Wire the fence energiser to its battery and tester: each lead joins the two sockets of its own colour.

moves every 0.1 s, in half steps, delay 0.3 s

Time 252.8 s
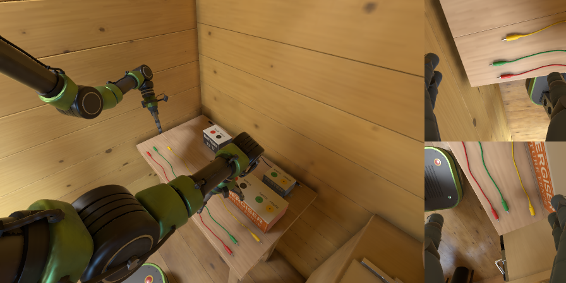C541 R508644335502600504594497535126t500425646i512574647m488574647e466566277 L430644453504600509537507407126t500575645i512426647m488426647e397574382

R498498497 L498498497
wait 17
Rt500501500i500499500m500499500 L500496497t500499500i500501500m500501500
R498496497500506497500t500509500i500491500m500491500 L508494494503500500500t500491500i500509500m500509500
R496496498501512494500t500512500i500488500m500488500 L520490493504500502500t500488500i500512500m500512500
R495496503501526492500t500511500i500489500m500489500 L547488494509498506500t500489500i500511500m500511500
R497496510500538490500t500510499i500490499m500490499 L573484495511496509500t500489500i500511500m500511500
R499496513499550488500t500511500i500489500m500489500 L597480495516496513500t500489500i500511500m500511500
R503492515500556486500t500511500i500489500m500489500 L614474495521494512500t500489500i500511500m500511500
R504488512498560484500t500512500i500488500m500488500 L622468492524492510500t500489500i500511500m500511500
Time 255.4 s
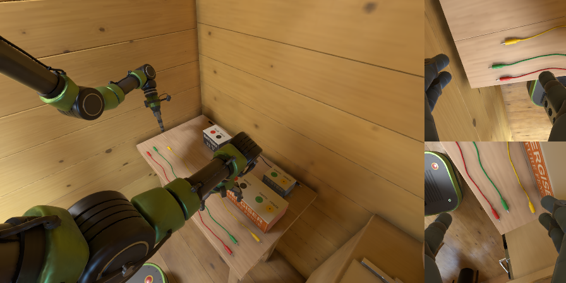C541 R508643336506600504596494526107t500437646i512561647m488561647e465568276 L435643453502599512538510408107t500563646i512438647m488438647e398574381

R505486507498560484500t500511497i500489496m500489496 L623462486527490507500t500489498i500511497m500511497
R507480503500560486500t500511493i500489492m500489492 L619458481528488505500t500489494i500511493m500511493
R510478497501560484500t500512487i500487486m500487486 L619454477528488502500t500488488i500512487m500512487
R515472494501560484500t500512486i500488487m500488487 L616450474529488499500t500488485i500512486m500512486
R519470489502560482500t500511490i500489491m500489491 L616446469528488495500t500489489i500511490m500511490
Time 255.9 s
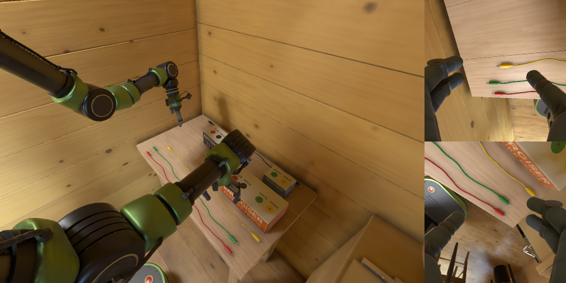C541 R509641339517599497597483485072t500455644i512543645m488543645e461571273 L459637452492596527541528413073t500546645i512456645m488456645e409573379

R524464485503560480500t500511495i500490496m500490496 L611442466529486492500t500489494i500511495m500511495
R527460483502560479500t500510499i500490499m500490499 L607440461528486488500t500490498i500510499m500510499
R534454478505558477500t500508500i500495500m500495500 L604438456527486486500t500491500
R537450473506556474500t500505500i500495500m500495500 L600436451526488481500t500493497i500505498m500505498
R543444467508556473500t500501500i500499500m500499500 L598432448525488480500t500497500i500503500m500503500
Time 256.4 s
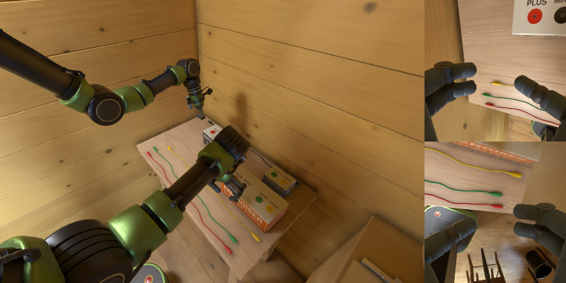C541 R513635337526596489578472445037t500472630i512526631m488526631e456575268 L484626447490588546550544425037t500528630i512473631m488473631e419572373

R547438462508554470500t500507496i500494498m500494498 L594430443524488478500t500494497i500504498m500504498
R552432456508552467500t500503500i500497500m500497500 L591428438520488476500t500486493i500511496m500511496
R554428452509550464500t500508496i500495498m500495498 L586428434519488474500t500497500i500502500m500502500
R557422445509550461500t500499502i500501501m500501501 L582426432517488473500t500492496i500507498m500507498
R558414439508548460500i500500501m500500501 L578426430516490471500t500507505i500496503m500496503
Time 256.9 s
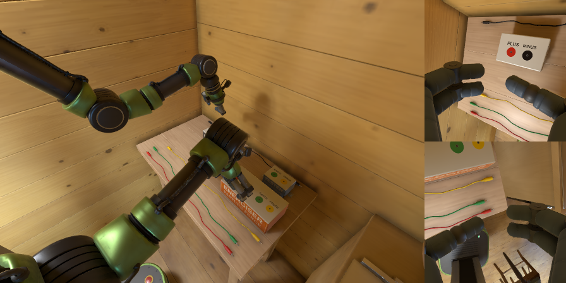C541 R523624331538590480543464417021t500481628i512519630m488519630e453578264 L505612437496580561563549440020t500519628i512481629m488481629e426572366

R555408432509546457500i500501501m500501501 L573424426514490468500
R552404429509544457500 L569424424511492467500
R547406428507540458500 L558428427510492469500
R539412431505536462500 L549436434507494473500
R529428445502528469500 L535452448507496478500
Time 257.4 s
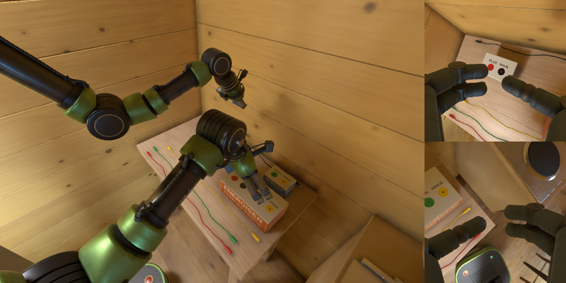C541 R536606319553579470500464407020t500481630i512518630m488518630e450581259 L523597423506572569577541451016t500517629i512483630m488483630e430572358

R518450460501518477500 L523466467504498485500
R508472477501510487500 L512482482
hold
hold
hold
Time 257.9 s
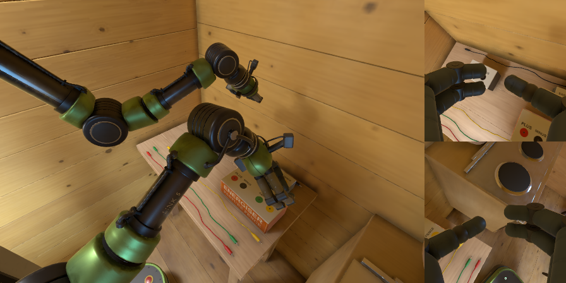C541 R543591307562567460472471408020t500481630i512518630m488518630e448582256 L532586412515567573585529455019t500519629i512482630m488482630e432573352

hold
hold
hold
R496498498 L495496496
hold
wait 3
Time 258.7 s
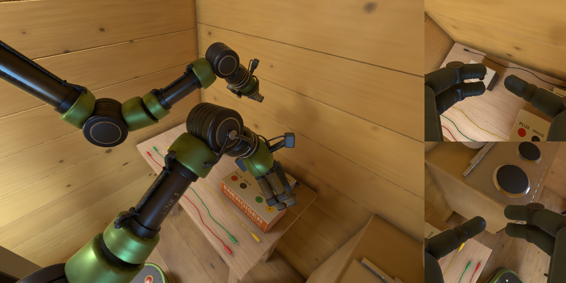C541 R543590306563566459471471409020t500481630i512518630m488518630e448582256 L533585412516566573585529455019t500519629i512482630m488482630e432573352

B503502504
B511509515
B522519529
B532528543
B539534552
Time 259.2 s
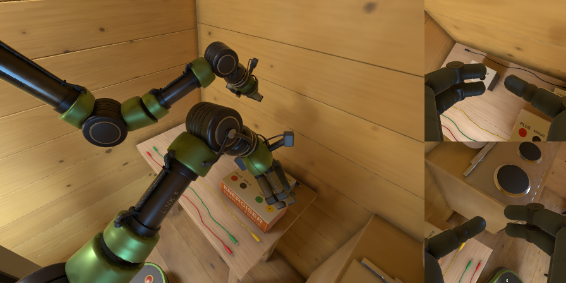C541 R543590308563566460472471408020t500481630i512518630m488518630e448582256 L531584413515566573585529456019t500519629i512482630m488482630e432573352

B543538557
B542537556
B537533550
B528526540
B518516527
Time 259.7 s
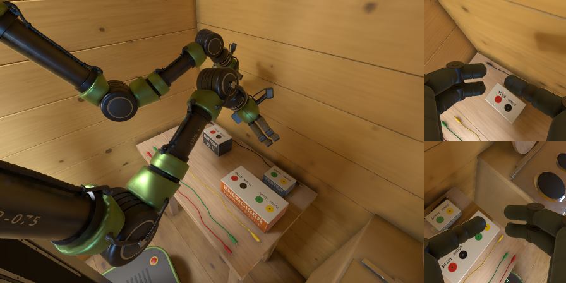C541 R546590361569566471489471405020t500481630i512518630m488518630e460582288 L516586462501567575592529472019t500519629i512482630m488482630e428572380

B507506512
hold
hold
hold
hold
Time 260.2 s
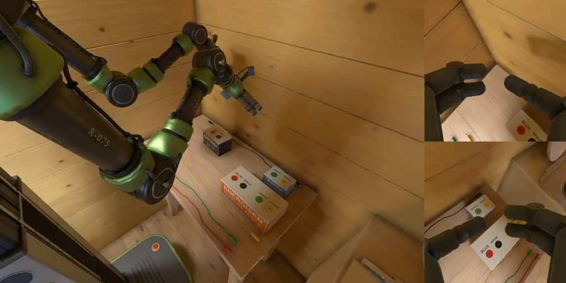C541 R541590390572566479499471404020t500481630i512518630m488518630e465583313 L500585488494567574594529482019t500519629i512482630m488482630e421573400

hold
hold
hold
hold
hold
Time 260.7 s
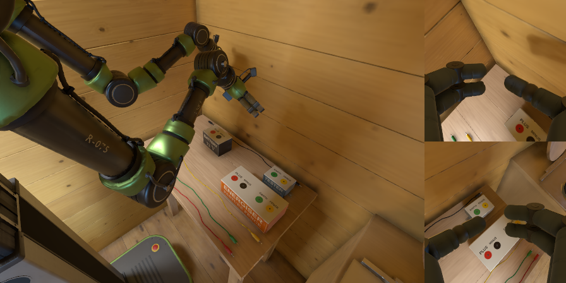C541 R542590389572566479499471404020t500481630i512518630m488518630e465582313 L501585487494566574594529482019t500519629i512482630m488482630e422573400

R500498494
hold
hold
R498500501
R497504499 L497504499
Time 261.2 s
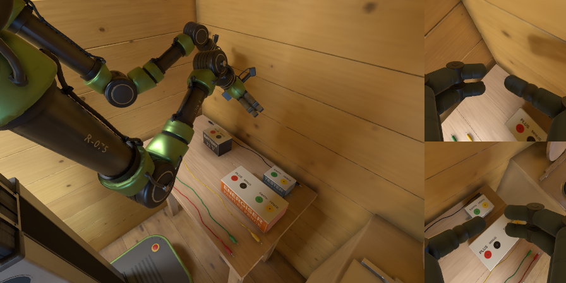C541 R542590389572566479499471404020t500481630i512518630m488518630e465582313 L501585486494566575594529482019t500519629i512482630m488482630e422573400

R497510497e501512502 L497510497e503512501
R499522496e501524504 L498520494e503522501
R499532496e503536503 L499532496e503536503
R499542498e503544503 L499542498e503542503
R499554498e501550502 L500554500e503548501
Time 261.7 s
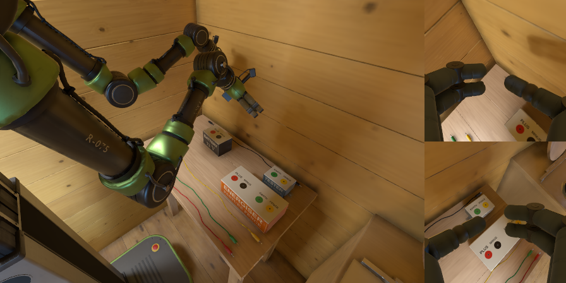C541 R542591389572566479499471404020t500481630i512518630m488518630e465583313 L501586487494566574594529482019t500519629i512482630m488482630e422573400

R499562498e499552498 L497562499e500552500
R499560498e500552500 L497558499e500552500
R497556497e500552500 L497556497e500552500
R497552497e501552502 L499552496e503550501
R497550499e501552504 L499548496e503550501
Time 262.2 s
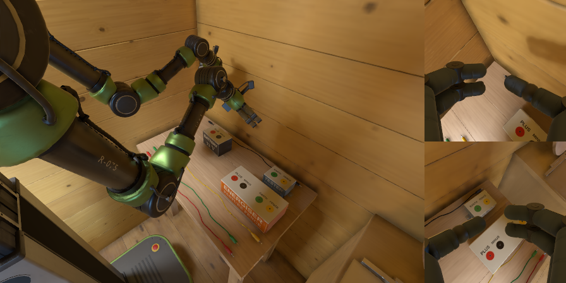C541 R542602389572566479499471404020t500481630i512518630m488518630e465592313 L501597487494566574594529482019t500519629i512482630m488482630e422583400

R499550498e503552503 L499548498e503550503
R499552498e503552503 L499550498e503550503
R499550498e503552503 L499550498e503550503
R499552498e501552502 L499552498e503550501
R499550498e503552503 L499550498e503550501
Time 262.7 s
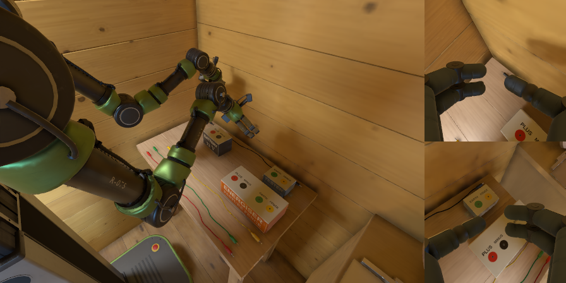C541 R542613389572566479499471404020t500481630i512518630m488518630e465603313 L501609487494566575594529482019t500519629i512482630m488482630e422594400

R499552498e501552502 L499552498e503552501
R499550498e501552504 L497550499e503552501
R499552498e501552502 L497552499e503552501
R497550499e501552504 L497548499e503550501
R497550499e501552502 L499550496e503550501
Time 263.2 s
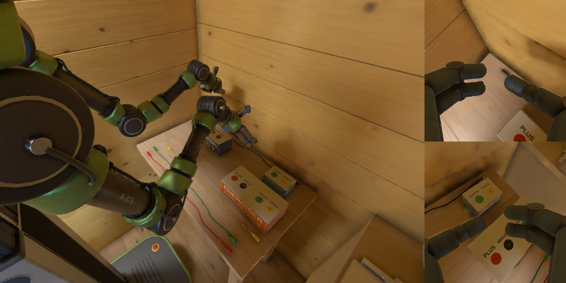C541 R542625389572566479499471404020t500481630i512518630m488518630e465615313 L501620487494566575594529482019t500519629i512482630m488482630e422605400

R497552497e501552502 L499550496e503550501
R499552496e501552502 L499552498e503550501
R499550498e503552501 L499550498e503550501
R499548498e503550503 L499548498e503550503
R499548498e503550503 L499548498e503550501
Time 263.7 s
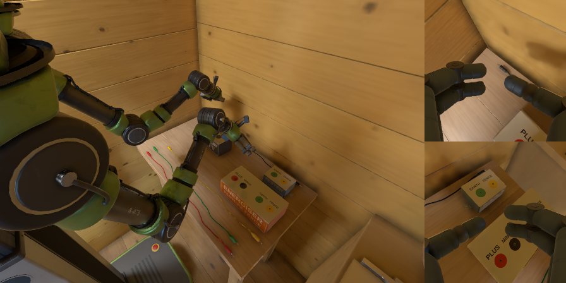C541 R542636389572566479499471404020t500481630i512518630m488518630e465626313 L501631487494566575594529482019t500519629i512482630m488482630e422616400

R499548498e501550504 L497548499e503550501
R499550498e501550502 L497550499e503550501
R499550498e501550502 L497550499e503550501
R497548499e501550504 L499546498e503550501
R497542499e504550505 L499540498e505548503
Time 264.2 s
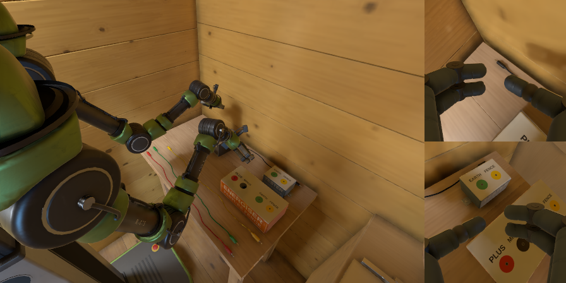C541 R542647389572566479499471404020t500481630i512518630m488518630e465637313 L501642487494566575594529482019t500519629i512482630m488482630e422627400

R497532499e504544507 L499530498e506542504
R499520498e504530505 L499520498e505528503
hold
hold
hold
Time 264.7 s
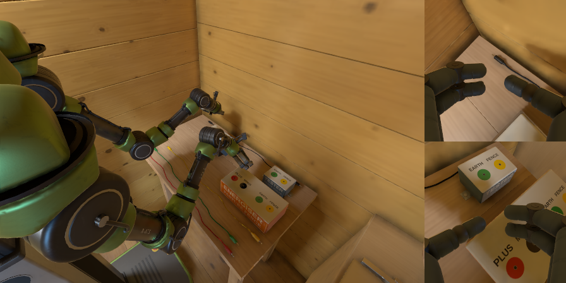C541 R542656389572566479499471404020t500481630i512518630m488518630e465648313 L501651487494566575594529482019t500519629i512482630m488482630e422638400

L499506503
L497514509
L496528520
L496540531500502500500
L496550539
L496554546502504499500
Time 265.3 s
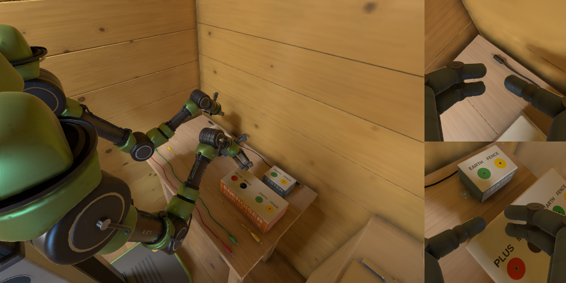C541 R542657389572566479499471404020t500481630i512518630m488518630e465649313 L501653487494566575594529482019t500519629i512482630m488482630e422640401

L496558546
L497558547
L495558548500502500500
L495558548500504500500
L494558546
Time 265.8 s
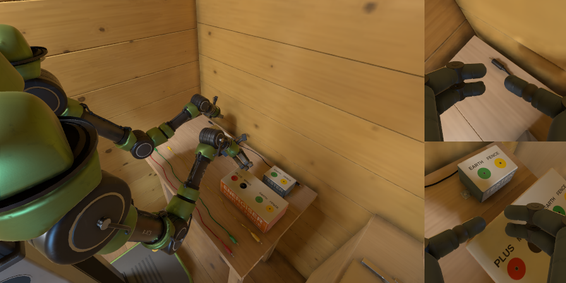C541 R542657389572566479499471404020t500481630i512518630m488518630e465649313 L500663496495566575594529481019t500519629i512482630m488482630e421639404

L496558546
L497556541502502499500
L495556535502502499500
L497548522
L497540509
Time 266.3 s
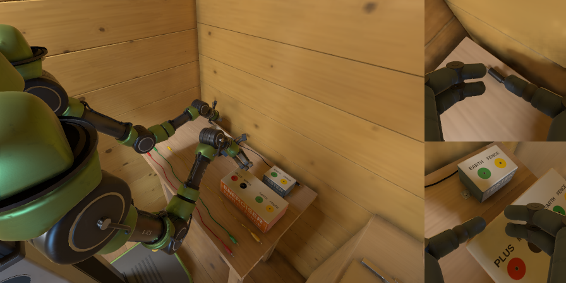C541 R542657389572566479499471404020t500481630i512518630m488518630e465649313 L500676506496566575593529479019t500519629i512482630m488482630e422636409

L499526503
L499518498
hold
hold
hold
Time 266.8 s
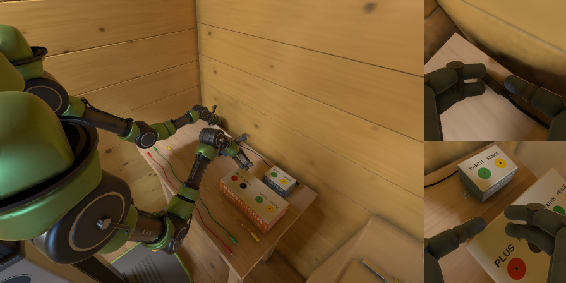C541 R542657389572566479499471404020t500481630i512518630m488518630e465650313 L499686512497566575593529479019t500519629i512482630m488482630e424633413

hold
hold
hold
L497500497496500506500t500498500i500502500m500502500
L496504495489500512500t500495500i500505500m500505500
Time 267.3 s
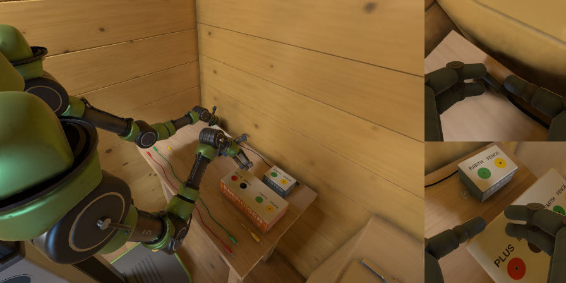C541 R542657389572566479499471404020t500481630i512518630m488518630e465650313 L499688512497566575593529479019t500519629i512482630m488482630e424633413

L496506495487500517500
L496508493487500517500t500495500i500505500m500505500
L494508494488500515500t500501500i500505500m500499500
L494506496i500505500m500499500
Li500505500
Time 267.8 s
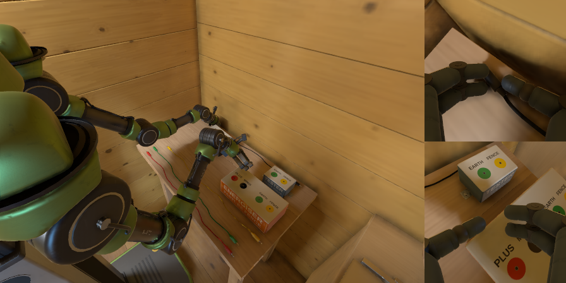C541 R542657389572566479499471404020t500481630i512518630m488518630e465649313 L499688511493569572592533477012t500515629i512486631m488485631e426631415

Li500505500
L496506495499500503500i500505500
L496504495t500493496i500506496m500508496
L496500495t500484490i500511492m500515492
L497494497t500479484i500515488m500520488
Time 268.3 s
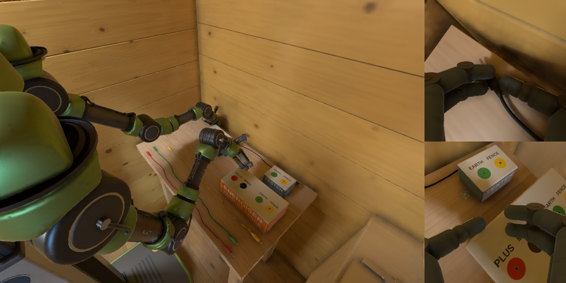C541 R542657389572566479499471404020t500481630i512518630m488518630e465649313 L499689511489572569589537475007t500513628i512492631m488485631e428627417

L499484496t500484488i500512492
L503476495t500488493i500508496m500519490
L504470492t500491496i500504498m500516491
L505466490t500494499i500502500m500513494
L505468490t500496499i500501500m500511494
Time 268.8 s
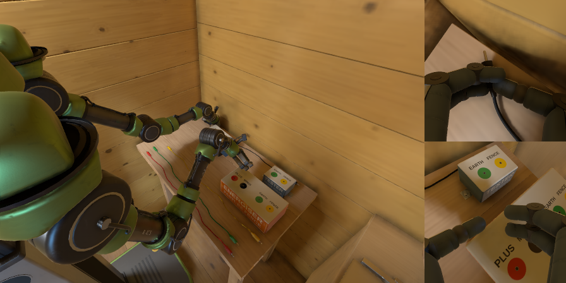C541 R542657389572566479499471404020t500481630i512518630m488518630e465650313 L498688511488572568589538475000t500506624i512502625m488487630e428628417

L504472492i500501500
L503482495t500494497i500503498m500513493
hold
hold
hold
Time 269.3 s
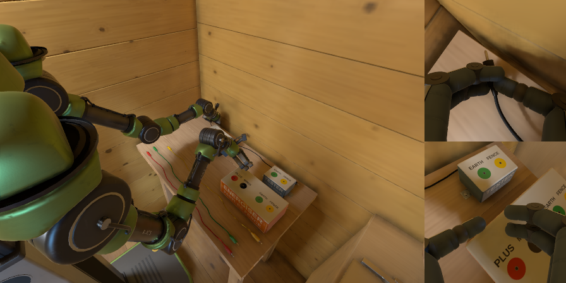C541 R542657389572566479499471404020t500481630i512518630m488518630e465650313 L500682509488572569589538475000t500507626i512501628m488487631e428629415

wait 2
L497486499503500497500
L494472500506500492500
L486444503512498485500
L480416504518496479500
L475386506523492473500
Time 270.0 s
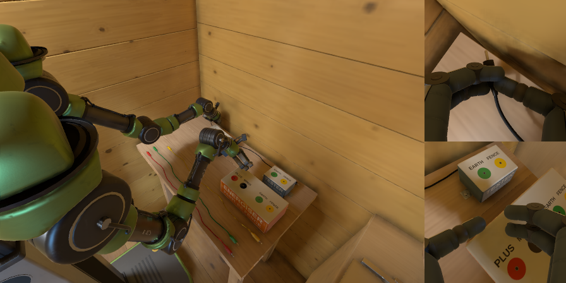C541 R542657389572566479499471404020t500481630i512518630m488518630e465650313 L500681509489571569589537476000t500507626i512501628m488488631e428629415

L469364508525492468500t500494498m500514492
L465350510527492468500t500492496i500505497m500515490
L465344510527492468500t500489494i500507495m500517488
L465342510525492468500t500487492i500508494m500519487
L465342510523490469500t500485490i500509493m500521485
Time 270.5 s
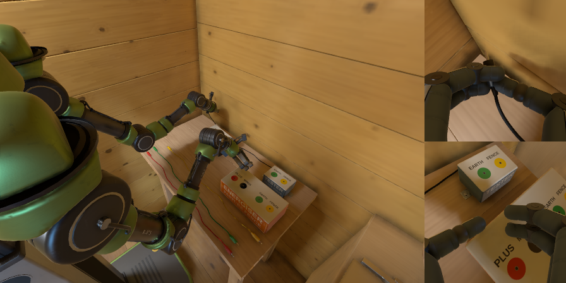C541 R542657389572566479499471404020t500481630i512518630m488518630e465650313 L496660511498562578596524483000t500507627i512501628m488488632e421636410

L466344511522492472500t500484488i500510492m500522483
L470348510523492473500t500483488i500511492m500523483
L475360506520494477500t500484489i500510493
L480376504518494477500t500487492i500507495m500521486
L488396502513496481500t500491496i500504497m500518488
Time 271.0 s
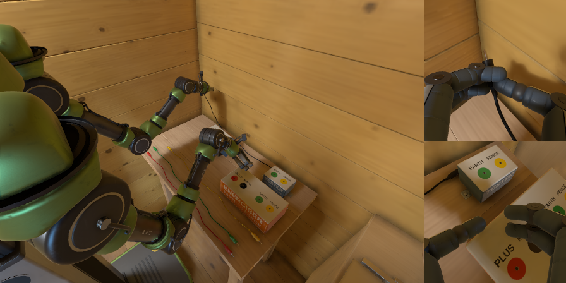C541 R542657389572566479499471404020t500481630i512518630m488518630e465649313 L489626514506547588600504492000t500506626i512503626m488488631e416639409

L494412500512498485500t500494498i500502499m500516490
L497422497511500488500t500495498m500515490
L497434497509500489500t500494498i500502498
L499470496502500493500
L499512498496500499500
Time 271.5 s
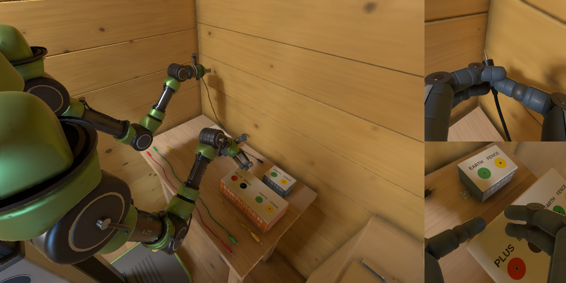C541 R542657389572566479499471404020t500481630i512518630m488518630e465649313 L486602515509536593599490494000t500507627i512502628m488488632e418637412

L499554498489500504500
L501584497484500509500
L503612495479500513500
L504634492475500515500
L506648492472500518500
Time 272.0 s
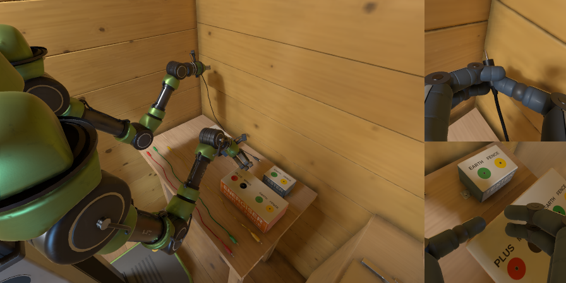C541 R542657389572566479499471404020t500481630i512518630m488518630e465649313 L485602515510538592599487494000t500507627i512502628m488488632e418636413

L508654491470500518500
L508656491468500519500
L508656491466500520500
L506650492467500522500
L506640492471500520500t500493497i500504497m500516489
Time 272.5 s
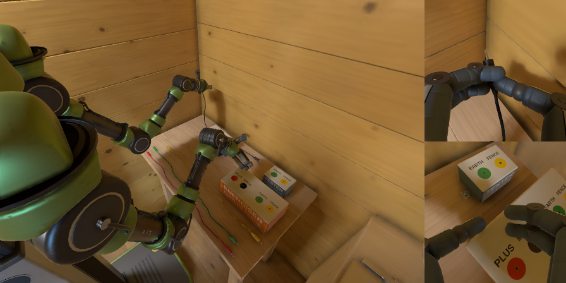C541 R542657389572566479499471404020t500481630i512518630m488518630e465649313 L487632514504555583600499496000t500507627i512502628m488488632e415639410

L504608492476498516500t500490495i500506496m500518487
L502576493482498510500t500488493i500508495m500520486
L500540494t500486491i500509493m500521484
Lt500490494i500506495m500519486
Lt500493497i500503497m500517488
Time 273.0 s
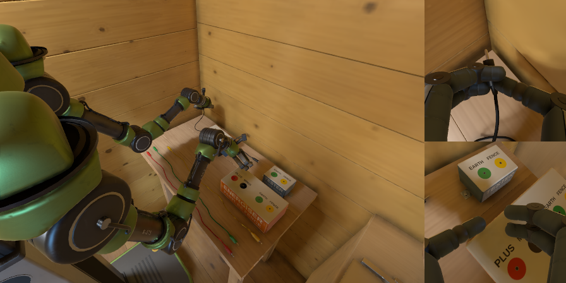C541 R542657389572566479499471404020t500481630i512518630m488518630e465649313 L488662513494572570599512496000t500507627i512502628m488488632e417638411

L499498498t500495498i500502498m500516489
hold
hold
hold
hold
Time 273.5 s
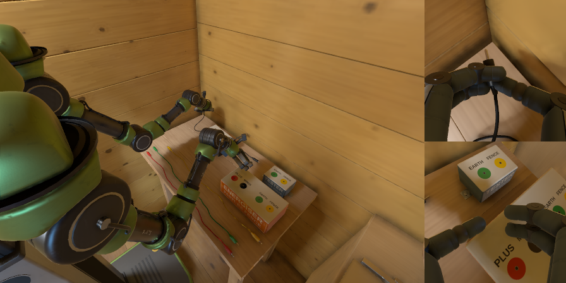C541 R542657389572566479499471404020t500481630i512518630m488518630e465650313 L488666512493574567599513496000t500507628i512502628m488488632e417637411

L501496497t500491495i500505496m500518487
Lt500489494i500507495m500519486
hold
Lt500493497i500504498m500517488
Lt500494497i500503498m500516488
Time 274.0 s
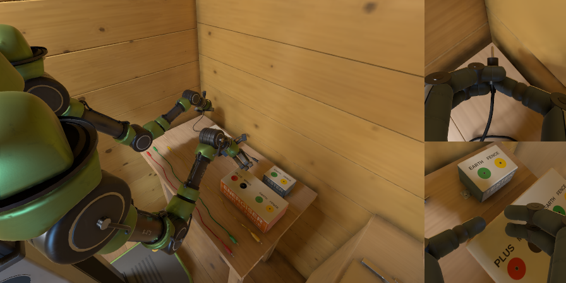C541 R542657389572566479499471404020t500481630i512518630m488518630e465649313 L488666512493574567599513496000t500507628i512502628m488488632e417637412

Lt500494498
hold
R501500504
R503506514502502499500
R509516533504504501500
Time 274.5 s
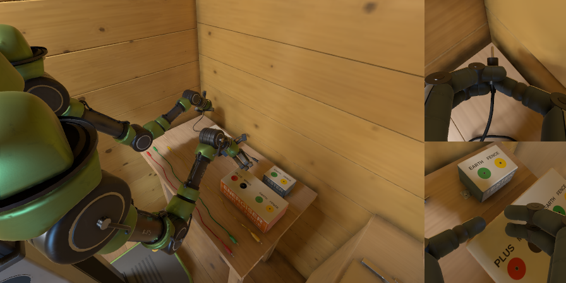C541 R542657389572566479499471404020t500481630i512518630m488518630e465649313 L488666512493574567599513496000t500507628i512503628m488488632e418637412

R514528554507506502500
R522538577511508501500
R524544591511508503500
R527548599511508503500
R524548597510508505500
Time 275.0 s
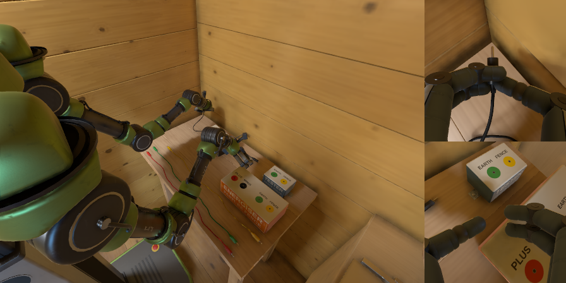C541 R543660396571567479496473404020t500481630i512518630m488518630e467648317 L488666512493574567599513496000t500507628i512503628m488488632e418637412

R522548592506506504500
R520544586504504507500
R519542576500504506500
R517536564498502507500
R514528548496500508500
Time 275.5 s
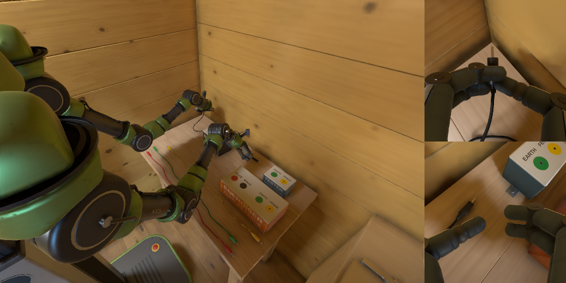C541 R549671416568570478491479403020t500481630i512518630m488518630e472640331 L488666512493574567599513496000t500507628i512503628m488488632e418637412

R508518531
R505510515
R502504506501500502500
R500500500
hold
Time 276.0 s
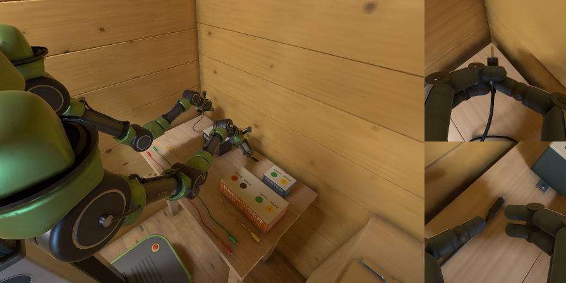C541 R552678428564573476490476403020t500481630i512518630m488518630e478628345 L488666512493574567599513496000t500507628i512503628m488488632e417637412

hold
L499502498499502503500
L499510498497504505500
L500522500497508509500
L500536500496512514500
L500548500496516518500
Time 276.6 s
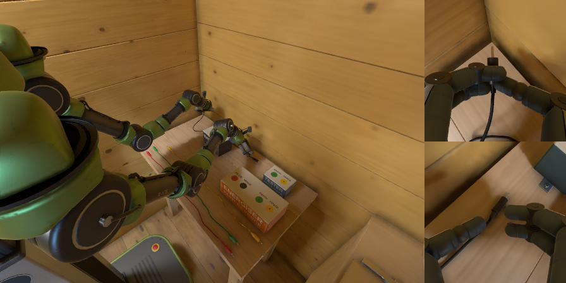C541 R552678429564573476490476403020t500481630i512518630m488518630e479627347 L488666512493574567599514495000t500507628i512503628m488488632e417637412

L500552500494518521500
L503554501492518522500
L503554501492516522500
L500554500494516519500
L499548498494514515500
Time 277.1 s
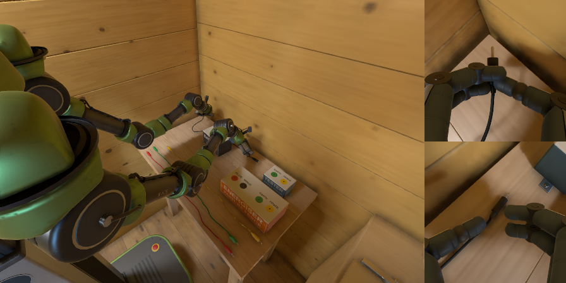C541 R552678429564573476490476403020t500481630i512518630m488518630e479627346 L488675513491575565596525485000t500507628i512503628m488488632e419635414

L499540498497510509500
L499528498
L501518497
L501510496
L501504496
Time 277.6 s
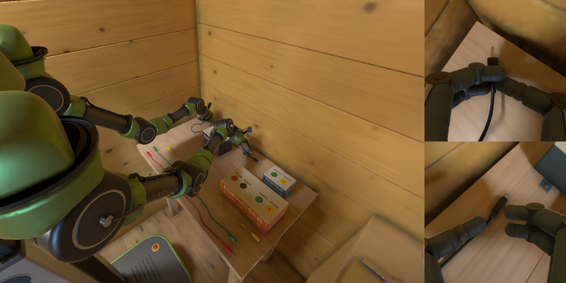C541 R552678429564573476490476403020t500481630i512518630m488518630e479627346 L488686514488577563590535474000t500507628i512503628m488488632e422631417

hold
hold
hold
hold
Lt500496499i500502499m500511493
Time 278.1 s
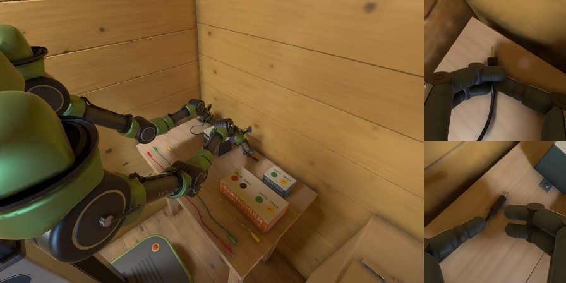C541 R552678429564573476490476403020t500481630i512518630m488518630e479627346 L489689514489577563590535474000t500507628i512502628m488488632e422631418

Lt500499500i500501500m500502499
Lt500501500i500499500m500499500
Lt500503500i500497500m500497500
Lt500504499i500496499m500496499
Lt500507500i500491500m500494499
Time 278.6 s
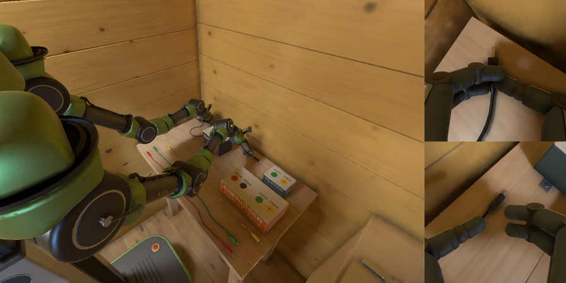C541 R552678429564573476490476403020t500481630i512518630m488518630e479627346 L489689513489577563590535474000t500508628i512502629m488488632e422631418

L499498498t500509501i500483502m500492499
Lm500494499
Lt500505501i500489502m500498499
Lt500504502m500502500
Lt500504502m500503500
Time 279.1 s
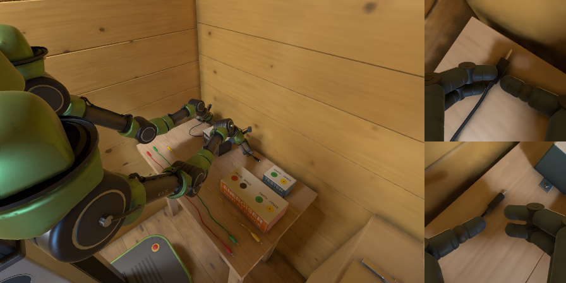C541 R552678429564573476490476403020t500481630i512518630m488518630e479627346 L489689514489577563590535474012t500515628i512490629m488480631e422631418

Lt500505502
Li500499500
L499498496t500505502
L499496496
Lt500505503
L499496498
hold
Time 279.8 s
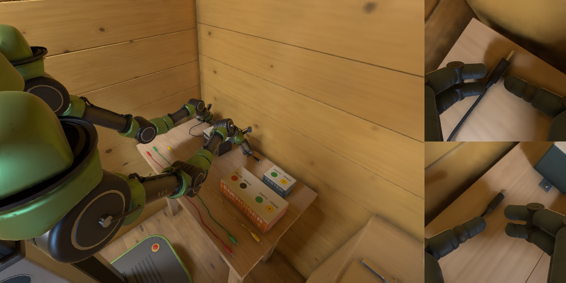C541 R552678429564573476490476403020t500481630i512518630m488518630e479627347 L488688514489577563590535474019t500519629i512482631m488482631e422631418

hold
Lt500502501
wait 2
R501500497 L499496496501504502500t500501501
R503502497 L499494496501510502500
R509504495 L499490496500522500500
R513506494500498500500 L497484497500532500500
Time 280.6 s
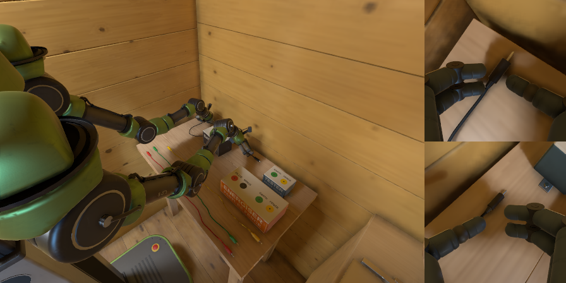C541 R552678429564573476490476403020t500481630i512518630m488518630e479627346 L488688514489577563590535474021t500521630i512482631m488482631e422631418

R518510492 L497478497500540500500t500499499
R522514490499498498500 L496476499500544500500t500498499
R527516491499498498500 L497478499500546500500
R528518490499496498500 L497480499500546500500t500499499
R528520490 L497484499500546500500
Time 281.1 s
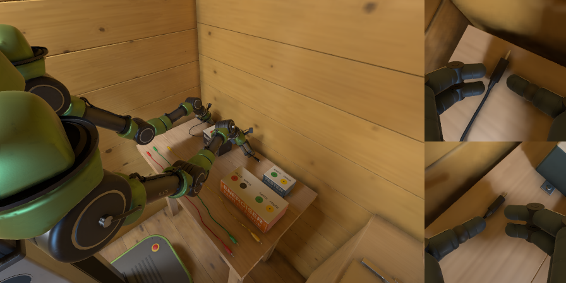C541 R554680428564573476491476403020t500481630i512518630m488518630e480626346 L488686513499577564584535459022t500521631i512482631m488482631e419633417

R524522490 L499488498500546500500
R516520492 L500498500500546500500
R511516494500498500500 L504508501499546498500
R507512496 L505520503499540498500
R505510496 L505526503500532500500
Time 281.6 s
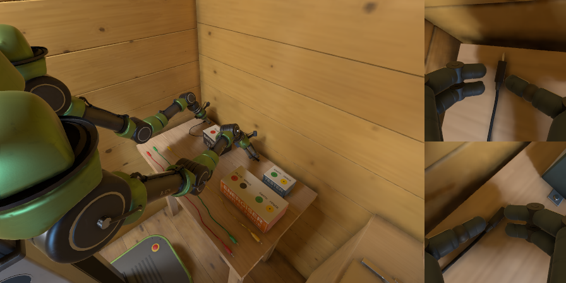C541 R560684427565572477492476403020t500481630i512518630m488518630e483624347 L488682514520577561566536434020t500519629i512482631m488482631e416633420

R503506497 L502526499
R501504496 L502518499
L501508497500504500500
hold
hold
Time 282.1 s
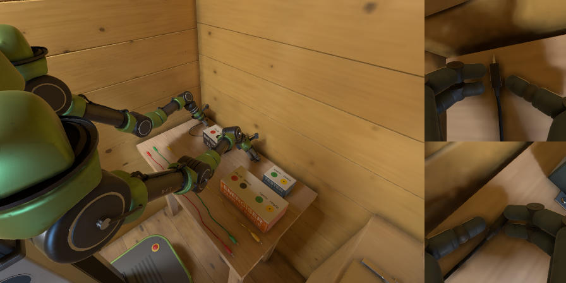C541 R562687427565572477493475403020t500481630i512518630m488518630e484622348 L490687514536577553546535418020t500519629i512482631m488482631e416628426

hold
R496502495496500506500t500505500i500496500m500496500 L499502496t500496501i500504500m500504500
R496506493489500512500i500495500m500495500 L501506496i500505500m500505500
R495508491487500517500t500505500 L501510496t500495500i500505500m500505500
R496508493485500518500t500501500i500495500m500495500 L499512496t500495500i500505500m500505500
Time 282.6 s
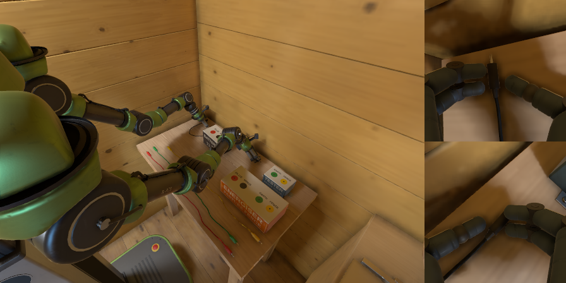C541 R562688427565572477493475403020t500481630i512518630m488518630e484622348 L490688514537577553544535418020t500519629i512482631m488482631e416628427

R496508493488500515500t500499500i500495500m500501500 Lt500496501i500505500m500501500
R496508493i500495500m500501500 Lt500496501i500505500m500499500
R495506491496500506500i500495500 Lt500499499i500503498m500503498
Ri500495500 Li500503498
Rt500499502i500500499m500499500
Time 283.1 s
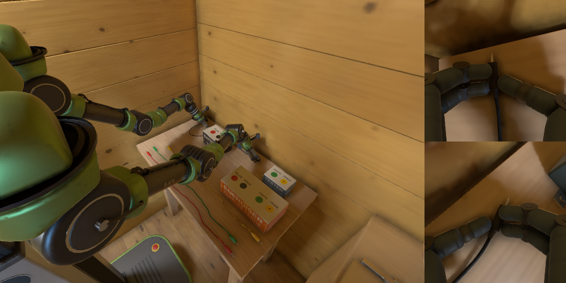C541 R561689426558576471496467406008t500487629i512511631m488513631e489613354 L490689514537577553544535418006t500511628i512488631m488487631e416627427

Rt500508496i500494496m500492496 Lm500502499
R496502493t500516489i500488492m500485492 L499502496
R496494493t500520483i500484489m500481488 L499496496
R495486497t500515488i500488492 L496488495
R494478500t500514492i500491495m500480489 L494480494i500502500m500502500
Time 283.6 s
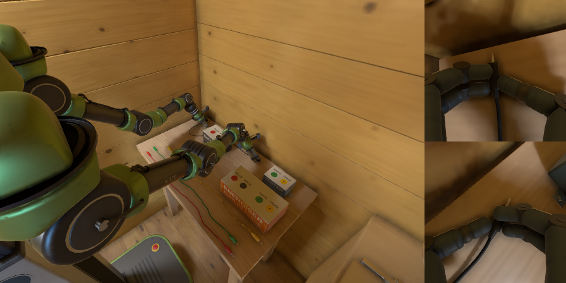C541 R561689426556577470497465406005t500488628i512506629m488514631e489611355 L490689514537576553544535418005t500511628i512488630m488488630e416627427

R494468502t500510495i500495498m500482491 L493470492t500498499
R492466501t500507498i500497500m500485493 L492464490t500497499i500501500
R494466502t500504499i500499500m500488494 L492466490m500503499
R494472500i500500499 L493472492t500496498i500502499m500504498
R496482499m500489493 Li500502499m500505498
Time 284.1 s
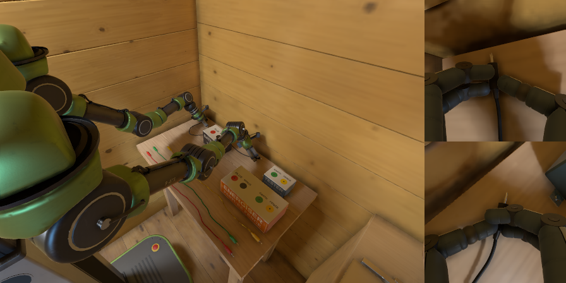C541 R560687426556577469497465406000t500494625i512498626m488513630e488614353 L490687514537577552544535418004t500511628i512491629m488488630e415629426

Rt500507497i500497498m500487492 Lt500496498i500503499m500506498
Lt500496498m500506497
Lt500495498i500502499m500507497
Li500502499m500508496
Lt500494497i500502499
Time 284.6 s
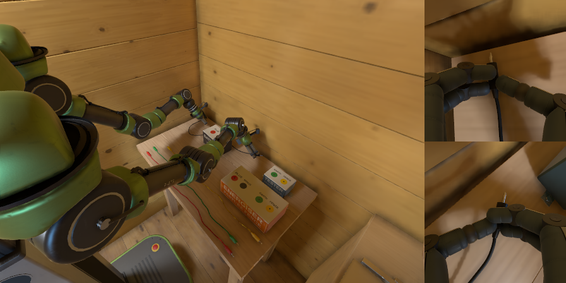C541 R559682427556577469497465406000t500493626i512500627m488512631e487616353 L488682513537577553544535418001t500509627i512493629m488488631e414630424

Li500502499m500509495
Lt500494497i500502499m500510495
R501496496 Lt500493496i500502499m500511494
R500496494t500506497 Li500502499
hold
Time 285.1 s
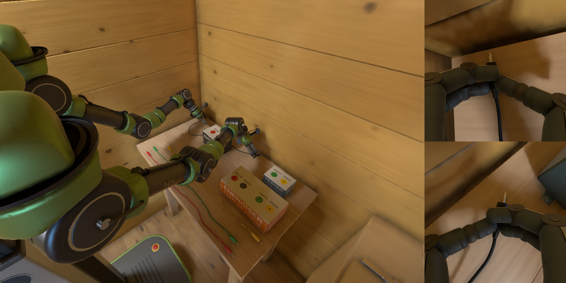C541 R559682427556577469497465406000t500493627i512500627m488513631e487616353 L488682513537577553544535418000t500508627i512495627m488488631e414630424

Lt500492495i500503499m500513493
R499498496
Rt500506498m500486491
hold
R497492499501502502500 L499488496503498497500
R496480501 L499472496507498496500
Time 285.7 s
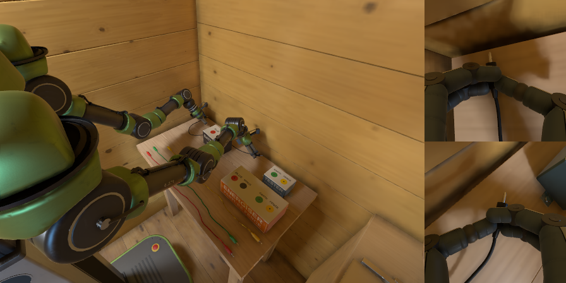C541 R560682427556577469497465406000t500493627i512500627m488512631e487616352 L488682513537577553544535418000t500508627i512498627m488488631e414630424

R492456507502504506500 L496442493511496490500
R486428515504508511500 L492404490520496483500
R480402523511508513500 L487370487526494477500
R478386528519508513500 L487350485528492472500t500491495i500502499m500515492
R478384528528504509500 L487344485527492472500t500489493i500504498m500516490
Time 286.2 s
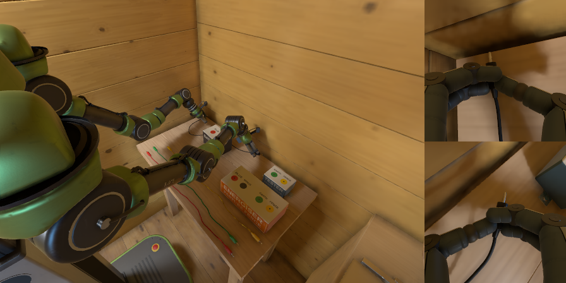C541 R559679428555578469496465406000t500493627i512500628m488513632e487615353 L488678513538574555546537419000t500508627i512498627m488488631e413632422

R479386526541502503500 L489348487525492473500t500487492i500505497m500518489
R477388525548498499500t500507497i500495497m500484489 L487354485521492476500t500487491i500506496
R471384527554496497500t500509495i500493496m500482488 L487356485521490474500t500486491m500519488
R460382543549492501500t500511493i500492495m500480486 L475364475516488473500t500487492i500504497
R441388564539488508500t500513492i500491494m500479485 L458378463511486471500t500491495i500501499m500516490
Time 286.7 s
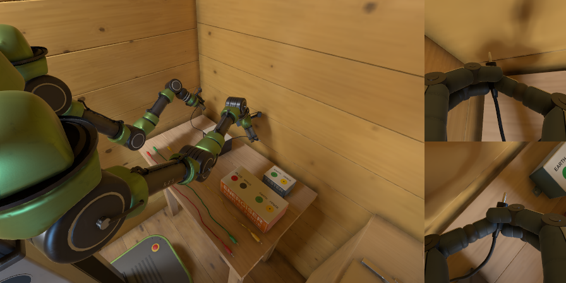C541 R555657435548586480494480402000t500493627i512500628m488513632e487616352 L486648511547555569557541429000t500507627i512499626m488487632e408639415

R424410587522482514500 L446404453503486472500t500492496m500515491
R406440605504478518500t500510495i500494496m500481487 L441438450496488476500t500490494i500502499m500517490
R401470607494478521500t500506498i500498498m500484489 L443468443487488479500t500488492i500505497m500518488
R399490597491480522500t500505499i500498499 L442492433477486480500t500485490i500506496m500520487
R416502564494484525500t500508497i500496497m500482488 L455504422466488480500t500486490
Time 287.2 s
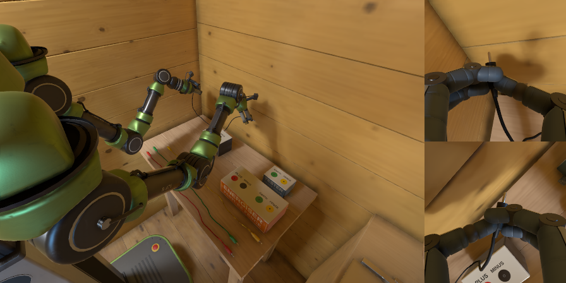C541 R545634447545589511501511401000t500493627i512497627m488513632e484619351 L480621506549538579571535439000t500507628i512499627m488487632e404642411

R439508520498488526500t500511494i500493495m500481486 L477512419457490479500
R464514480501492529500t500513492i500492494m500479485 L504516423451494479500t500484488i500507495m500522485
R485518448505496528500 L527522430446498482500
R497524423506498532500t500509496i500495497m500482487 L540524438444500485500t500487492i500505497m500520487
R506530397508498535500t500505498i500498498m500484489 L549524446443502487500t500491495i500502499m500518489
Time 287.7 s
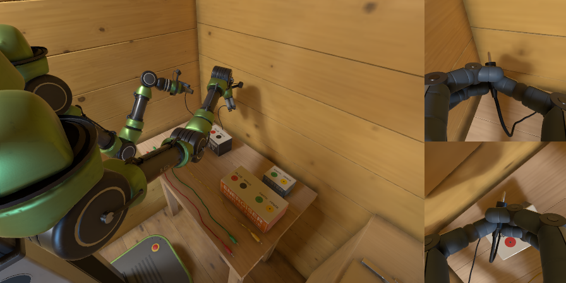C541 R526632465529595511513508401000t500493628i512498628m488512632e481604363 L469619492548545575580512442000t500507628i512500626m488487632e398648402

R510532379509496539500t500508496i500496497m500482487 L551524449444502489500t500493496i500500499m500516490
R511534368507496540500t500511494i500494495m500481486 L552524449443504494500t500492496
R511534368505496540500t500513492i500492494m500479484 L551524449444504496500
R510534372503496541500t500515490i500491493m500477483 L549522452442504498500
R511534376503496541500t500516488i500490492m500476481 L550522454443504500500
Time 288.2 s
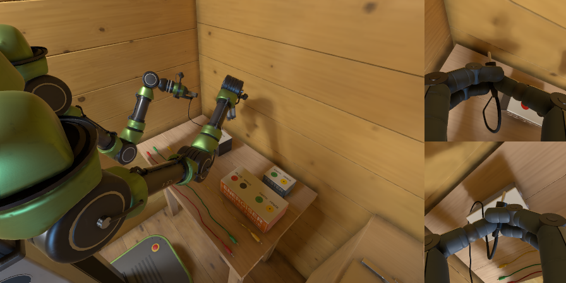C541 R524637449505599516512516402000t500493628i512498628m488512632e486618351 L477624479554565553580479444000t500507628i512500627m488487632e400647402

R510532379501496542500t500517487i500489491m500475480 L549522456444504504500
R509532383501496540500t500518487m500474479 L547522457445504506500
R509532387501496540500t500517488 L545520458444506510500
R510530398500496538500 L544520460444504510500
R508524409501496534500t500514492i500492494m500476482 L542520463445504512500
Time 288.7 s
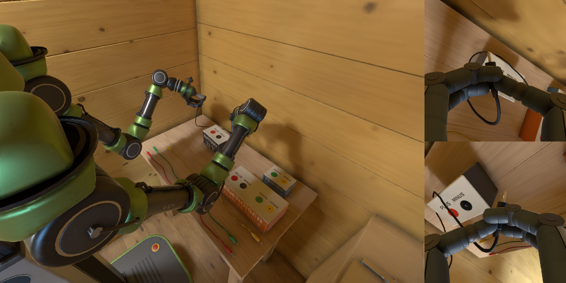C541 R525645422476595520509522403000t500494627i512496627m488513632e490631333 L488630468555581521579457456000t500507628i512499627m488487632e405644407

R506518429501498527500t500511495i500494496m500478484 L540520463446502514500
R504512448500498519500t500507498i500497498m500481486 L539520466446502516500
R503508463499500515500t500505499i500499499m500483488 L537522466447502518500
R503506470499500511500i500498498m500483487 L534524470448502520500
R503506472499500511500 L532526470448500522500
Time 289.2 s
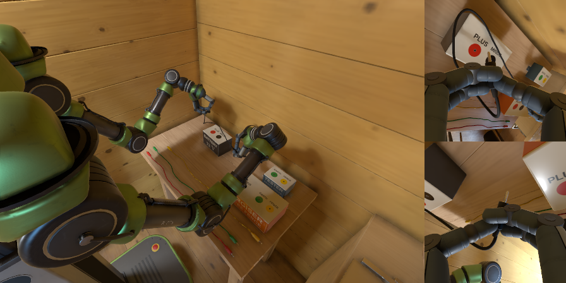C541 R527651402452585520505525403000t500494627i512496627m488512632e493637321 L498635459549586484582449473000t500507628i512499627m488487632e412639412

R503506472501500510500 L530530471448500522500
R503506472501500510500 L529532473449498523500
R504506469502500512500 L528536476449496525500
R507506464501500515500 L525542479450494527500
R509508459501502515500 L521550480452490527500
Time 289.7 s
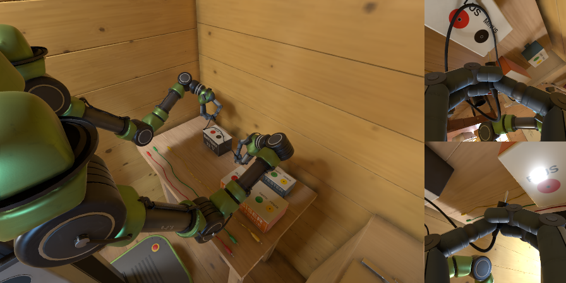C541 R528652395444581519503525403000t500493628i512498628m488512632e494638317 L505641452536579451589455492000t500507628i512499627m488487632e418633417

R513508449502502518500 L515550487458490525500
R517510437504504524500 L508544491470490518500
R522512427505506528500 L503528495483494512500t500493497i500502499m500517489
R524514420506508532500 L499518496492496507500
R521512425508506529500
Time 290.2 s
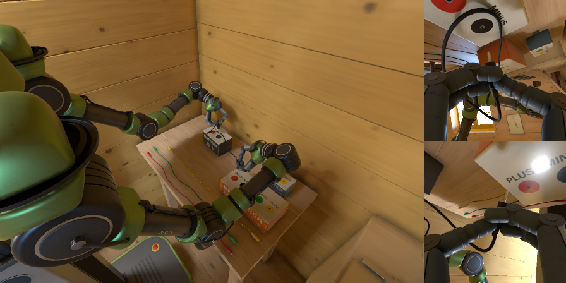C541 R529654387436574521500527404000t500493628i512498628m488512632e494640313 L510650447525562425596473510000t500507628i512499627m488487632e424628421

R516510440506506523500 L497504499498498501500
R510506461505504515500 L497502499
hold
hold
hold
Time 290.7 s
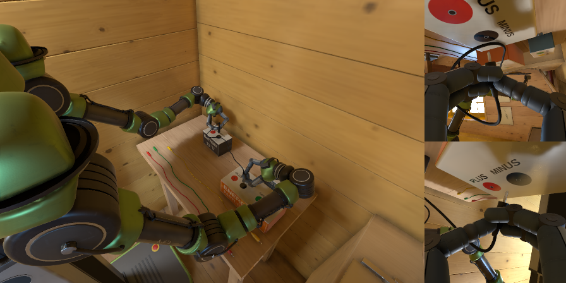C541 R534656372424559527489530405000t500493628i512498628m488512632e496641305 L511654447524557421597480515000t500507629i512499627m488488632e424626422

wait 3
R498498501
hold
hold
R498500501501500502500 L497502499
R498500501503500503500
R496504499505498509500 L497502499
R496506499508498512500 L497500499502502499500
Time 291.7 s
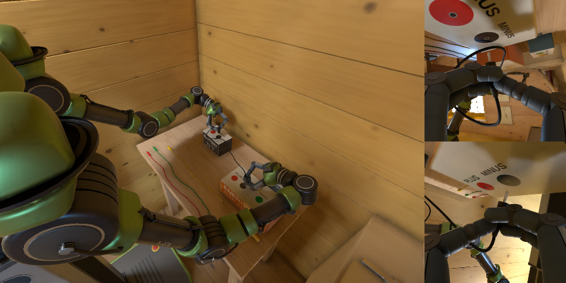C541 R534657370422556529487530406000t500493628i512498628m488512632e496641304 L511655447524556421597480515000t500507629i512499627m488488632e424627422

R496508499509498516500 L497504497503502497500
R496508499509498516500 L497510497503504495500
R496510499509498514500 L497514497
R495512497 L497514499501502497500
R496512499 L497512499
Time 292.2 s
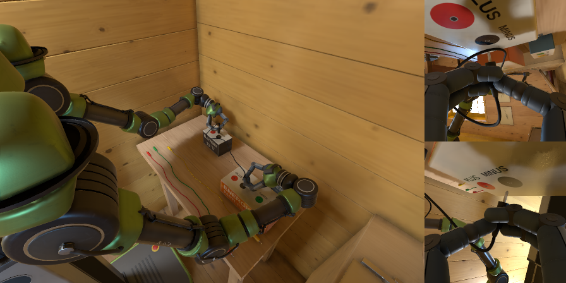C541 R534658371418549530486533407000t500493628i512498628m488512632e497641304 L511655447524557421597479514000t500507629i512499627m488488632e424627422

R497510499 L497510499
R497510499 L497508499
R497508499 L497508499
R497506499m500482486 L497506499
R497504499 L497506499
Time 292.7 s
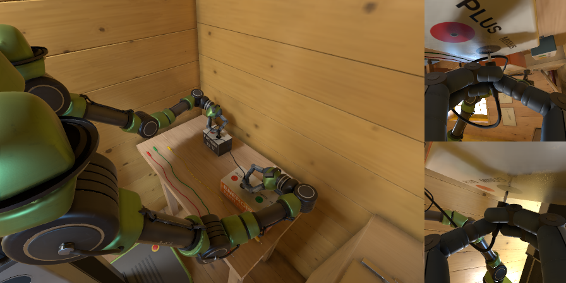C541 R533660371415543531485536408000t500493628i512498628m488512632e498640304 L511659447524557422596477513000t500507629i512499627m488488632e424626422

Lt500492496i500503498m500518487
Lt500489494i500504497m500519486
Rt500508496i500495496m500480484 Lt500487492i500506496m500521484
Rt500510495i500493495m500479483 Lt500485490i500508495m500523483
Rt500513493i500492494m500477481 Lt500483488i500509494m500524481
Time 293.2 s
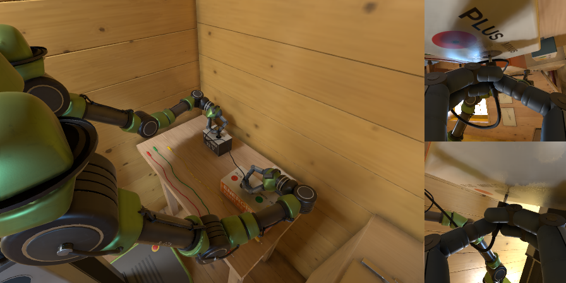C541 R533661371415543531485536408000t500493628i512498628m488512632e498640304 L510660447524557421596477513000t500507629i512499627m488488632e424626422

Rt500514491i500490492m500476479 Lt500481485i500510492m500526479
R500502500497500497500t500517488i500489491m500474477 Lt500481486
R500504500492500490500t500517489
R500506500488500483500 Li500509493
R499506498487500479500i500490492m500473477 L499506498
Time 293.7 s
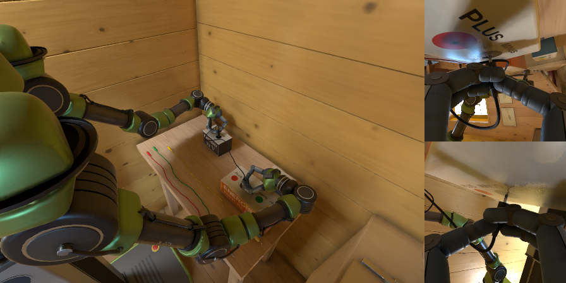C541 R533662371415543531485536408000t500494628i512496627m488512632e498640304 L510660447524557421596477513000t500507628i512501627m488487632e424626422

R499506498488500483500 L499510498
L499514496
R500508500496500495500 L499516496
R500510500 L499514498
R500512500 L497516499
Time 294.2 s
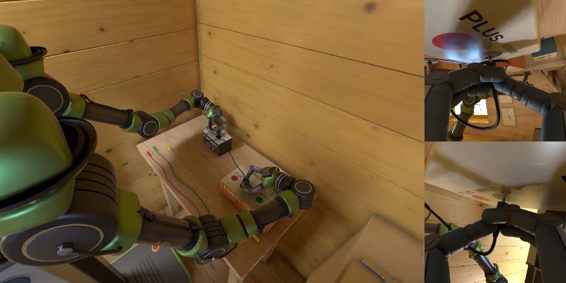C541 R533663371420554527488530405000t500494627i512495626m488512632e496641304 L510660447524557421596477513000t500507628i512502626m488487632e424626422

R502514499 L497518499
R500516500 L497520499
R500516500 L497522499
R500518500 L499522498
R500520500t500520482m500476485 L497522499
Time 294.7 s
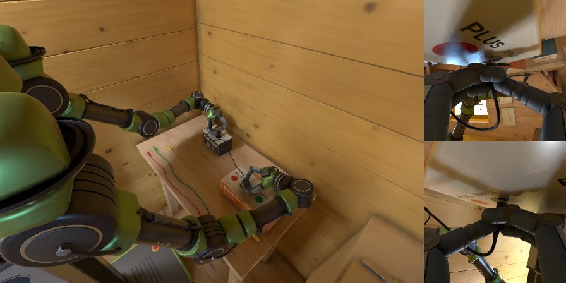C541 R533664370421556526489529405000t500494628i512495626m488512632e496641305 L510661447524557421596477513000t500507628i512502626m488487632e425625423

R500524500 L497526499t500479482m500524485
R500528500 L497530499
R500530500 L497532499
R503500501 L503502501500500500500
hold
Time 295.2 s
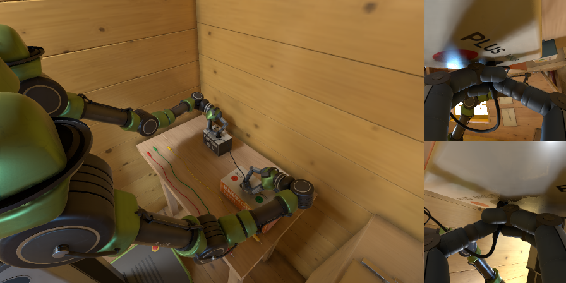C541 R533665370421556526489529405000t500494627i512495626m488512632e497640305 L510663447525557421596476513000t500507628i512502626m488487632e425625423

hold
hold
hold
hold
R499498498 L498500501
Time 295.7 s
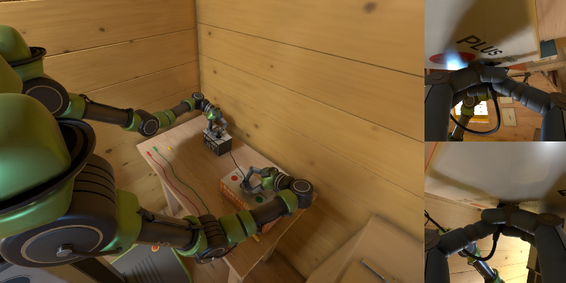C541 R533665371421556526489529405000t500494626i512495626m488513632e496641305 L511663447524557421596476513000t500506627i512502626m488487632e425625423

hold
R499496498
L498498501
hold
Rt500518486i500492494m500477486
Rt500519484i500491493m500476484
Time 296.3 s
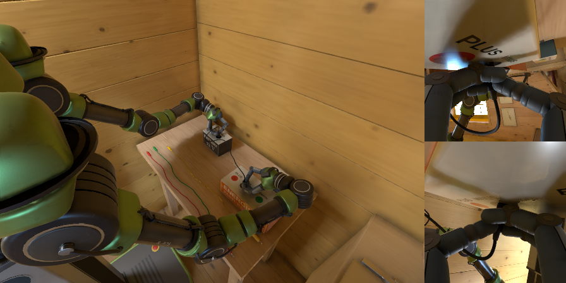C541 R534665371421556526489529405000t500494626i512495626m488513632e496641305 L511663447524557421596476513000t500506627i512502626m488487632e425625423

hold
hold
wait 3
Rt500511493i500495497m500486493 Lt500489492i500504497m500514493
Rt500500501i500499500m500499500 Lt500499500i500501500m500501500
Rt500499500i500501500m500501500 Lt500502500i500499500m500499500
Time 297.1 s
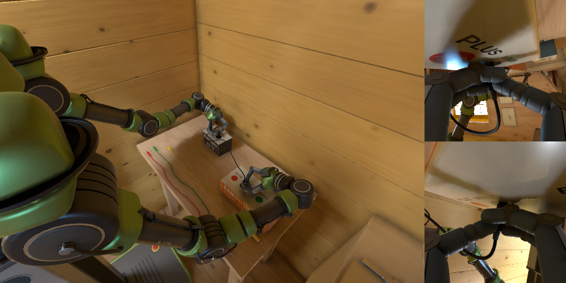C541 R534665371421556526489529405000t500494627i512495626m488513632e496641305 L511663447524557421596476513000t500506627i512502626m488487632e425626423

Rt500497499i500502499m500503499 Lt500503500i500498500m500498500
Rt500497499i500503499m500503499 Lt500504499i500497499m500497499
Rt500492500i500512501m500507499 Lt500508501i500487501m500493499
Rt500491502i500517503m500507499 Lt500509501i500484503m500492498
R497500499t500492502i500517503m500503498 Lt500508502i500485504m500496499
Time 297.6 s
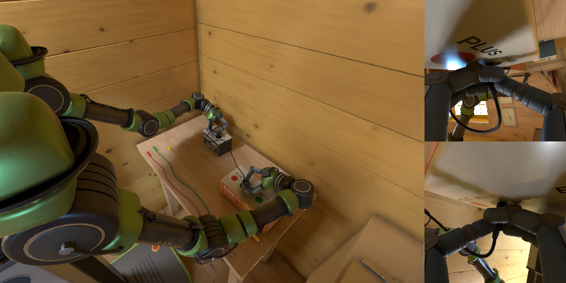C541 R534665371421556526489529405000t500491627i512497627m488515633e496641305 L511663447525557421596476513000t500508627i512500626m488485633e425625423

Ri500512503m500499499 Li500486504m500502499
Rt500498501i500511503 Li500488504
Ri500510503m500498500 Li500489504
Rt500499501i500511503 Li500490504
R501500496502500499500i500511503 L496500501
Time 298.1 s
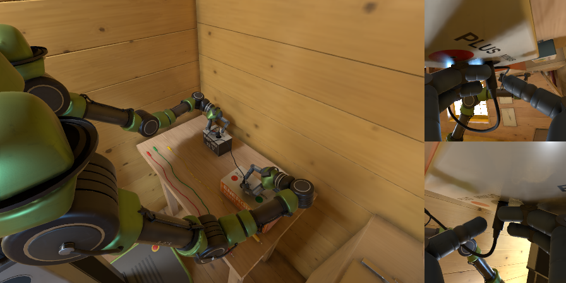C541 R534664371421556526489529405016t500482629i512512628m488520631e496641305 L511662447525557422596476513018t500518629i512486629m488480631e425625423

R504494494503502497500i500511503 L493494504501500497500
R513482489504502492500i500510503 L488482515507500496500i500493502
R524466484506504485500i500507503 L482464527512500492500i500496501
R527456478507504477500i500500501 L472454528521500489500i500502499
R521458470508506466500i500495499 L460458520530502488500i500505498
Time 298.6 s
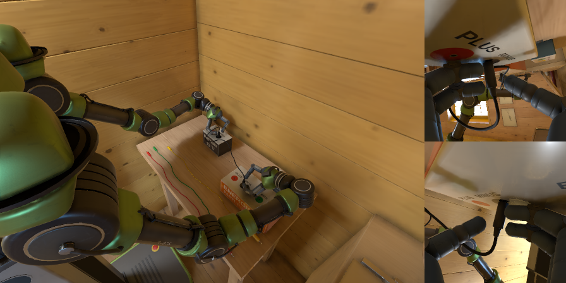C541 R534664371422557527489530405021t500481630i512520631m488518631e496641305 L511662448525557422596476513021t500518629i512478632m488482631e425625423

R511466463508506460500i500494498 L451470504539502489500i500506498
R501476458506508456500 L445478493541500490500
R495484460504508454500i500497499 L443484487544496494500
R493490460500510456500 L445490487544492498500
R492494465498510456500 L445494487544490500500
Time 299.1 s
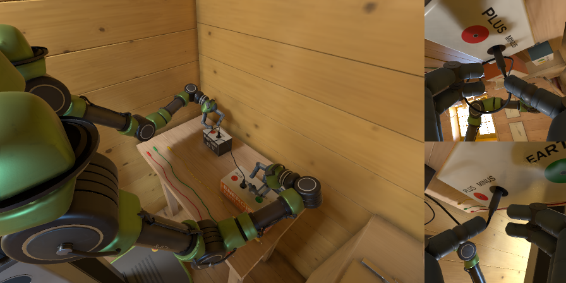C541 R539657365437570533493536407021t500481630i512520631m488518631e495643301 L504655453529570434594467506020t500518629i512480631m488482631e420630421

R491498467498510456500 L445498487544488504500
R492502469496510457500 L444500485542486507500
R492504471494510458500 L446502484542484511500
R492506471492510456500 L447504486540484514500
R493508473490510457500 L449508485541484516500
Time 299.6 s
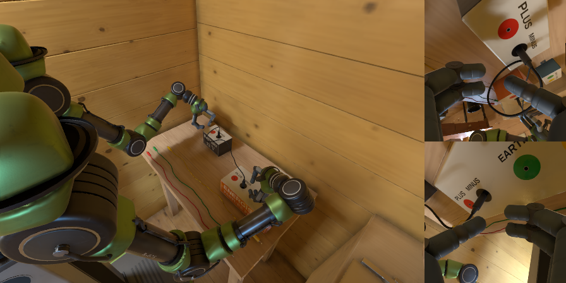C541 R539656358466587536498538408020t500481630i512518631m488518631e484648296 L493654451533587462594465501019t500518629i512481630m488482631e410642409

R492510471488508458500 L449510487540482518500
R491510473486506458500 L449512485538482519500
R491512473484504459500 L447514486537482521500
R491514473482502460500 L445516487535484524500
R493516473480500460500 L445516487534484527500
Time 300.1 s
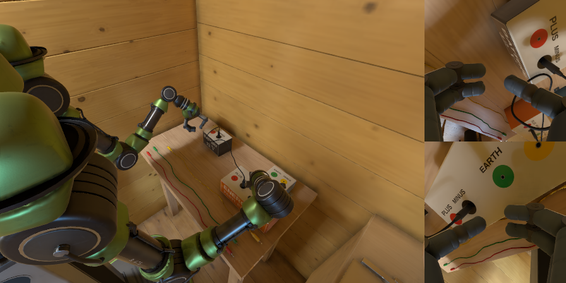C541 R538658351497595531503531405020t500481630i512518631m488518631e471653292 L482656449526596494597475504019t500518629i512482630m488482631e402649396

R493518473478498461500 L445518487535484528500
R494520470477498461500 L445520487534484531500
R494524468473496463500 L443524487532486532500
R493526466472494465500 L441528486530486534500
R492530465468492468500 L441532486528488535500
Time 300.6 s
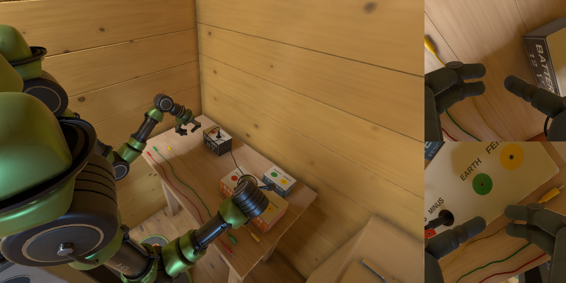C541 R538661346526595518509516402020t500481630i512518631m488518631e458655288 L470659447507597522599491511019t500518629i512482630m488482631e396653384

R493536460467492471500 L439540487525490538500
R494542456466490473500 L439550487524492540500
R493548454465490478500 L441558488520494540500
R493554454465492484500 L446560489515494537500
R495550460472494491500 L455554492509496533500
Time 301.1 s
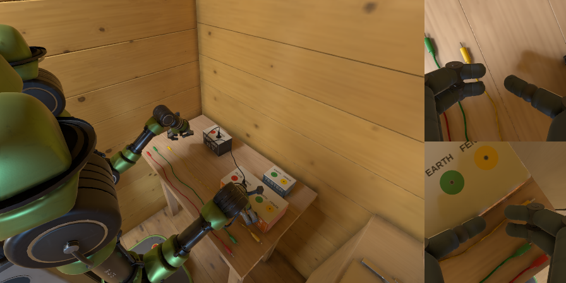C541 R537668338548588499515491402020t500481630i512518631m488518631e447655283 L457666445480589541597513521019t500518629i512482630m488482631e388654376

R496540470479496494500 L466542494506498523500
R498524482489498497500 L480526496503500514500
L489512497
L495504497
R497500497
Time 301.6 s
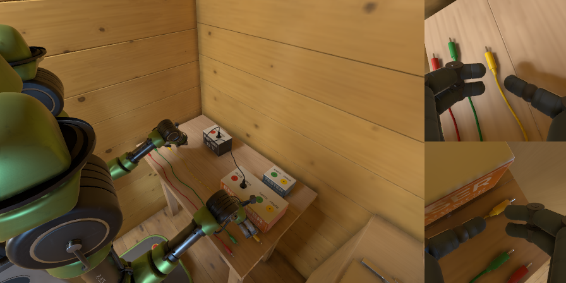C541 R537677329557581484518469407020t500481630i512518631m488518631e439654278 L446677443458577548591533525019t500518629i512482630m488482631e383655371

hold
hold
hold
hold
L500500500
hold
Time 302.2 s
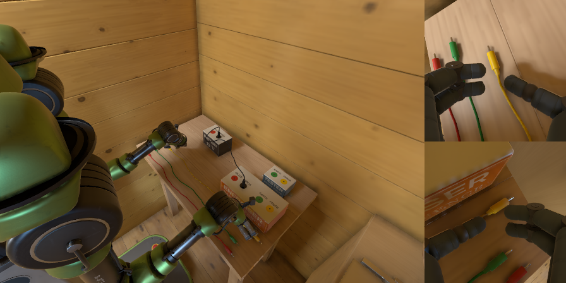C541 R536678328556581483518468407020t500481630i512518631m488518631e438654277 L446678443457577548590535525019t500518629i512482630m488482631e382655371

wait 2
R506504498500502500500 L495504504
R511510494500504500500 L489510510501498502500
R522522490500508500500 L480522522
R532532487500510500500 L473532528
R532538487500510500500 L475538527
R524538490 L480538522
R515530493499504498500 L487530513
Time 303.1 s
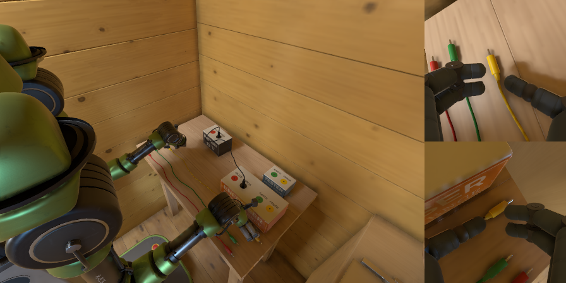C541 R539681327556581482516468407020t500481630i512518631m488518631e439654278 L444681445456576547590535526019t500518629i512482630m488482631e382655371

R507520496 L492520507
hold
hold
L497500499
hold
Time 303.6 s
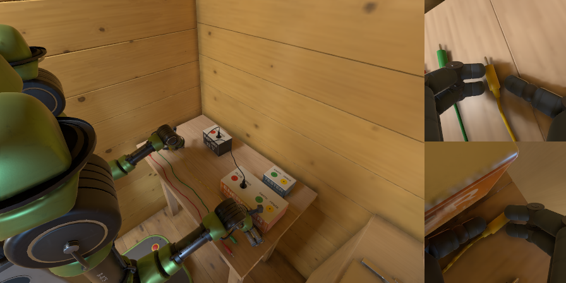C541 R543688326555581479512468406020t500481630i512518631m488518631e441654279 L441688449456576547590536526019t500518629i512482630m488482631e380655370

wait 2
R497504499t500505500i500495500m500495500 L499502498t500496500i500505500m500505500
R497508499 L499506498
R497510499t500505500i500495500m500495500 L499510498t500496500i500505500m500505500
R497510499t500499500i500495500m500500499 L499510498t500496500i500505500m500505500
Rt500498500i500495500 Lt500496501i500505500m500505500
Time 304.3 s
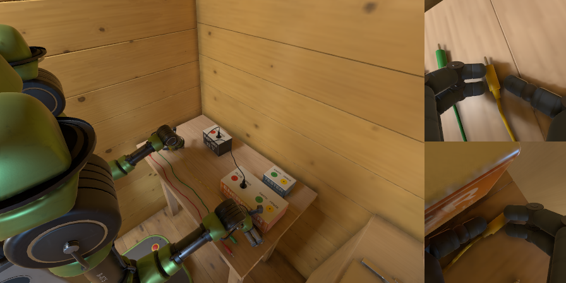C541 R543688326555581479512468406016t500483630i512516631m488517631e441654279 L440688449456576547590535526016t500517629i512483631m488484631e380655369

Ri500495500 Lt500497501i500505500m500505500
Ri500495500 Lt500502501i500505500m500500499
R497506497i500495500 Li500505500m500500499
Rt500502499i500497498m500497499 Li500505500
Rt500512493i500491494m500489495 Lt500492495i500505497m500508496
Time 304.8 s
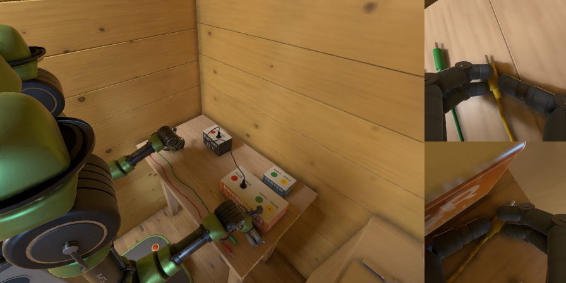C541 R543689326556580479512468406009t500486628i512509631m488515630e440654279 L441689449456576548590535526005t500511629i512490630m488488631e380655369

R497500497t500519486i500486489m500483490 L497500497t500483489i500510493m500515492
R497492499t500518486i500486490m500482490 L499496496t500478482i500513490m500521488
R496486501t500514491i500489493m500480489 L499488496t500483486i500512491m500521487
R497478503t500511495i500493497m500482491 L501478496t500485490i500509495
R495470504t500508498i500496499m500485493 L502470493t500489493i500505497m500520489
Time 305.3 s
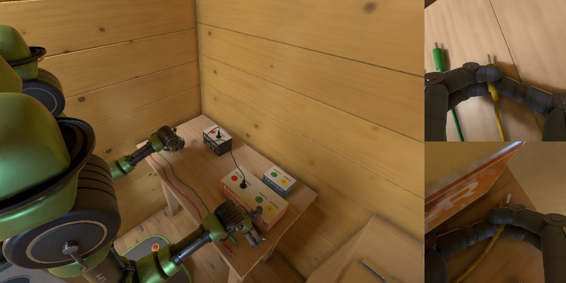C541 R543689326555581479512468406000t500494623i512499625m488514629e440654279 L441689449456576547590535526000t500507625i512499627m488487631e379655369

R494466506t500505499i500498499m500487493 L506466492t500492496i500502499m500517491
R494470506t500503500i500500499m500489494 L506470492t500495498i500499500m500514493
R494474506t500503499i500499499m500489493 L504474494t500495498
Rt500505499i500497499m500487493
L499492498
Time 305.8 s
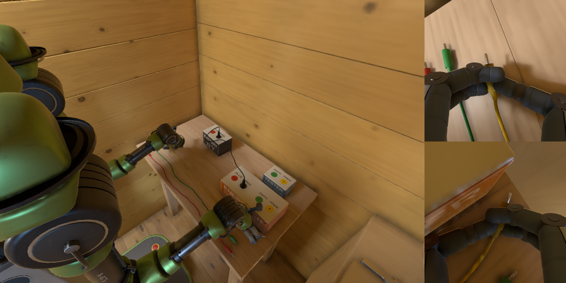C541 R542684327555581479512468406000t500493625i512499627m488513631e441654279 L441684448456576548590535526000t500506626i512500626m488487631e380655370

hold
Rt500506497i500496497m500487491
hold
hold
R497496499 L510492499501500497500
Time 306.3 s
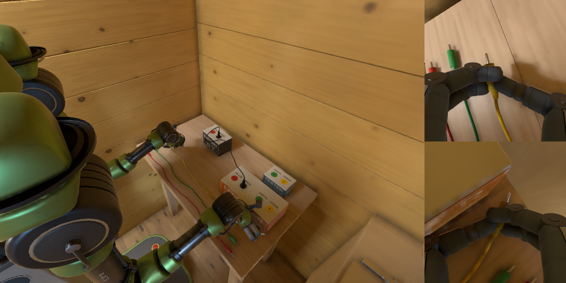C541 R542682327555581479512468406000t500493627i512499628m488513632e442654279 L442682447456576547590535526000t500507627i512499627m488487632e381655370

R497494499502500499500 L523482499502502493500
R496490499504500499500 L549464501502506487500
R494484500506500498500 L571450499502510480500t500495498m500514491
R486464503511502496500 L592440497503514476500
R482444508520502496500t500506498m500486490 L601436494501516472500
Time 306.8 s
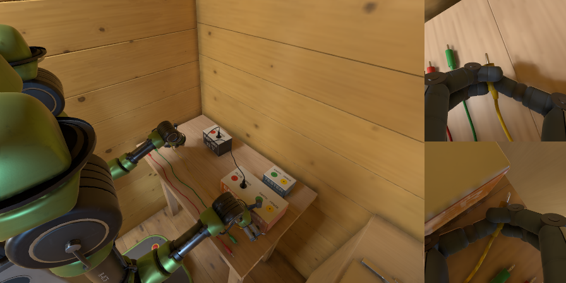C541 R542681327555581479512468406000t500493626i512499628m488513632e442654279 L444680447458577548591533526000t500507627i512499627m488487632e382655371

R484428516528504495500 L606436483499518471500
R491424522533504497500 L607438473496520470500
R503428533539506502500 L606444458491524467500t500494498i500502499m500515490
R516434541542506505500 L604452444487526466500
R531442549544506511500 L599460431483528468500t500492497i500504498m500517489
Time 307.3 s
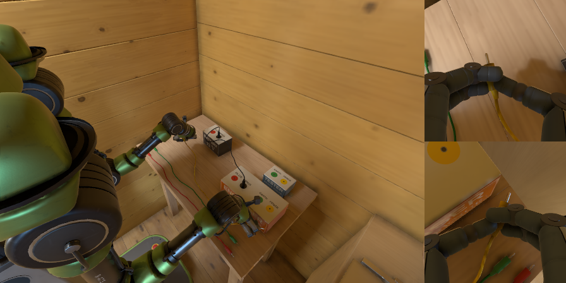C541 R539672329557581489509480403000t500493627i512499628m488513632e439654278 L465668446478583552597516516000t500507627i512499627m488487632e390654376

R541452554543506515500 L592470423480530471500t500490494i500506496m500519487
R545464552539506516500 L583478415477530474500t500485488i500508495m500519489
R544474549535504518500 L578486411473530477500t500483486i500509494m500521487
R537482540528502516500 L576490405472530478500t500482485i500510493m500523486
R532484534524500515500 L575490403470530479500t500481484i500510493m500524485
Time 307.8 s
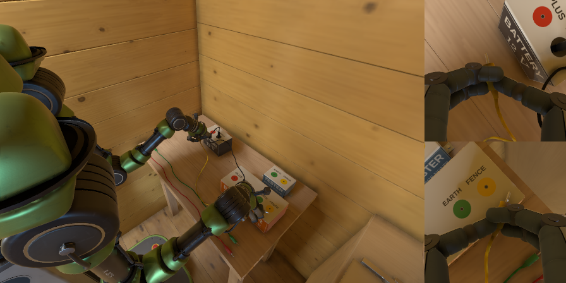C541 R544659340552585511505510401000t500493627i512499628m488513632e446655283 L488659433507589544600494496000t500506627i512500627m488487632e397653378

R529486530520500515500 L576490401466530480500
R529488530519500513500t500505498i500496497m500485489 L576490401465530482500
R529488530520500515500 L578490400463528485500
R529488530520500515500 L578490400462528487500
R528488528518498515500 L578492400461526490500
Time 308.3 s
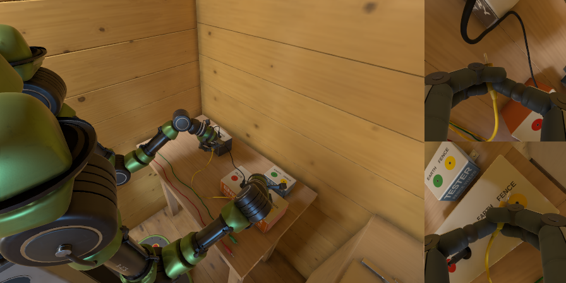C541 R552656348542587527501530404000t500493627i512499628m488513632e458655288 L505657412528594520595476478000t500505626i512502626m488487632e402652378

R528488528516498516500 L577492403460526492500
R528488528516498518500 L577490403458524495500
R528488528516498518500 L576490405457524497500
R528490528516498518500t500505499 L576492407456522502500
R526490527516498518500 L575492410458522506500
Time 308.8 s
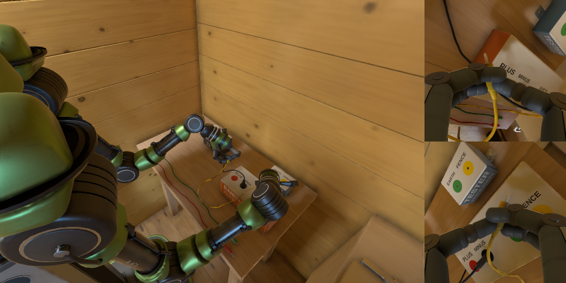C541 R558654355531587539498542409000t500493627i512499628m488513632e467653291 L522656390536592487587462469000t500505626i512502626m488487632e411649380

R526488527515498518500 L573492410456520508500
R525488525515498520500 L571492411458516512500
R525488525515498518500t500508496i500494496m500483487 L569492416456514515500
R525490525515498520500t500510494i500492495m500481485 L566490419460512518500t500483486i500507494m500523486
R530490532515496527500t500511494 L550492435467508515500t500483487i500507495
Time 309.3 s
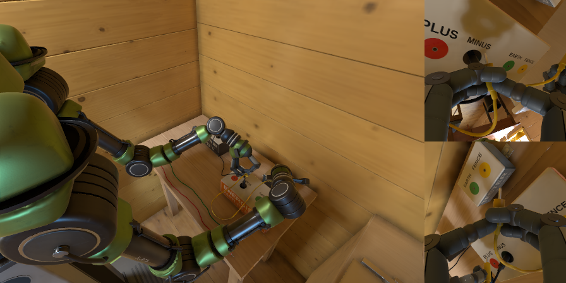C541 R564652361519585549492551415000t500493628i512499628m488512631e477651294 L539654370528584454583455468000t500505626i512502626m488486632e426642382

R536490539518496534500i500492495m500480485 L535496453477504512500t500486490i500505497m500520489
R539492542519496538500 L521498468484502509500t500489493i500502499m500517491
R539496540518496542500 L515500476486502509500t500492495i500501500m500515493
R535502537516496543500 L514502478486500509500i500501499
R534506533515498544500 L513504477486500509500
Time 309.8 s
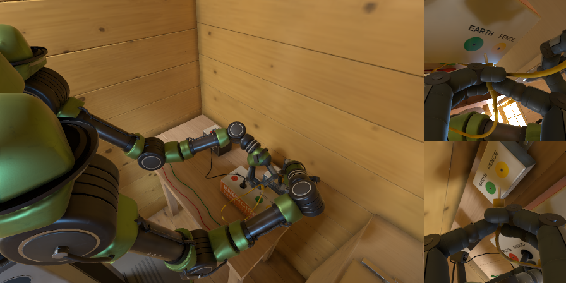C541 R571650368501580559483559421000t500494627i512497627m488512631e488646297 L550653355515572433586457473000t500505627i512502626m488487632e441632382

R531514530513500544500 L513504477487500511500
R525520525511502545500 L511506475487500511500
R522528522509502546500 L511508475487498513500
R517534520507504546500 L509510476485498513500
R513540515504506545500 L509510476485498513500
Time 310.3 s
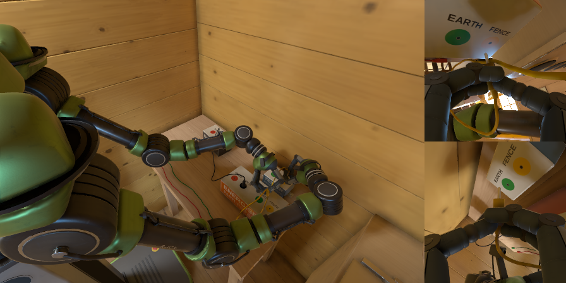C541 R579652376475569568465559427000t500494627i512497627m488512631e503638301 L554654349509566425589461477000t500506627i512500627m488487633e447627381

R509542509501508542500m500480484 L508512478485496513500
R504538505501508534500 L506510481489496512500
R501528504499506523500 L503510484491496509500
hold
R498504501
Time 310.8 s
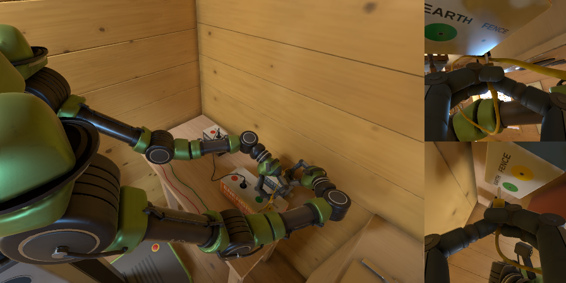C541 R582660380456554572445547431000t500494627i512497627m488512631e513630303 L557656344505559419593468482000t500506627i512500627m488487633e451622380

R496500499498502501500 L495498497
hold
L496498499
hold
Rt500510496m500479483
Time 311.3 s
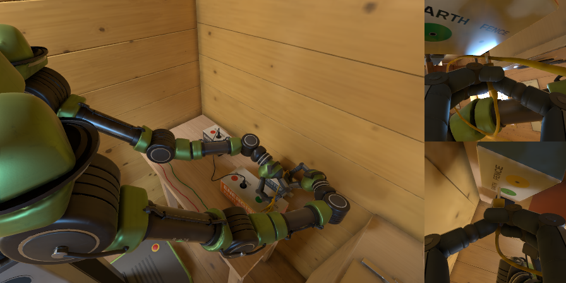C541 R582663380454551573440542432000t500494627i512497627m488512631e515627304 L557658343504556417594471484000t500506627i512500627m488487633e453620380

hold
hold
R499496496
R501496489
R507494477
R512494460
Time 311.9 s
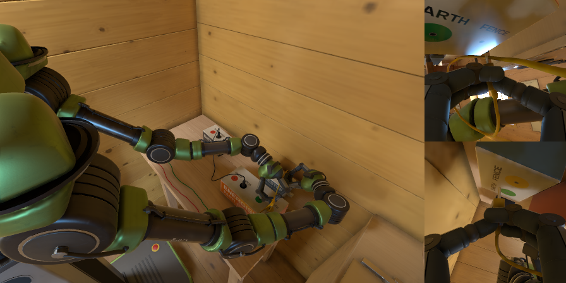C541 R582663380454551573439542432000t500494628i512497628m488512632e514628303 L557658343504556417594471484000t500506627i512500627m488487633e453620380

R518492447
R521492436
R521492432
R521492430
R520492434
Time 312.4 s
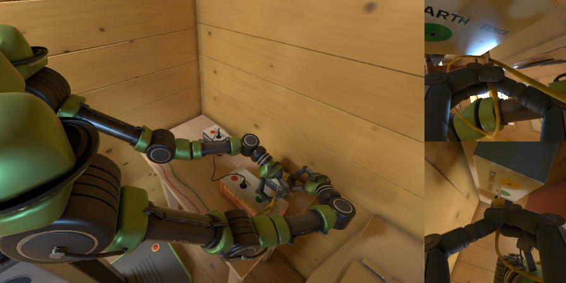C541 R585662374454551573439542432000t500494628i512497628m488512632e516627301 L557658343504556417594471484000t500506627i512500627m488487633e453620380

R520492439
R515494451
R509494465
R504494480
R499496490m500479482
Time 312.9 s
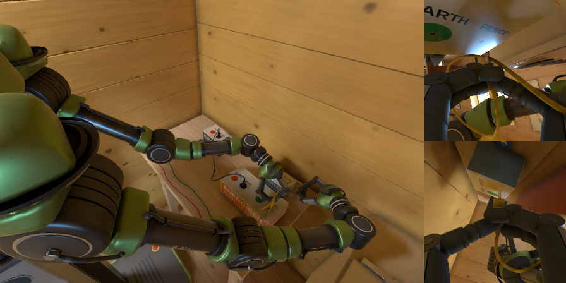C541 R590661360454551573439542433000t500494628i512497628m488512632e520624295 L557658343504556417594471484000t500506627i512500627m488487633e453621380

hold
hold
hold
hold
hold
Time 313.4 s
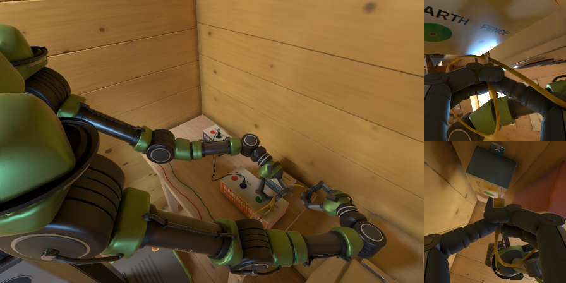C541 R592661355454551573439542432000t500494628i512497628m488512632e522623293 L557658343504556417594471484000t500506627i512500627m488487633e453621380

R494496502
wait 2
Rt500510496i500492494m500478481
hold
Rt500509496i500493495
Rt500505499i500495497m500481484
Rt500504500i500497498m500483486
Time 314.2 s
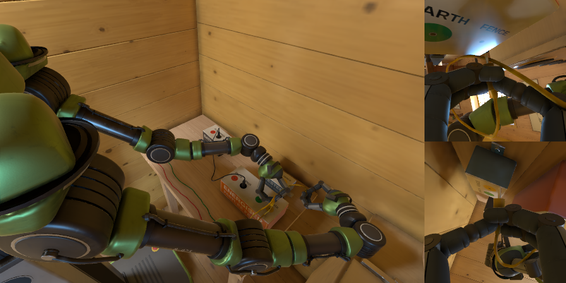C541 R591661355454551573439542432000t500494628i512497627m488512632e521623293 L557658343504556417594471484000t500506627i512500627m488487633e453621380

hold
Rt500505499
R495496497
R494496489
R493494473
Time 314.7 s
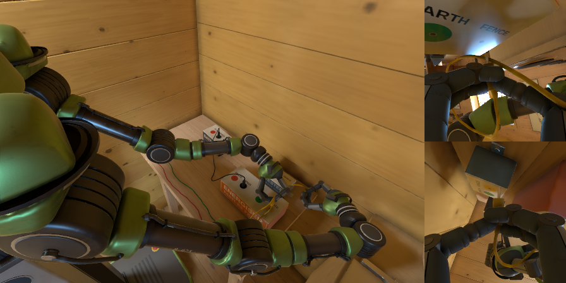C541 R591661355454551573439542432000t500493629i512497628m488512632e521623293 L557658343504556417594471484000t500506627i512500627m488487633e453621380

R490492453
R487490435
R484490421
R484490413
R483488411
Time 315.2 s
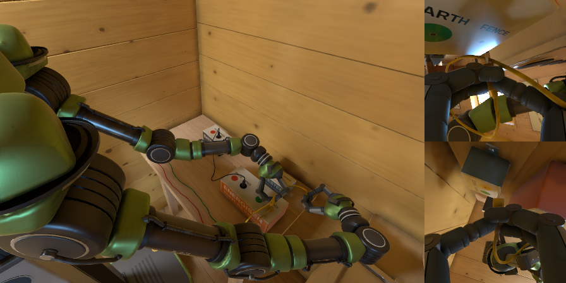C541 R591660350454551573439542432000t500493629i512497628m488512632e520624291 L557658343504556417594471484000t500506627i512500627m488487633e453621380

R483490411
R484490415
R485490425
R488492445
R490494465
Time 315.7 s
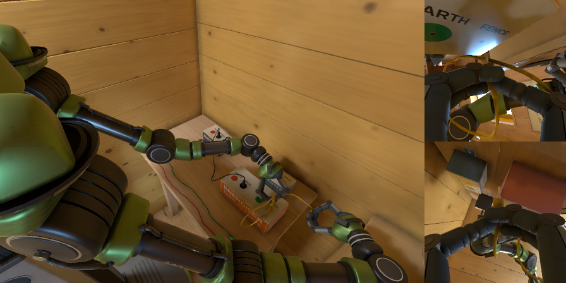C541 R588658332455551573439542433000t500493629i512497628m488512632e516629283 L557658343504556417594471484000t500506627i512500627m488487633e453621380

R494496483
hold
hold
hold
R495494491
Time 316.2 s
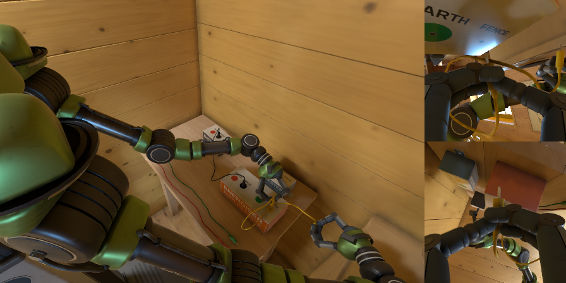C541 R586658322454551573439542432000t500493629i512497628m488512632e515630279 L557658343504556417594471484000t500506627i512500627m488487633e453620380

R492490482
R487482462
R484476446
R481470430
R481468424
R480468422
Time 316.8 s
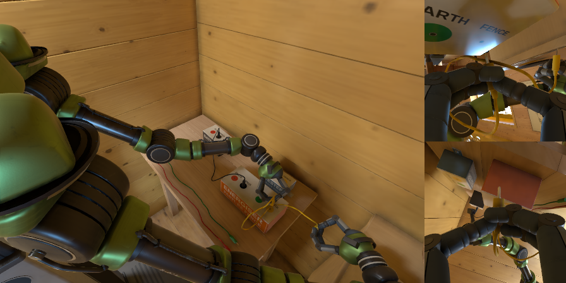C541 R586656318454551573439542432000t500493629i512497628m488512632e514630277 L557658343504556417594471484000t500506627i512500627m488487633e453620380

R480472429
R484478444
R487484462
R493488479
hold
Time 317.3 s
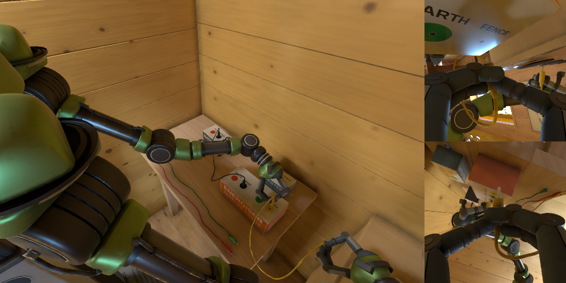C541 R582650303455551573439542433000t500493629i512497628m488512632e512631271 L557658342504556417594471484000t500506627i512500627m488487633e453620380

hold
hold
hold
hold
hold
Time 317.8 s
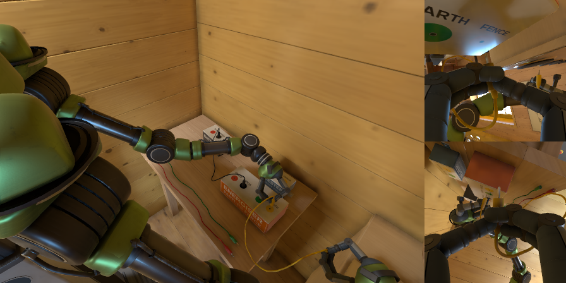C541 R582649299454551573439542432000t500493629i512497628m488512632e512630269 L557658343504556417594471484000t500506627i512500627m488487633e453620380

hold
hold
hold
hold
hold
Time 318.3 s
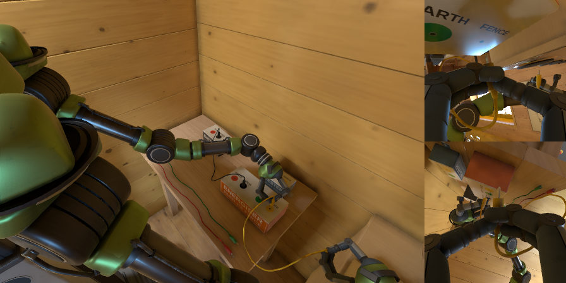C541 R582649299454551573439542432000t500493629i512497628m488512632e512630269 L557658343504556417594471484000t500506627i512500627m488487633e453620380

hold
hold
hold
hold
hold
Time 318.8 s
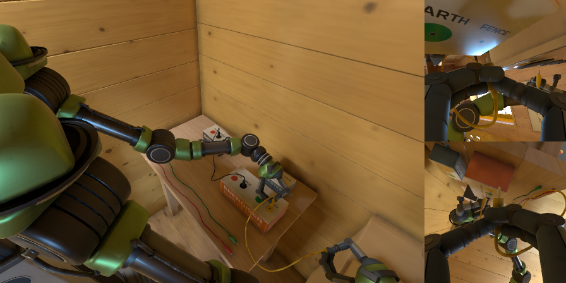C541 R582649299454551573439542432000t500493629i512497628m488512632e512630269 L557658343504556417594471484000t500506627i512500627m488487633e453620380

L496500499501500502500
L496502499
L496506499
L496508499
L496510499
L496512499
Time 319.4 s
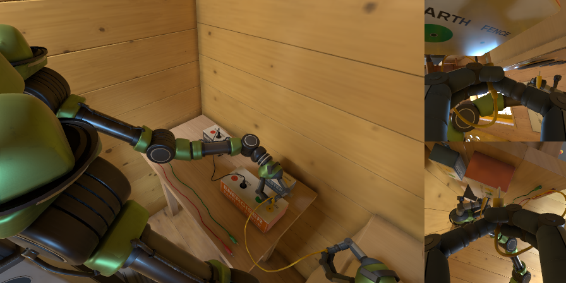C541 R582649299454551573439542432000t500493629i512497628m488512632e512630269 L557658342503556417595472484000t500506627i512500627m488487633e453620380

L496512499
L496510499
L496508499
L496506499
L496504499
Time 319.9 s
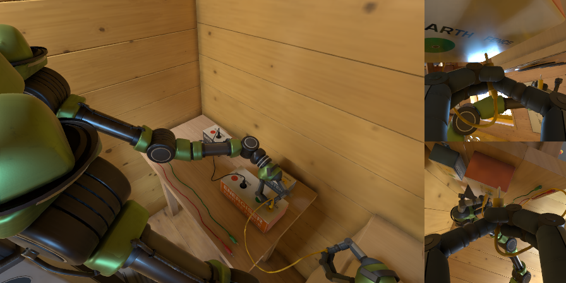C541 R582649299454551573439542432000t500493629i512497628m488512632e512630269 L557661342503556417595472484000t500506627i512500627m488487633e453620380

L496502499
hold
hold
Lt500489492i500504497m500517491
Lt500487490i500506496m500519489
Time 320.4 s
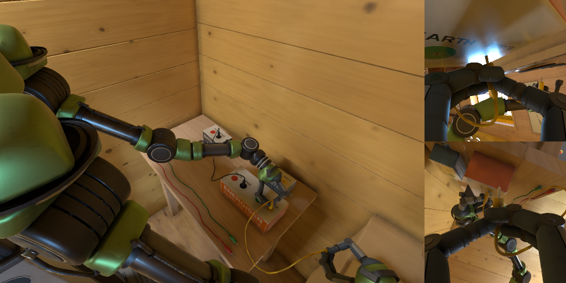C541 R581649299454551573439542432000t500493629i512497628m488512632e512630269 L557662342503556417595472484000t500506627i512500627m488487633e454619380

Lt500485488i500508495m500520488
Lt500483486i500509494m500522486
L496500501507500502500t500481483i500511492m500525484
L496502501517500507500
L496504499527500510500
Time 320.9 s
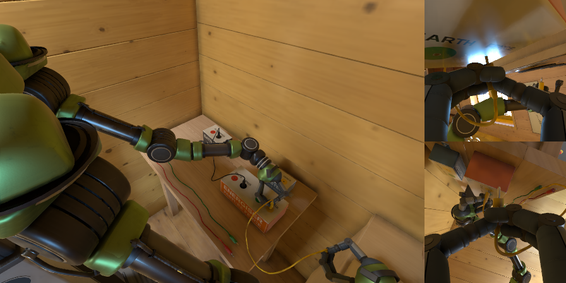C541 R582649299454551573439542432000t500493629i512497628m488512632e512630269 L557662342503556417595472484000t500506627i512502627m488487633e454619380

L494506502532500513500t500481484i500509493
L495506504527500510500
L495504504517500507500
L496506501
L496510501
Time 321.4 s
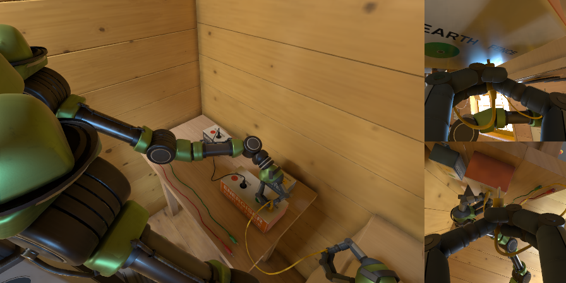C541 R582649299454551573439542432000t500493629i512497628m488512632e512630269 L557664342499568426596480480000t500506627i512503626m488487633e454619378

R496498501 L494512502
L495514504
L495518504
L494518502
L494518502
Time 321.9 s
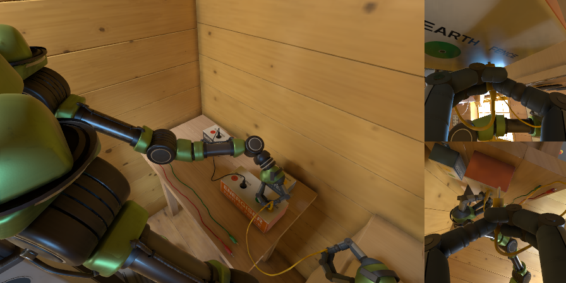C541 R581649299454551573440542432000t500493629i512497628m488512632e512630269 L557664342498571430596483480000t500506627i512503626m488486633e455618377

L494520502
L494524502
L494526502
L494530502
L494534502
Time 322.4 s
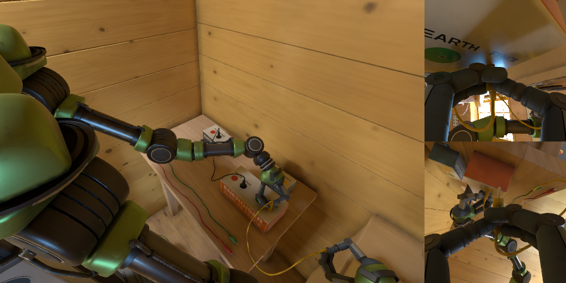C541 R581649299454551573440542432000t500493629i512497628m488512632e512630269 L557665342498571430596482480000t500505626i512503626m488486633e455618377

L492536503
L492534503
L492534503
L501500502500500500500
hold
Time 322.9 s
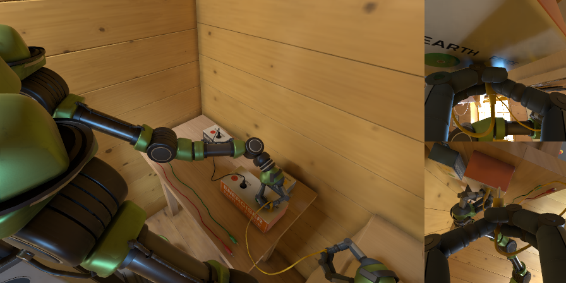C541 R581649299454551573440542432000t500493629i512497628m488512632e513630269 L557667342498571430596482480000t500505626i512504625m488486632e456616377

hold
R498498501
hold
hold
hold
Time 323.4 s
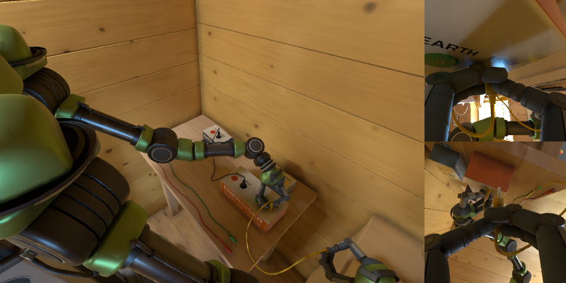C541 R581649299454551573439542432000t500493629i512497628m488512632e513630269 L557667342498571430596483479000t500504626i512504625m488486632e456617377

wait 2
R503500514
R508500529499500503500
R520502559496502506500
R530504583495502510500
R537506604494502513500
R541508615494502513500
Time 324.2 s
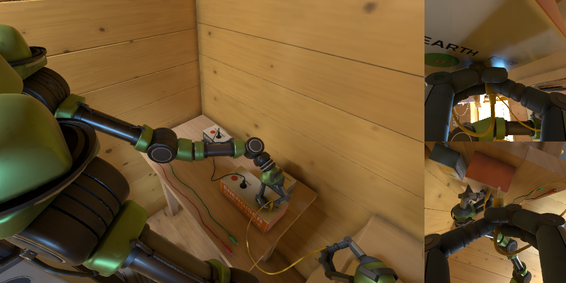C541 R582649301454551573439542432000t500493629i512497628m488512632e513630269 L557667342498571430596482480000t500505626i512504625m488486632e456617377

R544508618492502513500t500509496i500494496m500481485
R542508621491504511500t500511493i500492494m500479483
R540508620491504511500t500513492i500491493m500478482
R535508619491504511500t500515490i500490491m500476480
R524510616493504511500t500516489i500489490m500475478
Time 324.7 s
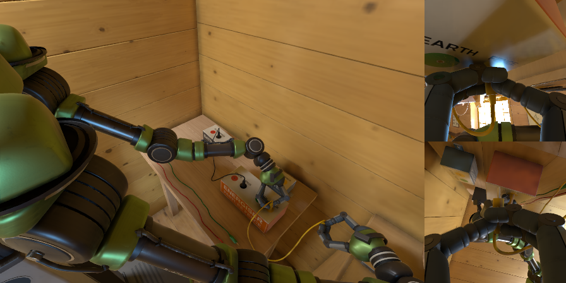C541 R590650321450550571435533431000t500493629i512497628m488512632e520624278 L557667342498571430596482480000t500505626i512504625m488486632e456617377

R510512611493504511500t500517488i500488490m500474477
R492514604495502510500
R481514595494502508500i500489491
R470514588494502508500t500514492i500492494m500476480
R463514580496502506500t500511495i500494496m500478482
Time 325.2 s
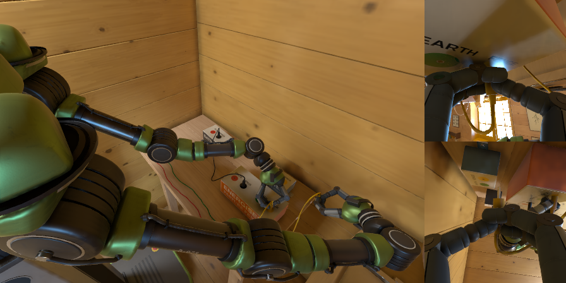C541 R597653346447549569431523431000t500494628i512495627m488512632e529613290 L557667342498571430596482480000t500505626i512504625m488486632e456617377

R458514577496502506500t500507498i500497497m500480484
R457516573497502505500t500504499i500498498m500482486
R457518567497502505500t500505499
R461520559497502505500
R464522550
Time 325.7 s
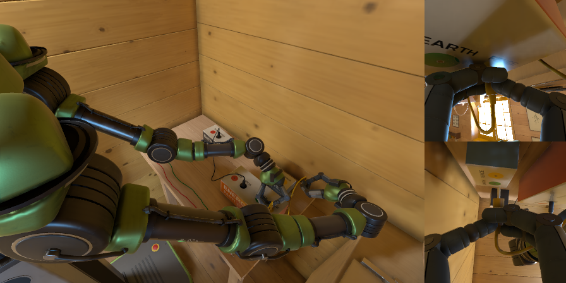C541 R591656365445549568430516431000t500494628i512496628m488512632e526616299 L557667342498571430596482480000t500505626i512504625m488486632e456617377

R469520540
R475518527
R483512518
hold
hold
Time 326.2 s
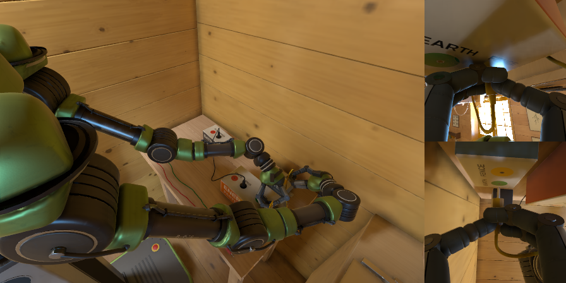C541 R584661377444548567429513431000t500493629i512497628m488512632e520622304 L557667342498571430596482480000t500505626i512504625m488486632e456617377

hold
hold
hold
hold
R500498500
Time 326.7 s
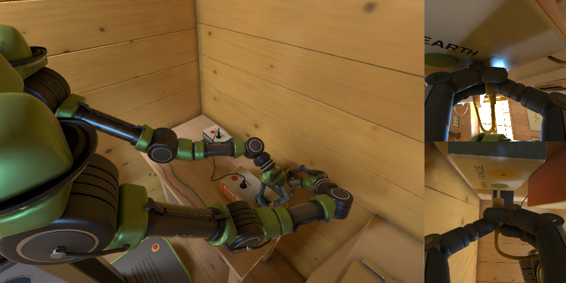C541 R582662380444548567429513431000t500493629i512497628m488512632e518623305 L557667342498571430596482480000t500505626i512504625m488486632e456617377

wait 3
R496502499
hold
R492506501498500501500
R491510499
R489512499496500501500
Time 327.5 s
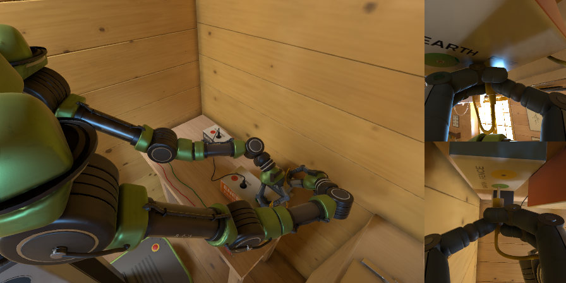C541 R582663380444548567429513431000t500493629i512497628m488512632e519623305 L557667342498571430596482480000t500505626i512504625m488486632e456617377

R492514501
R496512499
R498512501
R498510501
R498508501
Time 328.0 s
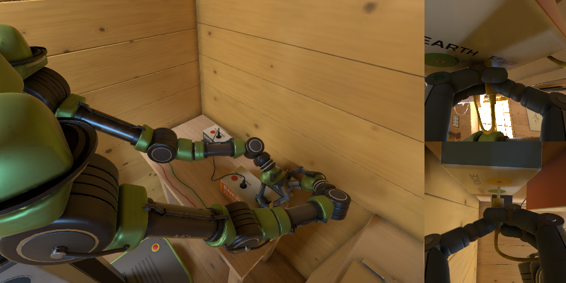C541 R580665380444549567428511431000t500493629i512497628m488512632e518624305 L557667342498571430596482480000t500505626i512504625m488486632e456617377

hold
R497504499
Rt500508496i500495496m500481484
Rt500511494i500493494m500479482
Rt500513492i500491493m500478481
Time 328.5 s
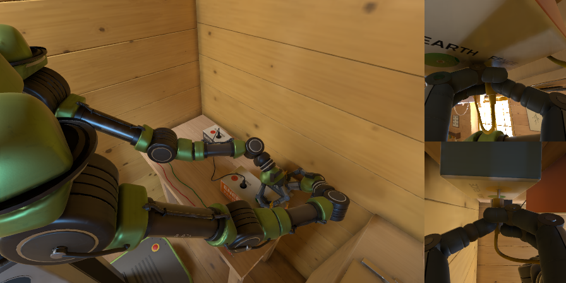C541 R581667379444549567428511431000t500493629i512497628m488512632e518623306 L557667342498571430596482480000t500505626i512504625m488486632e456617377

Rt500515491i500490492m500476480
Rt500517489i500489491m500475478
Rt500517488i500489491m500474477
R498504501
R498506501
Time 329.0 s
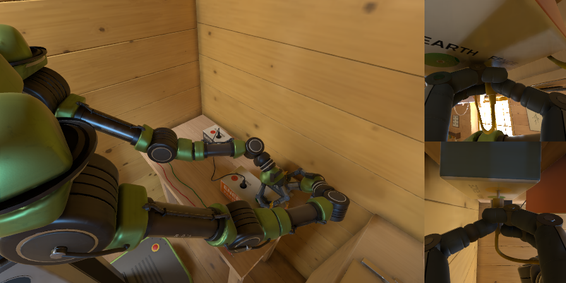C541 R581667379444549567428511431000t500494628i512495627m488512632e518623306 L557667342498571430596482480000t500505626i512504625m488486632e456617377

R498510501
R496514499
R496514499
R496514499
R497516499
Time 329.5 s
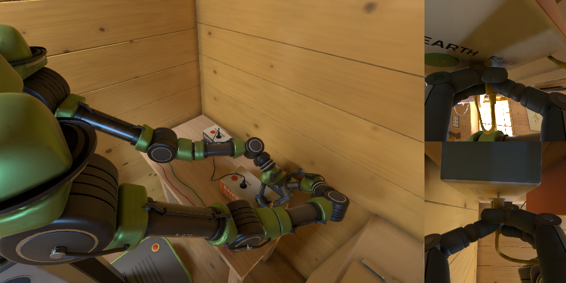C541 R581668380444549567428511431000t500494628i512494627m488512632e519623306 L557667342498571430596482480000t500505626i512504625m488486632e456617377

R497518499
R496520499t500516490m500474476
R496520499
R496520499
R496522499
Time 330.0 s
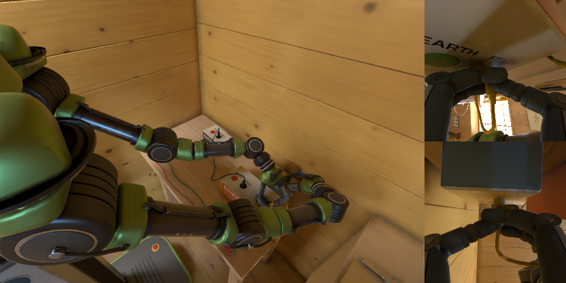C541 R581670380444549567428512431000t500494627i512494627m488512632e520622306 L557666342498571430596482480000t500505626i512504625m488486632e456617377

R496526499t500519483m500477486
R495530497
R495532497
R501502502500500500500
hold
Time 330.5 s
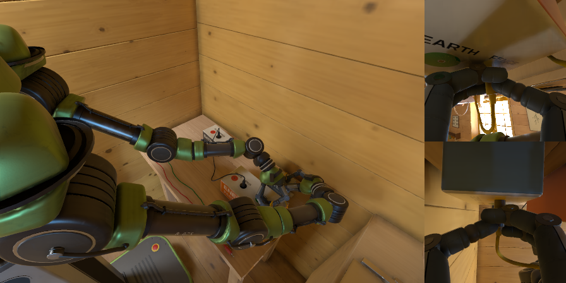C541 R581670380444548567428512431000t500495626i512494626m488513631e521620306 L557666342498571430596482480000t500505626i512504625m488486632e456616377

hold
R500502500
hold
hold
hold
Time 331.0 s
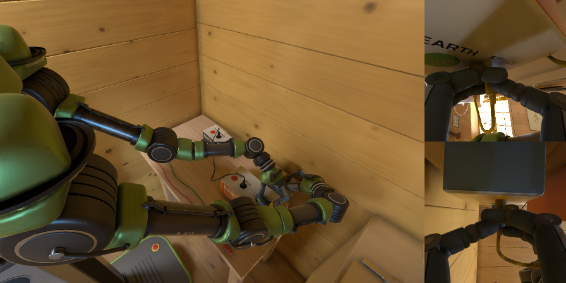C541 R581670380443548567429512431000t500495626i512494626m488513632e521620306 L557666342498571430596482480000t500505626i512504625m488486633e456617377

R498500501
hold
hold
hold
R498498501 L498498501
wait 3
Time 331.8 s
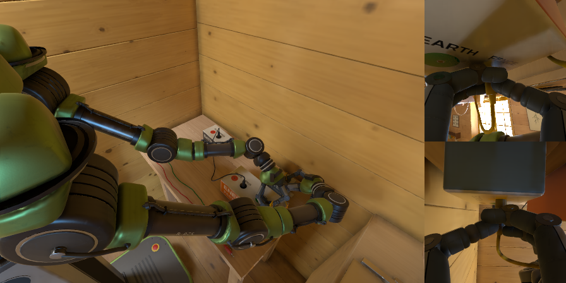C541 R581670380444548567428512431000t500495626i512494626m488513632e521621306 L557666342498571430596482480000t500505626i512504625m488486633e456617377

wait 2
L498498501
Rt500517484i500491492 Lt500483485i500508494
Rt500516486i500492493 Lt500484486i500507495m500524485
Rt500507493i500497497m500488494 Lt500493494i500502498m500513494
Rt500498499i500502501m500499500 Lt500502499i500498500m500501500
Rt500496499i500503501m500501500 Lt500504499i500496500m500499500
Rt500495500i500504501m500503500 Lt500505500i500496501m500498500
R496500501t500494500i500506501m500504500 Lt500506500i500494501m500497499
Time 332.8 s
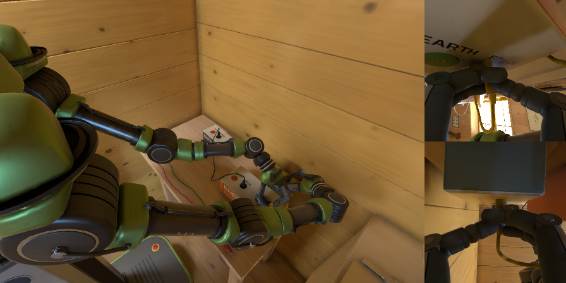C541 R581670380443548567428512431000t500495626i512495626m488513632e520621306 L557666342498571430596482480000t500505626i512503626m488486633e456617377

Rt500489501i500518503m500508499 Lt500511501i500483503m500493498
Rt500489502i500521504m500510499 Lt500511503i500482504m500493498
Rt500492502i500519503m500508498 Li500482505m500495498
Rt500496502i500515504m500503499 Li500486504m500501499
Ri500511503m500496500 Lt500501501i500489503m500504499
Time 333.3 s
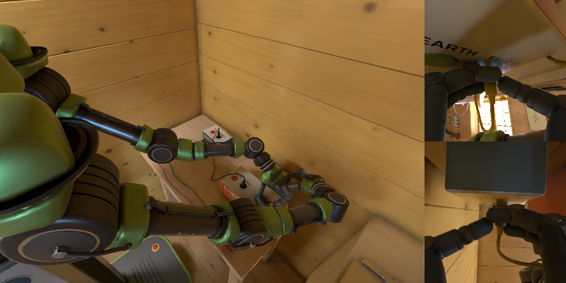C541 R581670380444548567428512431006t500487626i512502627m488517632e520621306 L557666342498571430596482480007t500513626i512496626m488481633e456617377

Rt500500501i500504501m500494500 Lt500500501i500491504m500505500
Ri500498500
Rt500501501m500497500 Lm500502500
hold
Ri500498500 Lt500499500
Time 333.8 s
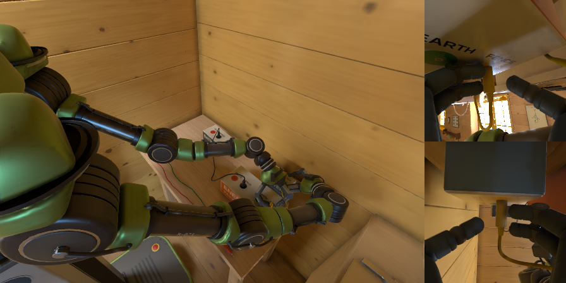C541 R581670380444548567428512431026t500479628i512523631m488521631e520621306 L558666342498571430596482480022t500521629i512481629m488480631e456617377

Rt500501500 Li500495504m500502499
Rt500501500
Ri500499500
R499494498 L493502504i500495504m500502499
R503492495 L495498510499500498500
R508480487503498495500 L496490525499500496500m500502499
R512468479504498492500 L496478544499500492500m500502499
R510458473505494484500 L494466559501498485500
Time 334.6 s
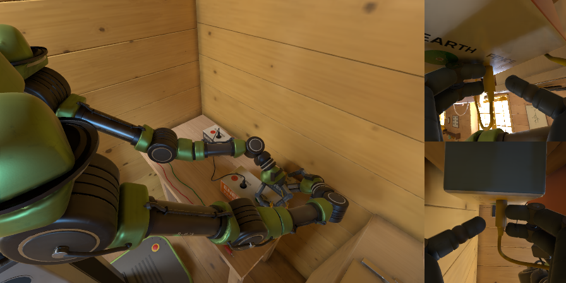C541 R581670380444548567428512431021t500481629i512519631m488518631e520621306 L558666343498571430596482480021t500520629i512482630m488481631e456617377

R501454470505492477500 L494456570504496480500i500502499m500500501
R489456472503490470500 L483456569511496475500i500504498m500499501
R479462475499492466500 L472464566518496473500i500505497
R472470480497494465500 L458472563527496472500
R468472481497496465500 L448480564533496472500
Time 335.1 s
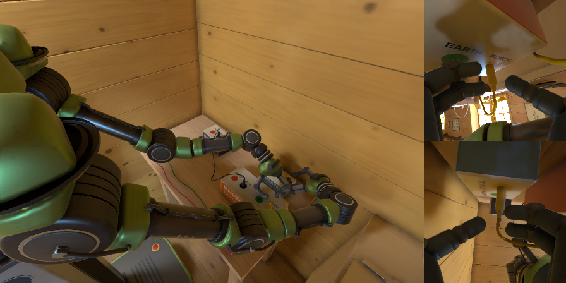C541 R584664376446551567432519430020t500481629i512518631m488518631e519623304 L558661352504572430595475480022t500520629i512477634m488483630e452621381

R466474480496498463500 L434486566538494475500
R461472479494500462500 L422492570541490478500
R459472478492502463500 L409500575540488482500
R454474475487504462500 L401506575540486487500
R451478474485504463500 L394512575537486492500
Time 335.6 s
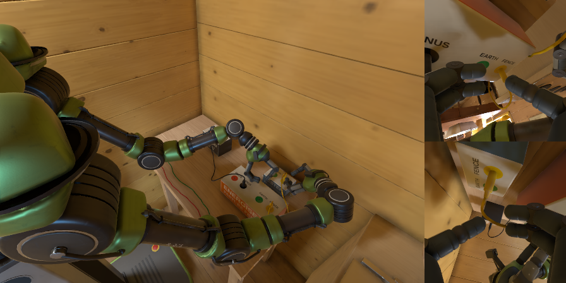C541 R579658371458565564442534426020t500481629i512518631m488518631e509634300 L550656366522581446589461477020t500520629i512482631m488482631e439634383

R449482473482504464500 L391514577537484496500
R449488473480506466500 L391514577535482499500
R446492472477506468500 L391516577535480503500
R446498470473508471500 L391516577534480506500
R446502470472508472500 L391516577530478509500
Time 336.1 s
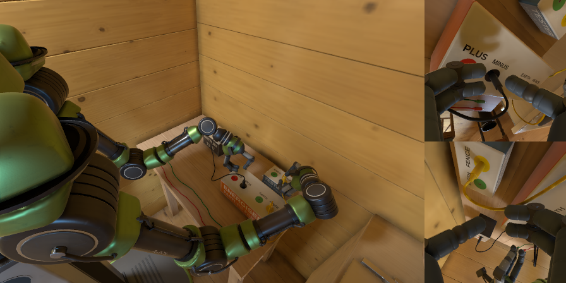C541 R571653366480579558451543424020t500481629i512518631m488518631e494644297 L530658383534590474588459474020t500520629i512482631m488482631e418647380

R444506470470510474500 L391516577529478511500
R443508468469510477500 L391516577530478513500
R441510467467510477500 L393516576528476516500
R440512465466508480500 L393514576527476518500
R437512464466508480500 L394514575525474519500
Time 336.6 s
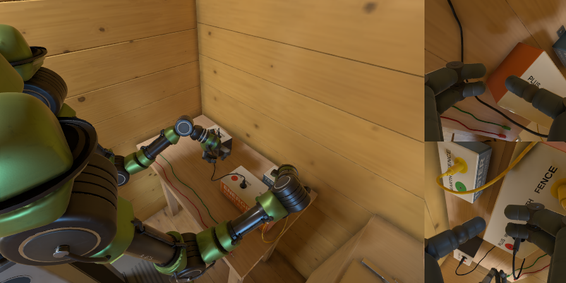C541 R560654359502591542455538419020t500481629i512518631m488518631e479650295 L507661400533594501592468479020t500520629i512482631m488482631e399653377

R437512464465508482500 L394516575526474521500
R437512464465508482500 L394518575525472523500
R435514463463506483500 L395516577523472524500
R435516463461506484500 L395516577522470527500
R435518463461506485500 L395516577520470527500
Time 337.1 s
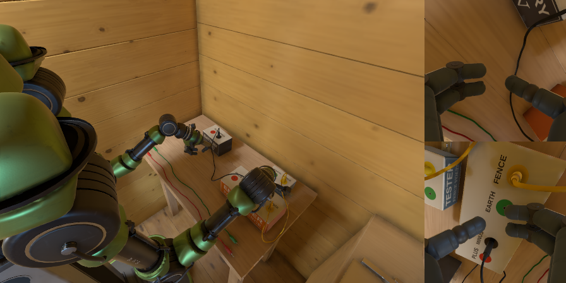C541 R548656351519597518455524414020t500481629i512518631m488518631e465654292 L484664417519595525598483492020t500520629i512482631m488482631e387655373

R437520462461504485500 L396518575518468528500
R437526462460502488500 L394518569516470528500
R439534463459500491500 L397522558515472531500
R442540465460498492500 L398524542513476532500
R447548467460496494500 L405528523508478531500
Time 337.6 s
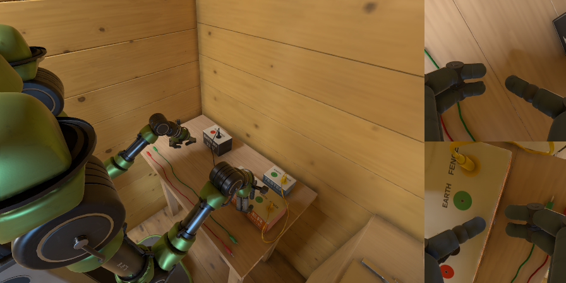C541 R535660343531595490453506412020t500481629i512518631m488518631e453655287 L461668434494591540599501512020t500520629i512482631m488482631e380655370

R449556468461496496500 L408528510506482530500
R455558473462494500500 L415530499503486528500
R461556477466494501500 L422530492503490528500
R471546482473494501500 L435526490503492522500
R479534488481496500500 L453518491501494516500
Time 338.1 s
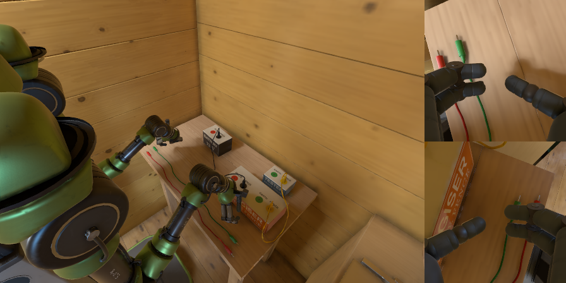C541 R523669335536585463454482413020t500481629i512518631m488518631e446655279 L439673443467584544593521530020t500520629i512482631m488482631e376655367

R487520492487498500500 L472510492501496510500
L486504496
hold
hold
R499500498
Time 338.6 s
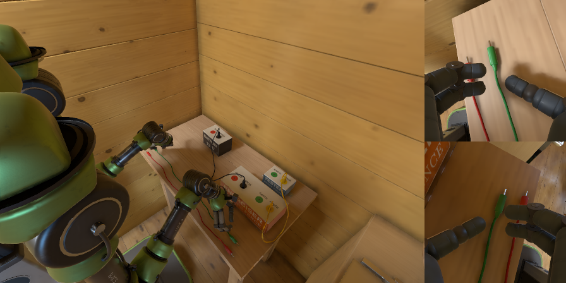C541 R517678331538577449457466417020t500481629i512518631m488518631e445654275 L426678441452577543587534536020t500520629i512482631m488482631e371654363

R502504493 L495502504500502500500
R506510485 L489510510500504500500
R513522475 L478522522500508500500
R518532466 L470532531500510500500
R518538466 L470536531500510500500
R514538472500498500500 L477536525
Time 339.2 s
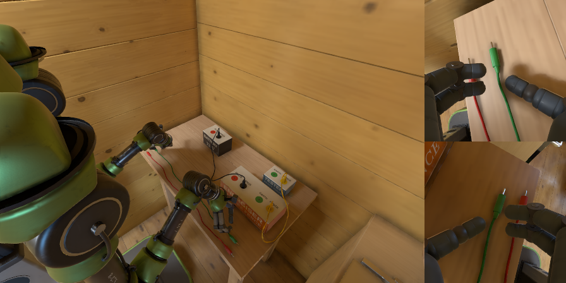C541 R518679330538576448457465417020t500481629i512518631m488518631e444654274 L425679442452576543587535535020t500520629i512482631m488482631e370654362

R509530482 L486530515
R503520491 L492520509500502500500
R501510496 L497510503
L498504501
hold
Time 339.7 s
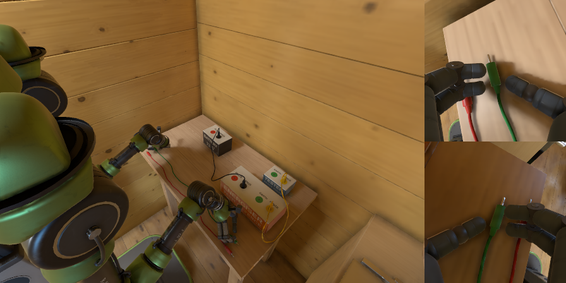C541 R521686324538577448457465417020t500481629i512518631m488518631e441653271 L420686448454576545589535530020t500520629i512482631m488482631e369653359

hold
hold
R498504501t500505500i500495500m500495500 L499502498t500496501i500505500m500505500
R498508501 L499506496
R498510501i500495500m500495500 L499510496t500495500i500505500m500505500
R497510499t500504501i500495500m500495500 L497512497t500495500i500505500m500505500
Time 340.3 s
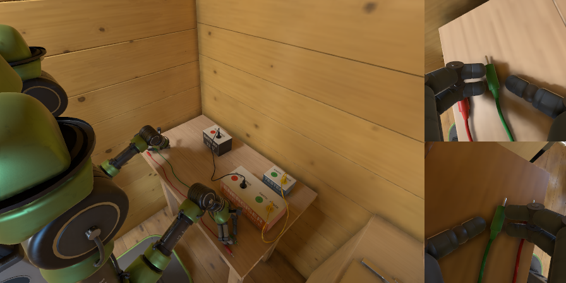C541 R521688324538576448457465417020t500481629i512518631m488518631e440653271 L420688449454577545589535530020t500520629i512482631m488482631e369653359

Rt500504501i500495500m500495500 Lt500496501i500505500m500505500
R497508497t500503501i500495500m500498500 Lt500496501i500505500m500505500
Rt500498501i500495500m500500499 Lt500502501i500505500m500500499
Ri500495500 Li500505500m500500499
Rt500503499i500498499m500496498 L497508499t500499500i500500499m500502499
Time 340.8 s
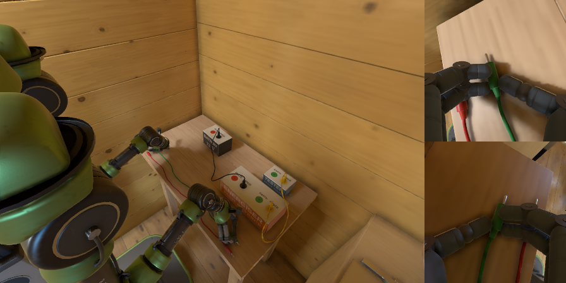C541 R521689324539577448457465416007t500488629i512512631m488513631e440653271 L420689448455576546589535530006t500512629i512488631m488488631e368653358

Rt500512492i500493495m500488494 Lt500491495i500505497m500509496
R499502496t500520485i500487491m500482490 L499502498t500483488i500510493m500516491
R497496499t500520483i500486490m500479487 L499496498t500478482i500516489m500521487
R497488499t500516488m500478487 L499488496t500482486m500522486
R494480502t500514490i500492495 L501480496t500484488i500509494m500523486
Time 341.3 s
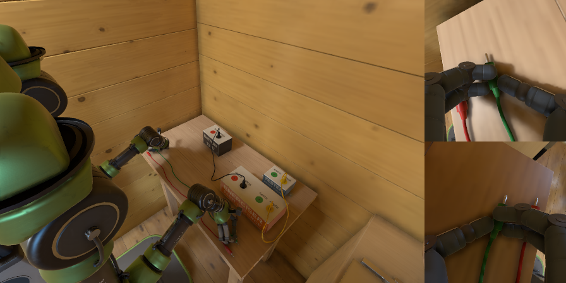C541 R521689324539577448457465416001t500491628i512505629m488513630e440653271 L420689448455576546589535530002t500510628i512493629m488487631e368653358

R493470504t500511493i500495497m500480489 L504472492t500487491i500506497m500522487
R494468506t500508496i500498499m500483491 L506468492t500490494i500503498m500519489
R494470506t500505498i500500501m500486493 L506468492t500493497i500501500m500516491
R495474504t500505498m500487493 L504474492t500495498i500499500m500514492
Ri500499499 L501482496
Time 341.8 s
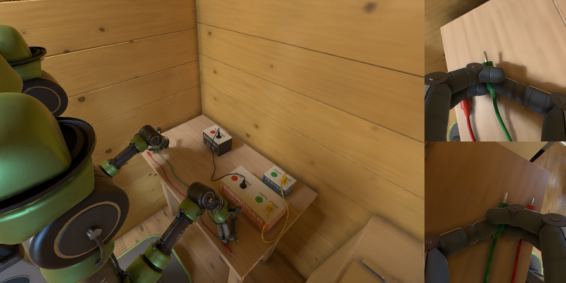C541 R521686325538577448457465417000t500494625i512499626m488513631e440653271 L420687448454577545589535530000t500506625i512501625m488487631e369654359

R498492501
Rt500507497i500498498m500486492
hold
hold
hold
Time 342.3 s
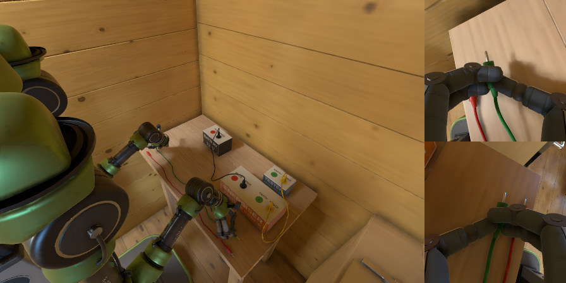C541 R520682326538577448457465417000t500493627i512501627m488513632e442654272 L421682447454577545589535530000t500507627i512499627m488487632e369654360

hold
hold
R499500498m500485491
hold
Lt500495498m500515490
hold
Rt500506498m500485490
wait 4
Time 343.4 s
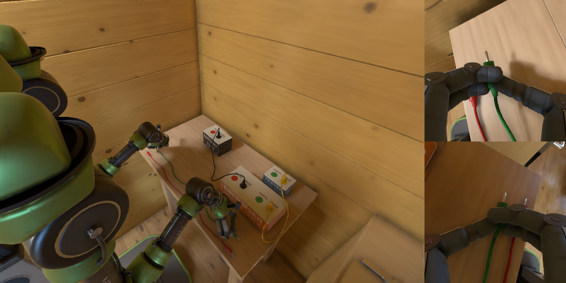C541 R520682326538576448457465417000t500494627i512501627m488513632e442654272 L421682447454577545589535530000t500507627i512499627m488487631e369654360

hold
hold
hold
R500494500504500501500 L508490499501502496500t500496499
R501488502506500500500 L521480499501502489500
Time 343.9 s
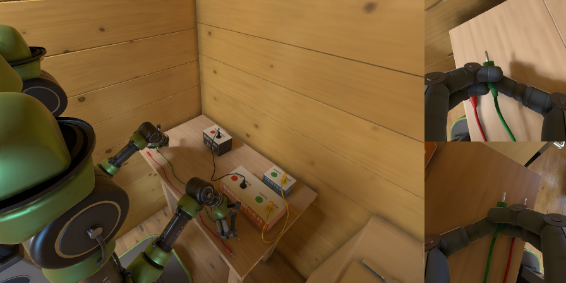C541 R520682326538576448457465417000t500494628i512501627m488513632e442654272 L421682447454577545589535530000t500507627i512499627m488487631e369654360

R502480506513502500500 L542460501504504480500
R503470509517502501500 L562442502505508471500
R504462511522502501500t500505498m500484489 L577426502505510465500
R505454515526502502500 L585420501504512461500
R509444520532500502500 L590418497502514461500
R513436527539500502500 L592420492501516460500m500516489
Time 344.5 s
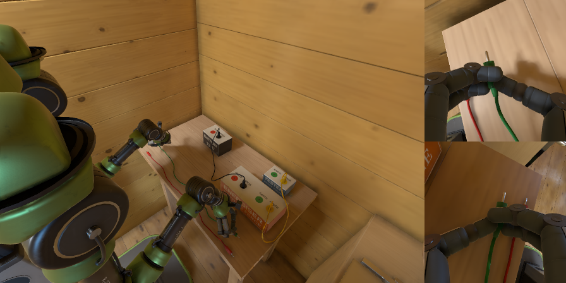C541 R520679327538580453457470415000t500494628i512501627m488513632e441654272 L427676447463580548592526528000t500507627i512499627m488488632e370654361

R520434534543500503500 L597422482497518461500
R525436538543500503500 L598428471496520461500
R530442540542498505500 L600438458492524463500
R536448545540496506500 L600446446488528464500t500494498i500502499m500517488
R542456549536496507500 L597456432483530468500
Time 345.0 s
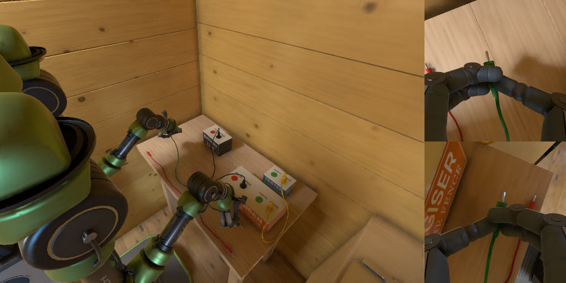C541 R523668332536589473457490410000t500493628i512501627m488513632e441654275 L448660446492586551598498518000t500507627i512499627m488488632e377655367

R547464552534494508500 L597464423482532472500t500492496i500504497m500518486
R546472550530494509500 L594474414479532475500t500490494i500506496m500520484
R545478546527494510500 L592480410475532477500t500488493i500507495m500522483
R542480543524494509500 L592484408474532479500t500486491i500508494m500523481
R541482541524494509500 L592484408473534482500t500484489i500509493m500525479
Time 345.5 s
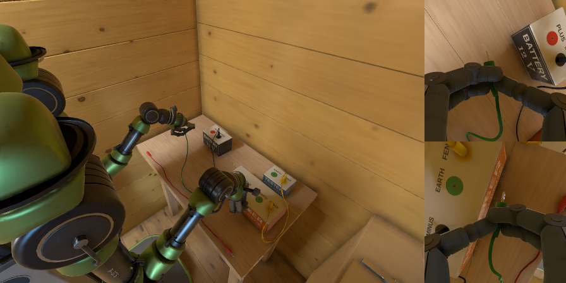C541 R531658343532595500459514410000t500493628i512501627m488513632e448655283 L470649435523588541597475501000t500507627i512499627m488488632e383655372

R539484542522492509500 L592484408472534484500
R539484542522492509500m500484488 L590484409470534485500t500484490i500509493m500526479
R540482544521492512500 L590484409468532487500
R542482543521492512500 L592484408469532489500
R542482543522490514500 L594484408468532492500
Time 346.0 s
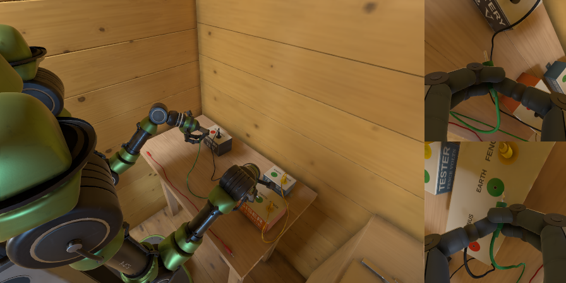C541 R540654353524595519461528412000t500493628i512501627m488513632e459654290 L491645415543589517590460484000t500506627i512501626m488487631e390654375

R541484541522490514500 L594484408466530494500
R539484542520490515500 L592484410463530497500
R539484542520490516500 L593484412463530502500
R539484542520490516500 L591484413463528504500
R539484542518490517500t500504499 L591484413462526506500
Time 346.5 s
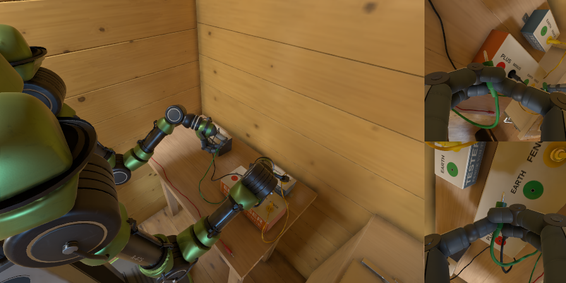C541 R549651363514593535464537415000t500493628i512501627m488513632e471652295 L511642395549586486582449474000t500506627i512502626m488487631e403652380

R539484540519490519500 L589484413461526511500t500485491m500527478
R539484540518490521500 L586486416462524513500
R542486545519490525500 L576490426465520516500
R549488551521490531500 L565496436468516517500
R549498551521490537500 L553506444470512518500
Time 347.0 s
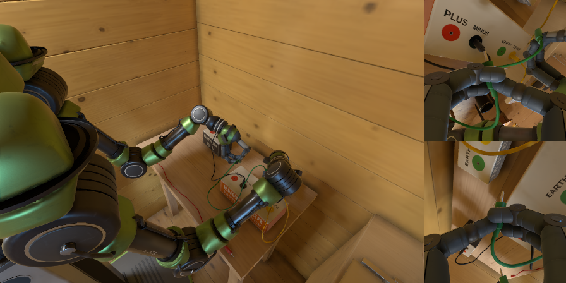C541 R557648373499588548465544418000t500493628i512501627m488513632e483648300 L531639375539579454579445473000t500506627i512502626m488487631e422645383

R546508548520492542500 L545516451473510520500
R539520542515494544500 L534528457474506523500t500488494i500507495m500525479
R533530535513498544500t500505498m500484488 L528536463477504525500t500492498i500504498m500523482
R524544528508502544500 L519550468477502527500t500496500i500501499m500520484
R517556520504504545500 L510560473478500528500t500497501i500499500m500518486
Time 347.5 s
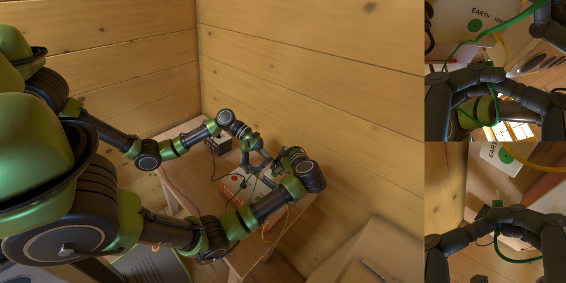C541 R567647383474577559460547421000t500493629i512501627m488513631e498640305 L545639361522570432583449475000t500506627i512502626m488487631e437635384

R510562511501506540500 L502564480482498527500i500500499
R504560507499506534500t500506497i500497498m500483487 L496560487485498524500
R501548504497506524500t500510493m500487494 L493548492489498518500
R498532501496506514500 L492532496494498513500
L493518498
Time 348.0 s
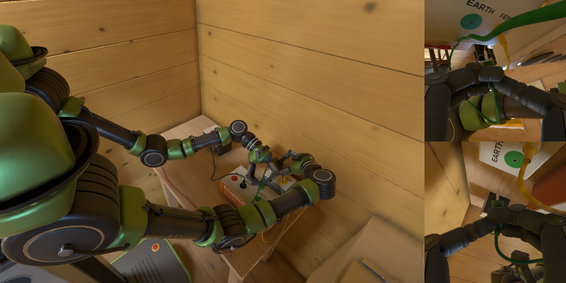C541 R573656389452561563446536424000t500493629i512501627m488513631e509631308 L549650353508560420591463481000t500508629i512500628m488487632e444629383

R496506499 L496506499499498503500
R496500501500500500500t500510493i500496498m500485492
Rt500512491i500494497m500483490 Lt500494497
Rt500514489i500492496m500482489
hold
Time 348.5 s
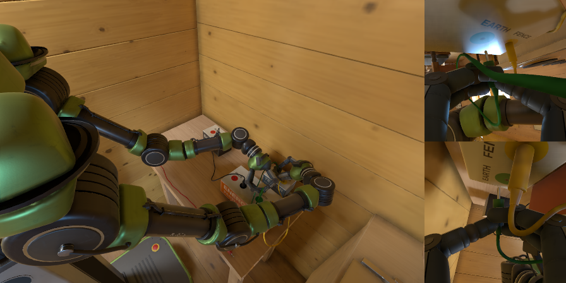C541 R573663389447556564439528426000t500494627i512501627m488513633e511629309 L548657352503556417594471484000t500508630i512500628m488488632e445629383

Rm500481489
Rt500512492i500495497m500483490
R496496499t500514490i500494496m500481489 L494496502
R494496500
hold
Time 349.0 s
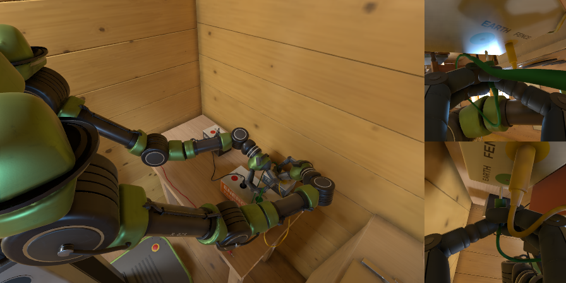C541 R573663389447556564439528425000t500495627i512499627m488513633e511629309 L549657352504556417595471485000t500508629i512500627m488488632e445629383

Rt500513491i500495497m500482490
Rt500509494i500497499m500485492
R498498501i500498499m500486492
Rt500509494
R498498501501500502500t500512491i500495496m500483490
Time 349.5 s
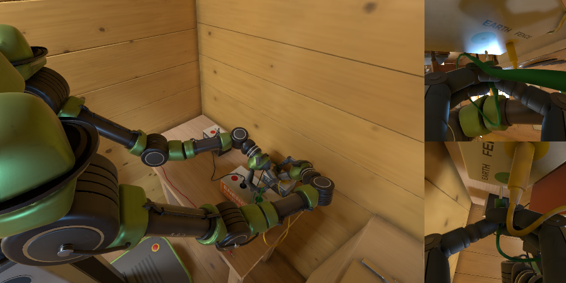C541 R573663389447556564439528425000t500495627i512499627m488513633e511630309 L548657352504556417595471485000t500508629i512500627m488488632e444629383

R496498501501502504500t500514489i500493495m500481488 L498500501497500499500
R496500501501502508500 L498502501
R496502501502504512500t500513490i500494496m500482489
R498502501501506516500t500510494i500497499m500485492
R496504501502508518500t500509494i500498499m500486492
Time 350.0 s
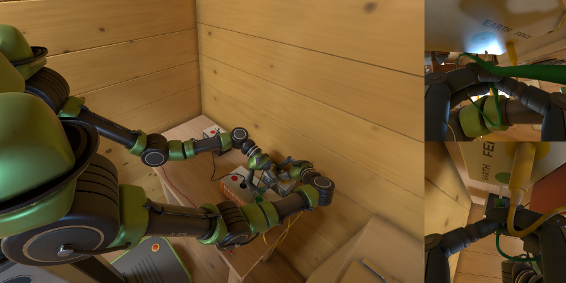C541 R573663390447555564439528426000t500495627i512499627m488512633e511629309 L548657352504556417594471485000t500508629i512500627m488488632e444629384

R496504501503508520500 L496500499497502499500
R494504502503508520500t500511492i500495497m500484490 L496506499495502497500
R496504501503508520500t500514490i500494496m500482489 L496510501495502497500
R496508501501506516500t500515489i500493495m500481488 L496512501
R496508501502504512500 L496512501497500499500
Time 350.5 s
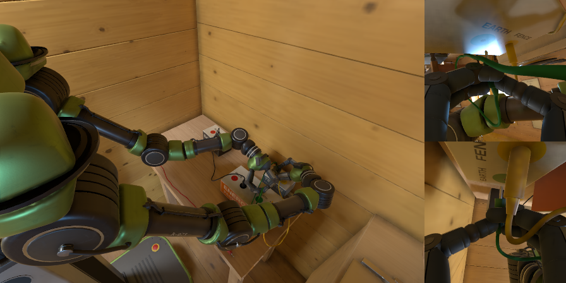C541 R573664390443548567433521429000t500495627i512499627m488512633e512629309 L548658352504555417594470485000t500508629i512500627m488488632e445629384

R496510501t500513490i500494496m500482489 L496512501t500489492i500502498m500514493
R496508501t500510493i500497498m500485491 L497510499
R496508499t500509494i500498499m500486492 L497508499
R496506499 L497506499
R496506499t500511492i500495497m500484490 L496508501t500490493i500503498m500516492
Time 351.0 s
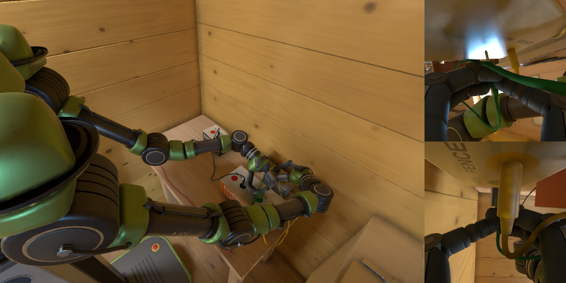C541 R572666390441540570428514432000t500495627i512499627m488513633e513628309 L548660353504553415594469485000t500508629i512500627m488487632e445628384

Rt500513490i500494496m500482489 Lt500488491i500505497m500517490
R496504501t500515488i500492495m500480487 Lt500486489i500507496m500519489
Rt500517486i500491494m500478486 Lt500484488i500508495m500521488
Rt500519483i500489492m500477484 Lt500482485i500509494m500523486
Ri500489492m500476483 Lt500483486
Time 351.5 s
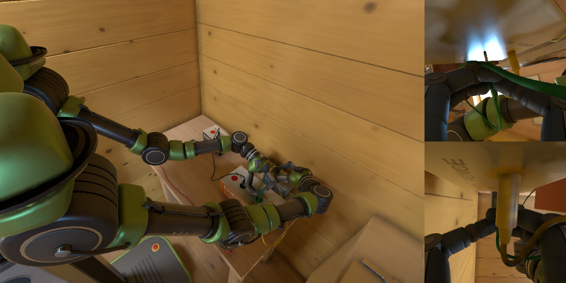C541 R572667390441540570428514432000t500495627i512499627m488513633e514627309 L548661353504552415594469485000t500506627i512500627m488487632e445628384

Rt500519483
Rm500476484
L496498501503500501500t500486490i500505497m500520489
L498500501509500503500t500489493i500502499m500517491
R496502499 L498502501517500507500t500491495i500501500m500515493
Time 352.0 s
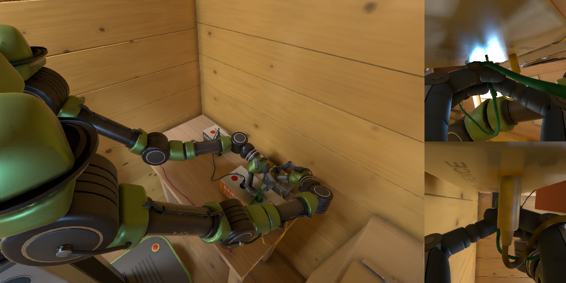C541 R572667390441540570428514432000t500495627i512497626m488513633e514627309 L548662353504553415594469485000t500506627i512502626m488487632e445628384

R496506499 L496504501522500509500i500501499
R496510499 L496504501522500509500t500489493i500503498m500516491
R496512499 L496506501t500487490i500505496m500518489
R496514499 L497508499t500484488i500507495m500520488
R496514499 L498510501t500482486i500508494m500522486
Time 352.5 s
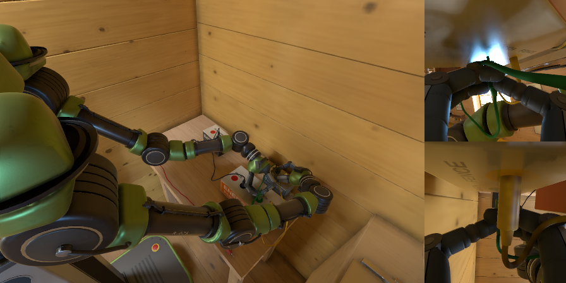C541 R572667390441540570428514432000t500495627i512497626m488513633e514627309 L548663353502559419595473483000t500506628i512501627m488487633e446628383

R496516499 L496512501t500481484i500509493m500524485
R496518499 L496514501t500480482i500510492m500525483
R496522499 L496516501
R496524499 L496518501
R496526499 L496520501i500509493m500525484
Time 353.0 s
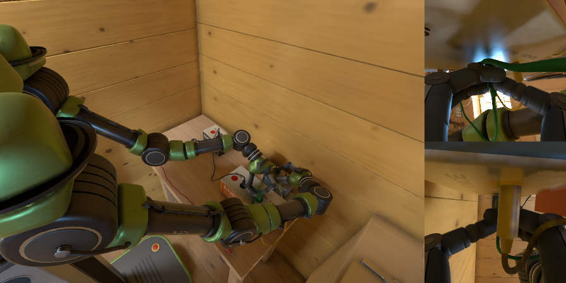C541 R572668390441540570428514432000t500495627i512497626m488513633e515626309 L548664353500564423595477481000t500506627i512502626m488487633e446627383

R496524501 L496522501
R494524500 L496522501
R494528500 L496526501
R494532500 L496530501
R494536502 L494532502
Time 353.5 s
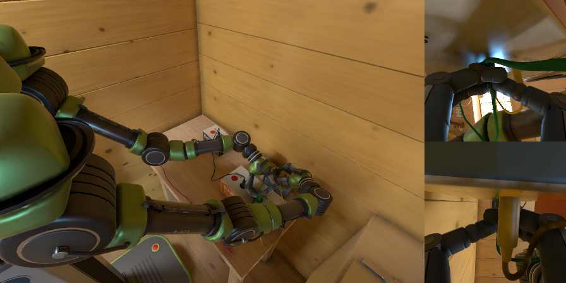C541 R573670390441540570428515432000t500495627i512497626m488513632e516624310 L548665353501564423595476481000t500506627i512503626m488487633e447627383

R494538502 L494534502
R503504503500500500500 L503502503500500500500
hold
hold
hold
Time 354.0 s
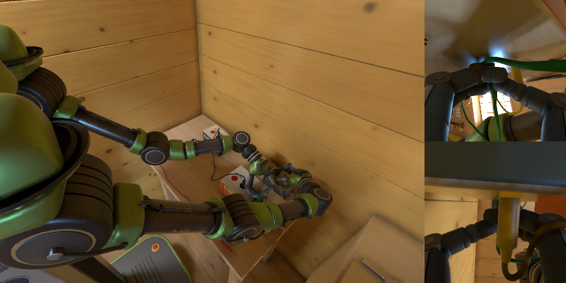C541 R573670390441540571428515432000t500496626i512497626m488513632e518622310 L548665352501564423595476481000t500506627i512504626m488487632e447626383

R500504500
hold
hold
hold
R500502500 L501502502
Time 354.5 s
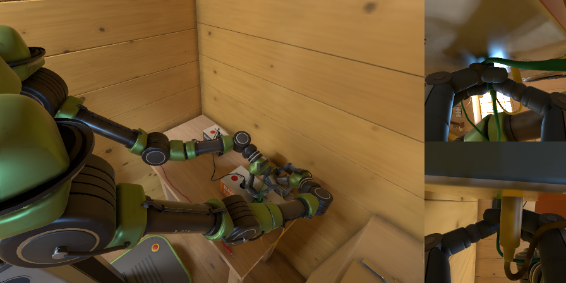C541 R573670390441540570428514432000t500496626i512497626m488513632e517624310 L549665352501564423595476481000t500506626i512504626m488487632e447627383

hold
hold
hold
R501502502496500499500
R500502500486500496500
R500502500477500493500
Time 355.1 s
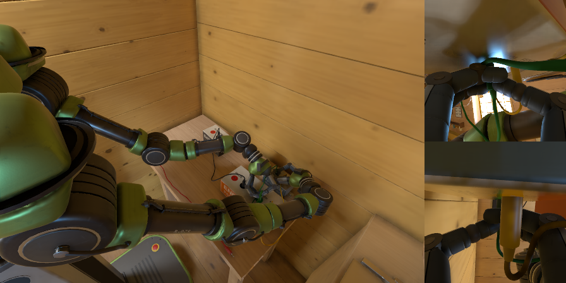C541 R573670390441540570428514432000t500496626i512497626m488513632e516624310 L549665352501564423595476481000t500506626i512504626m488487632e447627383

R500500500470500493500
R500502500472502492500
R500504500
R500506500491500497500
R500510500
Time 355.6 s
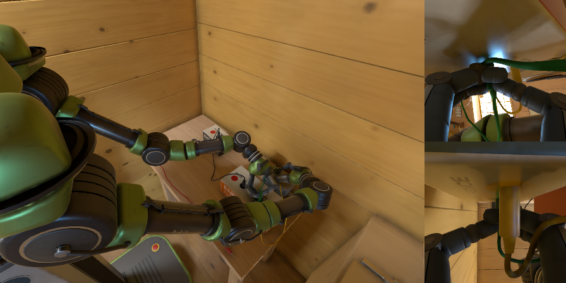C541 R573670390442550564429508430000t500496626i512497626m488513632e514626310 L549665352501564423595476481000t500506626i512504626m488487632e447627383

hold
R500514500
hold
R499516498
R499520498
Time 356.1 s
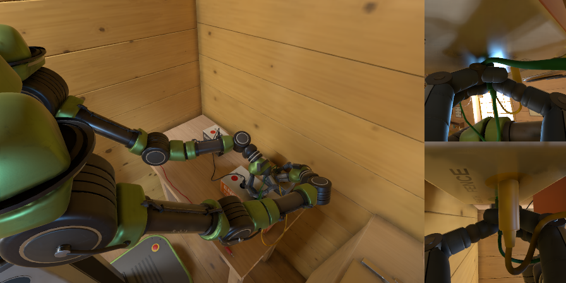C541 R573670390443554562429505430000t500496626i512497626m488513632e514626311 L549665352501564423595476481000t500506626i512504626m488487632e447627383

R499522498
R499526498
R499530498
R499534498
R503502501500500500500t500518485
R502502499498500501500
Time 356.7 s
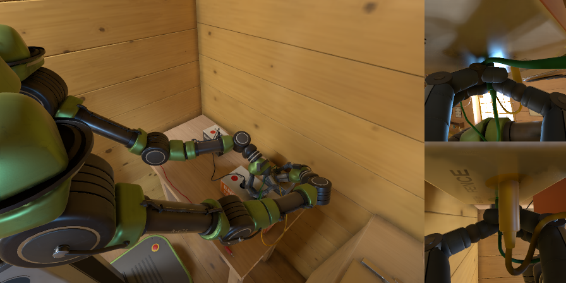C541 R573670390443554562429505430000t500496626i512497626m488513632e514626311 L549665352501564423595476481000t500506626i512504626m488487632e447626383

hold
hold
hold
hold
R499502498
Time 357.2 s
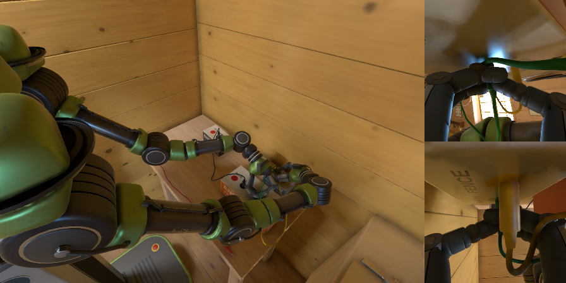C541 R573670390443554562429505430000t500496626i512497626m488514632e514626311 L549665352501564423595476481000t500506626i512504626m488487632e447627383

hold
R499500498497500499500
hold
hold
hold
hold
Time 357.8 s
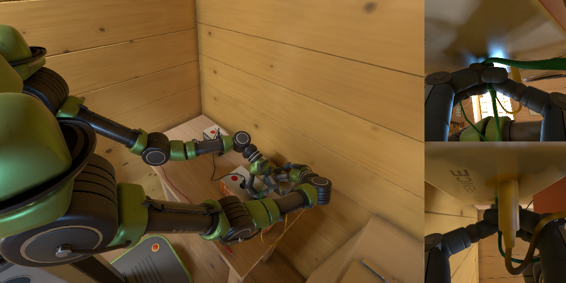C541 R573670390443554561429504430000t500496626i512497626m488513632e514626311 L549665352501564423595476481000t500506626i512504626m488487632e447627383

R500500500497500499500
R500500500495500497500
R500504500
R500508500
R499512498
R499514498
R499518498
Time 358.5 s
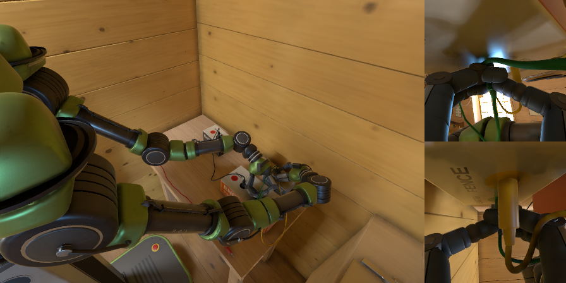C541 R573670390443556560429504430000t500496626i512497626m488513632e513627311 L549665352501564423595476481000t500506626i512504626m488487632e447627383

R499522498
R499526498
R499530498
R499532498
R499536498
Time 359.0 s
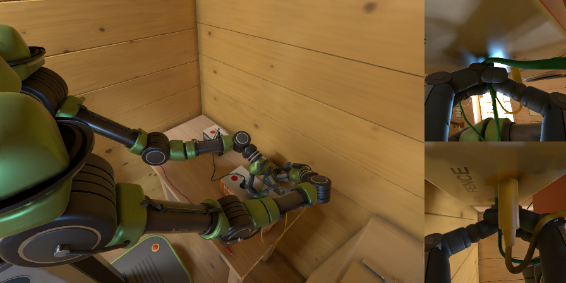C541 R573670390443556561429504430000t500496626i512497626m488514632e514626311 L549665353501564423595476481000t500506626i512504626m488487632e447626383

R503502501500500500500 L503502501
R502502499498500501500
hold
hold
hold
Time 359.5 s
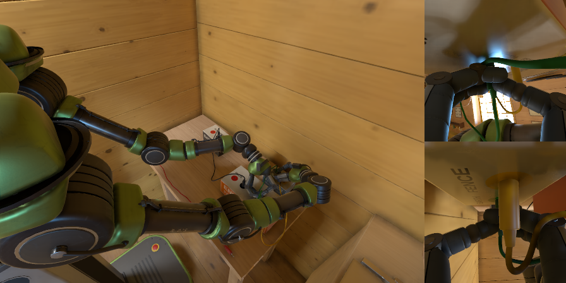C541 R573670390444556561429504430000t500496626i512497626m488514632e514625312 L548665352501564423595476481000t500506627i512504626m488487632e447626383

hold
R499502498
hold
hold
hold
hold
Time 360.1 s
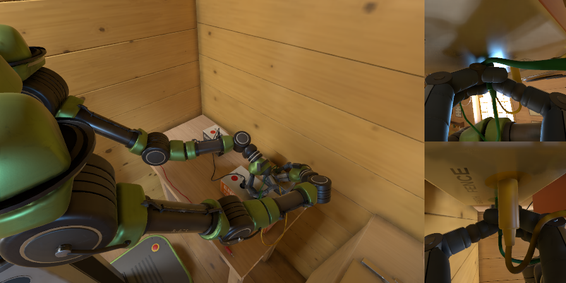C541 R573670390443556560429504430000t500496626i512497626m488514632e514626311 L549665352501564423595476481000t500506626i512504626m488487632e447627383

hold
R500502500497500499500
R499506498
R499510498
R499514498
R499518498
R499520498
R499524498
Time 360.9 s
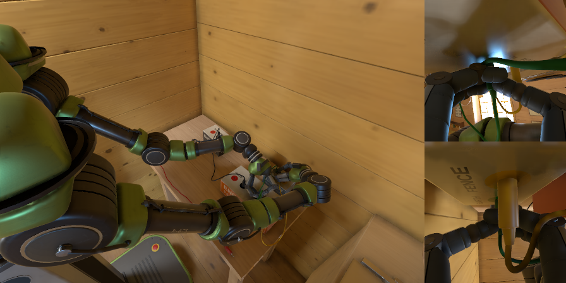C541 R573670390444557560429504430000t500496626i512497626m488514632e513626311 L549665352501564423595476481000t500506626i512504626m488487632e447627383

R499528498
R499532498
R499536498
R499538498
R499542498
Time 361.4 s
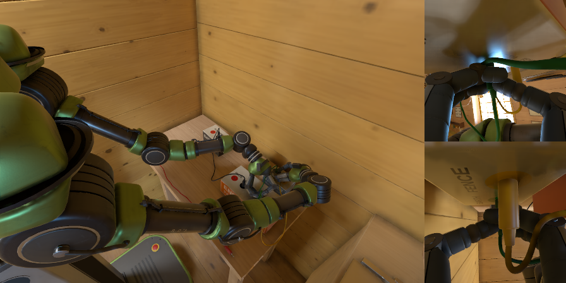C541 R573670390444556560429504430000t500496626i512497626m488514632e514626311 L549665352501564423595476481000t500506627i512504626m488487633e447626383

R499546498
R502504499498500501500
hold
hold
hold
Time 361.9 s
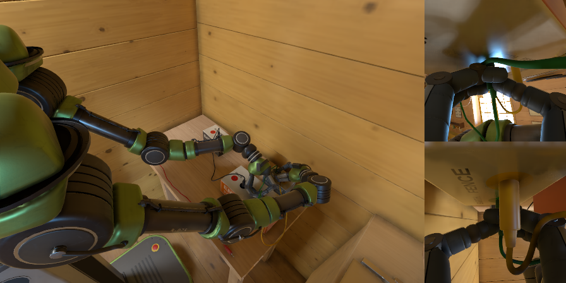C541 R573670390444556561429504430000t500497625i512497626m488515631e515625312 L548665352501564423595476482000t500506627i512504626m488487632e447626383

hold
hold
R499504498497500499500
R499502498
hold
R499502498500500500500
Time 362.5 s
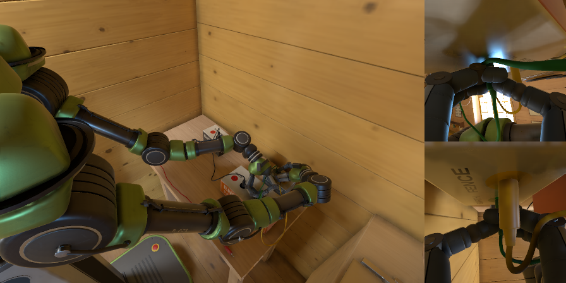C541 R573670390443556560429503430000t500497626i512497626m488514632e514626311 L549665352501564423595476481000t500506627i512504626m488487633e447627383

hold
hold
R498500501 L498500501500500500500
hold
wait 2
R498498501 L498498501
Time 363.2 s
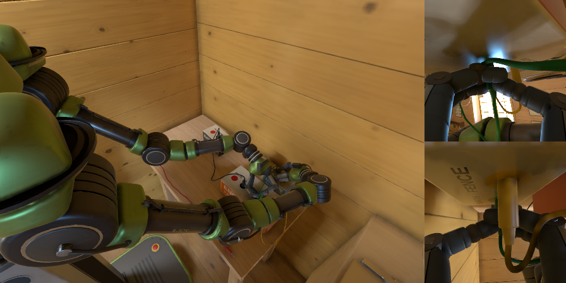C541 R573670390444557560429503430000t500496626i512497626m488514632e513627311 L549665352501564423595476481000t500506627i512504626m488487633e447627383

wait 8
Rt500516486i500493495m500477486 Lt500482485i500506495m500524485
Rt500506494i500503500m500486492 Lt500493493i500496500m500514491
Rt500491501i500515504m500498497 Lt500507501i500484504m500501497
Rt500485503i500518504m500504498 Lt500513503i500482504m500495498
R498498501i500517504m500505498 Lt500515504i500482505
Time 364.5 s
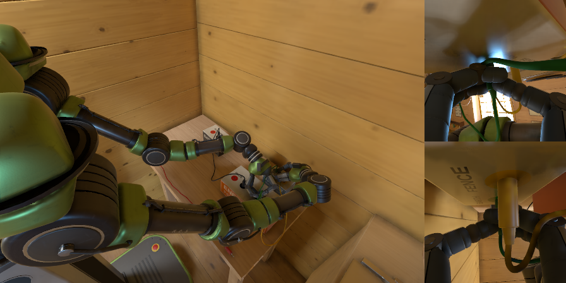C541 R573670390443557560429503430000t500496626i512497626m488514632e513627311 L549665352501564423595477481000t500506627i512504626m488487633e446627383

Ri500514504m500504499 Lt500512503m500495499
Rt500496501i500510502m500503499 Lt500504501i500492502
Ri500508502m500501500 Li500494501
Ri500501500m500499500 Lt500498500i500494501m500501500
Ri500498499
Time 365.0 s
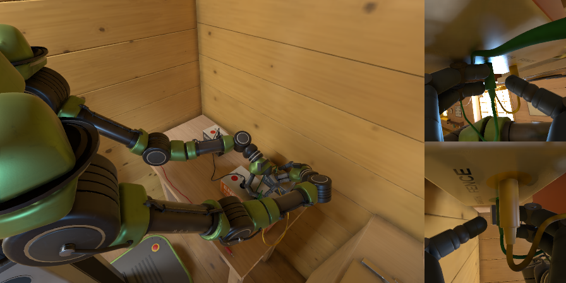C541 R574670390443557560429503430019t500482629i512517630m488519630e513627311 L549665353501564423595476481020t500521630i512485630m488481631e447627383

R497498499i500497499 L496496501
R501496496499500496500 L499490503503502495500i500496502
R506488492499498490500 L499476504508502487500
R510478486499498484500i500499500 L498454507514504478500
R513466481496496476500 L495438510522506472500i500501500
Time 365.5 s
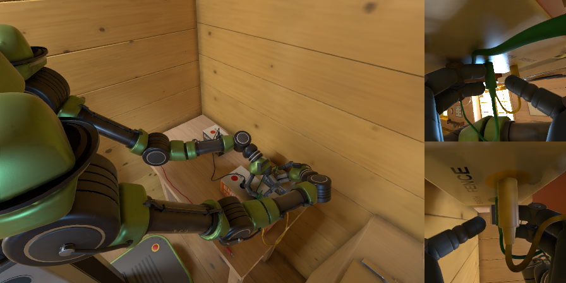C541 R573670390443557560429503430021t500481629i512519630m488518630e513627311 L549665353501564423595476481020t500519630i512482630m488482630e447627383

R511460475494496468500 L490436514530506469500i500503499
R506460475492494465500 L483448518537504471500
R497466478490494463500 L477462520542502473500
R489470480488494464500 L474474523546500478500
R482476483485496463500 L470482525551498481500
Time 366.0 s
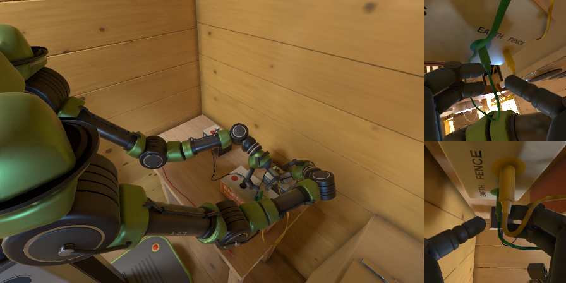C541 R576665386452567557432512428020t500481629i512518630m488518630e511629310 L549655355510573433589464474020t500519630i512480631m488482630e443630382

R480478484484496463500 L469486527553496482500
R476478485484496463500 L467490528552494485500
R475478483482498466500 L464490531548492486500
R475478483482498466500 L457492535547490489500
R473478482482500466500 L443496544546488491500
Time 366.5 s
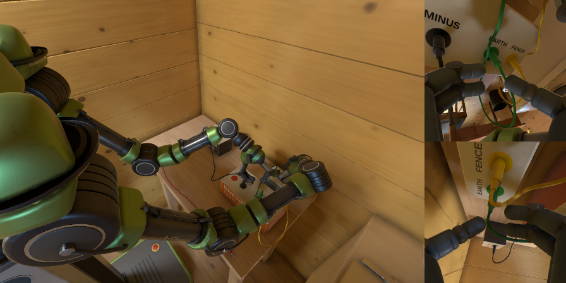C541 R575660382471583548439522424020t500481629i512518630m488518630e503636308 L544651361523590463584462461020t500519630i512481631m488482630e436637378

R471478482480500466500 L425502554544486494500
R470480479478500467500 L408508565539484496500
R468480479479500469500 L396512573532482496500
R466482473479502469500 L391514577525480498500
R461486471477504470500 L386516576522478501500
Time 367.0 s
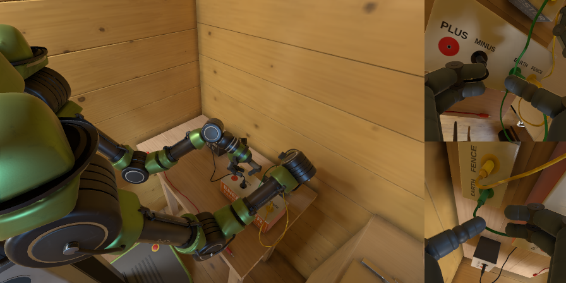C541 R570656378493593536446527420020t500481629i512518630m488518630e494641307 L533650371532595496585470456020t500519630i512481631m488482630e426643374

R454488463477504470500 L386518576520478504500
R445492455476504472500 L386518576521478506500
R437498445475506475500 L388518575520476508500
R430506437473506477500 L388518575520476508500
R424514430475506481500 L388518575518474511500
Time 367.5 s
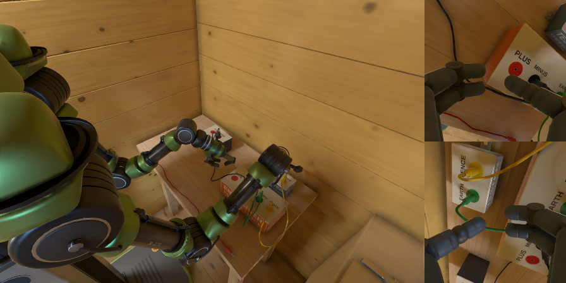C541 R563653371515597520450525417020t500481629i512518630m488518630e484647306 L510654387531593518590477464020t500519630i512481631m488482630e406651373

R422518429473506484500 L388518575519474513500
R422518429474504485500 L390518575518472515500
R422518429473504488500 L390518575518470515500
R423518427471502489500 L390518575516470518500
R423518427472502491500i500501501 L390516575516468518500
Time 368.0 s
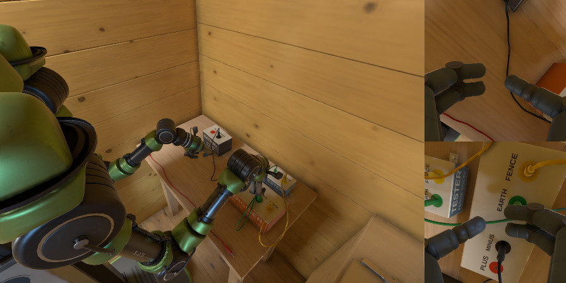C541 R548655357531595501450517415020t500481629i512518630m488518630e467653298 L486658404520591535597487479020t500519630i512481631m488482630e388655372

R423518429470500491500i500501501 L391516577515468518500
R424520430468500492500 L391518577515466520500
R429524433468498494500 L391520572514466523500
R433532438467496496500 L393524565512468523500
R441538442468496500500 L395528552510470524500
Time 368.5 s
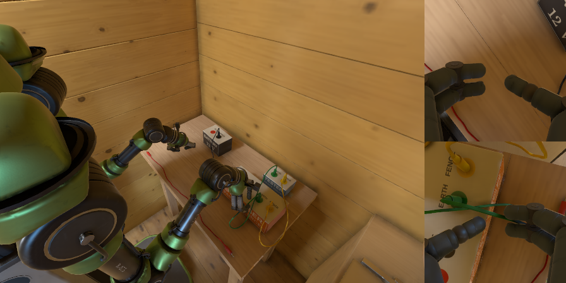C541 R532659341538591482450504413020t500481629i512518631m488518630e452655286 L462662421499588548600500501020t500519630i512481631m488482630e375655368

R447544448469494502500 L400536535506474523500
R453550454470494504500 L405540519502480525500
R458554461472494505500 L413544506499484523500
R464554468475494506500 L421546497497488524500
R472550473477496508500 L427546491497490522500
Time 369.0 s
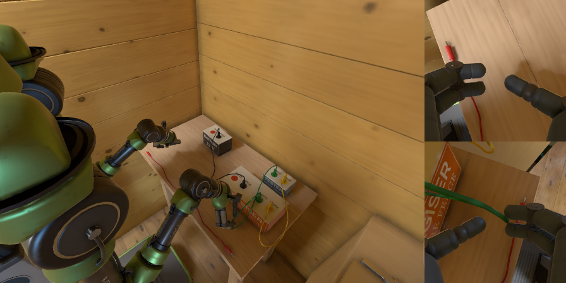C541 R519667329541583463453484413020t500481629i512518631m488518630e441654273 L439668433474582551596516523020t500519630i512481631m488482630e368654364

R478540480483496506500 L437540489496492520500
R485530486487498504500 L453530491497494516500
R489518491492498503500 L470520493
L484510497499498504500
hold
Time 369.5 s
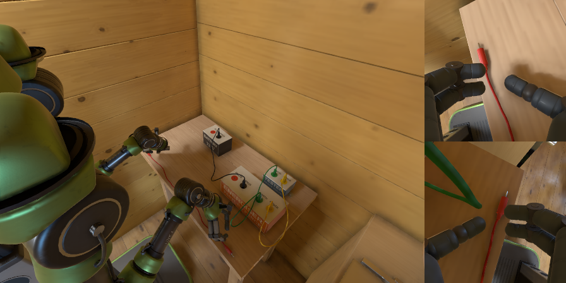C541 R513677322539577450457468416020t500481629i512518631m488518630e439652266 L423677432457578546590532530020t500519630i512481631m488482630e361652358

R499500498
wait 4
R502500499 L501500497
hold
L502500499
hold
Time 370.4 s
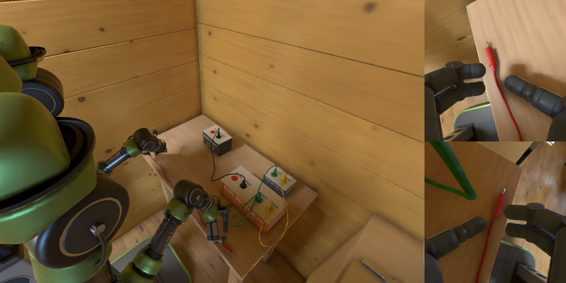C541 R512679321539576449458465416020t500481629i512518631m488518630e438652265 L420679432454577545589535531020t500519630i512481631m488482630e359652357

hold
hold
R502504493 L495504504
R506512487 L486510509
R511522475 L473520522
R516532467 L463528529
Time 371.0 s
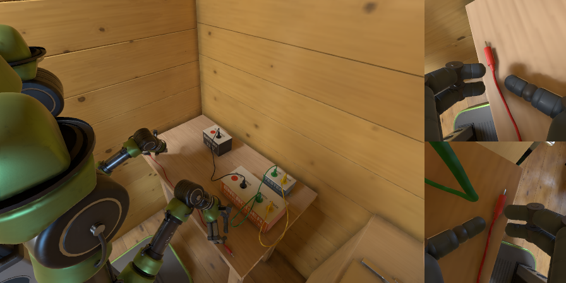C541 R512679321539576449458465416020t500481629i512518631m488518630e438652265 L421679432454577545589535531020t500519630i512481631m488482630e360652357

R515538468 L466534530
R513538475 L470536525
R508528485500500500500 L482530515500500500500
R504520492 L488522508
hold
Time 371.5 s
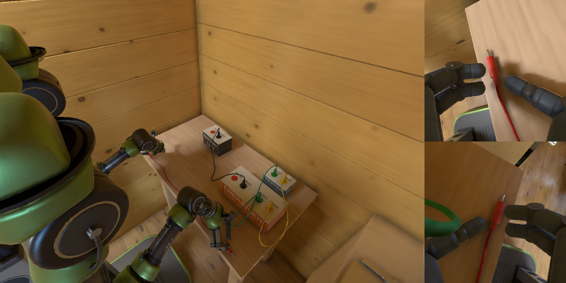C541 R515684317539577448458465416020t500481629i512518631m488518630e434651263 L416683436454577545588535531020t500519630i512481631m488482630e359651353

L498504501
R499500498
hold
hold
R499504498t500505500i500495500m500495500 L500504500t500495500i500505500m500505500
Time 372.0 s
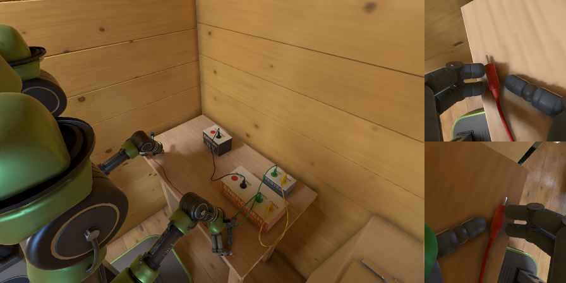C541 R516688315539577448458465416020t500481629i512518631m488518630e433650263 L413688438454577545588535531020t500519630i512481631m488482630e359650351

R499508498 L500508500
R499510498i500495499 L500510500t500495500i500505500
R499510498t500504500i500495499m500495500 L499510498t500495500i500505500m500505500
R499510498t500504501i500495500m500495500 Lt500496500i500505500m500505500
Rt500503501i500495500m500498500 Lt500496501i500505500m500500501
Rt500498501i500496500m500501500 Lt500502501i500505500
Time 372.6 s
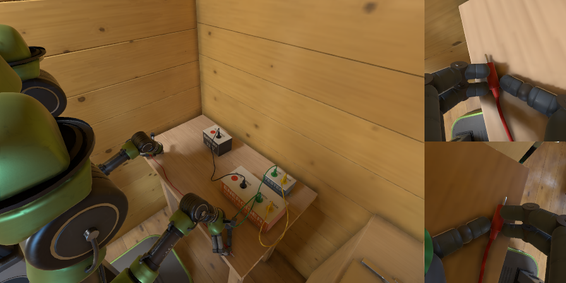C541 R516689315539577449458465416010t500487628i512513631m488513630e433650263 L414689438454577545589535531009t500513629i512486631m488486630e359650352

Ri500495501 Li500505500m500499499
Li500505500
Rt500504499i500498499m500496499 Lt500495498i500502499m500505498
R499502498t500513492i500493494m500489494 L497502499t500486491i500508494m500512494
R497496499t500520485i500487490m500483490 L497496499t500479484i500513490m500518490
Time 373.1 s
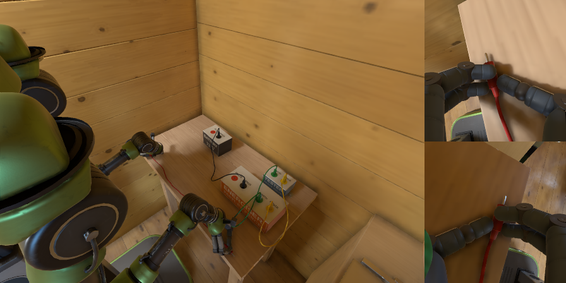C541 R516689315539577449458465416004t500489628i512507630m488513630e433650263 L414689438454577545589535531003t500511629i512493630m488487631e359650352

R496488501t500519484i500487490m500480488 L499488496t500480483i500513490m500520487
R497480503t500516488i500489494m500478487 L501480496t500483487i500511493m500523486
R496472506t500513492i500493497m500480489 L504472492t500486490i500507496m500521487
R494468506t500510495i500496499m500482491 L506468492t500490494i500504499m500518490
R494470506t500507497i500499500m500485492 L506468492t500493497i500501500m500516492
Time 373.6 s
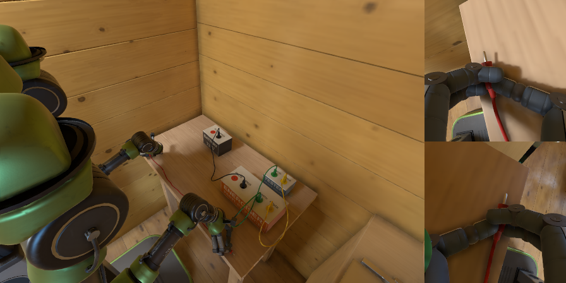C541 R516688315538577448458465416000t500495625i512499625m488514630e433650263 L414688438454577545588535531000t500505625i512500625m488486631e359651351

R493474504t500505498i500501500m500487493 L504474494t500495498i500500501m500514493
Li500500499
R498492501 L499492498
Rt500507497i500497499m500486492
hold
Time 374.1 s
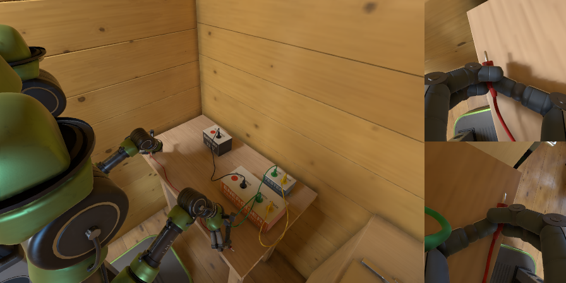C541 R514682316539577449458465416000t500494627i512501627m488513632e434651263 L415682437454577545589535531000t500506627i512499627m488487632e359651353

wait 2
R494496506506496500500 L500498500
R487492513513490500500 L503496501499500498500t500494497i500502499m500514491
R476486523525480500500 L506488504501498496500
R466482532535474499500 L509480508501498491500
R463476540544474498500 L516468511501496485500
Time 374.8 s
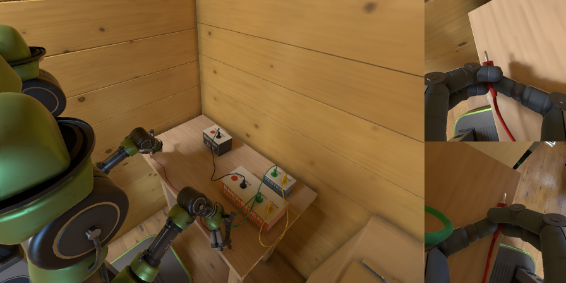C541 R514682316539577449458466416000t500494627i512500627m488513632e434651263 L415682437454577545588535531000t500506627i512499627m488487632e359651353

R466472543547478497500i500497498m500484490 L523460513502496480500
R472468543552484497500t500510494i500495496m500483488 L530456515501498477500
R479468545552488497500t500512492i500493495m500481486 L533454516501498477500
R487466542554492497500t500514490i500492494m500479485 L535456518498498475500
R493464542553496495500t500515488i500491493m500477483 L539456516498500475500t500495498m500514490
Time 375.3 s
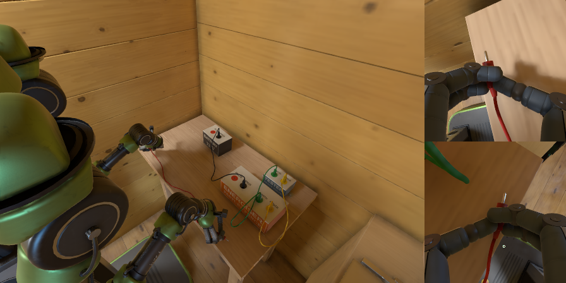C541 R508678324546586476473488405000t500494627i512500627m488513632e427646254 L418677438459580544590528533000t500506627i512499627m488487632e362652354

R499462540553502495500t500517487i500490493m500476482 L539458515498502475500
R504462539551504496500 L540460512498502475500
R508462537552508497500t500516489 L533468510497502480500
R512462536551510496500t500513492i500494496m500478485 L526476508497502484500
R514462535551512496500t500510495i500497498m500481487 L519482506498502488500
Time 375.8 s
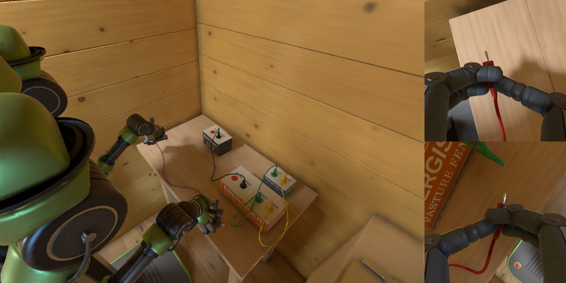C541 R506671334549586513478526406000t500494627i512498626m488513632e417640248 L426668442474586544594512533000t500506627i512499627m488487632e367653357

R514462535552512497500t500506498i500499500m500483489 L518484504499502490500
R515462537552512497500t500506498i500499499m500484489 L518484504499502490500
R515462537552512499500 L516484505499502490500
R515462539551512500500 L516484505497502491500t500495499m500515489
R515460539551512500500 L516484505497502491500
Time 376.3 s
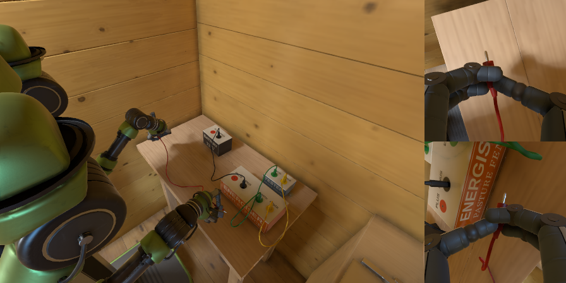C541 R508662343553575540473559424000t500494627i512499627m488513632e412638248 L432663444485589542595501532000t500506627i512499627m488487632e371654360

R514460542549512502500 L518484504497502491500
R512460542548512505500 L518484504499502492500
R512460542549514507500 L518484504499502492500
R512460542547514509500 L519484506499502490500
R514460542546516512500 L526478508497504486500
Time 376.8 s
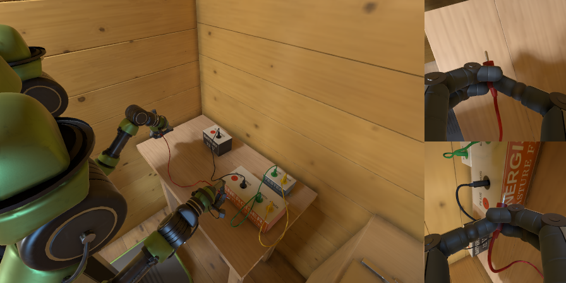C541 R512654352557556560467582454000t500494628i512499627m488513632e416639247 L436659445492591541595495530000t500506628i512499627m488487632e374654363

R515460544547516516500 L535472509494506483500
R513460546546516518500 L546466512493508479500
R513464546545518521500 L556462515490510478500
R514468548542518524500 L565462516487514475500
R514472548539518529500 L573464516485518473500
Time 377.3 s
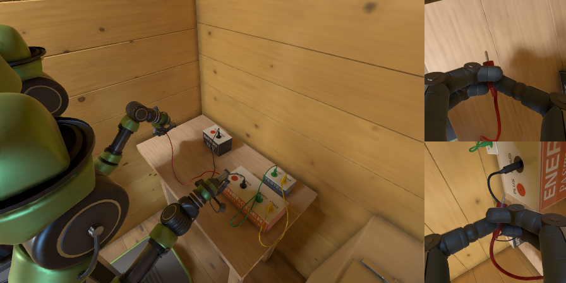C541 R515645361560537571458590489000t500494628i512499627m488513632e427644248 L441655446500592540595487528000t500506628i512499627m488487632e377655366

R512482549535518530500 L584466518480522471500
R512492549530518532500t500506498m500483488 L595470519474526473500
R509500539522514527500 L599476520468528475500t500494497i500503498m500516487
R508506529513510519500 L601482517463530477500t500492496i500505497m500518486
R503506516506506511500 L598488516460530480500t500490494i500506496m500520484
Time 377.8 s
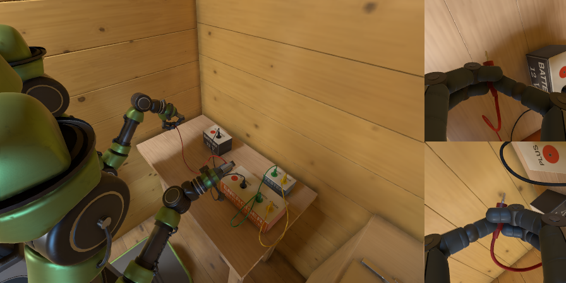C541 R518638372564527572442579522000t500494628i512499627m488513632e439650257 L456648449521593529594473520000t500506628i512499627m488487632e386655377

R500504506 L594490515458530482500t500488492i500508494m500521482
R499502503501502504500 L589492514455528485500t500486491i500509494m500523481
R501504502501502504500 L585494514454526490500t500484489i500510492m500524479
R505514509501504510500 L578496514453524492500i500509493
R509524514503508516500 L570502513452522495500t500483489i500510493m500526479
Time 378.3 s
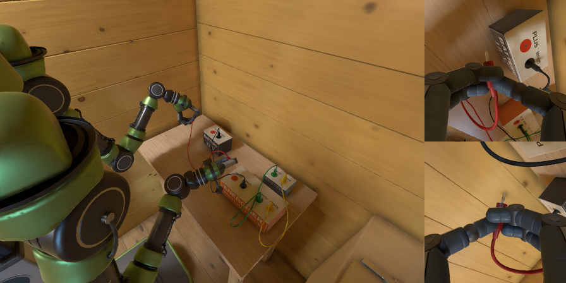C541 R520639378565528570435568534000t500493628i512499627m488513632e444652265 L478645453539592497592462509000t500506627i512500627m488487631e399650395

R511534513506514523500 L561508511451518497500
R512538511506518530500 L553516512451514499500t500484490i500509493m500525479
R512544504505520534500 L544524511450510502500t500486493i500507495m500524481
R515546499504524539500 L537530511451506506500t500490496i500504497m500522483
R515548493503526541500 L527536510454500507500t500494498i500502498m500520485
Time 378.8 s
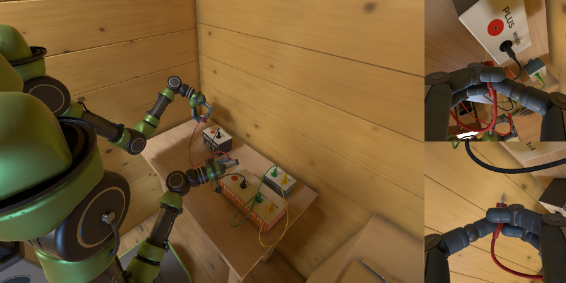C541 R521643380566532568431561538000t500493628i512499627m488513632e446653269 L495645455539582459591460507000t500506627i512502626m488486631e410640412

R516544491503526541500m500482486 L520536508458498508500t500496500i500500499m500518486
R513538489503522535500t500509496i500495497m500480485 L510532505466496507500
R509528491501516527500t500511494i500493495m500479483 L505524503477496506500
R504516492501510516500t500513491i500495497m500484492 L502514499486496503500
Rt500510493i500498498m500487493 Lt500493496
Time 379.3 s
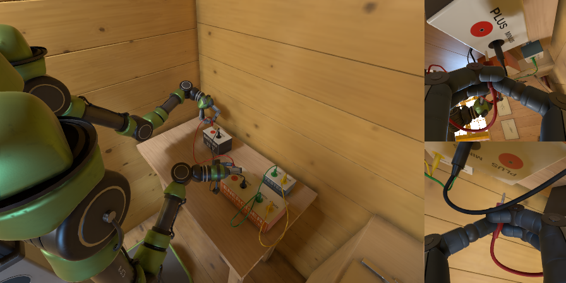C541 R525653380566548558425539553000t500493628i512499627m488513632e448655277 L502651457535564431593467516000t500506628i512501627m488487632e417630422

Rm500486493 L499502498t500487489i500505497m500507500
Rt500509494 Lt500485487i500508495m500504503
Lt500484486i500509494m500505502
L499498498t500482484i500511493m500507499
Lt500483485m500507499
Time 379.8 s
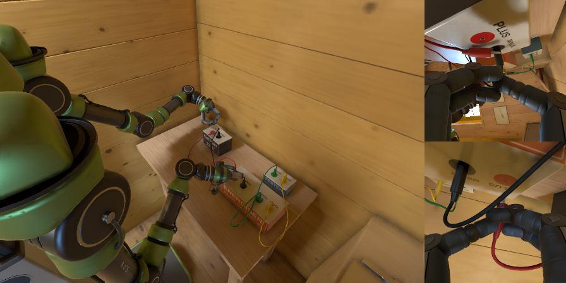C541 R526657379564556553425530559000t500494628i512499627m488514633e450655281 L503654458535556425593471522000t500505629i512499628m488499622e418628424

Li500510494
Lt500487489i500507496m500504501
Lt500490492i500503498m500502503
Lt500493494i500501499m500500504
Lt500496495i500499500m500498504
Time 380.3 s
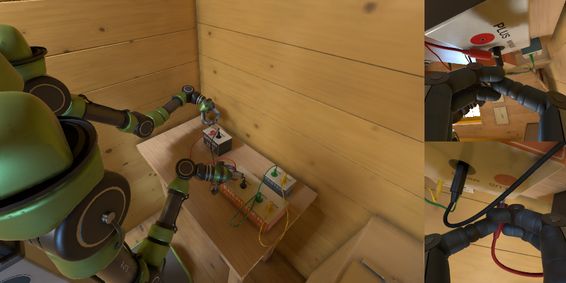C541 R526657379564556553425530559000t500494628i512500627m488514633e450655281 L503655458535556425593471522000t500503628i512501627m488500623e418628424

Lt500498497i500498501m500497505
Lt500500498i500497502m500495506
Lt500501499i500496502m500494506
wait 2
L497496497511504494500t500501499i500497501m500493505
L497494497522510490500t500506499i500493501m500489505
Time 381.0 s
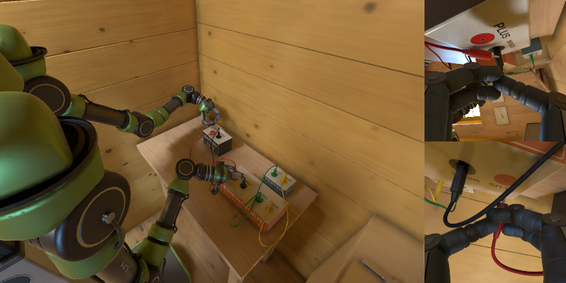C541 R526657379564556553425530559000t500494628i512500627m488514633e450655281 L503655458535556425593471522000t500506629i512497629m488500625e418628424

L494492496535514484500t500512500i500487501m500486503
L494490494544518481500t500513501i500487501m500487502
L493490492550520479500m500491501
L493488492554522478500
L491490492556522477500t500501500
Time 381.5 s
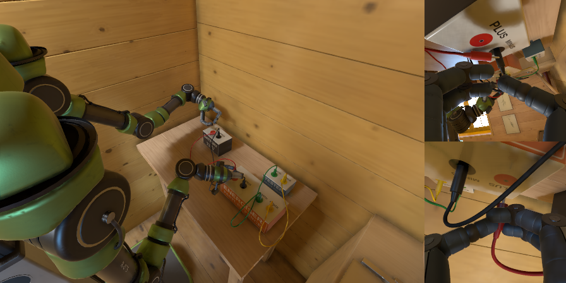C541 R526657379564556553425530559000t500494628i512500627m488514633e450655281 L503654458534564431592463512009t500514629i512488630m488488630e418629423

L491490491556522477500
L491492491555522475500
L491494491555524475500i500501500
L491496491556524477500t500499500m500501500
L490496489556524477500
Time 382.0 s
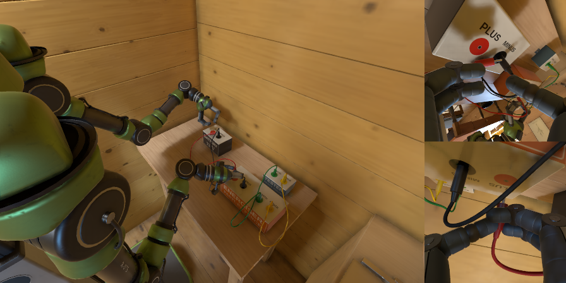C541 R526657379564556553425530559000t500494628i512500627m488514633e450655281 L501653457538581455584450480022t500520629i512481631m488481631e416634418

L490496489554524480500
L487498487554524480500
L487500487554526480500
L487504487554528480500
L487506487554530480500
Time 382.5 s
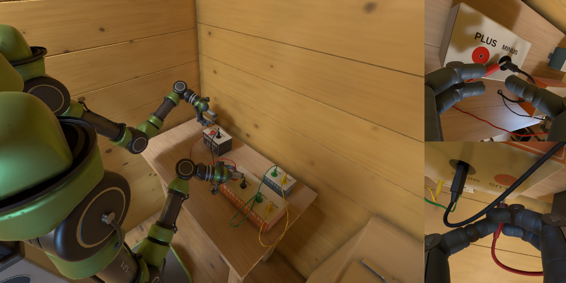C541 R526657379564556553425530559000t500494628i512500627m488514633e450655281 L499652456546587483569452446020t500519629i512482631m488482631e412640411

L487506487555530482500
L487506487553532482500
L487508485553532482500
L487510487551534483500
L487510487551536483500
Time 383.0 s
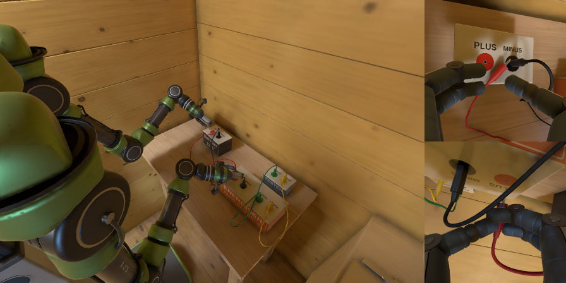C541 R526657379564556553425530559000t500494628i512500627m488514633e450655281 L497653454558581507549472418020t500519629i512482631m488482631e407645403

L488508489551538483500
L490510489550538485500
L491508491549540484500
L492510490547540484500
L493508492546540485500
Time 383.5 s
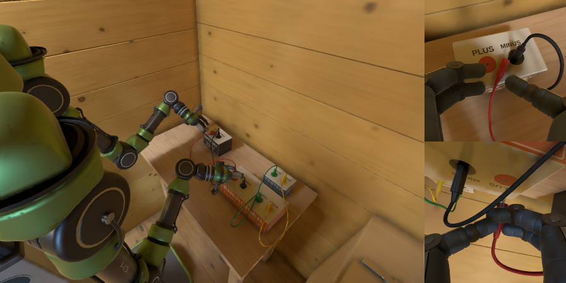C541 R526657379564556553425530559000t500494628i512500627m488514633e450655281 L495655452571568519524502403020t500519629i512482631m488482631e402649397

L495508491542540486500
L496506493532534489500
L496504495523524494500
L499502496513514496500
hold
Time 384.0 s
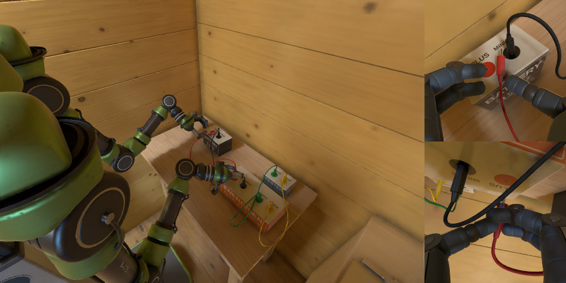C541 R526657379564556553425530559000t500494628i512500627m488514633e450655281 L494657451583553516497534406020t500519629i512482631m488482631e399650393

hold
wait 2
L504500499501500502500
L512504498499502504500
L523510499501502508500
L533518497499504511500
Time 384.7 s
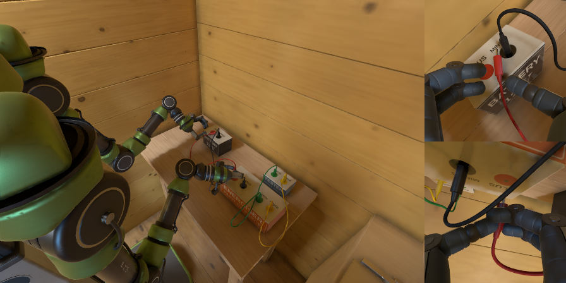C541 R526657379564556553425530559000t500494628i512500627m488514633e450655281 L494658450586550513490541409020t500519629i512482631m488482631e398650394

L533522497
L528522497500502506500
L518518496
L511510496
hold
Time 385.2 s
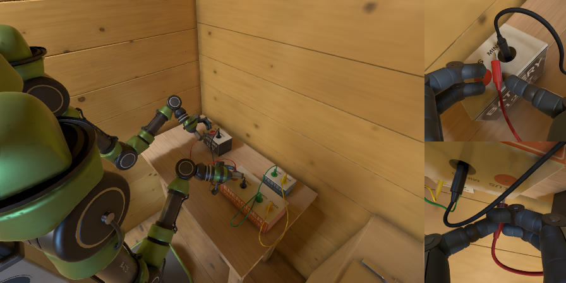C541 R526657379564556553425530559000t500494628i512500627m488514633e450655281 L499661450583554511486540410020t500519629i512482631m488482631e402649396

hold
hold
hold
hold
hold
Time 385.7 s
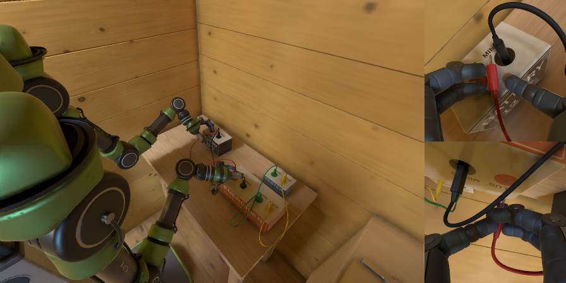C541 R526657379564556553425530559000t500494628i512500627m488514633e450655281 L502663450583555511485540410020t500519629i512482631m488482631e403648397

L500502500t500495500i500505500m500505500
L502506499
L502508499t500495500i500506500m500505500
L502506499t500495501i500506500m500505500
Lt500496501i500506500m500501500
L500506500t500496501i500506500
Lt500501500i500506499
Lt500496498i500503498m500505498
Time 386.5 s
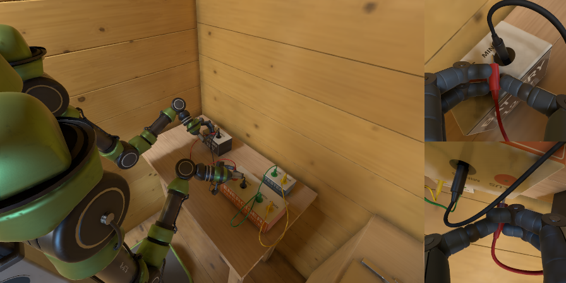C541 R526657379564556553425530559000t500494628i512500627m488514633e450655281 L502664450583555511485540410007t500513629i512489631m488487631e404648397

Lt500488490i500508493m500513493
Lt500480483i500513489m500519488
L497500499t500480483i500514490m500521487
L497494499t500483487m500522486
L495486497t500484488i500509495
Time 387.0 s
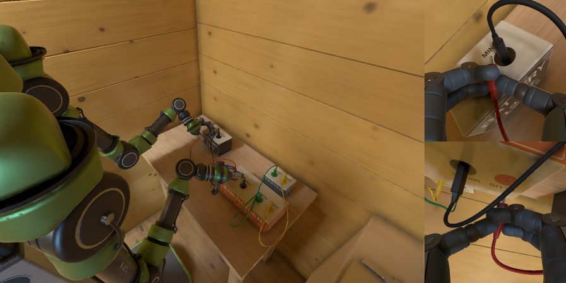C541 R526657379564556553425530559000t500494628i512500627m488514633e450655281 L502665450583555511485540410000t500507626i512497627m488487631e404648397

L493478498t500485490i500507496m500522487
L491472499t500488493i500504498m500519489
L489468499t500491496i500502499m500517491
L489466499t500494498i500499500m500514492
L491470499t500495498
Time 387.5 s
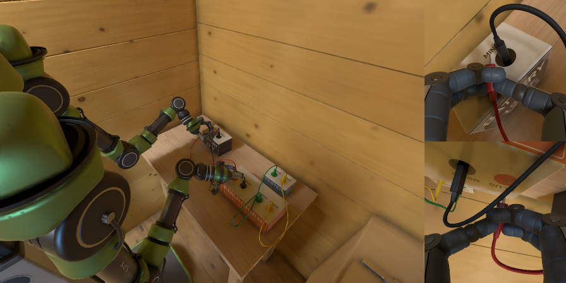C541 R526657379564556553425530559000t500494628i512500627m488514633e450655281 L501663450583555511485540410000t500506626i512502625m488487631e404648397

L493480498
hold
hold
hold
L499498498
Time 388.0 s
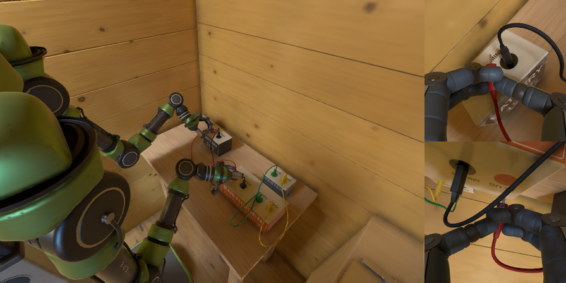C541 R526657379564556553425530559000t500494628i512500627m488514633e450655281 L500657450583555511486540410000t500507627i512499627m488487631e404648398

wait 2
L499496498498498501500
L498494501494494502500
L497490503489486506500
L495486504484476508500
L496484506478470510500
L497484505474466511500
L498486507472466511500t500495498m500514490
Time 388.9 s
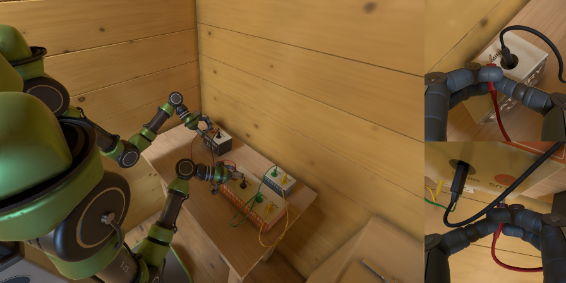C541 R526657379564556553425530559000t500494628i512500627m488514633e450655281 L500656451582557512488537408000t500507627i512499627m488487631e404648398

L498486507472466511500
L498488507470468510500
L500488506470468510500
L500490506468468511500
L500490506468468513500
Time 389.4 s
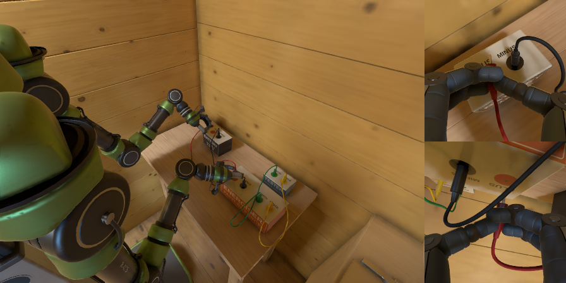C541 R526657379564556553425530559000t500494628i512500627m488514633e450655281 L499654452573566519508520402000t500507627i512499627m488487631e405647398

L500490506468470513500
L500490506466470511500
L500492506466470511500
L500492506466472511500
L502492506466472513500t500495499m500515489
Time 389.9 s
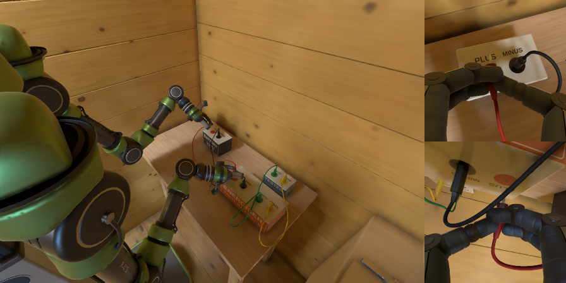C541 R526657379564556553425530559000t500494628i512500627m488514633e450655281 L499652454562576519531499405000t500507627i512499627m488487631e407646401

L502494506465474514500
L502494506465474514500
L502496506465474514500
L502496506465474514500
L502498506465476514500
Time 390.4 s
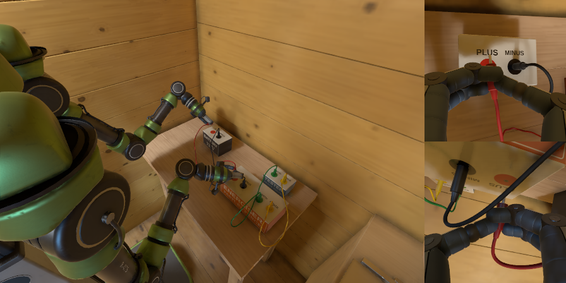C541 R526657379564556553425530559000t500494628i512500627m488514633e450655281 L499651456551585510551479416000t500507628i512499627m488487631e410643405

L503498503463478516500
L503498503463478516500
L505500503463478516500
L503502503463478516500
L503502503463478516500
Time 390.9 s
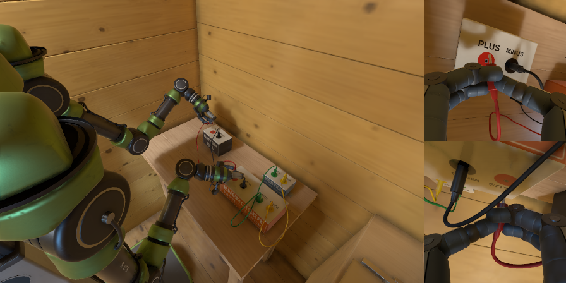C541 R526657379564556553425530559000t500494628i512500627m488514633e450655281 L499651457541591494568466435000t500507628i512499627m488487631e414640410

L503502503463478516500
L505502503463478516500
L505504503463480516500
L504504501462480519500
L504506501462480519500
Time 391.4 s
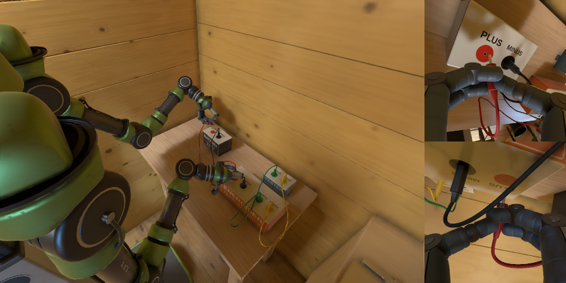C541 R526657379564556553425530559000t500494628i512500627m488514633e450655281 L500652457532591475581460458000t500507628i512499627m488487631e417635415

L504506501464480518500
L504506501464480518500
L504506501464480518500
L504506501464480518500t500496499m500516488
L506506498464480518500
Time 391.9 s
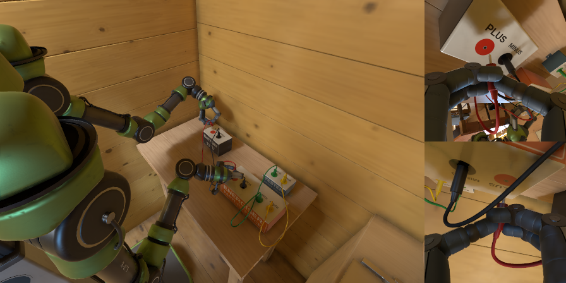C541 R526657379564556553425530559000t500494628i512500627m488514633e450655281 L501653458525585454591463482000t500507628i512499627m488487631e419631420

L506506498466480518500
L504506499468482517500
L504506499471482514500
L502504499480486511500
L501502497489492506500
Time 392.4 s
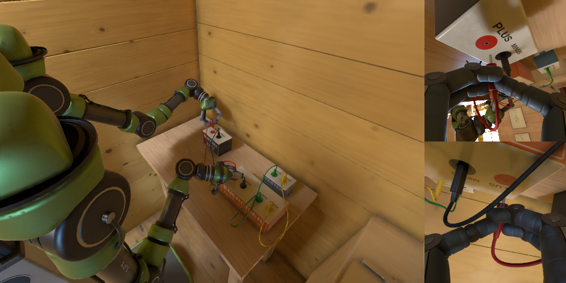C541 R526657379564556553425530559000t500494628i512500627m488514633e450655281 L503654457522573436597474504000t500508629i512499627m488487631e421627424

hold
hold
hold
hold
hold
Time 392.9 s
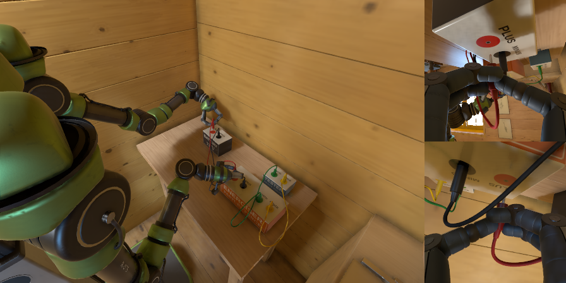C541 R526657379564556553425530559000t500494628i512500627m488514633e450655281 L503655457523565428597483516000t500508629i512499627m488487631e421625425

hold
L497496497
hold
hold
hold
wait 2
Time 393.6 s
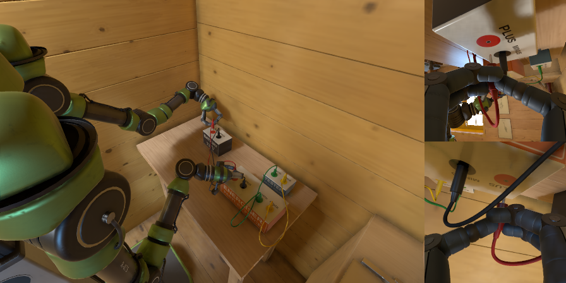C541 R526657379564556553425530559000t500494628i512500627m488514633e450655281 L503655457523565428597483516000t500508629i512499627m488487631e421626425

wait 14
R499500498 L499500498502502499500
R501502497499500503500 L501502496504502501500
R501508497497500503500 L501506496509504501500
R503510497497502505500 L501510496511504503500
R503514497497502505500 L499514496511504501500
R503514497 L499514496509502501500
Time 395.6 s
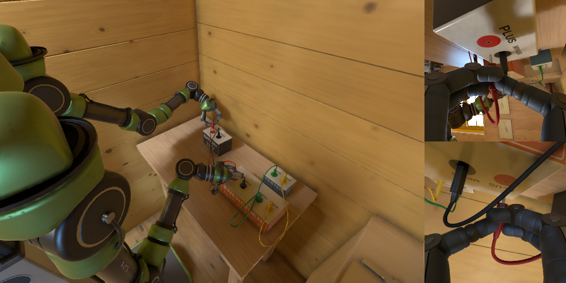C541 R526657379563556553425530559000t500494628i512500627m488514633e450655281 L503655457523566428597482515000t500508629i512499627m488487631e421626425

R501514497 L499512496
R499512498 L499510496
R499510498 L501510496
R499508498 L501510496
R499506498 L499508498
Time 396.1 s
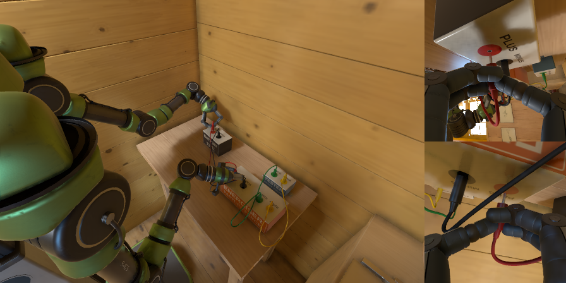C541 R527660379562559552424528559000t500494628i512500627m488514633e450655282 L503658457521571432598483512000t500508629i512499627m488487631e422626424

R499506498
Rt500511492i500495497m500484491 Lt500494498i500502499m500517487
Rt500514490i500493496m500482490 Lt500491496i500504497m500518485
Rt500515488i500492495m500480488 Lt500489494i500506496m500520484
Rt500517486i500491494m500478487 Lt500487492i500507495m500521482
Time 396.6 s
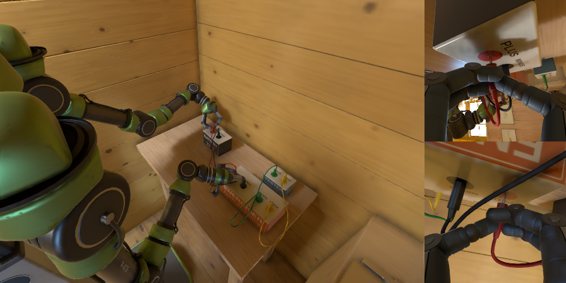C541 R526662379562559552424529559000t500494628i512500627m488514633e450655281 L503660457521571433598483512000t500508629i512499627m488487631e422626424

Rt500519484i500490493m500476485 Lt500485491i500508494m500523481
Rt500520483i500489492m500476484 Lt500483489i500509493m500524479
Lt500484490
R499504498496500508500 L499504498t500483490i500510493m500526478
R499508498493500517500 L499506498
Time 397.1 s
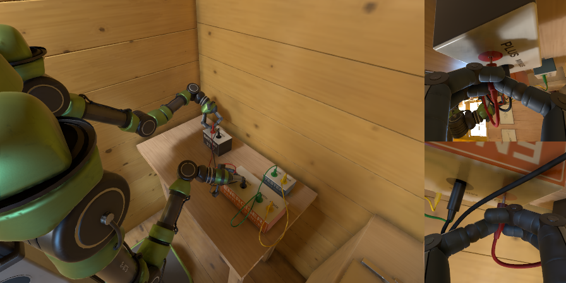C541 R526662379562559552424529559000t500495627i512497626m488514633e450655281 L503660457520571433598483512000t500507628i512501626m488487631e422626424

R499512498492498520500 L499510498
R499512498494498515500 L499512498
R499510498 L499514498
R499512496 L499514498
R499516498 L499516498
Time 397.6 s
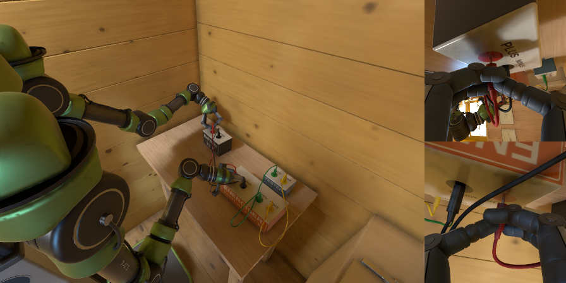C541 R526663379558564550423525558000t500495627i512497626m488514632e450655283 L503661457521571433598483512000t500507628i512502626m488487631e422626424

R499518498499500503500 L499518498
R499520498 L499520498
R499522498 L499522498
R501524497 L499524498t500484491m500526477
R501524497 L499524496t500480482m500523486
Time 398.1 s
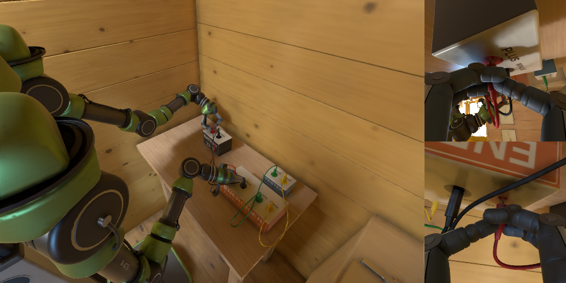C541 R526664379557566550422524558000t500495627i512497626m488514632e450655284 L503662457521571433598482512000t500506628i512503626m488487631e422626424

R499524498 L499524496
R499528498 L499528496
R499532498 L499530496
R499534498 L499534496t500481485m500523487
R499538498 L497536497
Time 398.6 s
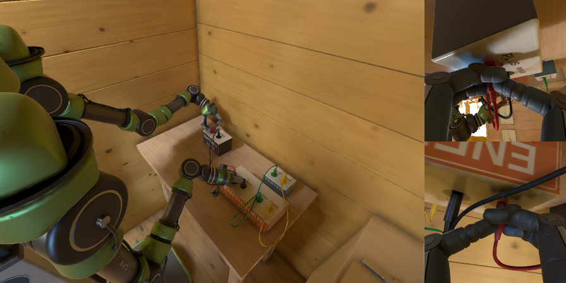C541 R526665378557565550422524558000t500495627i512496626m488514632e450655284 L503663457521571433598482512000t500506626i512503625m488486631e422625425

R503502501498500501500 L503502503500500500500
R503498501499500503500
R503498501
L500502500
hold
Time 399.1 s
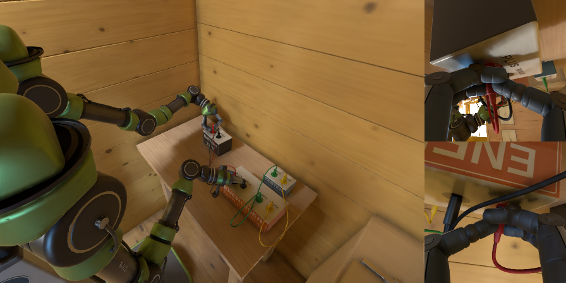C541 R526666378557565550422524558000t500495627i512496626m488514632e450655284 L503664457521571433598482511000t500505626i512503625m488486631e423625425

hold
R497498499499498503500 L500502500
hold
L500500500t500482485m500524485
R499498498
hold
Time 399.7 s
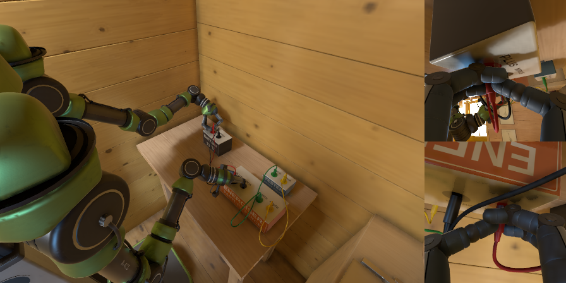C541 R526665379557566549422524558000t500495627i512496626m488514632e450655284 L504663457521571432598482512000t500505626i512503625m488486632e422626424

hold
L499498498
hold
hold
hold
L499498498
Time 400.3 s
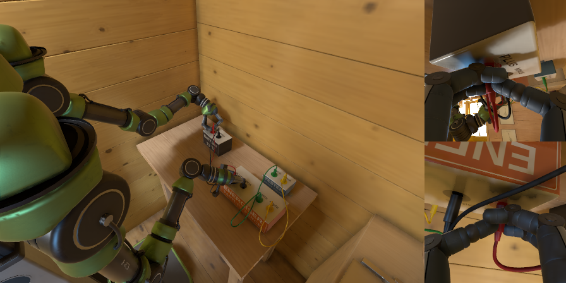C541 R526665379556567549422523557000t500495627i512496626m488514632e450655284 L504663457521571433598482512000t500505626i512503625m488486632e422626424

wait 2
Lt500483485i500507495
R499500498500500500500t500519484i500492494m500476485 Lt500488490i500504497m500518490
Rt500511490i500499497m500483489 Lt500498497i500500499m500506498
Rt500497499i500512503m500495496 Lt500503499i500497500m500499500
Rt500487502i500520504m500503498 Lt500504499i500496500m500498500
Rt500486503i500518504m500505498 Lt500505500i500495501m500497500
Rt500486504i500513503m500506499 Lt500506501i500493502m500496500
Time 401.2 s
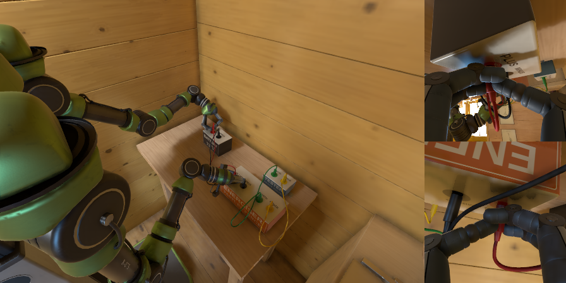C541 R526665379556566549422524557000t500494627i512498626m488514632e450655284 L503663458521571433598482512000t500506626i512502625m488486632e422626424

Rt500490502m500504500 Lt500511502i500483504m500492499
Rt500493501m500501500 Lt500509503i500485504m500494499
Rt500495501i500502500 Li500488503m500499498
Ri500502500 Lt500503502i500494502m500504499
Rt500499500
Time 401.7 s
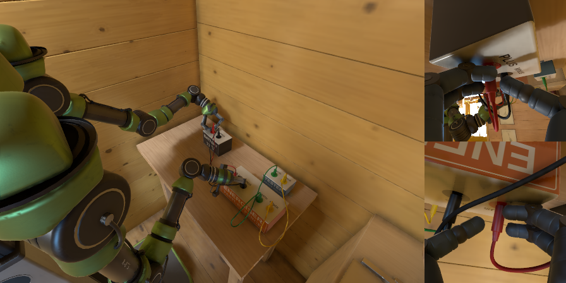C541 R526665379556567549422523558022t500479630i512517630m488519630e450655284 L504663457521571433598482512014t500516627i512490628m488479632e422626424

Rt500501500
Rt500502500i500502501 L497498499
R497498497t500502500 L497496505502500499500i500499501
R494494494t500502500 L494492515506498498500t500499500
R490490489502498499500t500502500 L491480528511496496500i500499501
R484484482504498499500i500499500 L486468540519494494500
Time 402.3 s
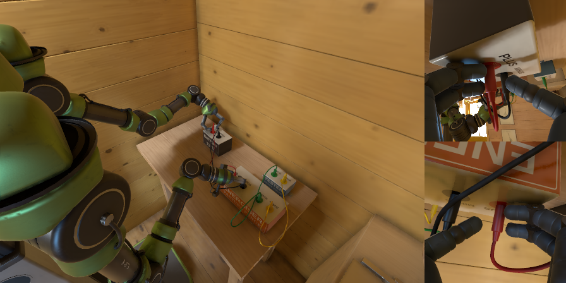C541 R526665378556567549422523558024t500477630i512518630m488518630e450655284 L504663457521571433598482511021t500520629i512483630m488482630e422626424

R477480476506496498500t500501500 L481458551525492494500i500501500
R472476472506496498500 L479456556529490492500i500501500
R469474470506494498500 L479456556534488493500
R465472470506494498500 L479460551536488494500
R462470468506494498500 L480464549539486496500
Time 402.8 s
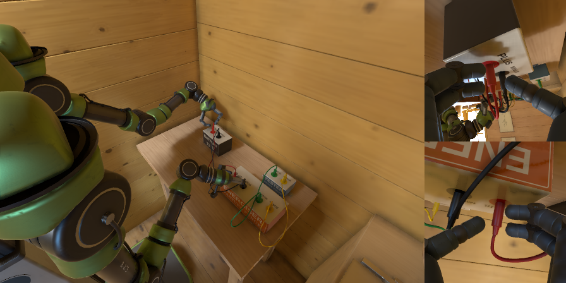C541 R524663376556565551421523557021t500480630i512519631m488518630e449655280 L502659464525576440597478513020t500519629i512482631m488482630e420626425

R459468465506492498500 L481466544539486496500
R454468463506490498500 L483466544539484497500
R449470462504488499500 L483466544541482497500
R447470463504488499500 L484466546542482499500
R448472465502488499500 L482466546540482499500
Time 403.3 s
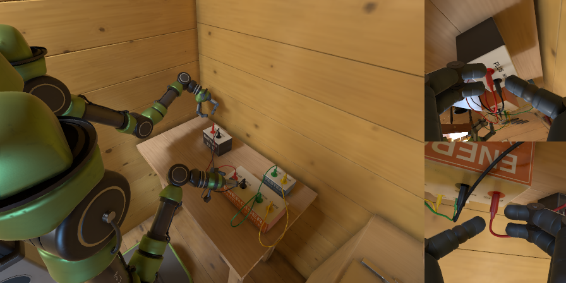C541 R516657370554563556419522555021t500481630i512518631m488518630e446654271 L498651477533588465594470515020t500519629i512482631m488482630e416630424

R454476469503488501500 L482464546536482501500
R462480475503490501500 L483468544532484500500
R473486484502492499500 L488476534525488500500
R482490489502494499500 L491482524519492500500
L496490512511494501500
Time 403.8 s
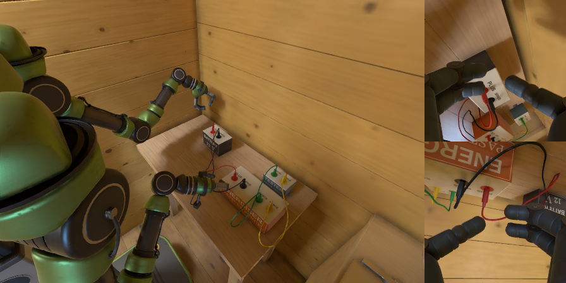C541 R506651363550561562415521548021t500481630i512518631m488518630e445651258 L494644487537593496592465517020t500519629i512482631m488482630e414633421

hold
R499498496
hold
hold
hold
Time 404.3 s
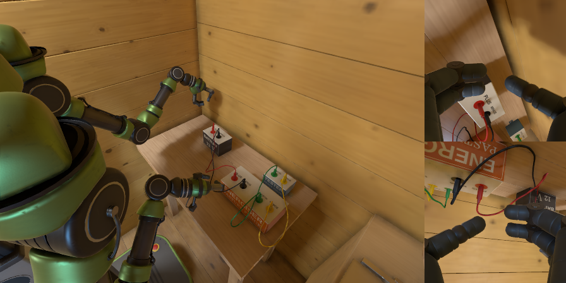C541 R502649361547560564413521544021t500481630i512518631m488518630e445649253 L493641493536593510591462519020t500519629i512482631m488482630e413634420

hold
hold
hold
hold
hold
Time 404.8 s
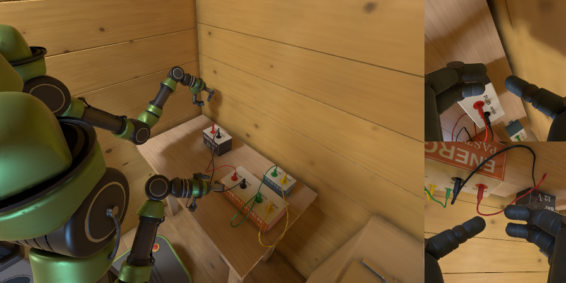C541 R502649361547560565413520544021t500481630i512518631m488518630e445649253 L493641493536593510591463519020t500519629i512482631m488482630e413634419

hold
hold
hold
hold
hold
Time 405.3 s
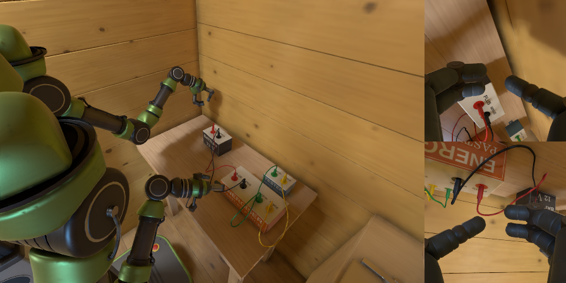C541 R502649361547560565413520544021t500481630i512518631m488518630e445649253 L493641493536593510591463519020t500519629i512482631m488482630e413634419

done
